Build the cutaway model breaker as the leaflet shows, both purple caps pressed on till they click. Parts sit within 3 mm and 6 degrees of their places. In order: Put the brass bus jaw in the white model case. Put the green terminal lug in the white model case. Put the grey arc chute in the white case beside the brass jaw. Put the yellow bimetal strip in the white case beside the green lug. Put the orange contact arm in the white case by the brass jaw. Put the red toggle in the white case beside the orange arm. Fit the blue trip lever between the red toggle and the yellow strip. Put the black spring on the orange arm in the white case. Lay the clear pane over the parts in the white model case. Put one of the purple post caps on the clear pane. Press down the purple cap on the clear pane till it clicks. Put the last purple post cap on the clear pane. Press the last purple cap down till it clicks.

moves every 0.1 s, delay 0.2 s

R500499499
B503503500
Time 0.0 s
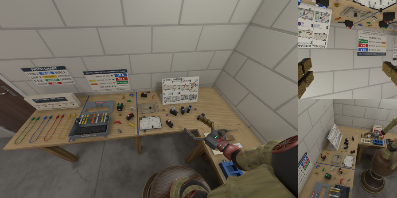C546 R569647337449524583416507446132e558541255

B510510500
B519520500
B528530500
B535538500
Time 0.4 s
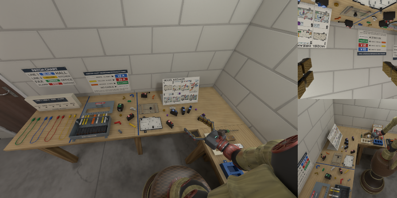C546 R568647338449523583416506446132e557541256

B541543500
B544546499
B544546499
B541544500
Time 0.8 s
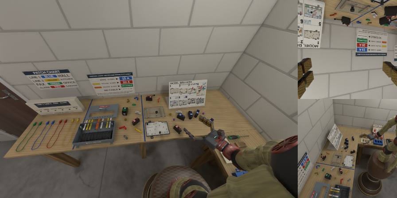C546 R569647338449524583416507446132e558541255

B537539500
B530532500
B522523500
R503498497 B512513500
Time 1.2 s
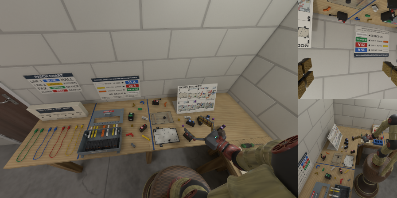C546 R569647337449524583416507447132e561541252

hold
hold
hold
hold
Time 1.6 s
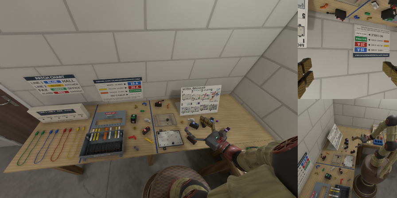C546 R570647336449524583416506447132e558541254

hold
hold
hold
hold
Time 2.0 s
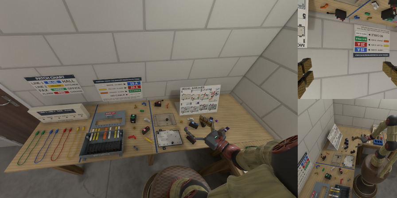C546 R569647337449524583416506446132e558541255

R500499499
R500504499e501505501
R500511499e500513500
R500519499e501520501
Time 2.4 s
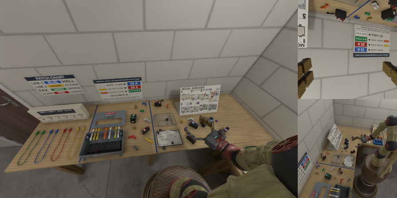C546 R569647338449524583416507446132e558541255

R499524499e504523502
R499525499e504523502
R500523499e502523501
R500520498e500522500
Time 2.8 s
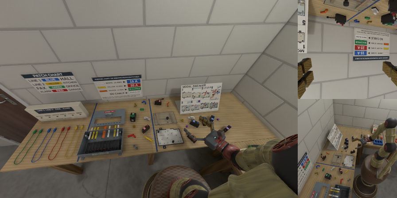C546 R569649338449524583416506446132e560541256

R500516498e496520498
R499508499e493513497
R499501499
hold
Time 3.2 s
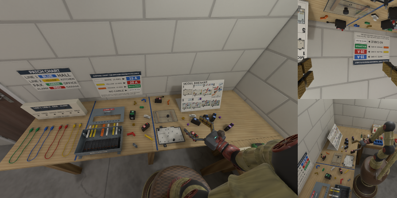C546 R569647337449524583416506446132e558541255

hold
hold
R496503509498500495460
R491507519496499489460
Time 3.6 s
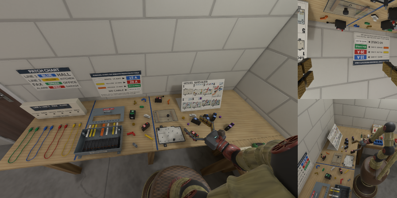C546 R569647337449524583416506447132e558541255

R485512529493499481460
R482515535491499475500
R481515537491498472500
R482514537492497470500
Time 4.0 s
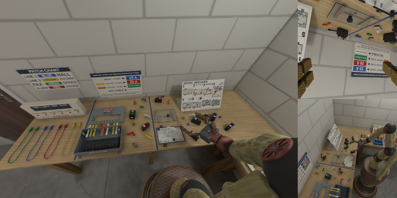C546 R564653349455543579420521443131e549539252

R482514536492496469460
R480514536491493469460
R478513535490491470460
R480509531492491475460
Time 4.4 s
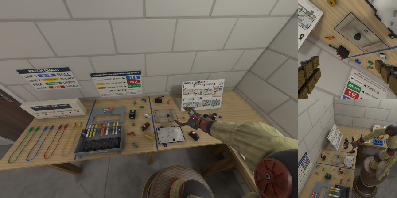C546 R557658363472565571436542436105e546538250

R483506524495491481460e501497525
R485504518496491486460
R486503516497492487465
R487503517497492488500
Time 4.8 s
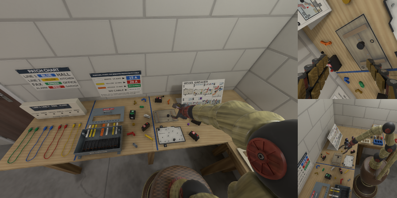C546 R549663375487580559464552423070e547535260

R485504518497491489500e496496530
R484503517498490490500
R483502516499490491500
R483502515499489491500
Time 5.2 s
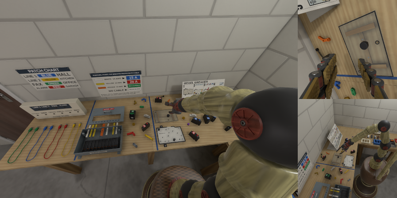C546 R543665382494583555480553417044e546532269

R483502517499489491500
R476502522500485490500
R463503530501477488500
R451503536503470486500
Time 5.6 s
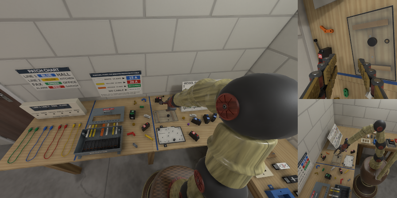C546 R534667391496585552505553415044e543533281

R446502537504468486500
R444499534504468487500
R443497532503468488500
R443497531500468488500
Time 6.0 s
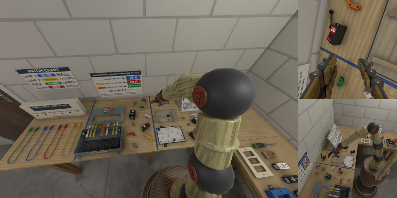C546 R513669406490585552550550429044e536539294

R443498532497469488500
R443499532492470488500
R443501531488471487500
R448502529486474487500
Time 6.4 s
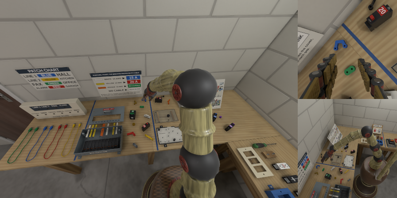C546 R490669420485590542584534457044e526547308

R456505524485479489500
R462506521486483491500
R468509517487485492500
R473514514488488493500
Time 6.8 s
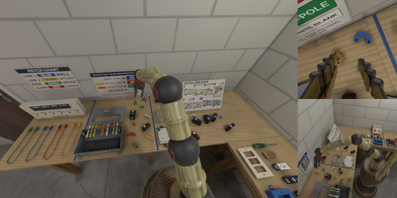C546 R472671429491598519597513479044e517562322

R480518510490491495500
R489518505494493497500
R497512501497496499500
R501504498
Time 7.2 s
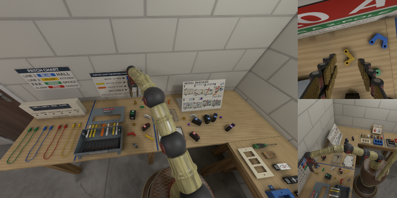C546 R462677435499600502600501494044e506588337

hold
R501498498500500500500
R501499499
hold
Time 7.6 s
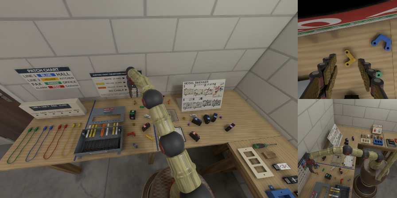C546 R461680436500600500600500497044e504595340

hold
hold
hold
R502497497
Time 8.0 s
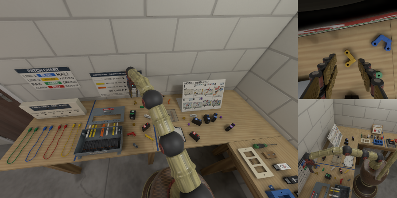C546 R461680436500600500600500497044e504595340

R503496496
hold
hold
hold
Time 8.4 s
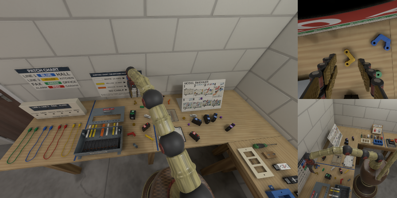C546 R461679435500600500600500497044e505594340

R501499498
R502505496
R503513494
R504523492
R504530492500499501500
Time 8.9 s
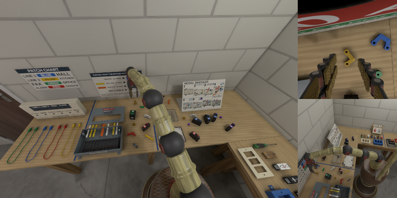C546 R462681435500600500600500497044e505593340

R503531494
R502526496
R502517498
R502510498
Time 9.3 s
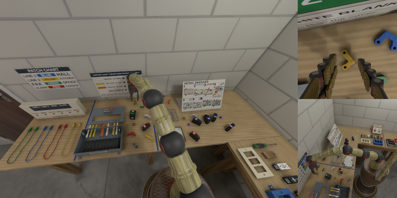C546 R462694433500600499600500498044e505595340

R502504498
hold
hold
hold
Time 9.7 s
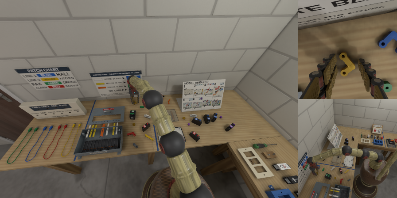C546 R463698432500600500600500498044e505596341

hold
hold
R500498499
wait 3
R501498498500500500481
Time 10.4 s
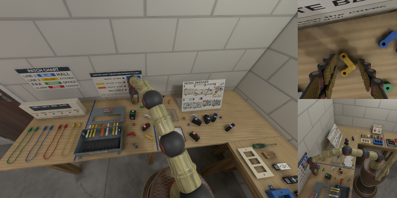C546 R462699433500600500600500498044e504596341

hold
hold
hold
R502498499
hold
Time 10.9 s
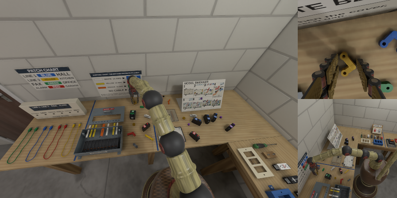C546 R462699432500600499600500498031e504596341

R501496499
R501487498501500500493
R501475498
R501457498
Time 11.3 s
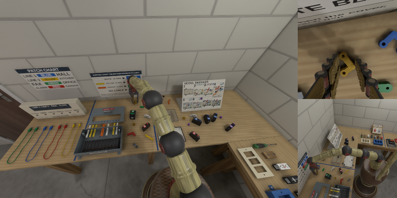C546 R462698432500600499600500498031e504596341

R502446497500499500500
R506446490504494502500
R511453482509488503500
R516463474512483503500
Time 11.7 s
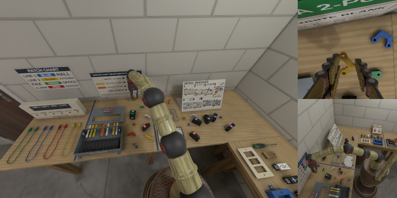C546 R463681432499600501600501499031e506589338

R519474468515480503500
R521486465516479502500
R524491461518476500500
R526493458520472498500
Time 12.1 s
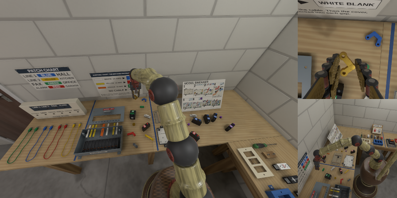C546 R469669421492598520597503525031e513563321

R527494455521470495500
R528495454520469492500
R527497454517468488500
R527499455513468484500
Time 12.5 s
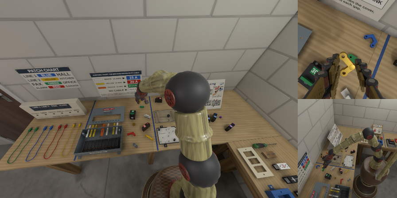C546 R480666402482588545575483564031e526541295

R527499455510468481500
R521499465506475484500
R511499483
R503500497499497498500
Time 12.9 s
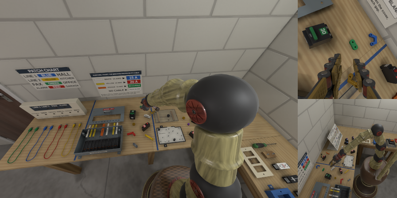C546 R490666385480584551535458584024e532534280

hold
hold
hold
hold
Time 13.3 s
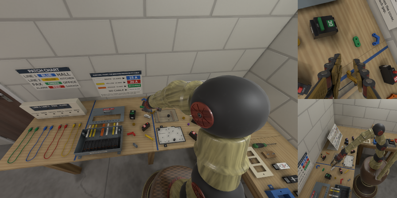C546 R491667384481585549532458585024e532534280

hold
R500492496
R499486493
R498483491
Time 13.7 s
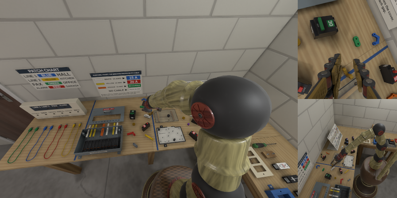C546 R491666383481585549532458585024e533534279

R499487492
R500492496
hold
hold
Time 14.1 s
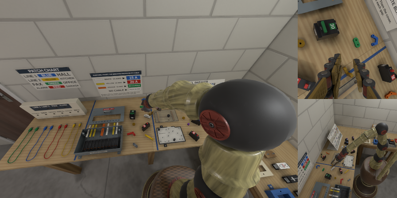C546 R490661381481585549532458585024e534533275

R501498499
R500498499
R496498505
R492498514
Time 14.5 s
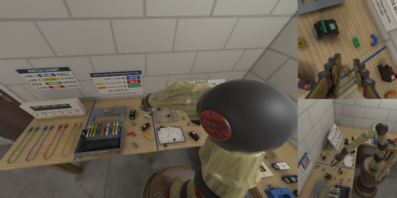C546 R490661381481585549532458585024e534532275

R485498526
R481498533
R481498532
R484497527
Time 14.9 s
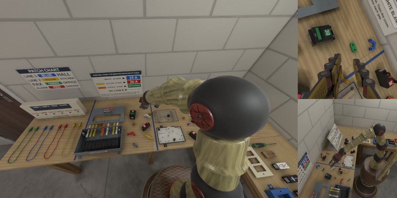C546 R484661391481585549532458585024e530535283

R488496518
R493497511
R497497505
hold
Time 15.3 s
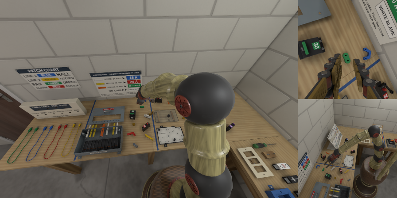C546 R478661400481585549532458585024e527538289

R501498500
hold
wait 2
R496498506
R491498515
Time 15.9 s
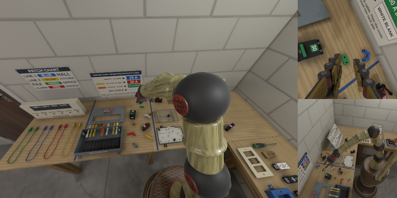C546 R478661401481585549532458585024e526539290

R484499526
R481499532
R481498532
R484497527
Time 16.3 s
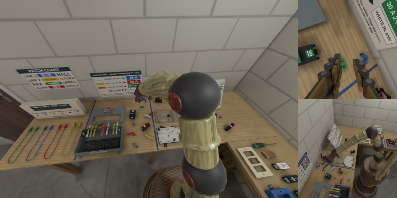C546 R474661407481585549532458585024e524541295

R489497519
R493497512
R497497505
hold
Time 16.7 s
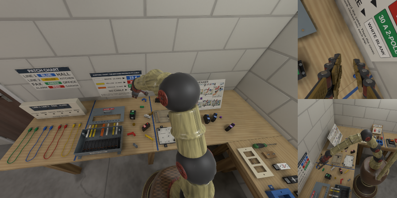C546 R467661419481585549532458585024e519547303

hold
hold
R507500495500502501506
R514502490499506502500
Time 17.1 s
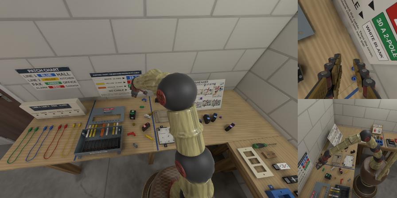C546 R466660420481585549532458585024e519548304

R520503484498510504500
R523504481497513506500
R523504481497516506500
R522505482496517506500
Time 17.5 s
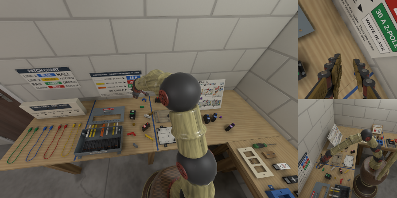C546 R472662416482585550543461582025e522545300

R520505483496517506500
R520505484496517507500
R520503484496517507500
R520502484496517506500
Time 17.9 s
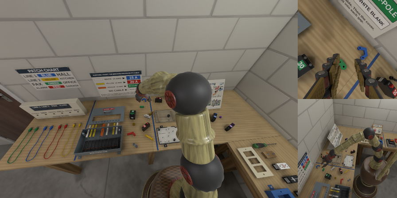C546 R480665409486586549564470570030e524543297

R519503484496517506500
R518504485496517506500
R519504484496517506500
R520504484496517506500
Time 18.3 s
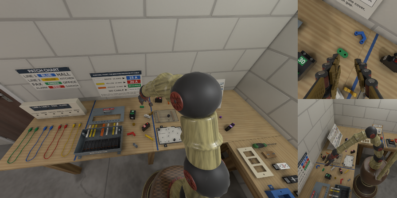C546 R487666403489587548580479556030e526541294

R521504482496517507500
R522505482496517507500
R524508482496516506500
R525513483497515505500
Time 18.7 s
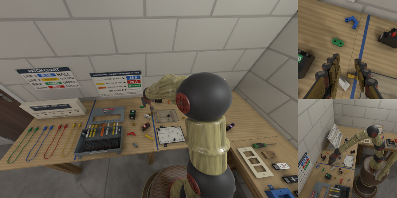C546 R496669396492589545594492532030e530539290

R522520487498511504500
R516522492499506502500
R509520497499503501500
R504513501
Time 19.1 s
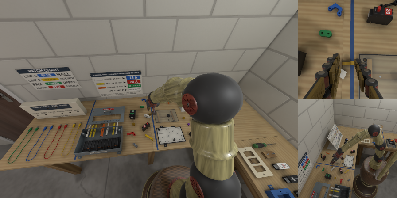C546 R504676390494590543599500514030e531540291

R501506501
hold
hold
hold
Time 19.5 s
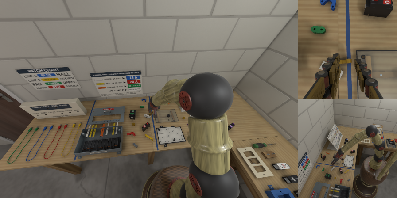C546 R506682390495591542599500513030e531541293

R502502501500499500500
R502507503
R502513505500499500500
R502516506500498500500
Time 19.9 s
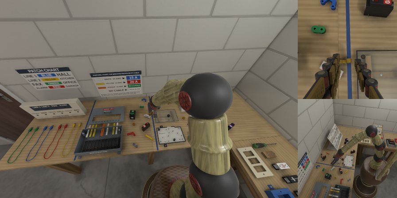C546 R506682391494591542599500513030e531542294

R501516506
R501512505
R501508503
R501504501
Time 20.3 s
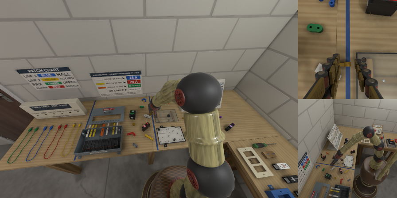C546 R506689393494591541599500515030e530545300

R501501500
hold
hold
R501498499500500500470
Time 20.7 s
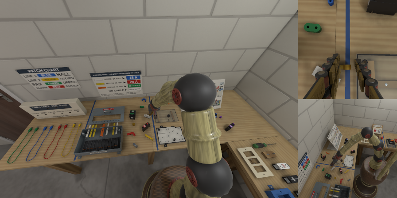C546 R506692394494591542599500515030e529547302

hold
hold
hold
hold
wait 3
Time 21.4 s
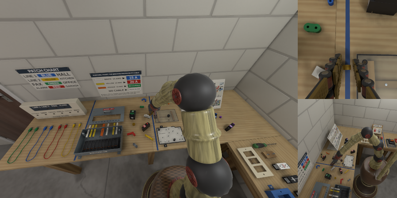C546 R506692394494591541599500515018e529547302

R501497499
R500491499
R500483500500499499500
R499479503496495496500
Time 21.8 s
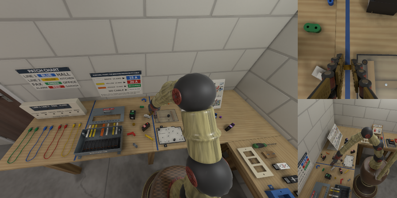C546 R506692394494591541599500515015e530547302

R498480507493491494500
R495486511490487492500
R494492513490486491500
R494496513490486491500
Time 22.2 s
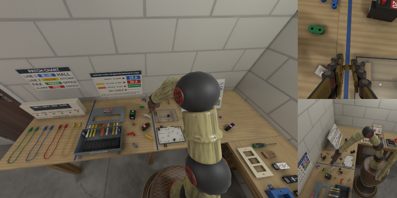C546 R506685396496593537598496522015e530545301

R495497512490486491500
R496497511490486491500
R496498511490487491500
R497499510490487491500
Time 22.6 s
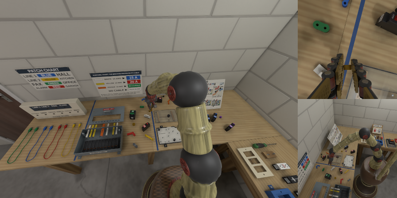C546 R503683402504598520589488545015e525551310

R497499510491486491500
R497499510491486491500
R496498510490486491500
R496499511490486491500
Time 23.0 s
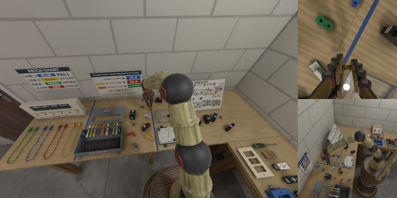C546 R502683406513599508578485561015e522556317

R497500511490487491500
R497501510491487491500
R497502510491486491500
R497503510490486491500
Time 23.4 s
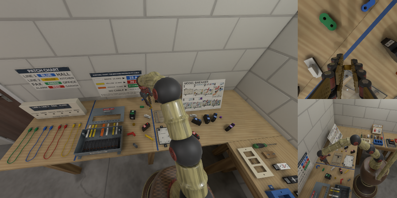C546 R500683411525597497562486577015e516567326

R497505510490486491500
R497509509490486491500
R498511507491487491500
R500513503492488492500
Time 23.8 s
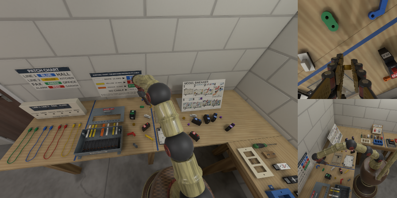C546 R498686416540591489541493591015e508583335

R501513500494490494500
R501511499496494496500
R502508498498497498500
R502504499
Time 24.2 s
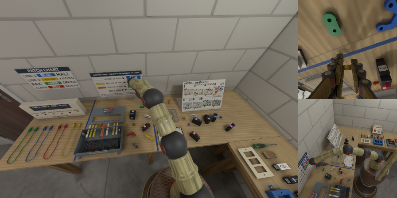C546 R498691418551585486527499596015e504592338

hold
hold
hold
R501500498501499499500
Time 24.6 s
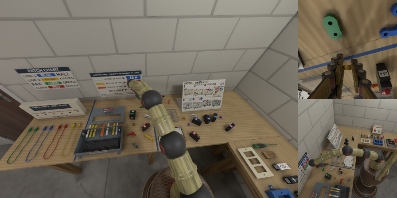C546 R498694418553584486525501597015e503594339

R501502498
R501504498501499498500
R501504499502499499500
R500503498502499499500
R500500498
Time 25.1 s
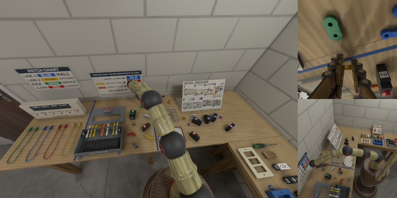C546 R498695418554583487524499597015e502595339

R501499498
hold
hold
R501498499
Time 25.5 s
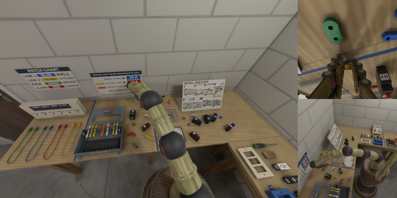C546 R498697418555583489523498597015e502594339

R501498499500500500529
hold
hold
hold
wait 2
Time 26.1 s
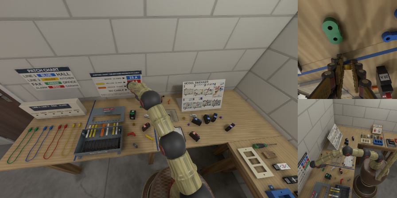C546 R498697418555583489523498597015e502595339

hold
hold
hold
hold
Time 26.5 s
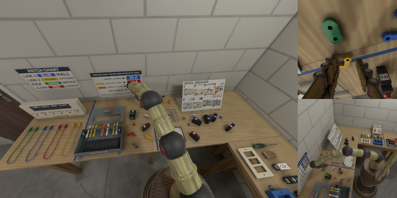C546 R498697418555583489523498597039e502595339

R501497499
R501492499501501501500
R501487498502503502500
R501485498503507505500
R501485499505510508500
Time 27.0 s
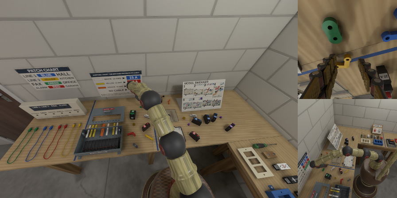C546 R498695418554583489524497597044e503593338

R501487499506512510500
R501487499506514510500
R501489499506514510500
R502489499506514511500
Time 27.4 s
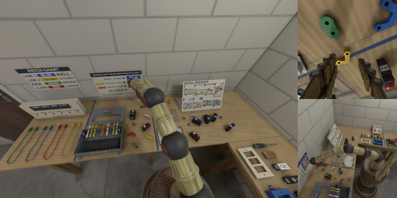C546 R497690418543590488538494592044e508585336

R503489499506514511500
R503489499506514511500
R504490499506514511500
R504489499506514511500
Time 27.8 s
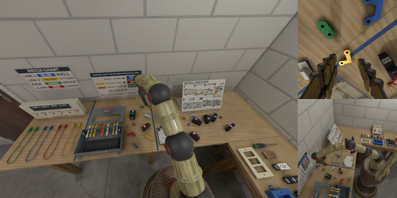C546 R498687418529595489555493583044e513579334

R505489500506513510500
R504489500506513510500
R505490499505511508500
R505490499504509507500
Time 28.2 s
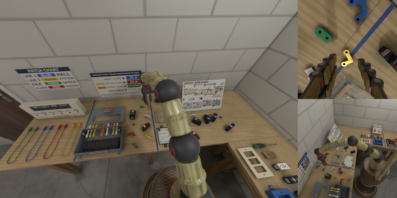C546 R498683418512599494571496570044e519571330

R505492499503507505500
R504494499502504504500
R502496499501502502500
hold
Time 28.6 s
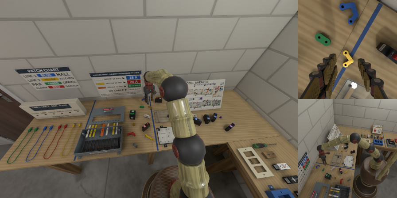C546 R500680418501600499581499558044e525565326

hold
hold
R503505496
R506514494501501500500
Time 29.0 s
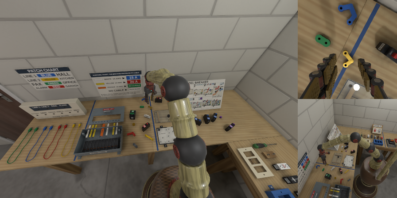C546 R500680418500600500582500558044e525564326

R507524493500502500500
R507529493500503500500
R505531494
R504526496
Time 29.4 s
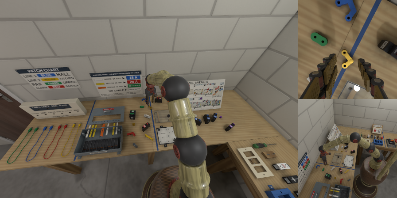C546 R502689416500600500583500555044e525566328

R502518497
R502511497
R501504499
R501500499
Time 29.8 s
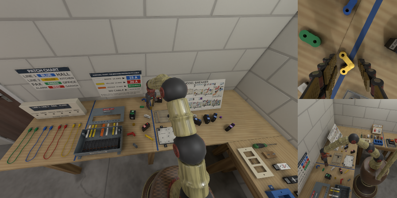C546 R503698415500600500584500555044e525569330

hold
hold
R501498499500500500479
hold
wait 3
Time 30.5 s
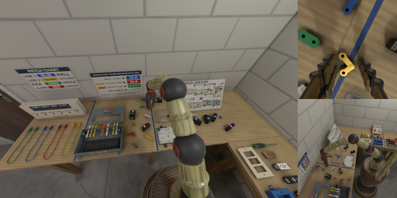C546 R503699415500600500584500555044e525570330

hold
hold
hold
R501491499
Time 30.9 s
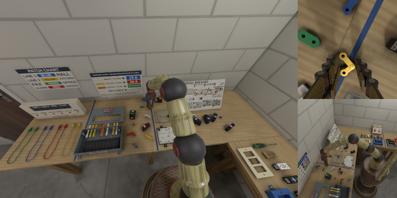C546 R503699415500600500584500555031e525570330

R501480499
R501463499
R501447498
R502441491504495500500
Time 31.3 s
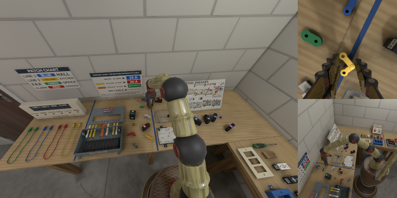C546 R503692415500600500584500555031e526566327

R505449479512486501500
R507460467518479502500
R510471459522475501500
R511482455523472499500
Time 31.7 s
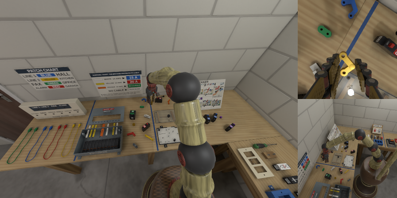C546 R504671408497599515573491568031e530549308

R512492452523469495500
R512494451522468491500
R512496450516466487500
R511497448510465483500
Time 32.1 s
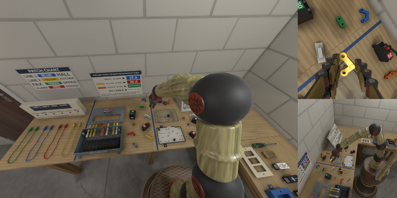C546 R509667389489589545537462585031e536536282

R512498448505465481500
R512499447501465480500
R512500447494465480500
R512501448487466481500e505492481
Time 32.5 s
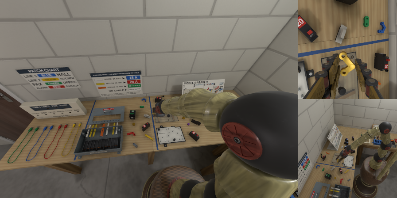C546 R512666370488586549488450586031e540532268

R511503449481468483500
R511507450477469485500
R511517449476470487500
R511526452478472490500
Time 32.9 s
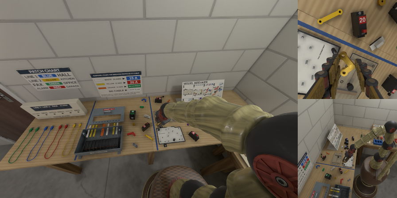C546 R518669347494597522433480572031e542530258

R508535466485481495500
R504540484493490498500
R502533496498496499500
R501522499
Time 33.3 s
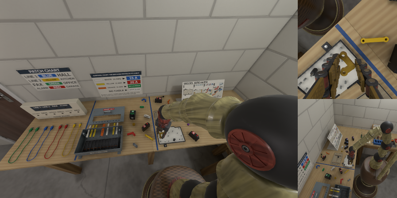C546 R521681333500600500415500552031e540532266

R501509499
hold
hold
hold
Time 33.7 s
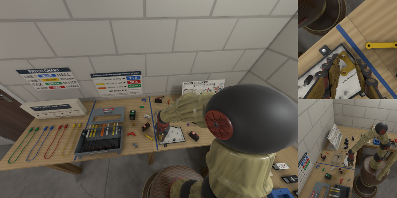C546 R521690332501600499414501550031e537535275

hold
hold
hold
R501499500
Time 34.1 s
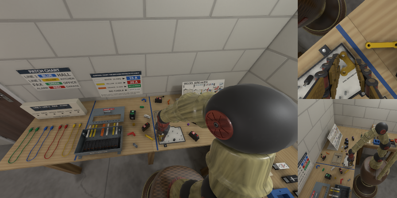C546 R521690332501600499414501550031e537535275

hold
hold
hold
R503502499501499501500
R506507499
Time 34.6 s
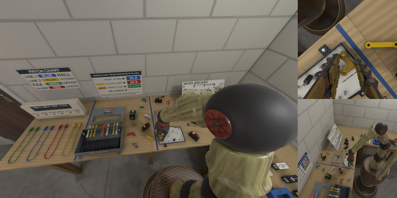C546 R521690332501600499414501551031e537535275

R506510499
R503510499
R501509499
R501508499
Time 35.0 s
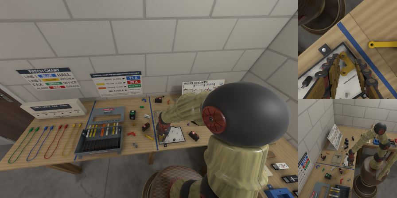C546 R522694332500600500413500550031e537536279

R501505499
R501503499
hold
hold
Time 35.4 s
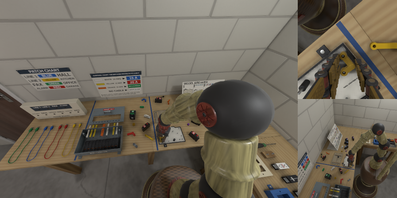C546 R522697332500600500413500550031e536537281

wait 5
R501498498
hold
hold
hold
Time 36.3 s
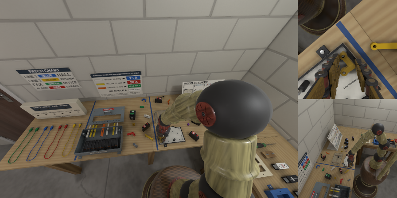C546 R522697332500600500413500550031e536537281

R501499500500500500510
R501499500500500500505
hold
hold
hold
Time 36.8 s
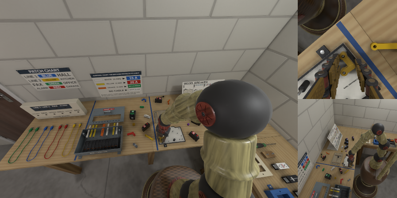C546 R522697332500600500413500550031e536537282

hold
hold
hold
R501493498
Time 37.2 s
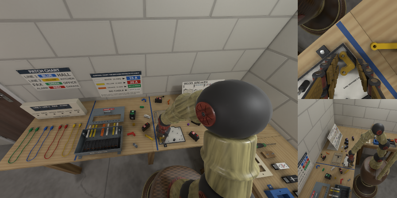C546 R522697332500600500413500550036e536537282

R501482498
R500467499
R500452500501501501500
R495448510504504502500
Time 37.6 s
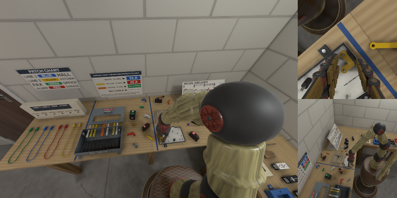C546 R522693332500600500413500550036e537536278

R486453527510508504500
R477465543516512506500
R472478553521516510500
R470487557523518513500
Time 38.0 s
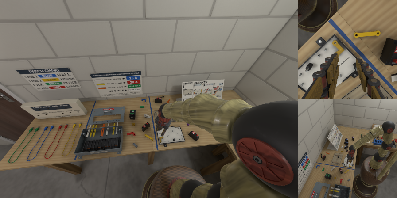C546 R518674340496599511418491556036e541531263

R470492557521519515500
R470495556515519515500
R469497557508520515500
R469498557502520513500
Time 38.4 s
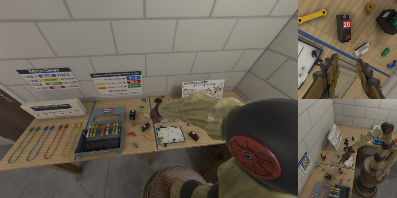C546 R504669366486589543442458569036e538533268

R469499556496520512500
R469499555490520509500
R470501555483519504500
R472503551479517500500
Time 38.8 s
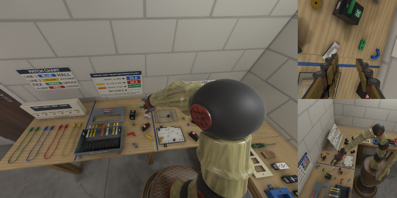C546 R491669390485589542471455585036e530539286

R475506544479515498500
R478508539481513497500
R482513533484511496500
R485518527486508496500
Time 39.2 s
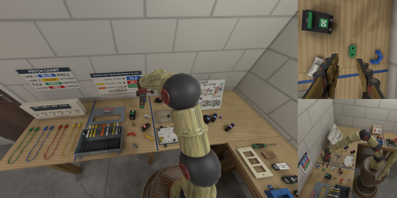C546 R480672409494599516492484598036e520554311

R491519516491506497500
R496516507495504498500
R500507500
hold
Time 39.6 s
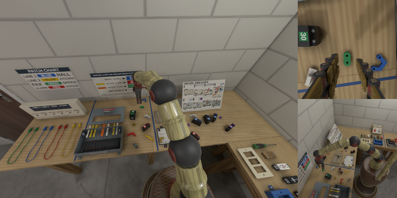C546 R476680417500600500501500600036e514569326

hold
hold
R501500499
hold
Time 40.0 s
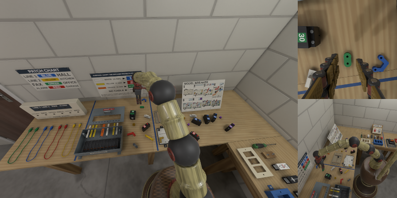C546 R475680417500600500502500600036e513570327

R503502499
R505508499
R508518498
R509527498
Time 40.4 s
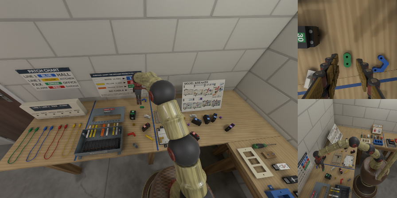C546 R476682417500600500501500600036e513571327

R509531499
R507530499
R504523499
R502515499
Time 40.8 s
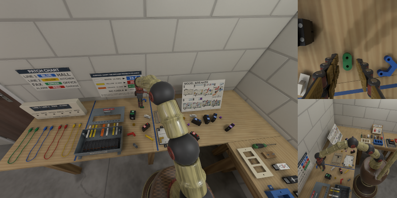C546 R479693417500600500501500600036e513574330

R501508499
hold
hold
hold
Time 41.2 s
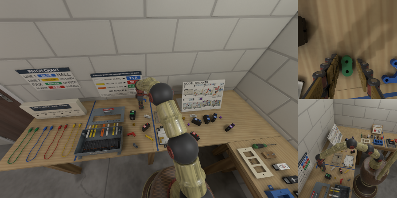C546 R479700417500600500501500600036e513577332

hold
R501498499500500500478
hold
hold
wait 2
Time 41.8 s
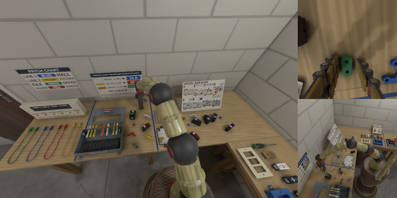C546 R479700417500600500501500600035e513577332

hold
hold
hold
R501497498
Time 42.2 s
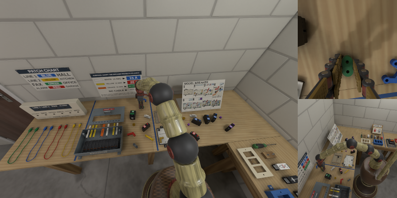C546 R479700417500600500501500600022e513577332

R501487498
R501474499
R501456500
R502444498
R511441490505499502500
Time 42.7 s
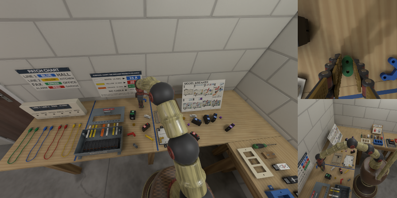C546 R479694417500600500501500600022e514573329

R521449479510499504500
R531463469514499505500
R535476465516499505500
R537488463518499505500
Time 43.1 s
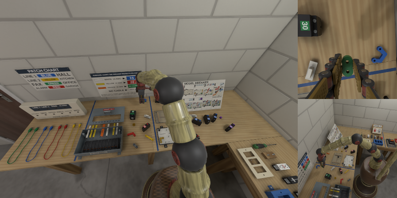C546 R485672411496599510501490599022e523554311

R541493460519499504500
R546495455519498503500
R550496452516498500500
R550497451512499498500
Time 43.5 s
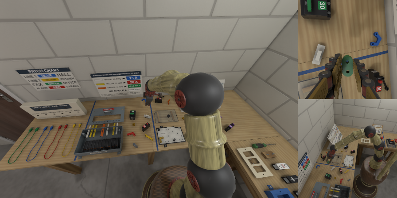C546 R498668399490594533501467594022e531542294

R549498451506500496500
R549499451500500495500
R550499451494499493500
R550499450490499492500
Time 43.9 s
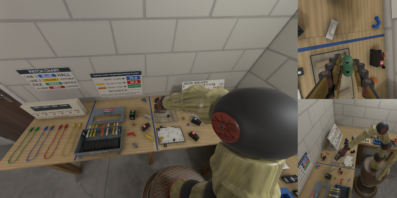C546 R520667376490586550498449586022e542533266

R551500450484499492500
R551502450478499493500
R550504450474499495500
R549510451473499497500
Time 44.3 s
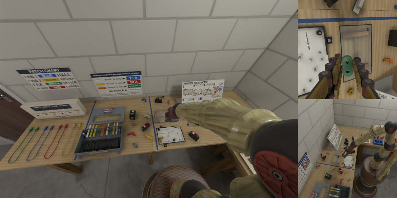C546 R538667358497592540492460591022e545532255

R544521456478499499500
R536533464485499499500
R522541478492500499500
R509541491
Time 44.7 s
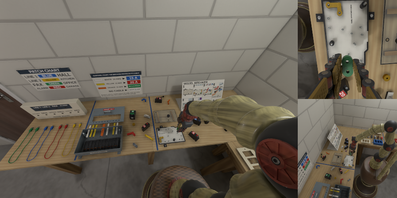C546 R557672338499600507489493599022e547531258

R501532499499500499500e507509536
R500521500e505506525
R500509499e503503513
Re501502505
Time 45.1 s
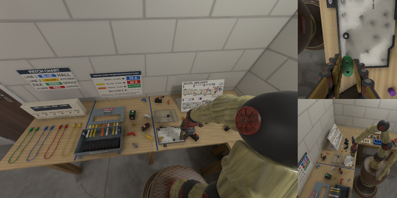C546 R562690332500600500489500599022e550536274

hold
hold
hold
hold
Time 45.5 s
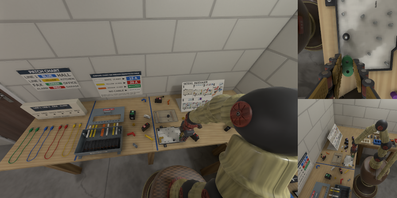C546 R562692332500600500489500599022e551536275

R500499500
R500499500
hold
hold
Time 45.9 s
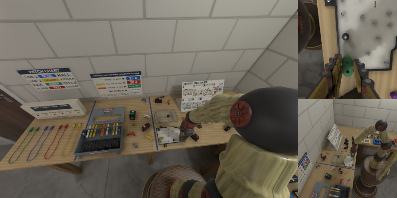C546 R562692332500600500489500599022e551536275

hold
R499501498
R498504497
R499507497
R500508498
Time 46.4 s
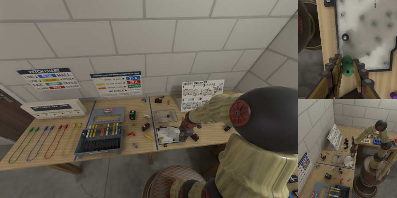C546 R561693332500600500489500599022e551536276

R501508499
R500507499
R500504499
R501502499
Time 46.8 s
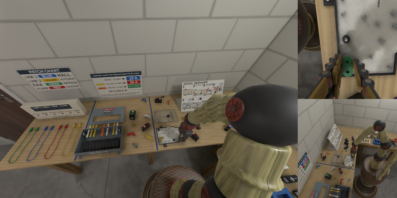C546 R561697332500600500489500599022e551538279

R501500499
hold
hold
hold
hold
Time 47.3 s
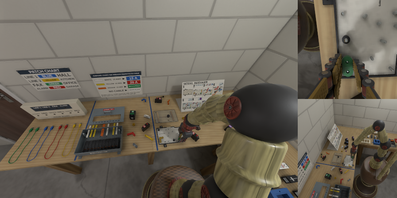C546 R561698332500600500489500599022e551538280

hold
R500499498
hold
hold
R501498499
R501498499500500500510
R501499499500500500505
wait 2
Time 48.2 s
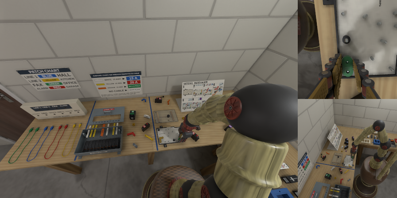C546 R561698332500600500489500599022e551538280

R500497499
R500487499
R500473499
R499455499501501500500
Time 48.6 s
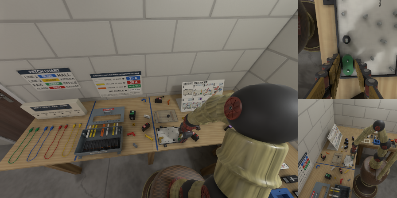C546 R561696331500600500489500599027e551537278

R494444498502502500500
R474447497504506500500
R453460496507510500500
R438476495508513502500
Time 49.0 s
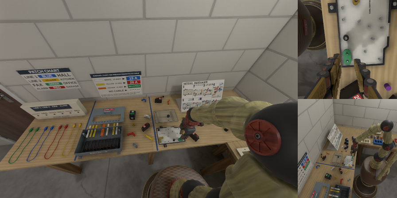C546 R559679331501600503491497600027e548533263

R432487494508515505500
R430494494508516508500e505503480
R430497494508517510500
R430498494506517513500
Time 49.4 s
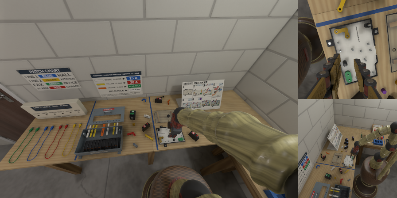C546 R534670330500599514511486598027e545531245

R429499493504517514500
R429500493499517512500
R430502492494517509500
R430506492489516505500
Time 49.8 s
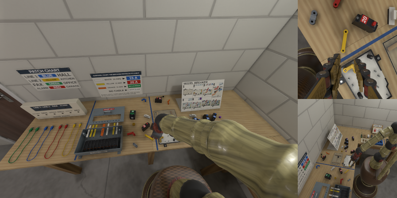C546 R505669328491597524537481591027e547531243

R433511492486514500500
R444517492485511496500
R458521493487509494500
R476521495491506495500
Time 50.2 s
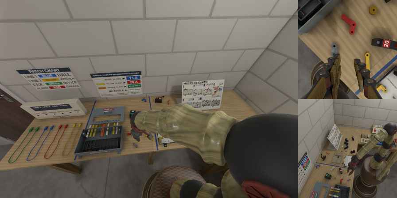C546 R475673325495599509558496581027e531533263

R489517496495503498500
R498509497498501500500
hold
R501499499
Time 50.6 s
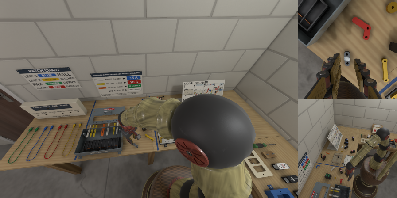C546 R469681324501600500563499578027e522537272

hold
hold
hold
R503506498500500500503
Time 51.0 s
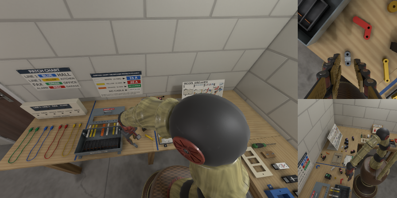C546 R469681324501600500563500578027e521537272

R506514496
R508524494
R508530494500499501500
R506530495
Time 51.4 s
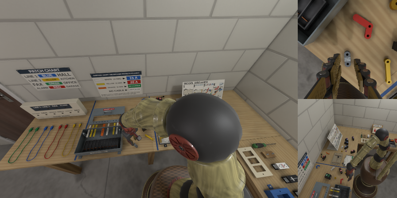C546 R470685323501600500563500578027e520538273

R504525497
R502517498
R502512498
hold
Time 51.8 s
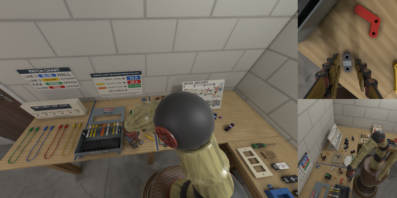C546 R472698322500600500562500579030e514543280

R501500499
hold
hold
R501498499500500500479
hold
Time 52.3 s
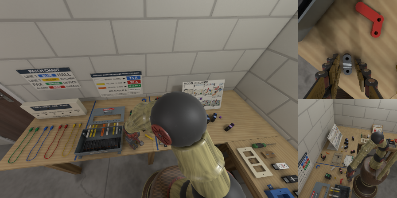C546 R472700322500600500562500579030e513543280

hold
hold
hold
hold
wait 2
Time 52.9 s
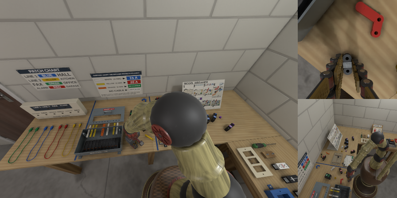C546 R472700322500600500562500579017e513543280

R501492499
R501481499
R501463499
R501447499
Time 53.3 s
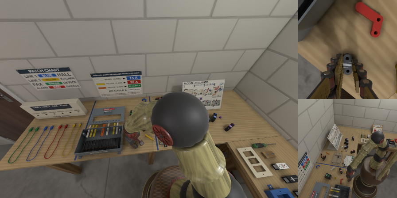C546 R472697321500600500562500579017e515542278

R509441501504497503500
R523446503511492508500
R540457504517486511500
R556470505519482507500
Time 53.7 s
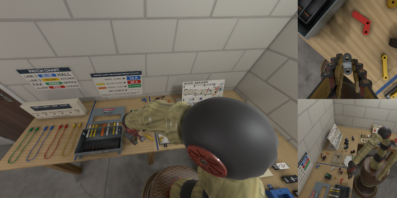C546 R476675322494600507558498582017e532533262

R565483507515479500500
R568494508507477491500
R569500508498476485500
R570505507491475484500
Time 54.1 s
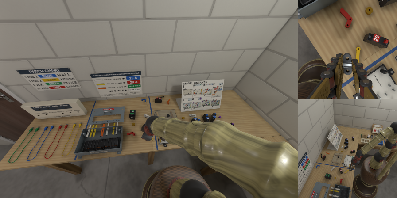C546 R499667326485596523532483593017e548532243

R568512506488477486500
R562525504487480489500
R549536503490485493500
R527544501494491496500
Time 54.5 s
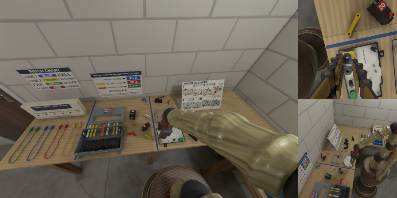C546 R524671328496600507501493600017e546531246

R509541499
R501532497
R500519498
R501508498
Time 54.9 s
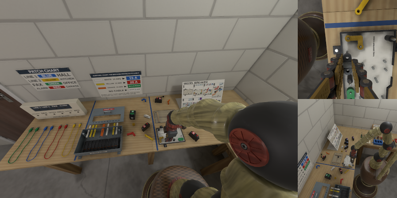C546 R533688327500600499489501599017e543534265

hold
hold
hold
R501502501
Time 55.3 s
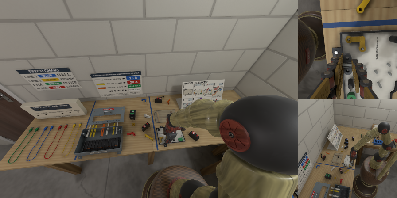C546 R534691327500600500489500599017e542536270

R501505501500499500500
R501507500
R501507500
R501507499
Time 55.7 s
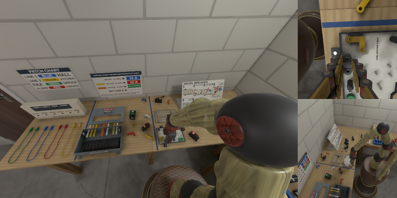C546 R534694328500600499488501599017e542537272

R501506499
R501505499
R501503499
hold
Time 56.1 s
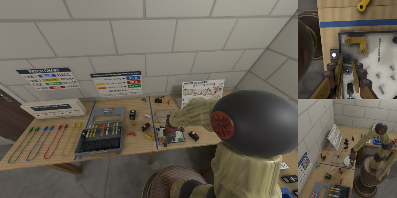C546 R534697328500600500488500599017e541538275

hold
R501499499500500500510
R501499499500500500505
hold
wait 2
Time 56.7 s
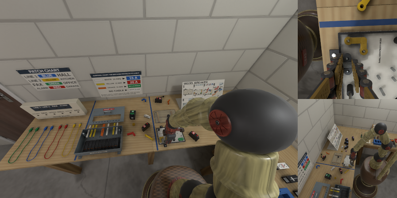C546 R534697328500600499488501599017e541538276

hold
R501497499
R501488499
R501475499
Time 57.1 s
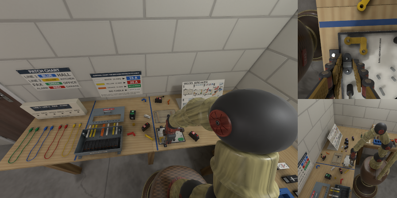C546 R534697328500600500488501599022e541538276

R500458499501501500500
R497447500502503501500
R483446505509510503500
R466455511516517506500
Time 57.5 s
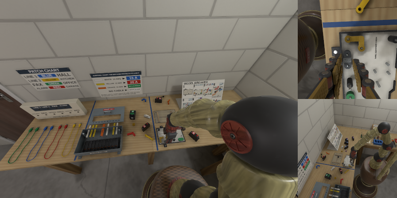C546 R533685328500600501489499599022e543533260

R451470515519523511500
R444486517516526514500
R442500517503526511500
R445509516488524506500
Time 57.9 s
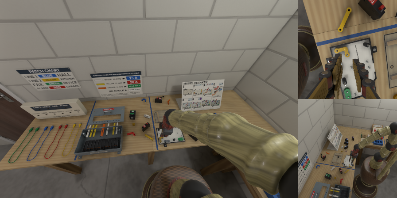C546 R518670334493597523517478596022e546532245

R456518512481519500500
R469524508480514496500
R484523502486510496500
R495517499492506497500
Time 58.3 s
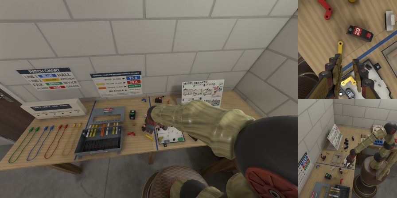C546 R498674339496599511546492588022e535534268

R501508497
hold
R501499499500500501500
hold
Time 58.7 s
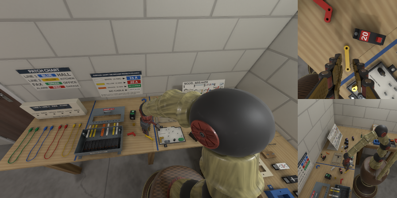C546 R496681339501600500553499585022e531537274

hold
hold
hold
R504505497500500500503
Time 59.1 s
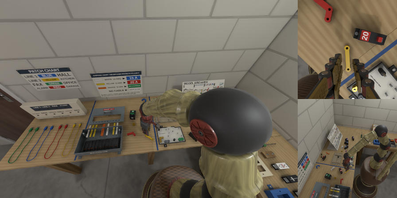C546 R495681339500600500553500585022e531537275

R506514496
R508524495500499500500
R508530495
R507530495501499500503
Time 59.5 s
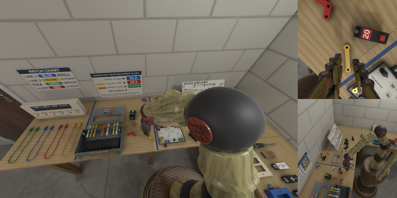C546 R497687339500600500553500585022e529538278

R504525497
R503517497
R502511499
hold
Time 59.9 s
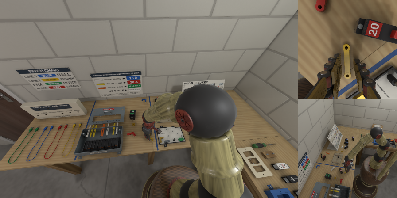C546 R499698337501600500552500585025e526542285

R501500499
R500498499
hold
hold
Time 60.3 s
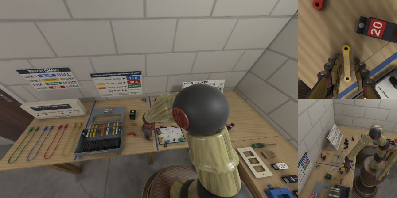C546 R499700337500600500552499585025e526543286

hold
R501499499500500500475
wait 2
R501498499
hold
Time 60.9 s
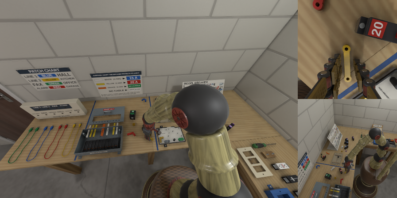C546 R499700337501600500552499585020e525543286

hold
hold
hold
R501493499
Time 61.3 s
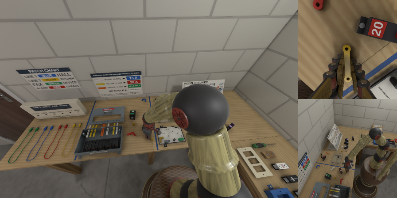C546 R499700337501600500552499585011e526543286

R501482499
R501467499
R501453499
R507445501503503502500
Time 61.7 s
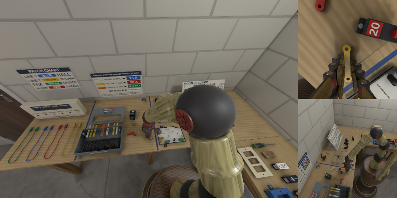C546 R499695337501600500552499586011e527542283

R518444503509507505500
R535454506515513508500
R551468509520518509500
R560483511519522507500
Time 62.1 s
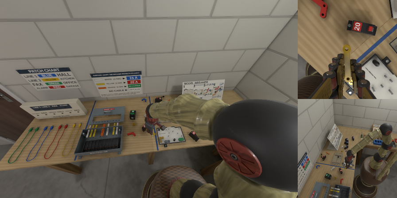C546 R504674338496599510558495582011e537534265

R564491511515525505500
R564496512508527502500
R565500511500527501500
R566505510491526500500
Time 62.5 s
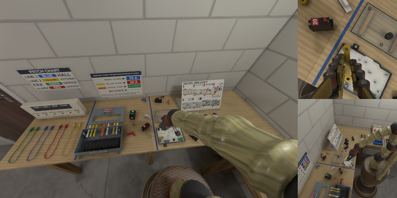C546 R527667343492593535581486557011e545533245

R566509509482525500500
R560519507477523501500
R550532506476519501500
R534541503482513501500
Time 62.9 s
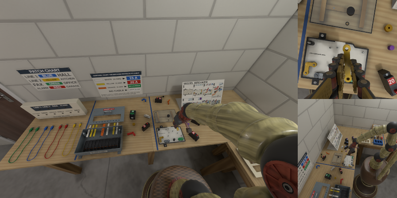C546 R556671348500599516597496522011e547533260

R516542500491506500500
R504535497
R499525496
R499514498
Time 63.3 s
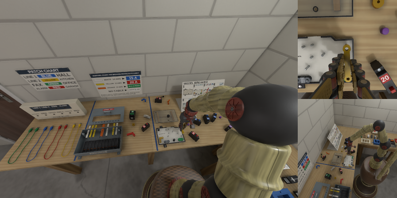C546 R564686347500600499599500511011e551538278

R500507499
hold
R500499499
hold
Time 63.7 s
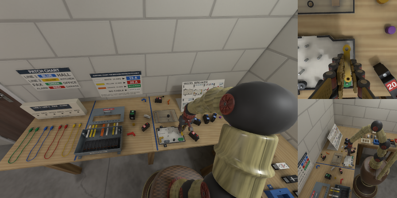C546 R564692348500600500599500512011e552540284

hold
R500501499
R499504499500501500500
R499507499
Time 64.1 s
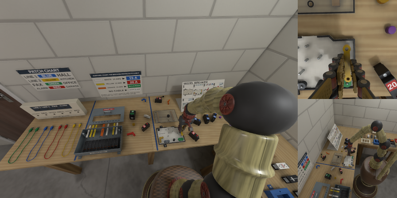C546 R564692348500600500599500512011e552540284

R500508499
R501508499
R501507498
R500504498
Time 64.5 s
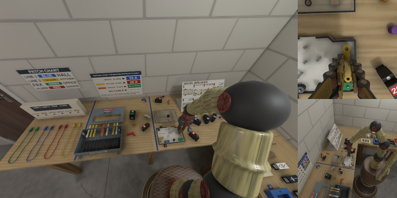C546 R564695347501600500599500511011e552541286

R500502499
hold
hold
hold
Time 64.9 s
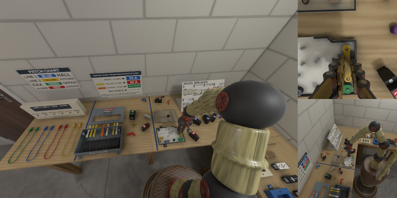C546 R564697347501600500599499511011e553542288

R500499499500500500510
R500499499500500500505
hold
hold
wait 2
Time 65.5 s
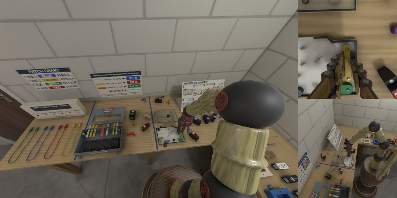C546 R564698347501600500599499511020e553543288

hold
hold
R501492499
R501481499
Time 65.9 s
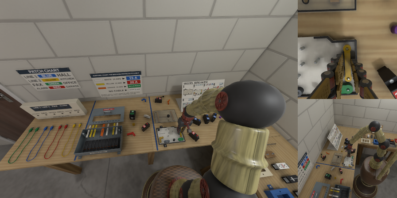C546 R564698347501600500599499511016e553543288

R500465500501500500500
R500450500501500500500
R498445512506500499500
R495453533515501498500
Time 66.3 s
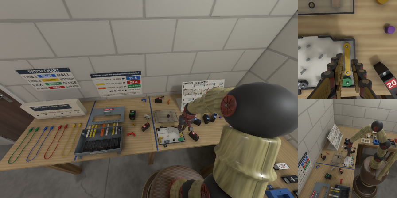C546 R564685347501600501599499511016e551538278

R492467553522502497500
R491480564526502497500
R490489568527502499500
R490493568524502501500
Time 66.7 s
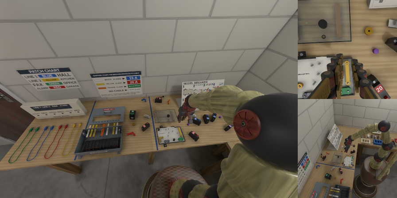C546 R561670367505596528599493507016e548535270

R490495567517503502500
R490498566510503502500
R490500566501502503500
R489501564490502504500
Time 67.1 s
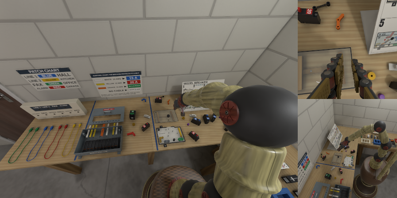C546 R558669392505587549600493502016e548538278

R490503558483502504500
R492505549481502503500
R493507542481501502500
R494509538481501502500
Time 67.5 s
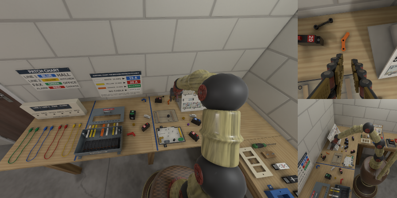C546 R553671419502595530600498499016e548550308

R495516534482501502500
R496521527485501501500
R498521515491501500500
R500514504496501500500
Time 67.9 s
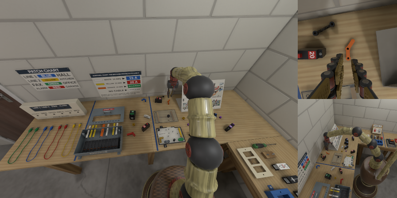C546 R551676433501600506600500498016e548565327

R501504498
Re501513506
hold
hold
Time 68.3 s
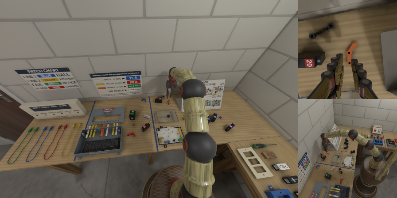C546 R550681435501600500600499497016e548575335

hold
hold
hold
hold
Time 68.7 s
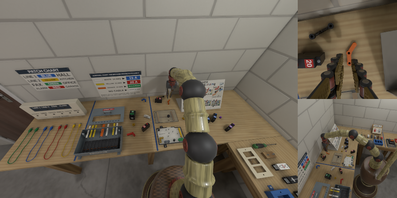C546 R550681435501600500600499497016e548576335

R501498498
hold
hold
R501503497500500500510
R501509495
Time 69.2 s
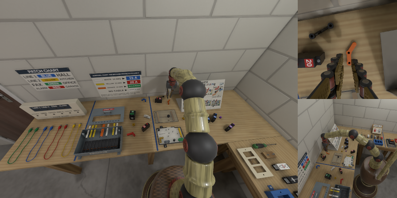C546 R551681435501600500600499497016e548575335

R502517493500499501500
R503522493
R503526493
R502524495
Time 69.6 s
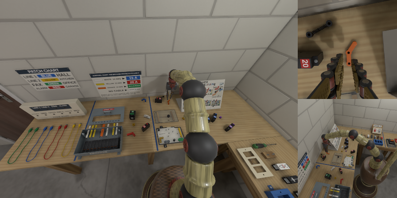C546 R551688433500600500600500498017e548577336

R501521497
R501517497
R501511498500500500500
R500506498
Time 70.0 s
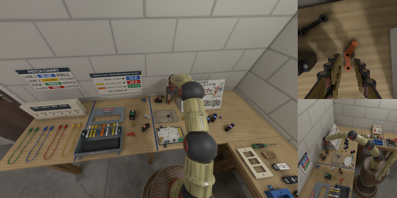C546 R551698432500600500600500498026e549580338

R500502499
hold
hold
hold
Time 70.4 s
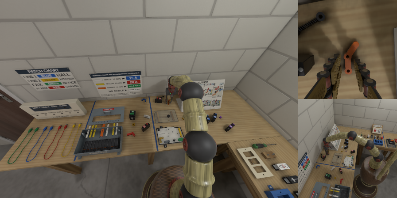C546 R551700432500600500600500498026e549581338

R501498499500500500474
hold
hold
hold
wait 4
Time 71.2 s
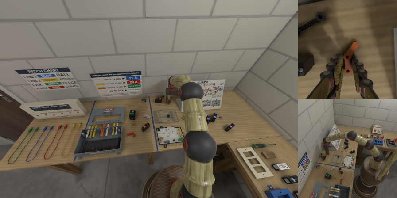C546 R551700432500600500600500498013e549581338

R500493499
R500482499
R501466499
R501450498
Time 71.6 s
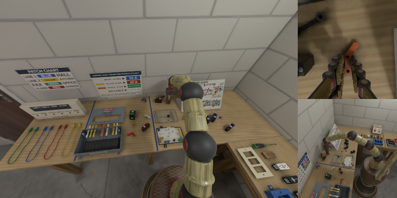C546 R551699432500600500600500498013e549581338

R500443493503494500500
R498445482509484499500
R497456472515477497500
R496470465518474495500
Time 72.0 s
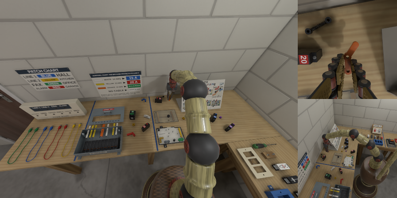C546 R551679430500600503600500504013e548566326

R496484462518472494500
R496491462517470491500
R496494462517468489500e497474451
R496495461515468486500e498478455
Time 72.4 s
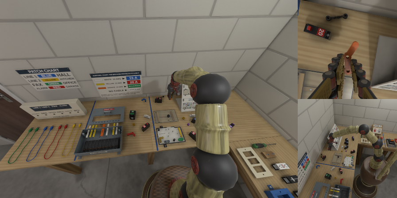C546 R549668417501596529590487540013e547548303

R496495460513468484500
R495497460509467483500
R496498460504466482500
R496499461500466481500
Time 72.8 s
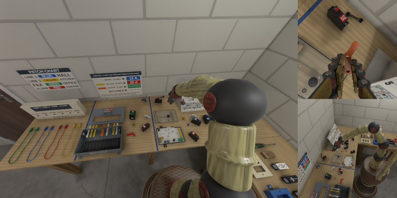C546 R547668403502588548563462567013e546542287

R496499461498467480500
R496499461497467481500
R496498460495466482500
R496499460491466483500
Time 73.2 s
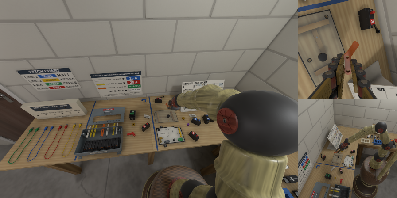C546 R545668387500586551512449585013e545538273

R496500460487466484500
R495501459484467486500
R495503458483467489500
R495506456481467491500
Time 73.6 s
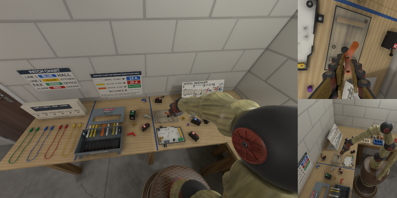C546 R543668369500592539453466581013e545535262

R495510455480467493500
R495519456480468494500
R496529461483472497500
R498536476489481499500
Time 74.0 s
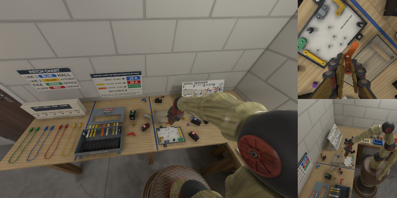C546 R541671353499599517420489559013e544534262

R500537490495491500500
R501528498
R501517499
R501506498
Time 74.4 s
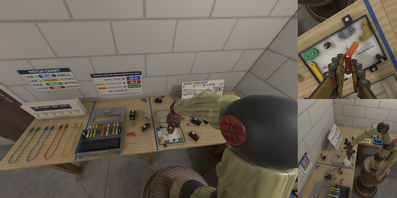C546 R540687342500600499406500534013e544538275

R501501498
hold
hold
hold
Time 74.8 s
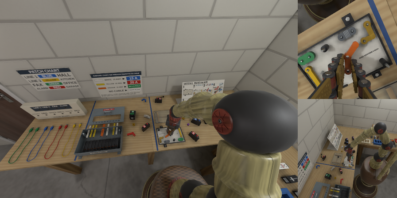C546 R540690342500600500406500534013e544539276

hold
hold
R501499500
hold
hold
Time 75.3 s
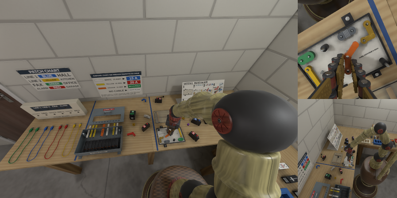C546 R540690342500600500406500534013e544539276

hold
R501501498
R501504498500499499500
R501507498
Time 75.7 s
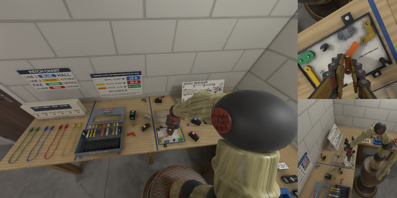C546 R540690342500600500406500534013e543539277

R501508499
R501509499
R501508499
R501508499501500500500
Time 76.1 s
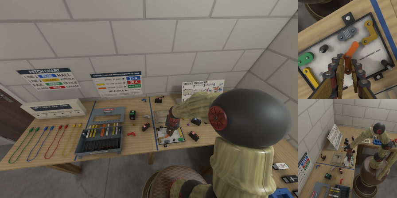C546 R540693342501600500406501534013e543540279

R501507499
R501505499
R501503499
hold
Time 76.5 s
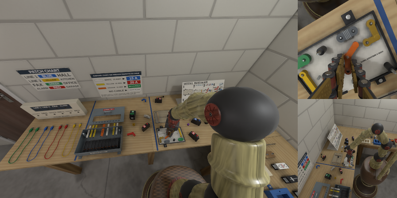C546 R540697342501600500406501534013e543542282

hold
hold
R501499499500500500510
R501499499500500500505
hold
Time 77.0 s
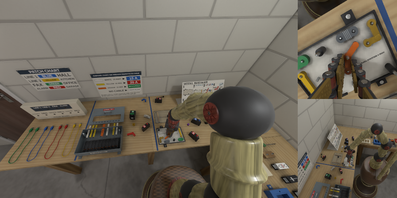C546 R540698342501600500406501534013e543542283

hold
hold
hold
R501492499
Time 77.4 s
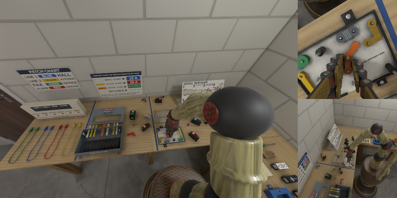C546 R540698342501600500406501534018e543542283

R501482499
R501466499
R500450499501501501500
R489446500505504501500
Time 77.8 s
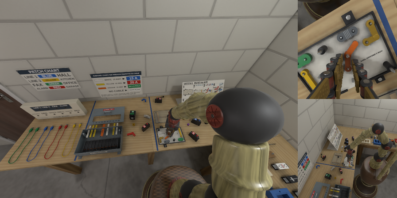C546 R540694341501600500406501534018e543541280

R469452500511509503500
R450465501516513506500
R439478501521515511500
R438488502521516516500
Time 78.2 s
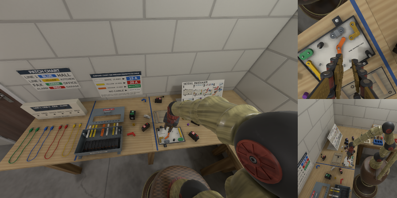C546 R528673343498599515410492544018e543534256

R441493501518515519500
R445496501513515520500
R440498500504516519500
R435499499494517517500
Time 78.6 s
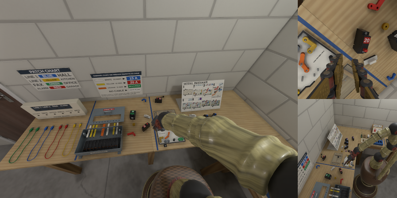C546 R504669344483589542427460556018e546535247

R431501499484518510500
R431504497477518503500
R434507497475516497500
R439510496475515493500
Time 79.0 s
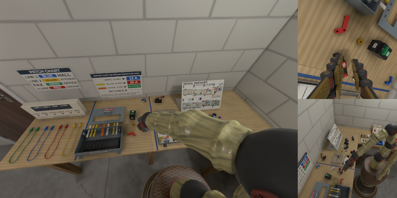C546 R480670345480592534448460576018e540536255

R450515496479513491500
R461520497485510492500
R477521497491506495500
R490517498495504497500
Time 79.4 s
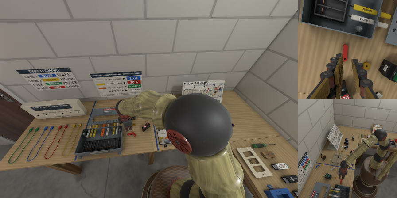C546 R456676343497600505465495594018e516543279

R499509498
hold
hold
hold
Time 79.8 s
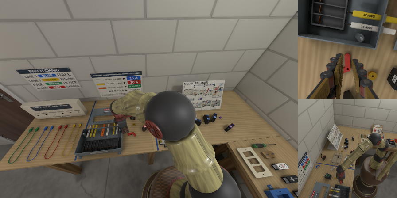C546 R453681343501600500468500595018e511546284

R502504500500500500511
R504510501
R507518501
R508522501500501500500
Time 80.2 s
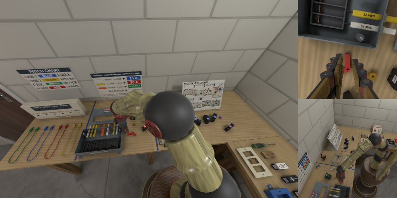C546 R454683343500600500468500595018e510546285

R507525500
R505524500500501501500
R504521500
R503517500
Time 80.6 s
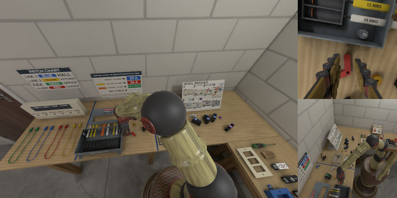C546 R456693344501600500469501595029e508550288

R502512500
R501507499
hold
R501499499
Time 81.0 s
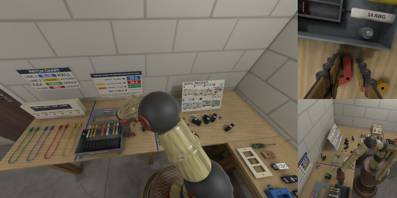C546 R457700344500600499470501595029e505554292

hold
hold
R501498499500500500471
hold
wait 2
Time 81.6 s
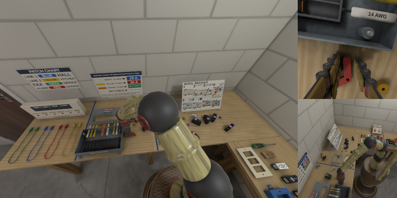C546 R457701344500600500470500595029e505554292

hold
hold
hold
hold
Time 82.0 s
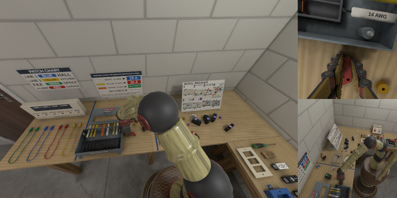C546 R457700344500600500470500595015e505554292

R501492499
R501481499
R500463499
R501447499
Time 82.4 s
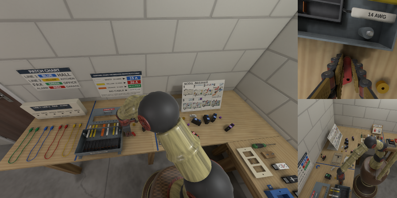C546 R457697344500600500470500595015e507552290

R509440501503506503500
R525444505508516507500
R541457508513524513500
R550472511516529516500
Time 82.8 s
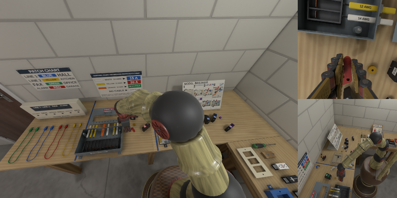C546 R461676345495600506480494598015e520542278

R554485512516532517500
R553491513515533518500
R553495513511535516500e527500468
R555497512505537514500e519502477
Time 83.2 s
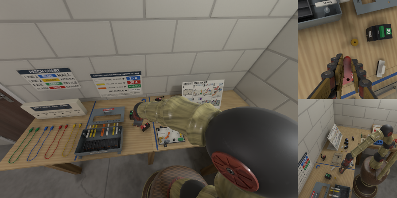C546 R481668351479592533527473592015e537536260

R557498513500538513500e512502485
R558498513496539512500e507500493
R559500512490539509500e502500503
R558501511484537505500e498499517
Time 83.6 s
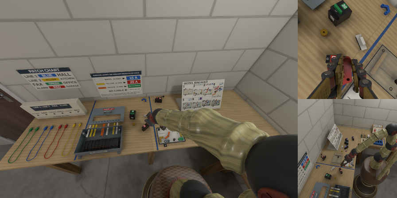C546 R503666356482587546575482563015e543535252

R557503511479536503500e496501531
R556506511476534501500
R555516510475532500500
R553527509476530499500
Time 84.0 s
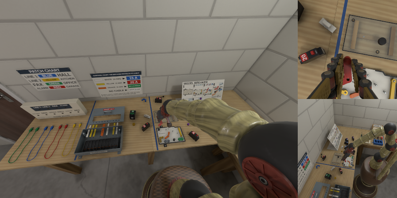C546 R524668360494595530597498526015e543535258

R540538506482523499500
R521543502490513499500
R506539498
R500528498
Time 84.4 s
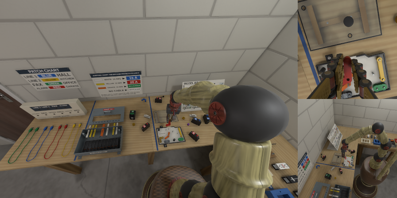C546 R542680362499600502599501489015e544540280

R500517498
hold
R501501500
hold
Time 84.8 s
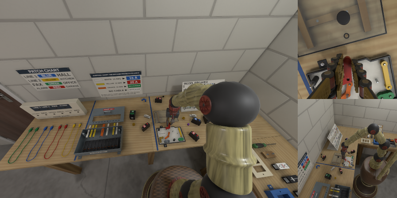C546 R542691362500600501599500487015e544545290

hold
R501502499
R501505500
R501508500500501500500
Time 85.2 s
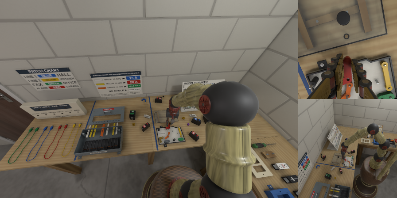C546 R542691362500600501599500487015e544545291

R501508499
R501508498
R500506499
R500505499
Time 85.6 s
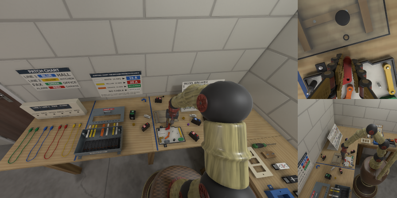C546 R542695362501600500599500486015e544547293

R501503499
hold
R501499499
hold
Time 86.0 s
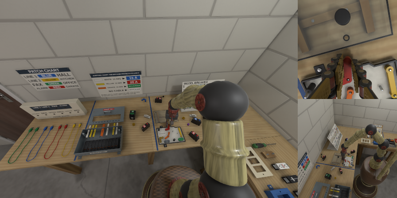C546 R542697363500600501599500486015e544548295

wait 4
R501499498
hold
hold
hold
R501499499500500500510
R501499499500500500506
hold
hold
hold
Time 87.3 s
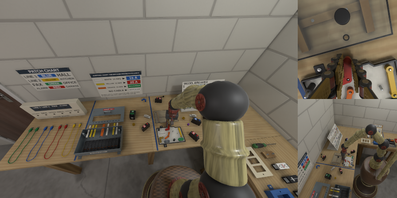C546 R542697362500600501599500486015e544548295

hold
R500494499
R500484499
R501467500
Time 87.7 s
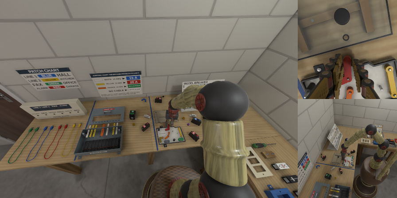C546 R542697362500600500599500486021e544547294

R501452500
R495446508505502501500
R484452524512506502500
R473464539518509504500
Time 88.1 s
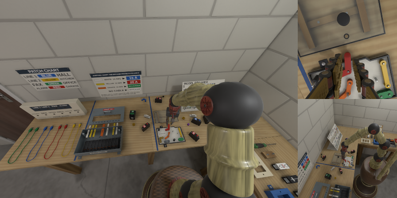C546 R542686362501600501599500486021e544543287

R466477549523511506500
R463487552525512508500
R462492552524513510500
R462495552519514512500
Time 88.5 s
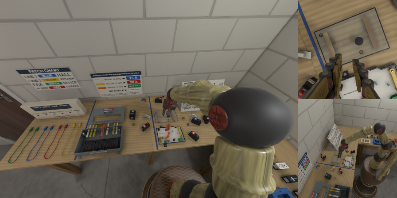C546 R532671377497597524597509476021e542539278

R462497552513514513500
R462499552505513513500
R462499551499513512500
R463500549493512509500
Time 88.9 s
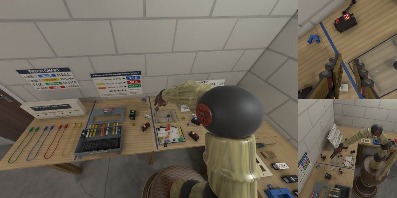C546 R514669402491586551586533461021e537544289

R466501545487511505500
R469502540482510502500
R474504535482509500500
R477506530483508499500
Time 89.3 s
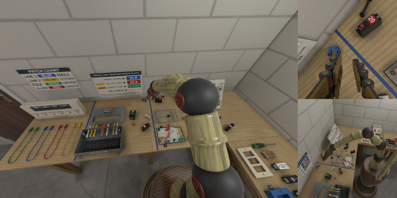C546 R500670422490591540574533442021e529555310

R479507527484507499500
R481511525485506498500
R483518522487505497500
R489520515491504498500
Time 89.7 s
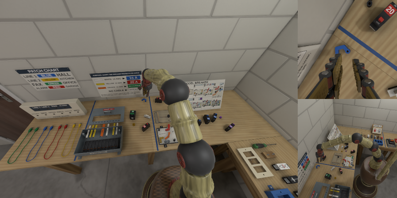C546 R491672433495598518568517428021e523568325

R495517506495503499500
R500508500498501500500
hold
hold
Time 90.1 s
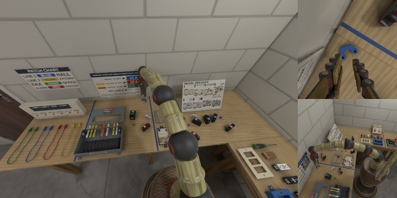C546 R486681439499600503563503422021e518587338

hold
hold
hold
R501501498500500500540
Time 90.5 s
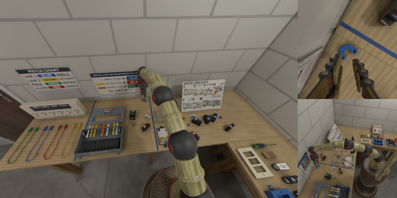C546 R485681440499600503563503423021e517588340

R502504498500500500540
R502508499500500500540
R502510499500500500540
R501512499500500500540
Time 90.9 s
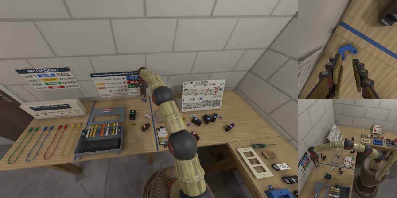C546 R486683440499600503563503423022e517589340

R501512499
R501511499499500500500
R502511498
R502512498
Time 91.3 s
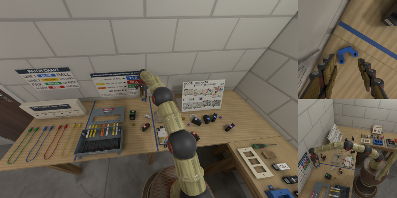C546 R486688440500600502563502423053e517592341

R501512498
R501512499
R501512499
R501510498
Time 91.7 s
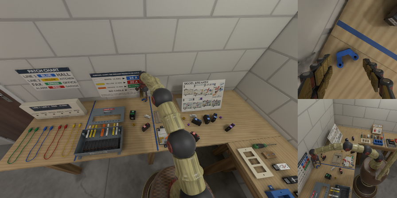C546 R486694440500600501563501423064e516595342

R501508498
R501505499
R501503499
hold
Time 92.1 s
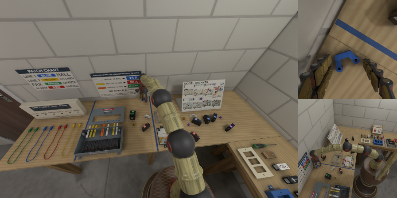C546 R486699440500600501563501423065e516597343

hold
hold
hold
hold
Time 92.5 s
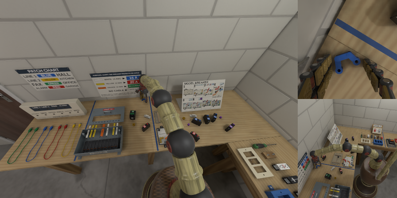C546 R486700440500600502563501423064e516597343

hold
hold
R501497498
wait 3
R502498499500499499480
hold
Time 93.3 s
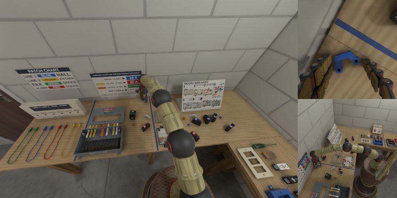C546 R486700440500600502563501423064e516596343

hold
hold
hold
hold
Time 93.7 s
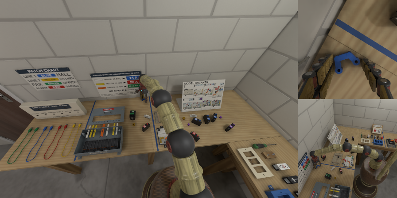C546 R486700440501600501564501423055e516597343

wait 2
R501496498500500501490
R501486498
R501473499
R500456499
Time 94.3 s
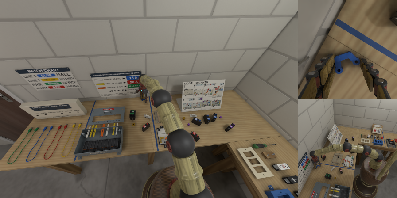C546 R486699440500600501564501423052e517596343

R502446496501500500500
R507447490505500501500
R514455482509500502500
R519465475512500503500
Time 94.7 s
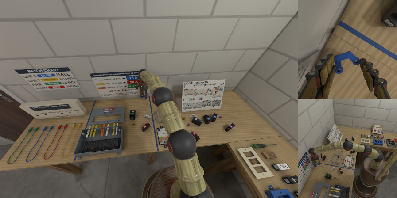C546 R486681439499600503564503423052e518584337

R522476472513500504500
R524487469514500504500
R526492467515500504500
R529492462517500503500
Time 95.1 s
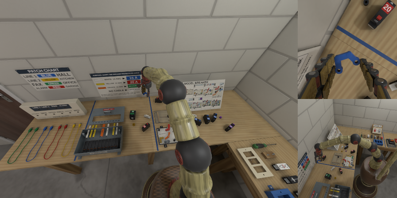C546 R492670432495598519564517425052e524566323

R533494457517500503500
R536495453516500502500
R539497450513500500500
R540499448507500498500
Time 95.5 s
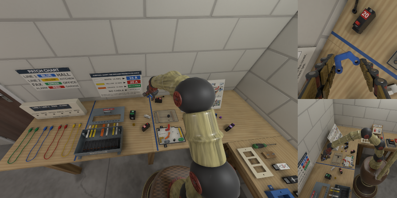C546 R506667414489589545562541433052e535547294

R540499448501501497500
R540499449495501496500
R540499448491501495500
R541500446486500494500
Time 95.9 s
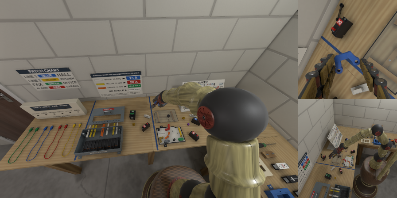C546 R521667393491584553563546437052e541540275

R542500445481500494500
R542502445478500495500
R541505446476500496500
R539514448477500497500
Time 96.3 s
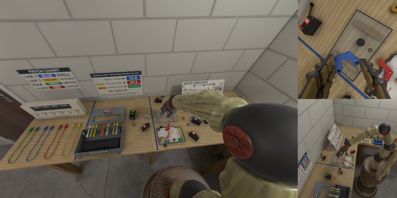C546 R538668371498594535566528430052e544537265

R536522453480500499500
R527532465485501499500
R514538481491501499500
R505535494496500499500
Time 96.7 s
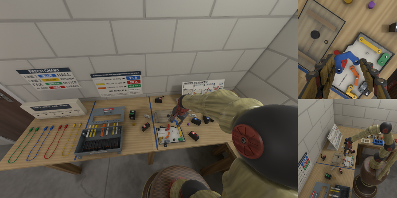C546 R553675350499600507566506425052e547537269

R501526499
R501513500
hold
hold
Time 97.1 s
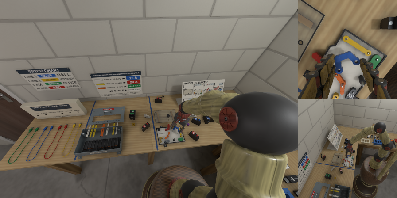C546 R555689347500600501566501425052e548541277

hold
hold
hold
R500499499
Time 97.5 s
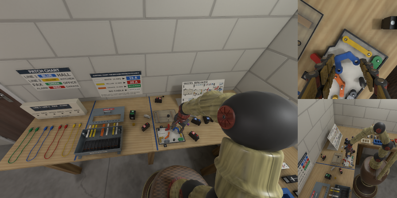C546 R555689347500600502566501425052e548541278

R500499499
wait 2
R499502499500500501500
R499505499
R499507499500499501500
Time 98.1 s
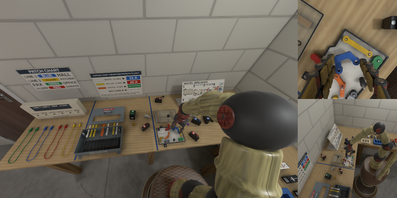C546 R555689347500600502566501425052e548541278

R500507499
R501508499
R501509499
R500509499
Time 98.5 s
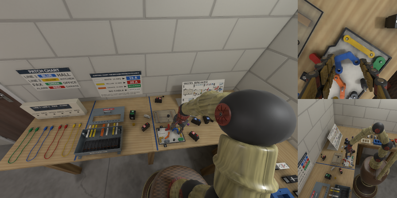C546 R554693347499600501567502425052e548542281

R500508499
R500505499
R500503499
hold
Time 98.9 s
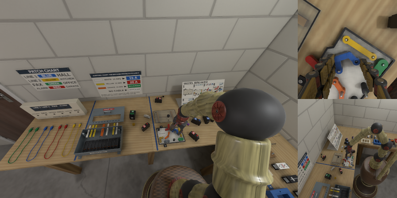C546 R554697347499600501567502425051e549544284

hold
hold
R501499500500500500510
R501499500500500500506
hold
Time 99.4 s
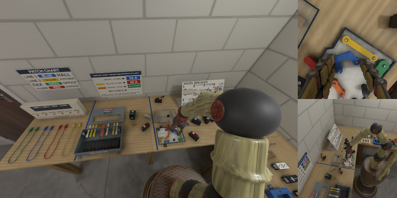C546 R554698347499600501567502425051e549544284

hold
R500499499
hold
R500492498
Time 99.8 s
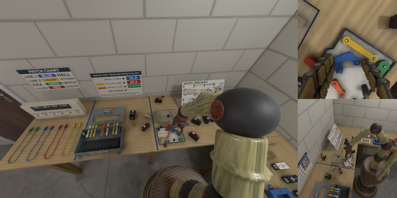C546 R554698347499600501567501425060e549544284

R501482499
R501466499
R501452499501499500500
R498447509505492499500
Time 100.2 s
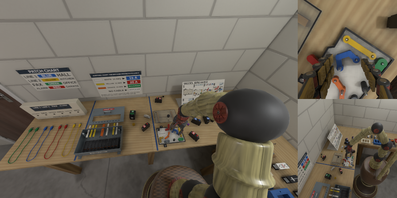C546 R554693347499600502567502425058e548543281

R494452528510481498500
R491464544515472496500
R490479551517468494500
R490488550518467491500
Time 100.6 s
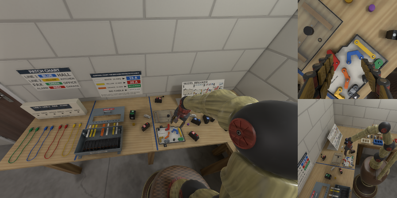C546 R552672358500599515582508444058e546537268

R490493547518467489500
R490494545518466488500
R491497544516466486500
R491498544513466484500
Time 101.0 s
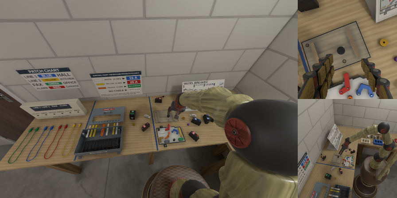C546 R548669378501592539600503490058e546538270

R491499544509466483500
R491499544506466482500
R491499543505467481500
R491498543503467481500
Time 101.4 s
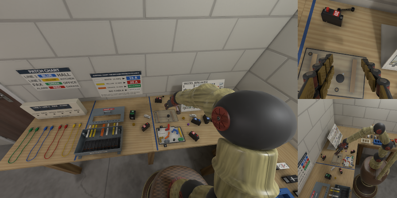C546 R544669395500586550593481532058e545541278

R491498543501466481500
R491498544498466481500
R490500543495466482500
R490500544492467484500
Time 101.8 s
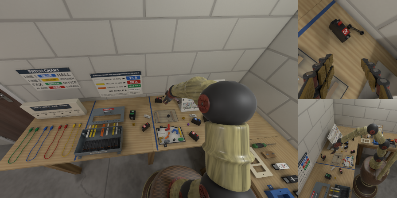C546 R540668413499586552559459570058e544545291

R490502544489467485500
R490504545487468487500
R490507544487470489500
R491510541488472491500
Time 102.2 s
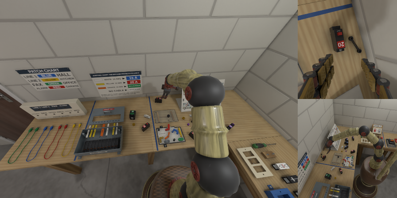C546 R535670434498594535503466594058e542558316

R493516534489476494500
R495519526491481496500
R498519515495487497500
R500513506498492499500
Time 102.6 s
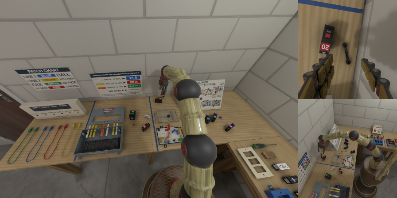C546 R532675448498598518470482594058e540573332

R501505499500497500500
hold
Re499516505
hold
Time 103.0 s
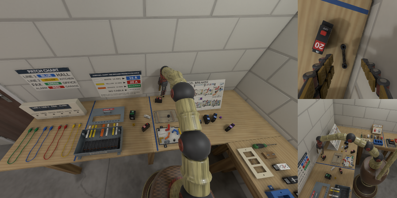C546 R531680450498599514461487591058e540582339

hold
R502503500500500500463
R503506500
R504510500
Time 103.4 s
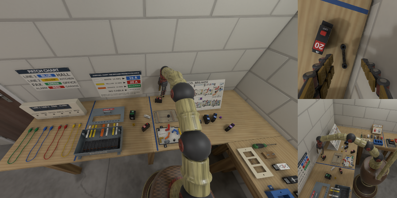C546 R531681451498599514461487591058e540583340

R505513501499499500500
R505515501
R504515501499499499500
R503515499
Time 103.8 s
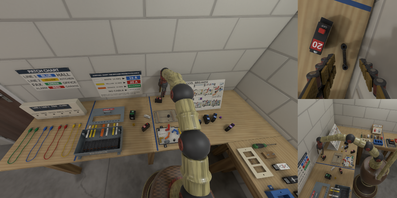C546 R533687452498599513460488591042e540587342

R503515499
R503515499
R503515499
R502513499
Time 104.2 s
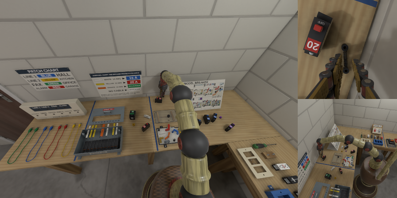C546 R534693452499599512459489591021e540590343

R501510499
R500507499
R500504499
R501502498
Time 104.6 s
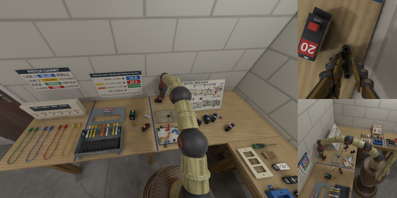C546 R534700452499599512459489591021e540593345

hold
hold
R501500499
R501500499500500500479
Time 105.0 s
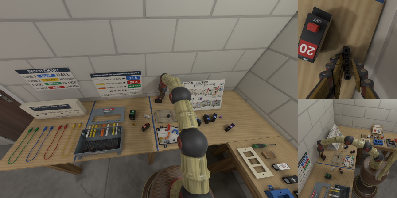C546 R534700452499599512459489591020e540594345

hold
hold
hold
hold
hold
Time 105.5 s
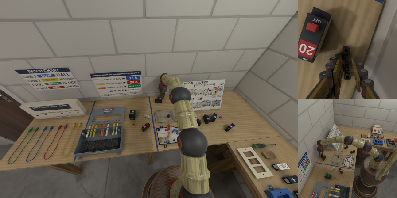C546 R534700452499599512459489591020e540594345

hold
hold
R501497498
R501488498
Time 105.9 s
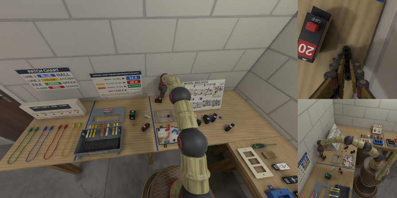C546 R534700452499599512459489591009e540594345

R501475499
R501457499
R501445496501500500500
R502441487505499500500
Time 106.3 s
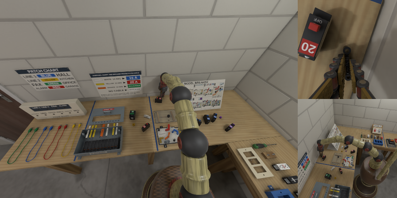C546 R534694452499599512459489591009e540589343

R503447475509498500500
R504463464513497500500
R505478459514497500500
R505489456514497500500
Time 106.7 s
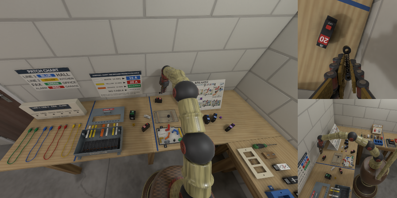C546 R534675447499598519458482589009e541574332

R506492453514497499500
R506494447515496498500
R506495441513495498500
R507496437510495497500
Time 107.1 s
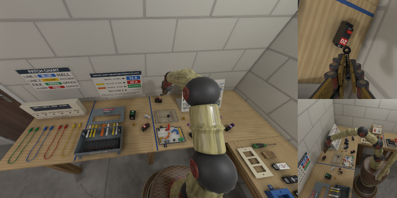C546 R536668430498592540454464581009e542555309

R507498436504495497500
R507500436499495496500
R507500436494495496500
R507499435490495497500
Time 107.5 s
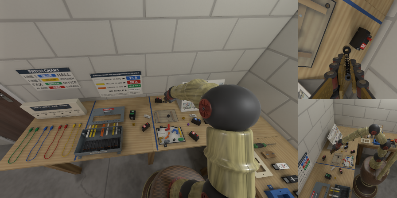C546 R538667402498584554446454570009e544543280

R506499434486495498500
R506500434483494498500
R507504435481494499500
R507508436480495500500
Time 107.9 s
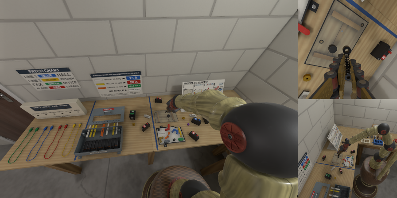C546 R541668375498591542439466571009e545538263

R506517441481495501500
R505526448484496501500
R504535465489497501500
R502538485494498500500
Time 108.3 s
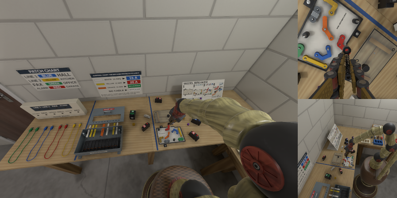C546 R543672352496598521434482573009e545537258

R501532497
R501522500
R501510498
hold
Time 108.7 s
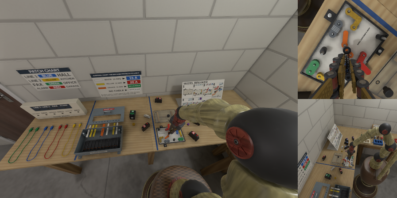C546 R543688343496599510431490572009e545540268

hold
hold
R501502500500501501500
R501504500501501501500
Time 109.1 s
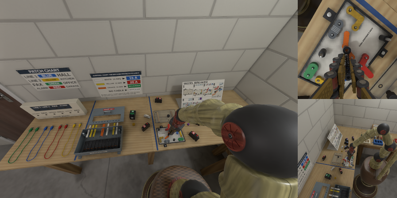C546 R544690343496599511432489572009e545541269

R501506500
R501507499
R501507499
R501506499
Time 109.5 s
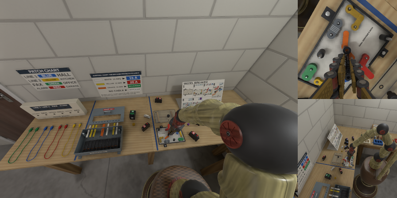C546 R544692343495599511432488573009e546542271

R501505499
R501503499
hold
hold
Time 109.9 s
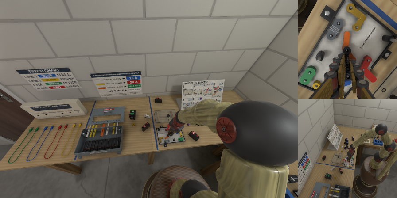C546 R544695343495599511432488573009e546543273

R501499499500500500510
R501499499500500500504
hold
hold
R500497499
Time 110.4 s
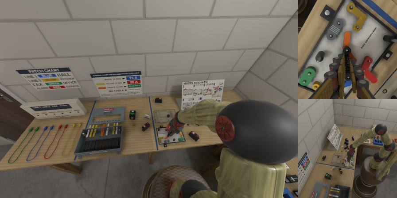C546 R544696343495599511432488573009e546543274

R500487499
R501474499501501500500
R501458500502505500500
R500448503504511501500
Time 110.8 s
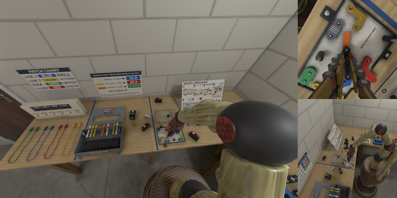C546 R543694343495599511432488573013e546542272

R500452512508521503500
R501465521511531505500
R501478528511537506500
R501485532509538508500
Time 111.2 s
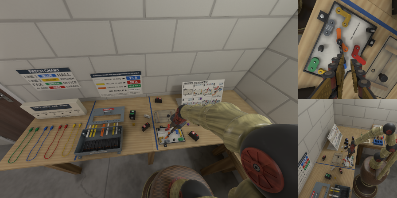C546 R544674347496598521450480584013e545537254

R501491531507538510500
R501495529505538512500
R501497528502538513500
R501498528501538514500
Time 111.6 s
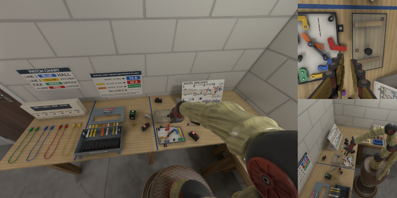C546 R544669358500594533497467594013e545537256

R501500528500538515500
R501502528499537516500
R501506529498536517500
R501510528498535517500
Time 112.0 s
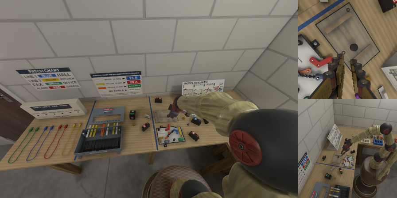C546 R544669372500594534558473576013e545538269

R501515524498530515500
R501517518499525513500
R501517509500518510500
R501514503501512506500
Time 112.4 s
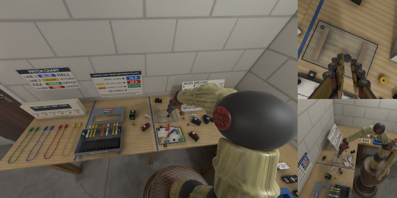C546 R544675383494595531591492541013e546542282

R501507500501506503500
R500501499
hold
hold
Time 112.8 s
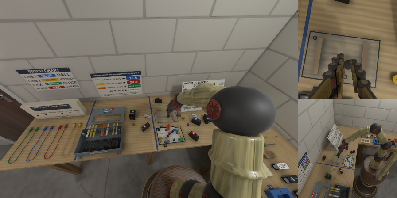C546 R544680385491594533596500526013e547544285

R501501499500499500531
R502504499
R502508499
R502509499
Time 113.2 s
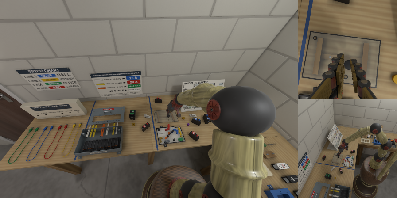C546 R543680385491594533596499527013e547544285

R502510499
R502510499
R501511499
R501511499
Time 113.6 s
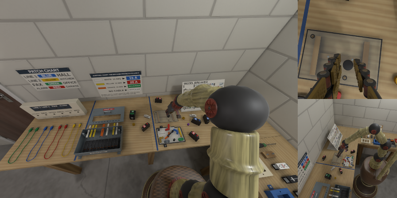C546 R544685385491594533596500527035e547546288

R501510499
R501510499
R501508499
R501507498
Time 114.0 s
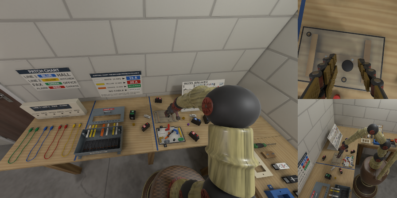C546 R544690385491594533596500527044e547548291

R501505498
R501503499500500501500
hold
hold
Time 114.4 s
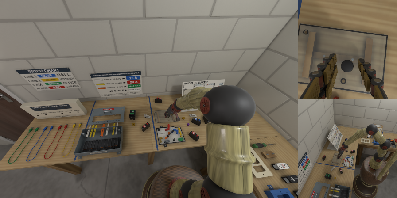C546 R544694385491594533596500527044e547550293

hold
R500499499500500500460
R500499499500500500460
R501499499500500500460
hold
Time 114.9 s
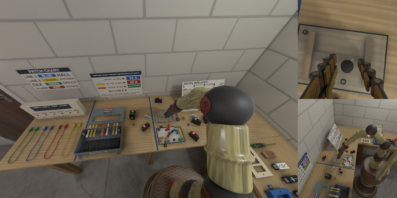C546 R544694385490594533596500527044e548550293

hold
R501498499500500500460
R500498499500500500464
hold
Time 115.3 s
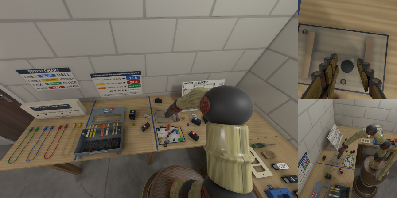C546 R544694385491594533596500527032e548550293

hold
hold
R501493499
R501483499
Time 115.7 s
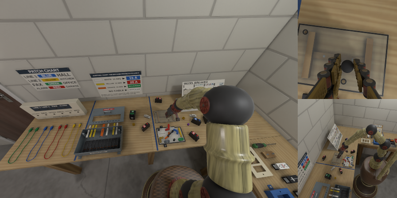C546 R544694385491594533596500527025e547550293

R501467499
R501451499
R501444491
R502445477
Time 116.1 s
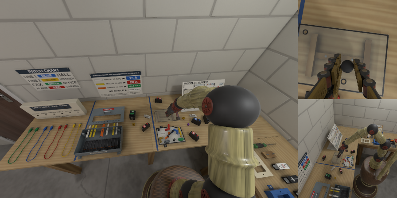C546 R544685384491594533596500527025e547545286

R504457461
R506472447500499500500
R507488438
R508497435
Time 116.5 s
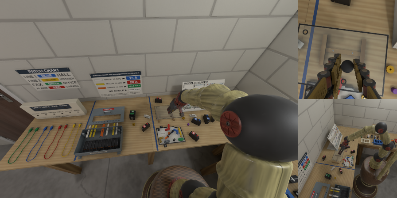C546 R545666374491594533596500527025e546537264

R507507438499499500500
R507519443
R505529456
R504535474
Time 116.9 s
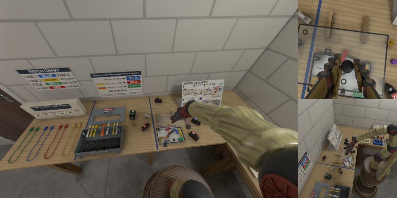C546 R547665352490594534596500528025e545536247

R502532489
R501525496
R501513499
R501504498
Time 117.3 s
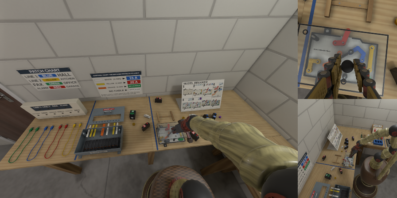C546 R549680340490594532596500529025e545539247

hold
hold
hold
R501502500
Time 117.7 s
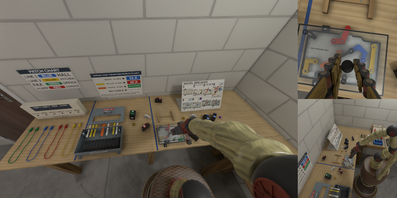C546 R549683339490594533596500529025e545540248

R501505501500500501500
R501507500
R501507499
R501508498
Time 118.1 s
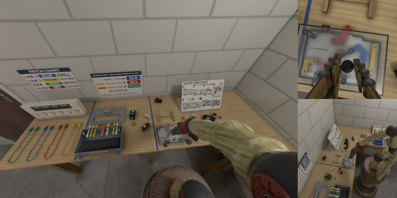C546 R549684340490594532596500529025e545540250

R501507499
R500505499
R500503499
hold
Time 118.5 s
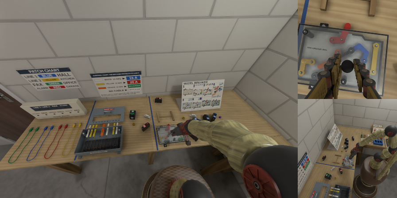C546 R549689340490594532596501529025e546542253

hold
R501498499
hold
R501499499500500500510
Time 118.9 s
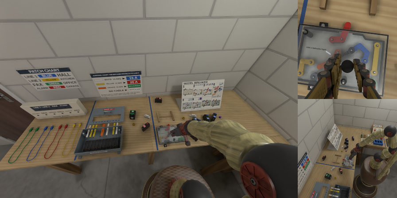C546 R549689340490594532596501529025e546543253

R501499499500500500509
hold
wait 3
R500496499
R500487499
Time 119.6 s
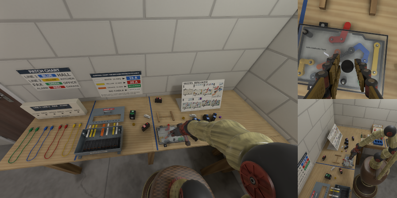C546 R549689340490594532596501529033e546543253

R502475500
R512461504500499499500
R524455508500498496500
R541463516502496492500
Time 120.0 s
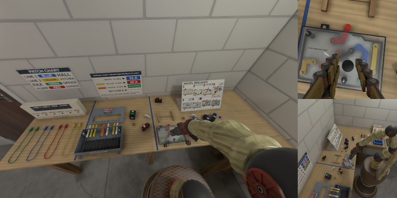C546 R549685340490594532596500529034e545541249

R555476522504495489500
R564488526506495486500
R566493527507495483500
R566496525506495481500
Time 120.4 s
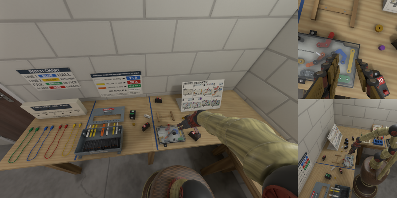C546 R567669348499593536593488534034e545538248

R566498524505495481500
R566498525502494483500
R566499525500493486500
R567499526498492488500
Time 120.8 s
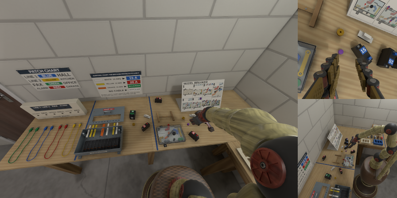C546 R593668358517588543584464540034e550539259

R567499524497492490500
R566499524493492494500
R564499523489492498500
R562500523485492502500
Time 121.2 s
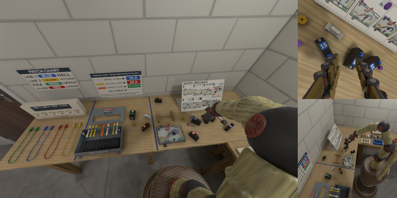C546 R620668369524587542573455551034e562542273

R559501523484492505500
R553504521484493507500
R547506518485494508500
R543509516486495507500
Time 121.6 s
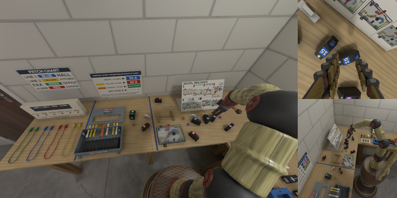C546 R645669378515596524568472568034e581552292

R538513514488496506500
R530518511490497506500
R518519506494498504500
R507515502497498501500
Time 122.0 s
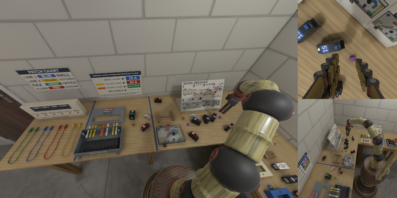C546 R662674385503600505565495576034e598570308

R500506499
Re501516503
R499498499500500500500
Re501514502
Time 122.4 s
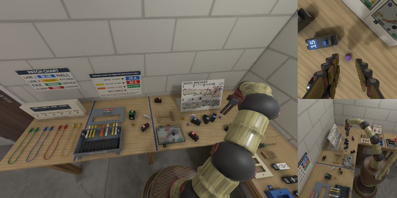C546 R665680386500600500563500578034e600574311

hold
hold
hold
hold
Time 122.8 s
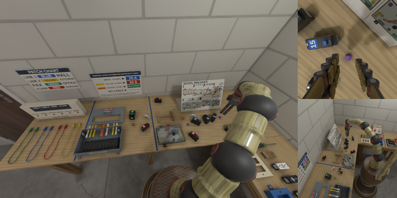C546 R666680386500600500563500578034e600576311

hold
R497498498
hold
hold
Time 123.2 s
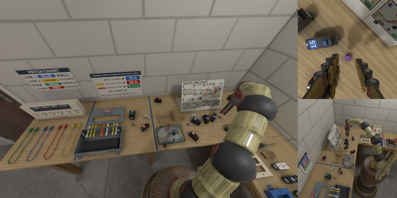C546 R666680386500600500563500578034e600576311

hold
R501505498500500500496
R504514497
R506525496
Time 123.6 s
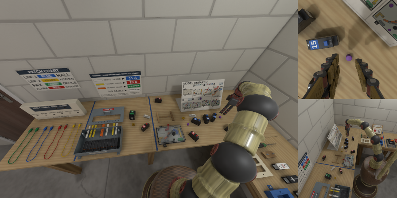C546 R665680386500600500563500578034e600575311

R506530496500500499500
R504530496
R502524497
R500516498
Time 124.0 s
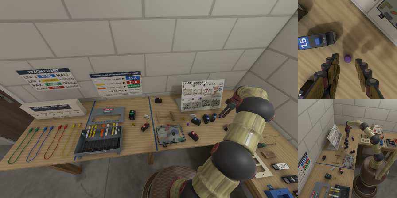C546 R668693385500600499563500578030e603582313

R499511499
R499504499
hold
hold
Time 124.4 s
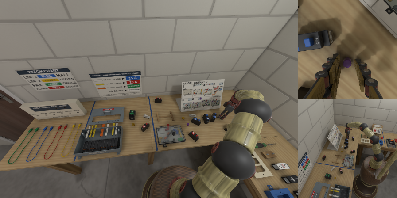C546 R668699385500600500563500578030e605584314

hold
Re500508501
hold
hold
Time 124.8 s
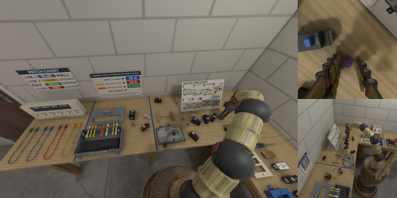C546 R668699385500600500563500578030e605584314

R499498499500500500470
hold
hold
hold
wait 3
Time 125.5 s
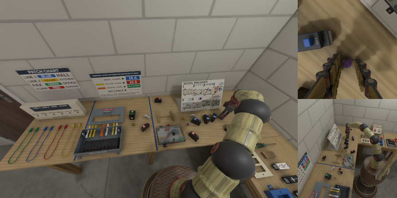C546 R669699385500600500563500578023e604585313

hold
R498492499
R498482499
R499465499
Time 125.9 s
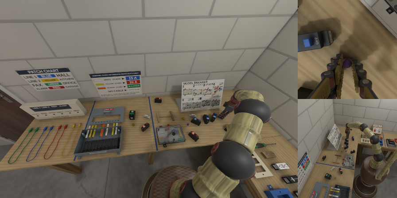C546 R669699385500600500563500578016e605585313

R499450499
R492443496502500498500
R480447490506500495500
R467457485509500493500
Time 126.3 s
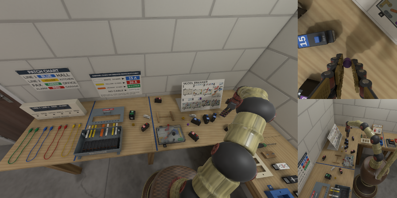C546 R668684385501600500563499578016e600575309

R459471481511500491500
R456484480512500491500
R452492479513500490500
R450494478514500490500
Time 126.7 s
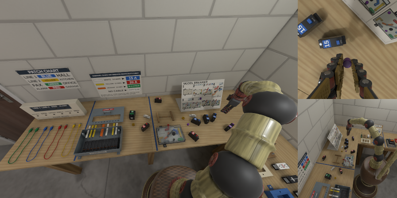C546 R655669379513598514562481576016e582555293

R445496475514500491500
R442496473514499493500
R440497473512499496500
R439499473508499499500
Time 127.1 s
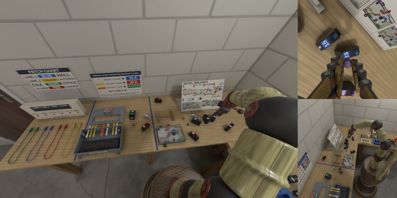C546 R637667371525591531558460571016e567547278

R439500474504498502500
R439499474501498505500
R440499473498498507500
R439499472495498509500
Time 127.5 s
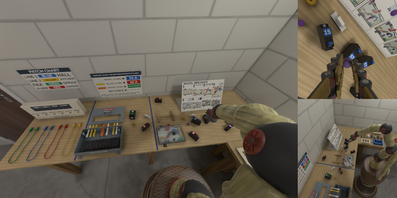C546 R609667359528585544555448565016e549542255

R439500472489499511500
R438500473483499513500
R438501473478499514500
R439503473477499513500
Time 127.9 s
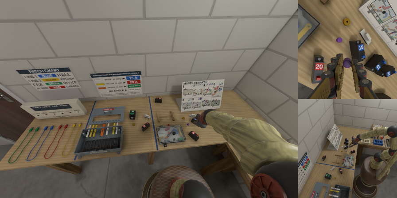C546 R584667348517592536560461570016e544540245

R441508473479499510500
R443515473484499507500
R454523478489499505500
R471529485493500503500
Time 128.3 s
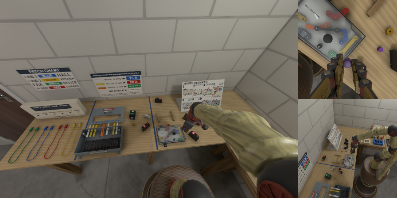C546 R559670337504600508563491577016e545539248

R487529493
R496523498
R500512500
R501504499
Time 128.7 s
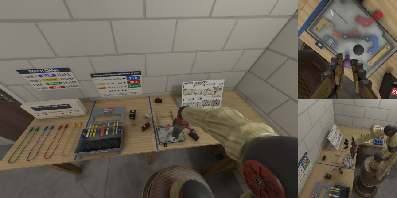C546 R548682331501600500563499578016e545540257

hold
hold
hold
hold
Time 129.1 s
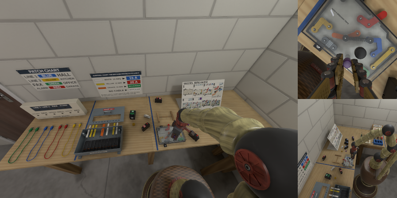C546 R548685331500600500563500578016e545541258

hold
R503499500
hold
hold
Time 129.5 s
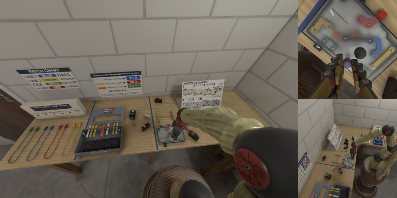C546 R548685331500600500563500578016e545541258

hold
R501501498
R501504497
R501507497
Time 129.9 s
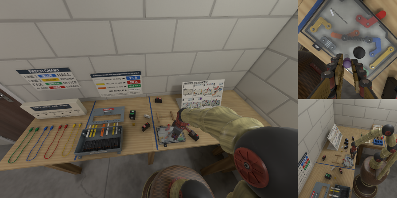C546 R548685332500600500563500578016e545541259

R501508498
R501507499
R501506499
R502508498499499500500
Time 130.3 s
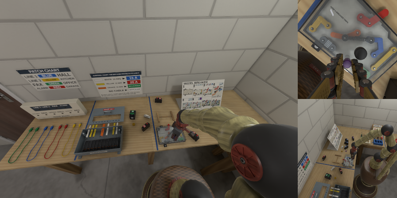C546 R548687331500600500563500578016e546541260

R502509498
R502511497
R501508499
R501509499
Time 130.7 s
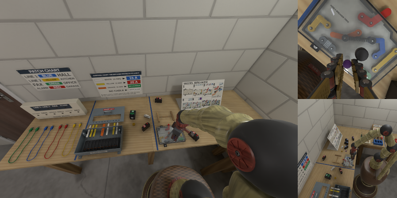C546 R548690332500600499562501578016e546542263

hold
hold
hold
R500502499
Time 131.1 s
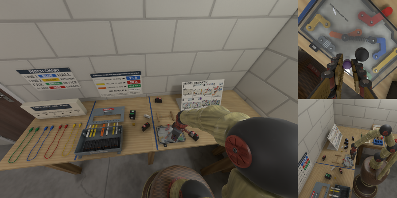C546 R548691332500600499562500578016e546543265

R501500499
R501498499
R501496499
hold
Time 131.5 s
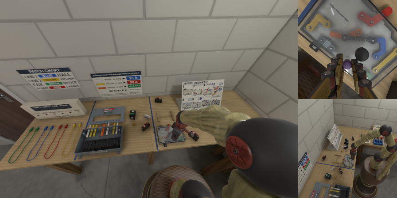C546 R549691331500600499562501578015e546542264

hold
hold
R500494499
R500490499
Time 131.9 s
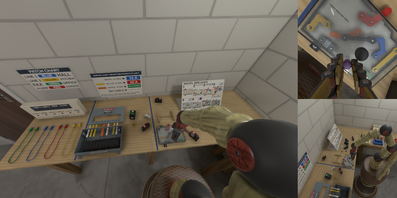C546 R549690331500600499562500578015e546542263

R501489499
R501492499
R501495499
hold
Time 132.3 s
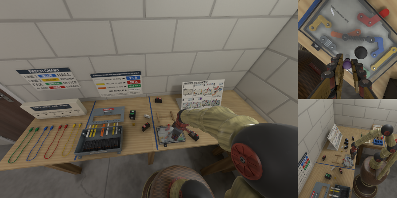C546 R549687331500600500562500578015e546541260

hold
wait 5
R499503500
R498506501501501500500
R499509500
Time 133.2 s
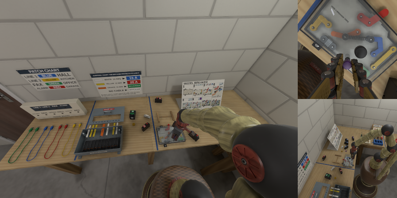C546 R549686331500600499562500578015e545541260

R501509499
R501509499
R501511499
R501514499
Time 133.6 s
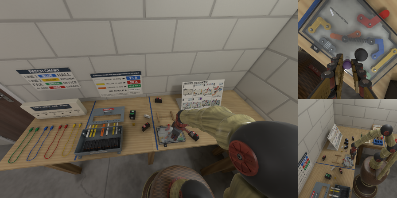C546 R548689332500600500563499578015e546542262

R501516498
R501519498
R502520498
R502521498
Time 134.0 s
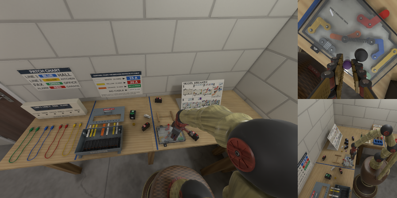C546 R548689333501600501563499578016e546542264

R502521499
R501518499
hold
R501510499
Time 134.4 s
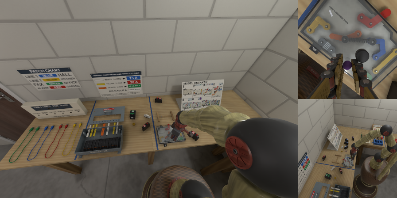C546 R548692333501600501563499578016e546543266

hold
R501509499
R501501499
R501494499
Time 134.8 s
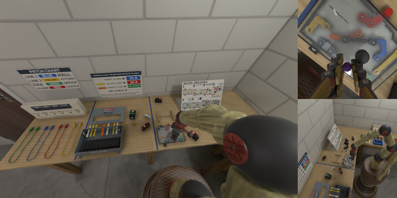C546 R548692333500600500563500578015e546543266

R501491499
R501490499
hold
hold
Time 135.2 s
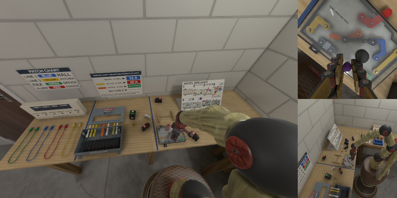C546 R548690331500600500563500578015e545542262

hold
hold
R500503500500500501500
R499508500499499501500
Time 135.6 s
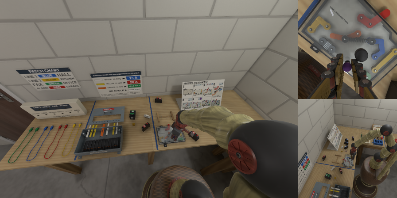C546 R548689332500600500563500578015e545542262

R499511501
R500511501
R499510501
R499512501
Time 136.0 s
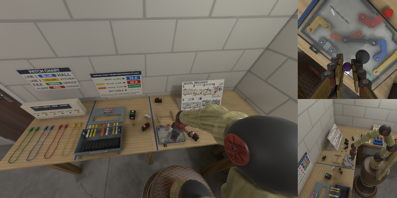C546 R547692332500600499562501578015e545543266

R499515501
R499518501
R499520501
R499522501
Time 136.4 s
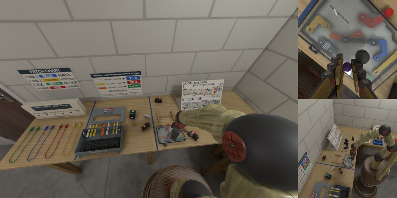C546 R548692333500600500562500578015e545543268

R499523501
R500500502500500500500
hold
hold
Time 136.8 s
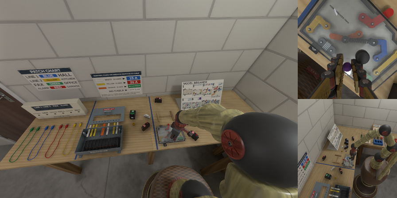C546 R548692334500600499562500578015e545543269

hold
hold
hold
R500500501
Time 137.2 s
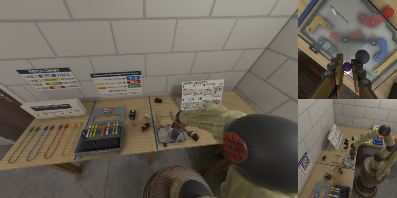C546 R548692332500600499562501578015e545543266

R501499500
hold
R501498499
R501495499
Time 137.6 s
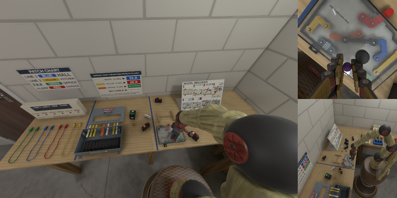C546 R548692332500600499562501578015e546543266

R501492499
R501491499
R501493499
R501496499
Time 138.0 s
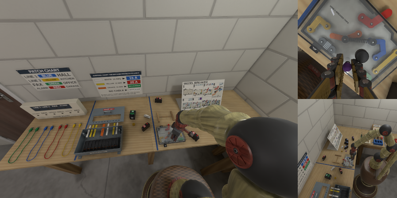C546 R548690331500600499562500578015e546542264

hold
hold
R498496499
R495493499
R489494500
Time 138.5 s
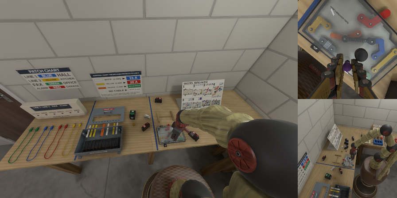C546 R548689331500600499562500578015e545542262

R483497500
R479499501
R480501501
R486505500
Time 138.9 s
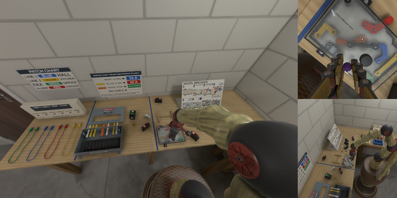C546 R542687332501600499562500578015e545541262

R492508499
R497507499
R500505499
hold
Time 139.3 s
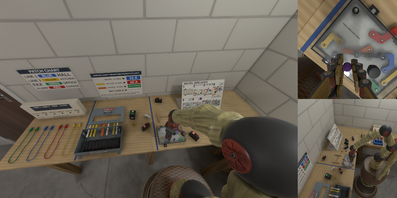C546 R537690332500600499562500578015e543542264

R501500499
hold
hold
R501499499500500500511
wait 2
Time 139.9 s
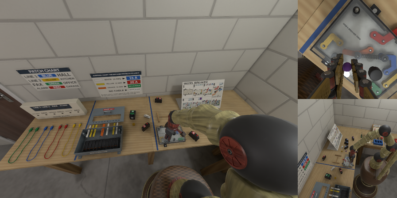C546 R537691332500600499562500578015e543543265

R501498499
hold
hold
R501498499
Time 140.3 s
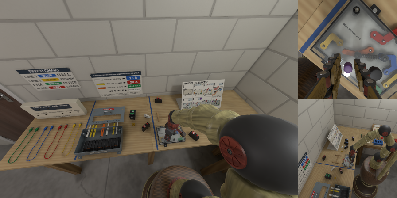C546 R537691332500600499562500578026e543543265

R502497498
R502496498501500501500
R503496498
hold
hold
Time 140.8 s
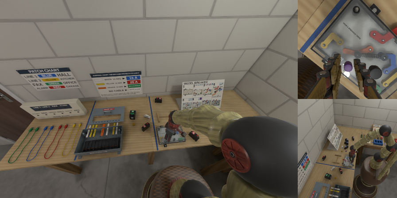C546 R537691332500600500562500578026e544542264

R501499499
hold
hold
R503499498500500499500
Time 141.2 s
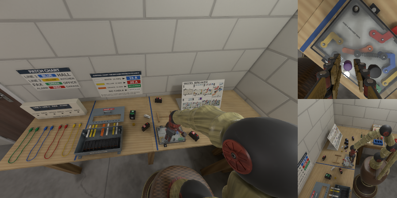C546 R537690332500600500562500578026e544542264

R504499497
hold
hold
hold
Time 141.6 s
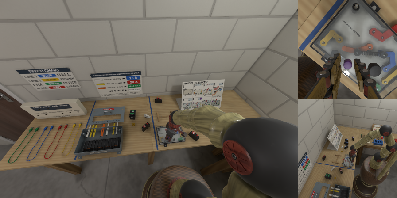C546 R538690331501600500562500578026e544542263

R501498499500500500473
hold
hold
R501499499
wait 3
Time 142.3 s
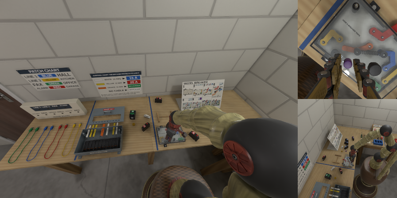C546 R538690331501600500562500578021e544542263

hold
R501495499
R501490499
R506486499
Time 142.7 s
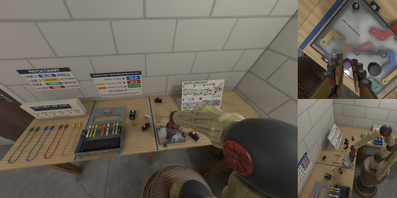C546 R538690331501600500562500578016e544542263

R515487498
R521491498
R523497498
R519500499
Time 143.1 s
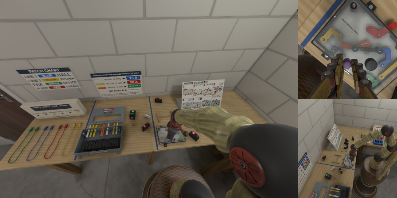C546 R542686331500600500562500578016e545541259

R513500499
R508499499
hold
hold
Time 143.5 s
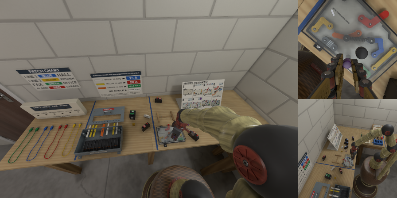C546 R548686331500600500562500578016e545541259

hold
R500502498
R501505498
R501507498
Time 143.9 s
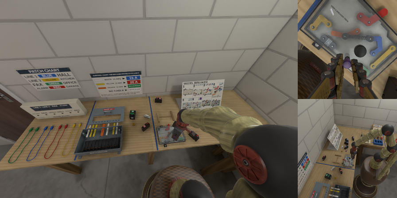C546 R549686331501600500562500578016e545541260

R501507499
R501506499
R501504499
hold
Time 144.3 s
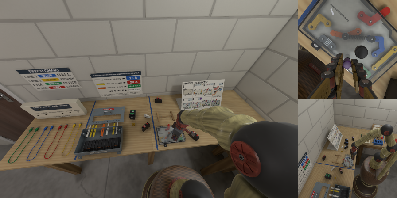C546 R549689331501600500562500578016e546541261

hold
R500499499
hold
R501499499500500501511
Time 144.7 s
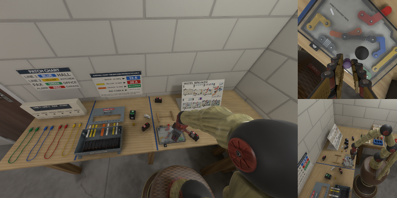C546 R549690331501600500562500578016e546542262

hold
hold
hold
hold
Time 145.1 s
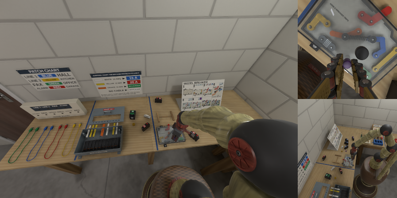C546 R549690331500600500562500578016e546542262

hold
hold
hold
R500498499
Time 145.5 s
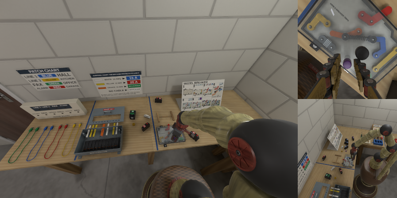C546 R549690331500600500562500578027e546542263

R500495499
R500492499
R500490499
R500489498
R497492494
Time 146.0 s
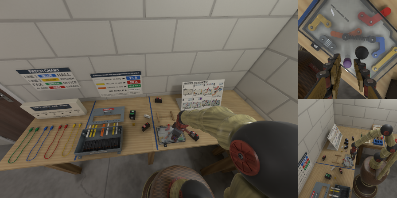C546 R549688330500600500562500578027e546541261

R493496490
R493500490
R496501493
R498505496499500500500
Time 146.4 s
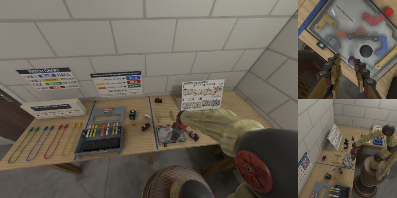C546 R546686328500600500562500578027e545540257

R500509498
R501510499
R500512497
R499513496
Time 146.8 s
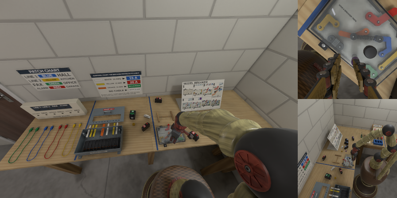C546 R546688328501600500562499578027e545541259

R499513496
R498512495
R497510493
R496505492498499502507
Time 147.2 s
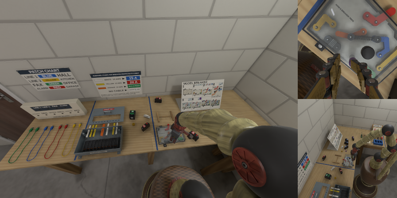C546 R546689329501600502562498578028e544541260

R496499492
R497494493
R499492496
R504492503
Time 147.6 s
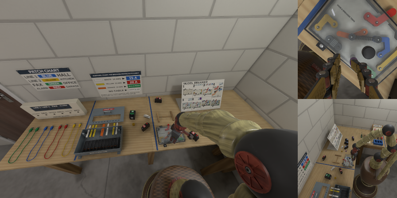C546 R546688328501600501562499579027e545541258

R508495509
R509499509
R507501506
R504504502
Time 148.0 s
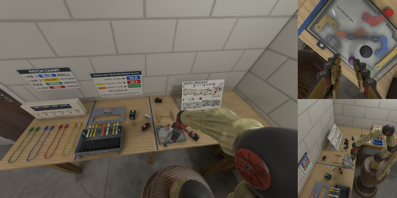C546 R548686330500600500562501579027e545541259

R501507499
R500507499
R500505499
R501503499
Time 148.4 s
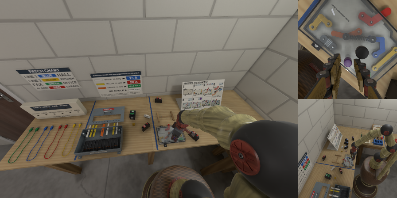C546 R549689331500600499562501579027e546541262

hold
R501499499
hold
R501499499500500500473
hold
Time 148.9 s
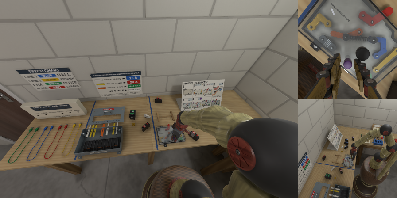C546 R549690331500600500562500579027e546542263

hold
hold
R500498499
hold
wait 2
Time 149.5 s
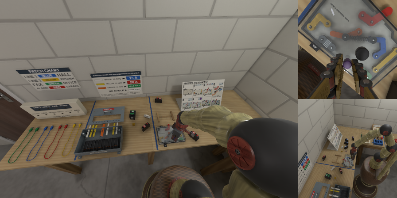C546 R549690331500600500562500579016e545542263

hold
R500497498
hold
R500496498
hold
hold
R500496498500501500510
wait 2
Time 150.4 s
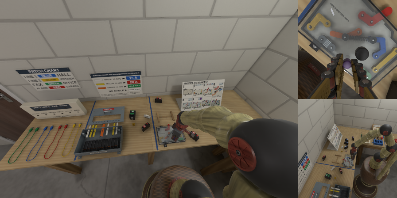C546 R549690330500600500562500579016e546542262

hold
hold
R500498499
hold
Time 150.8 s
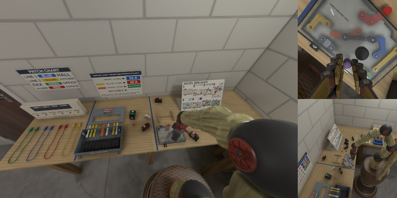C546 R549690330500600500562500578019e546542262

hold
R501493499
R501483499
R504469502502500500500
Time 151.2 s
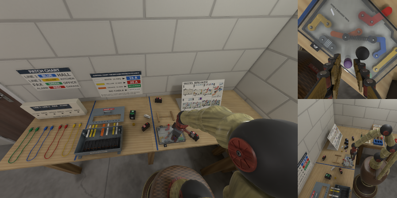C546 R549690330500600500562500578026e546542262

R509455509506500500500
R519455520515500498500
R532466533527500495500
R541481543528501493500
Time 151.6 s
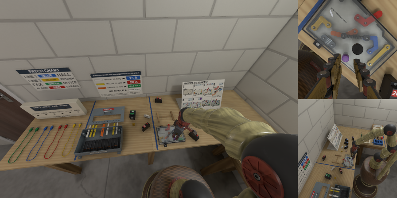C546 R551676333500600506562495578026e545538247

R546490548518501494500
R546498549503501496500
R545506545489501500500
R540511539480501503500
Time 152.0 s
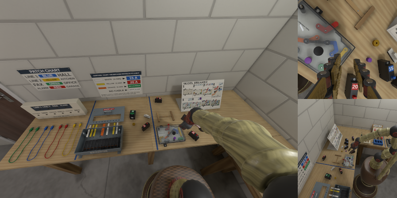C546 R565669350507593535561468572026e544539247

R533517531478501505500
R525521522481501505500
R515520511488500503500
R506516503494500501500
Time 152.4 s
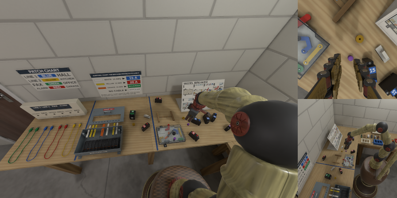C546 R582674366502600509563492577026e556544282

R500507499498500500500
R499501499
Re498519494
hold
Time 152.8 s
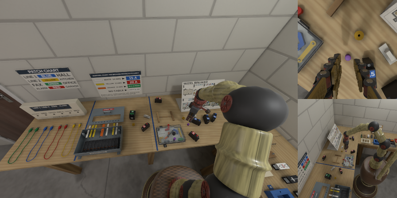C546 R584680367500600499563501577026e558547288

hold
hold
R499498499
hold
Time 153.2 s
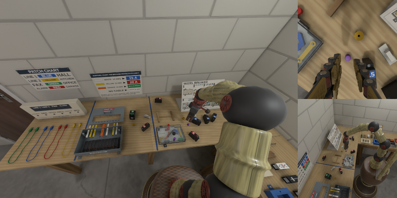C546 R585680368500600499563500577026e559547289

hold
R500500499500500500504
R502506498
R504514496
R505524494
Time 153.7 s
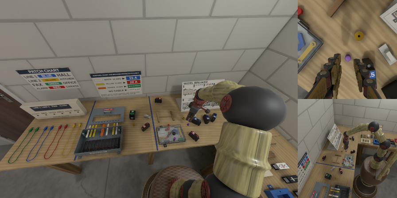C546 R584681368500600500563500577026e559548290

R506530494
R504530495
R503525497
R501517498
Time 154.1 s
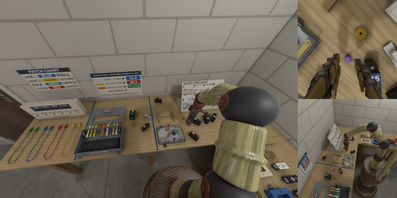C546 R587692366500600499563501577030e562552295

R500510499
R499504499
hold
hold
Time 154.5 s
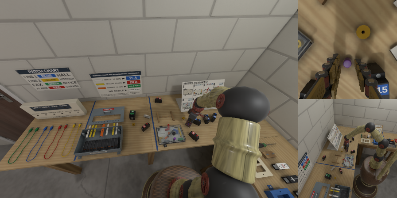C546 R587699366500600499563501577030e563554297

R500498499
R500498499500500500470
hold
hold
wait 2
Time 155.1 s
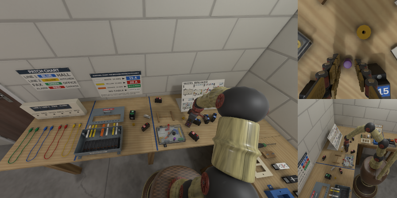C546 R587699366500600499563501577028e563554297

hold
hold
hold
R500497499
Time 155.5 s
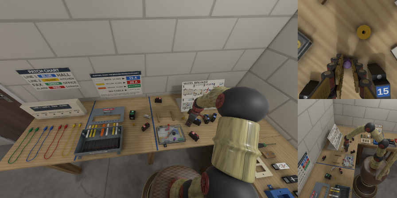C546 R587699366500600499563501577016e563554297

R500487499
R500473499
R499455499
R496443498502500499500
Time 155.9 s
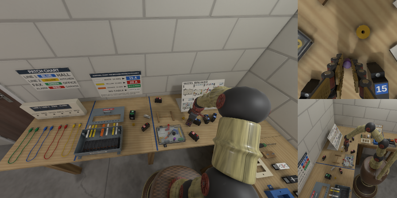C546 R587694366500600500563500577015e562552294

R483443497510500497500
R467451494520500494500
R450466490528500494500
R441479488532499496500
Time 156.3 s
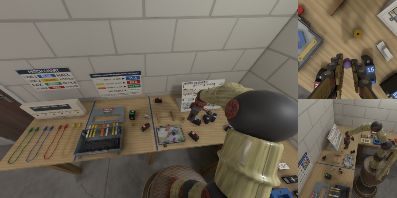C546 R580673365505599514563486576015e552542274

R436490488526498500500
R434495488516497505500
R433500488500497508500
R432505486486498509500
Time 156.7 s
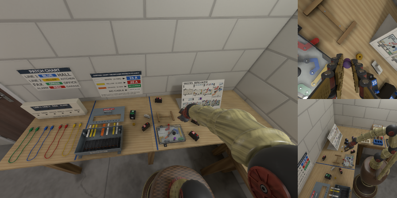C546 R559667362508588547561458567015e546540252

R432511486474498507500
R435517485466498504500
R450526487469499501500
R468533491478500499500
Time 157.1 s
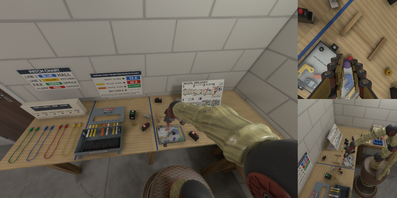C546 R528671355500598521563484576015e543539261

R485531493489500500500
R496523496
R502512497
Re494489523
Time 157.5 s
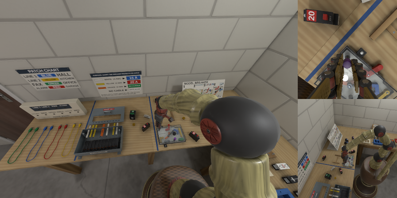C546 R520682352501600500562499578015e539542275

Re494488520
R500499501
hold
R502502500499500500500
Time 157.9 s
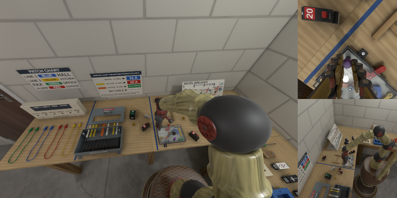C546 R520685352500600500562500578015e538544278

R503505500
R502508501
R501508500
R501507499
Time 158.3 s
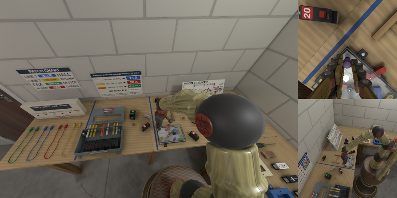C546 R520687353500600499562500578015e537545280

R501506499
R501503500500500500500
hold
hold
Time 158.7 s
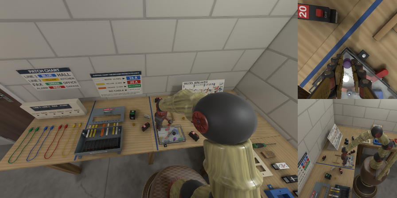C546 R520690353500600499562500578015e537546282

R501499500501500500511
hold
hold
hold
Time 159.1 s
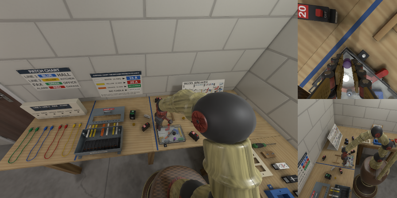C546 R520690353501600499562500578015e537546283

hold
hold
R501497498
R500495498
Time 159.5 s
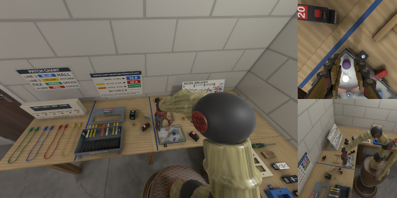C546 R520690353501600499562500578027e537546282

R500492499
R501490499
R500490497
R496494492
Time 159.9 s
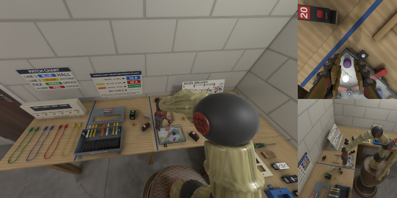C546 R520688353501600500562500578027e537545281

R493497490
R494499491
R496502493
R499506496
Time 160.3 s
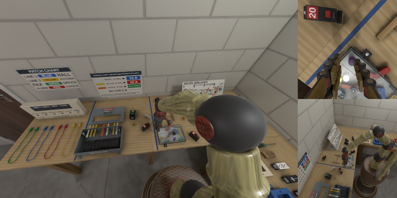C546 R518686350501600500563500578027e537544278

R501509498
R501511499
R501513498500500501500
R500513497
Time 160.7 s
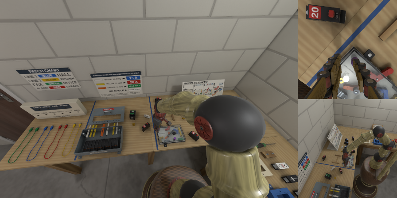C546 R517688350501600501563499578027e536544279

R499513497
hold
R498509495
R497503494498500501507
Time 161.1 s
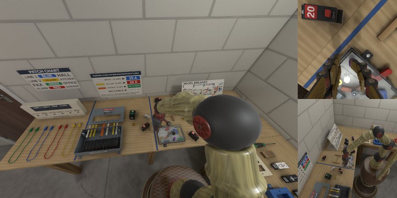C546 R517689351501600502563498578028e535545280

R497497494
R497493494
R501491498
R507492505500500501510
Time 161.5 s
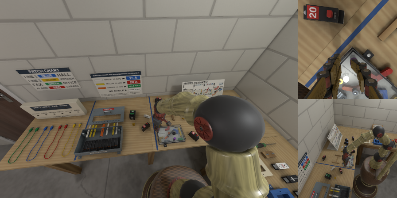C546 R517688349501600501563499578026e537544278

R510496509
R509500508499500500496
R505502505
R502504502
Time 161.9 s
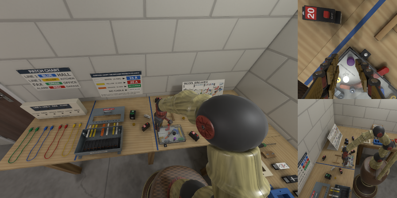C546 R519686352500600500563500578037e537544278

R501506500
R501506499
R501505499
R501502499
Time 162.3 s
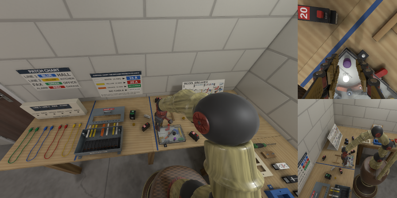C546 R520689353501600500563500578033e537545281

hold
hold
hold
hold
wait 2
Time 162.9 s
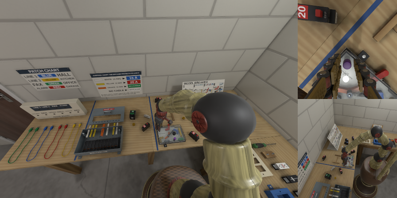C546 R520690353501600500563500578026e537546282

R502499499
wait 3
R501498499501500500473
hold
hold
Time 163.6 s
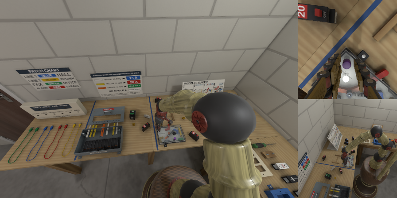C546 R520690353501600500563500578026e537546282

hold
hold
hold
hold
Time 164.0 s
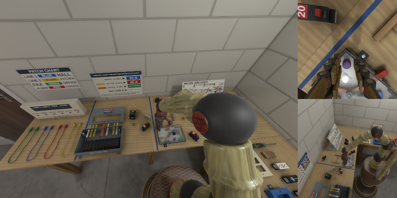C546 R520690353501600500563499578024e537545282

hold
hold
R502497500
hold
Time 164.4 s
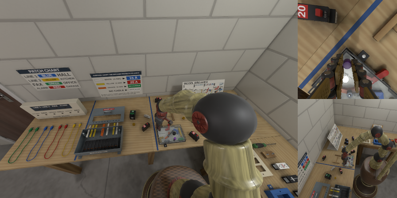C546 R520690353500600500563500578016e537546282

R502496500
hold
hold
R502496500500500500518
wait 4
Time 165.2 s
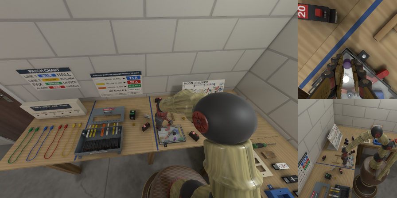C546 R520690352500600500563500578016e538545282

hold
hold
hold
R501496499
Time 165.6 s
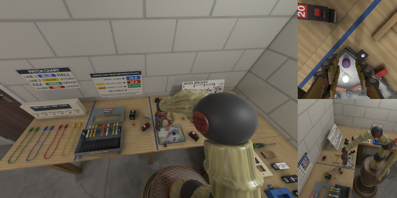C546 R520690353500600500563500578034e537545282

R501487499
R501475500502500501500
R501462500506500502500
R501454499511500503500
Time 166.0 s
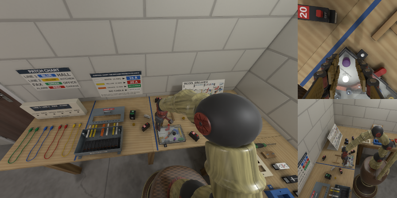C546 R520687353500600500563499578034e538545280

R501453499518500504500
R501457500521500505500
R500463501519500504500
R500469502515500503500
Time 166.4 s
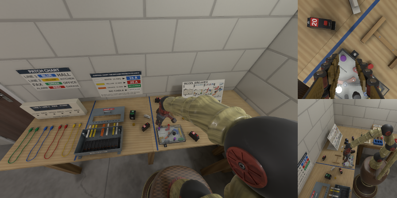C546 R520667353495597524563485576034e543538255

R500478502510500502500
R501485500505500502500
hold
hold
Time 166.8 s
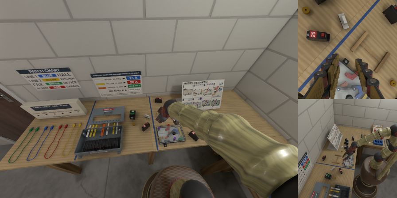C546 R520658355491592539564475573034e546538242

hold
R501498499
hold
hold
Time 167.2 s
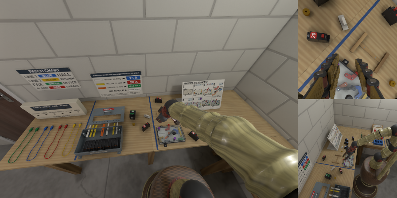C546 R520657354491592539564475573034e547538241

hold
hold
hold
hold
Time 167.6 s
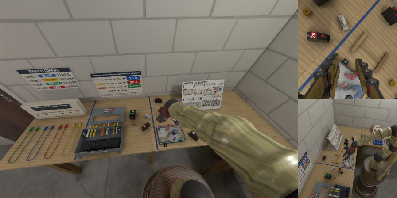C546 R520657354491592539564475573034e546538241

hold
hold
hold
hold
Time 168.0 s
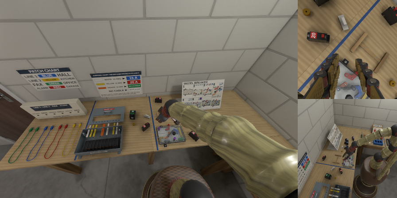C546 R520657354491592539564475573034e546538241

done
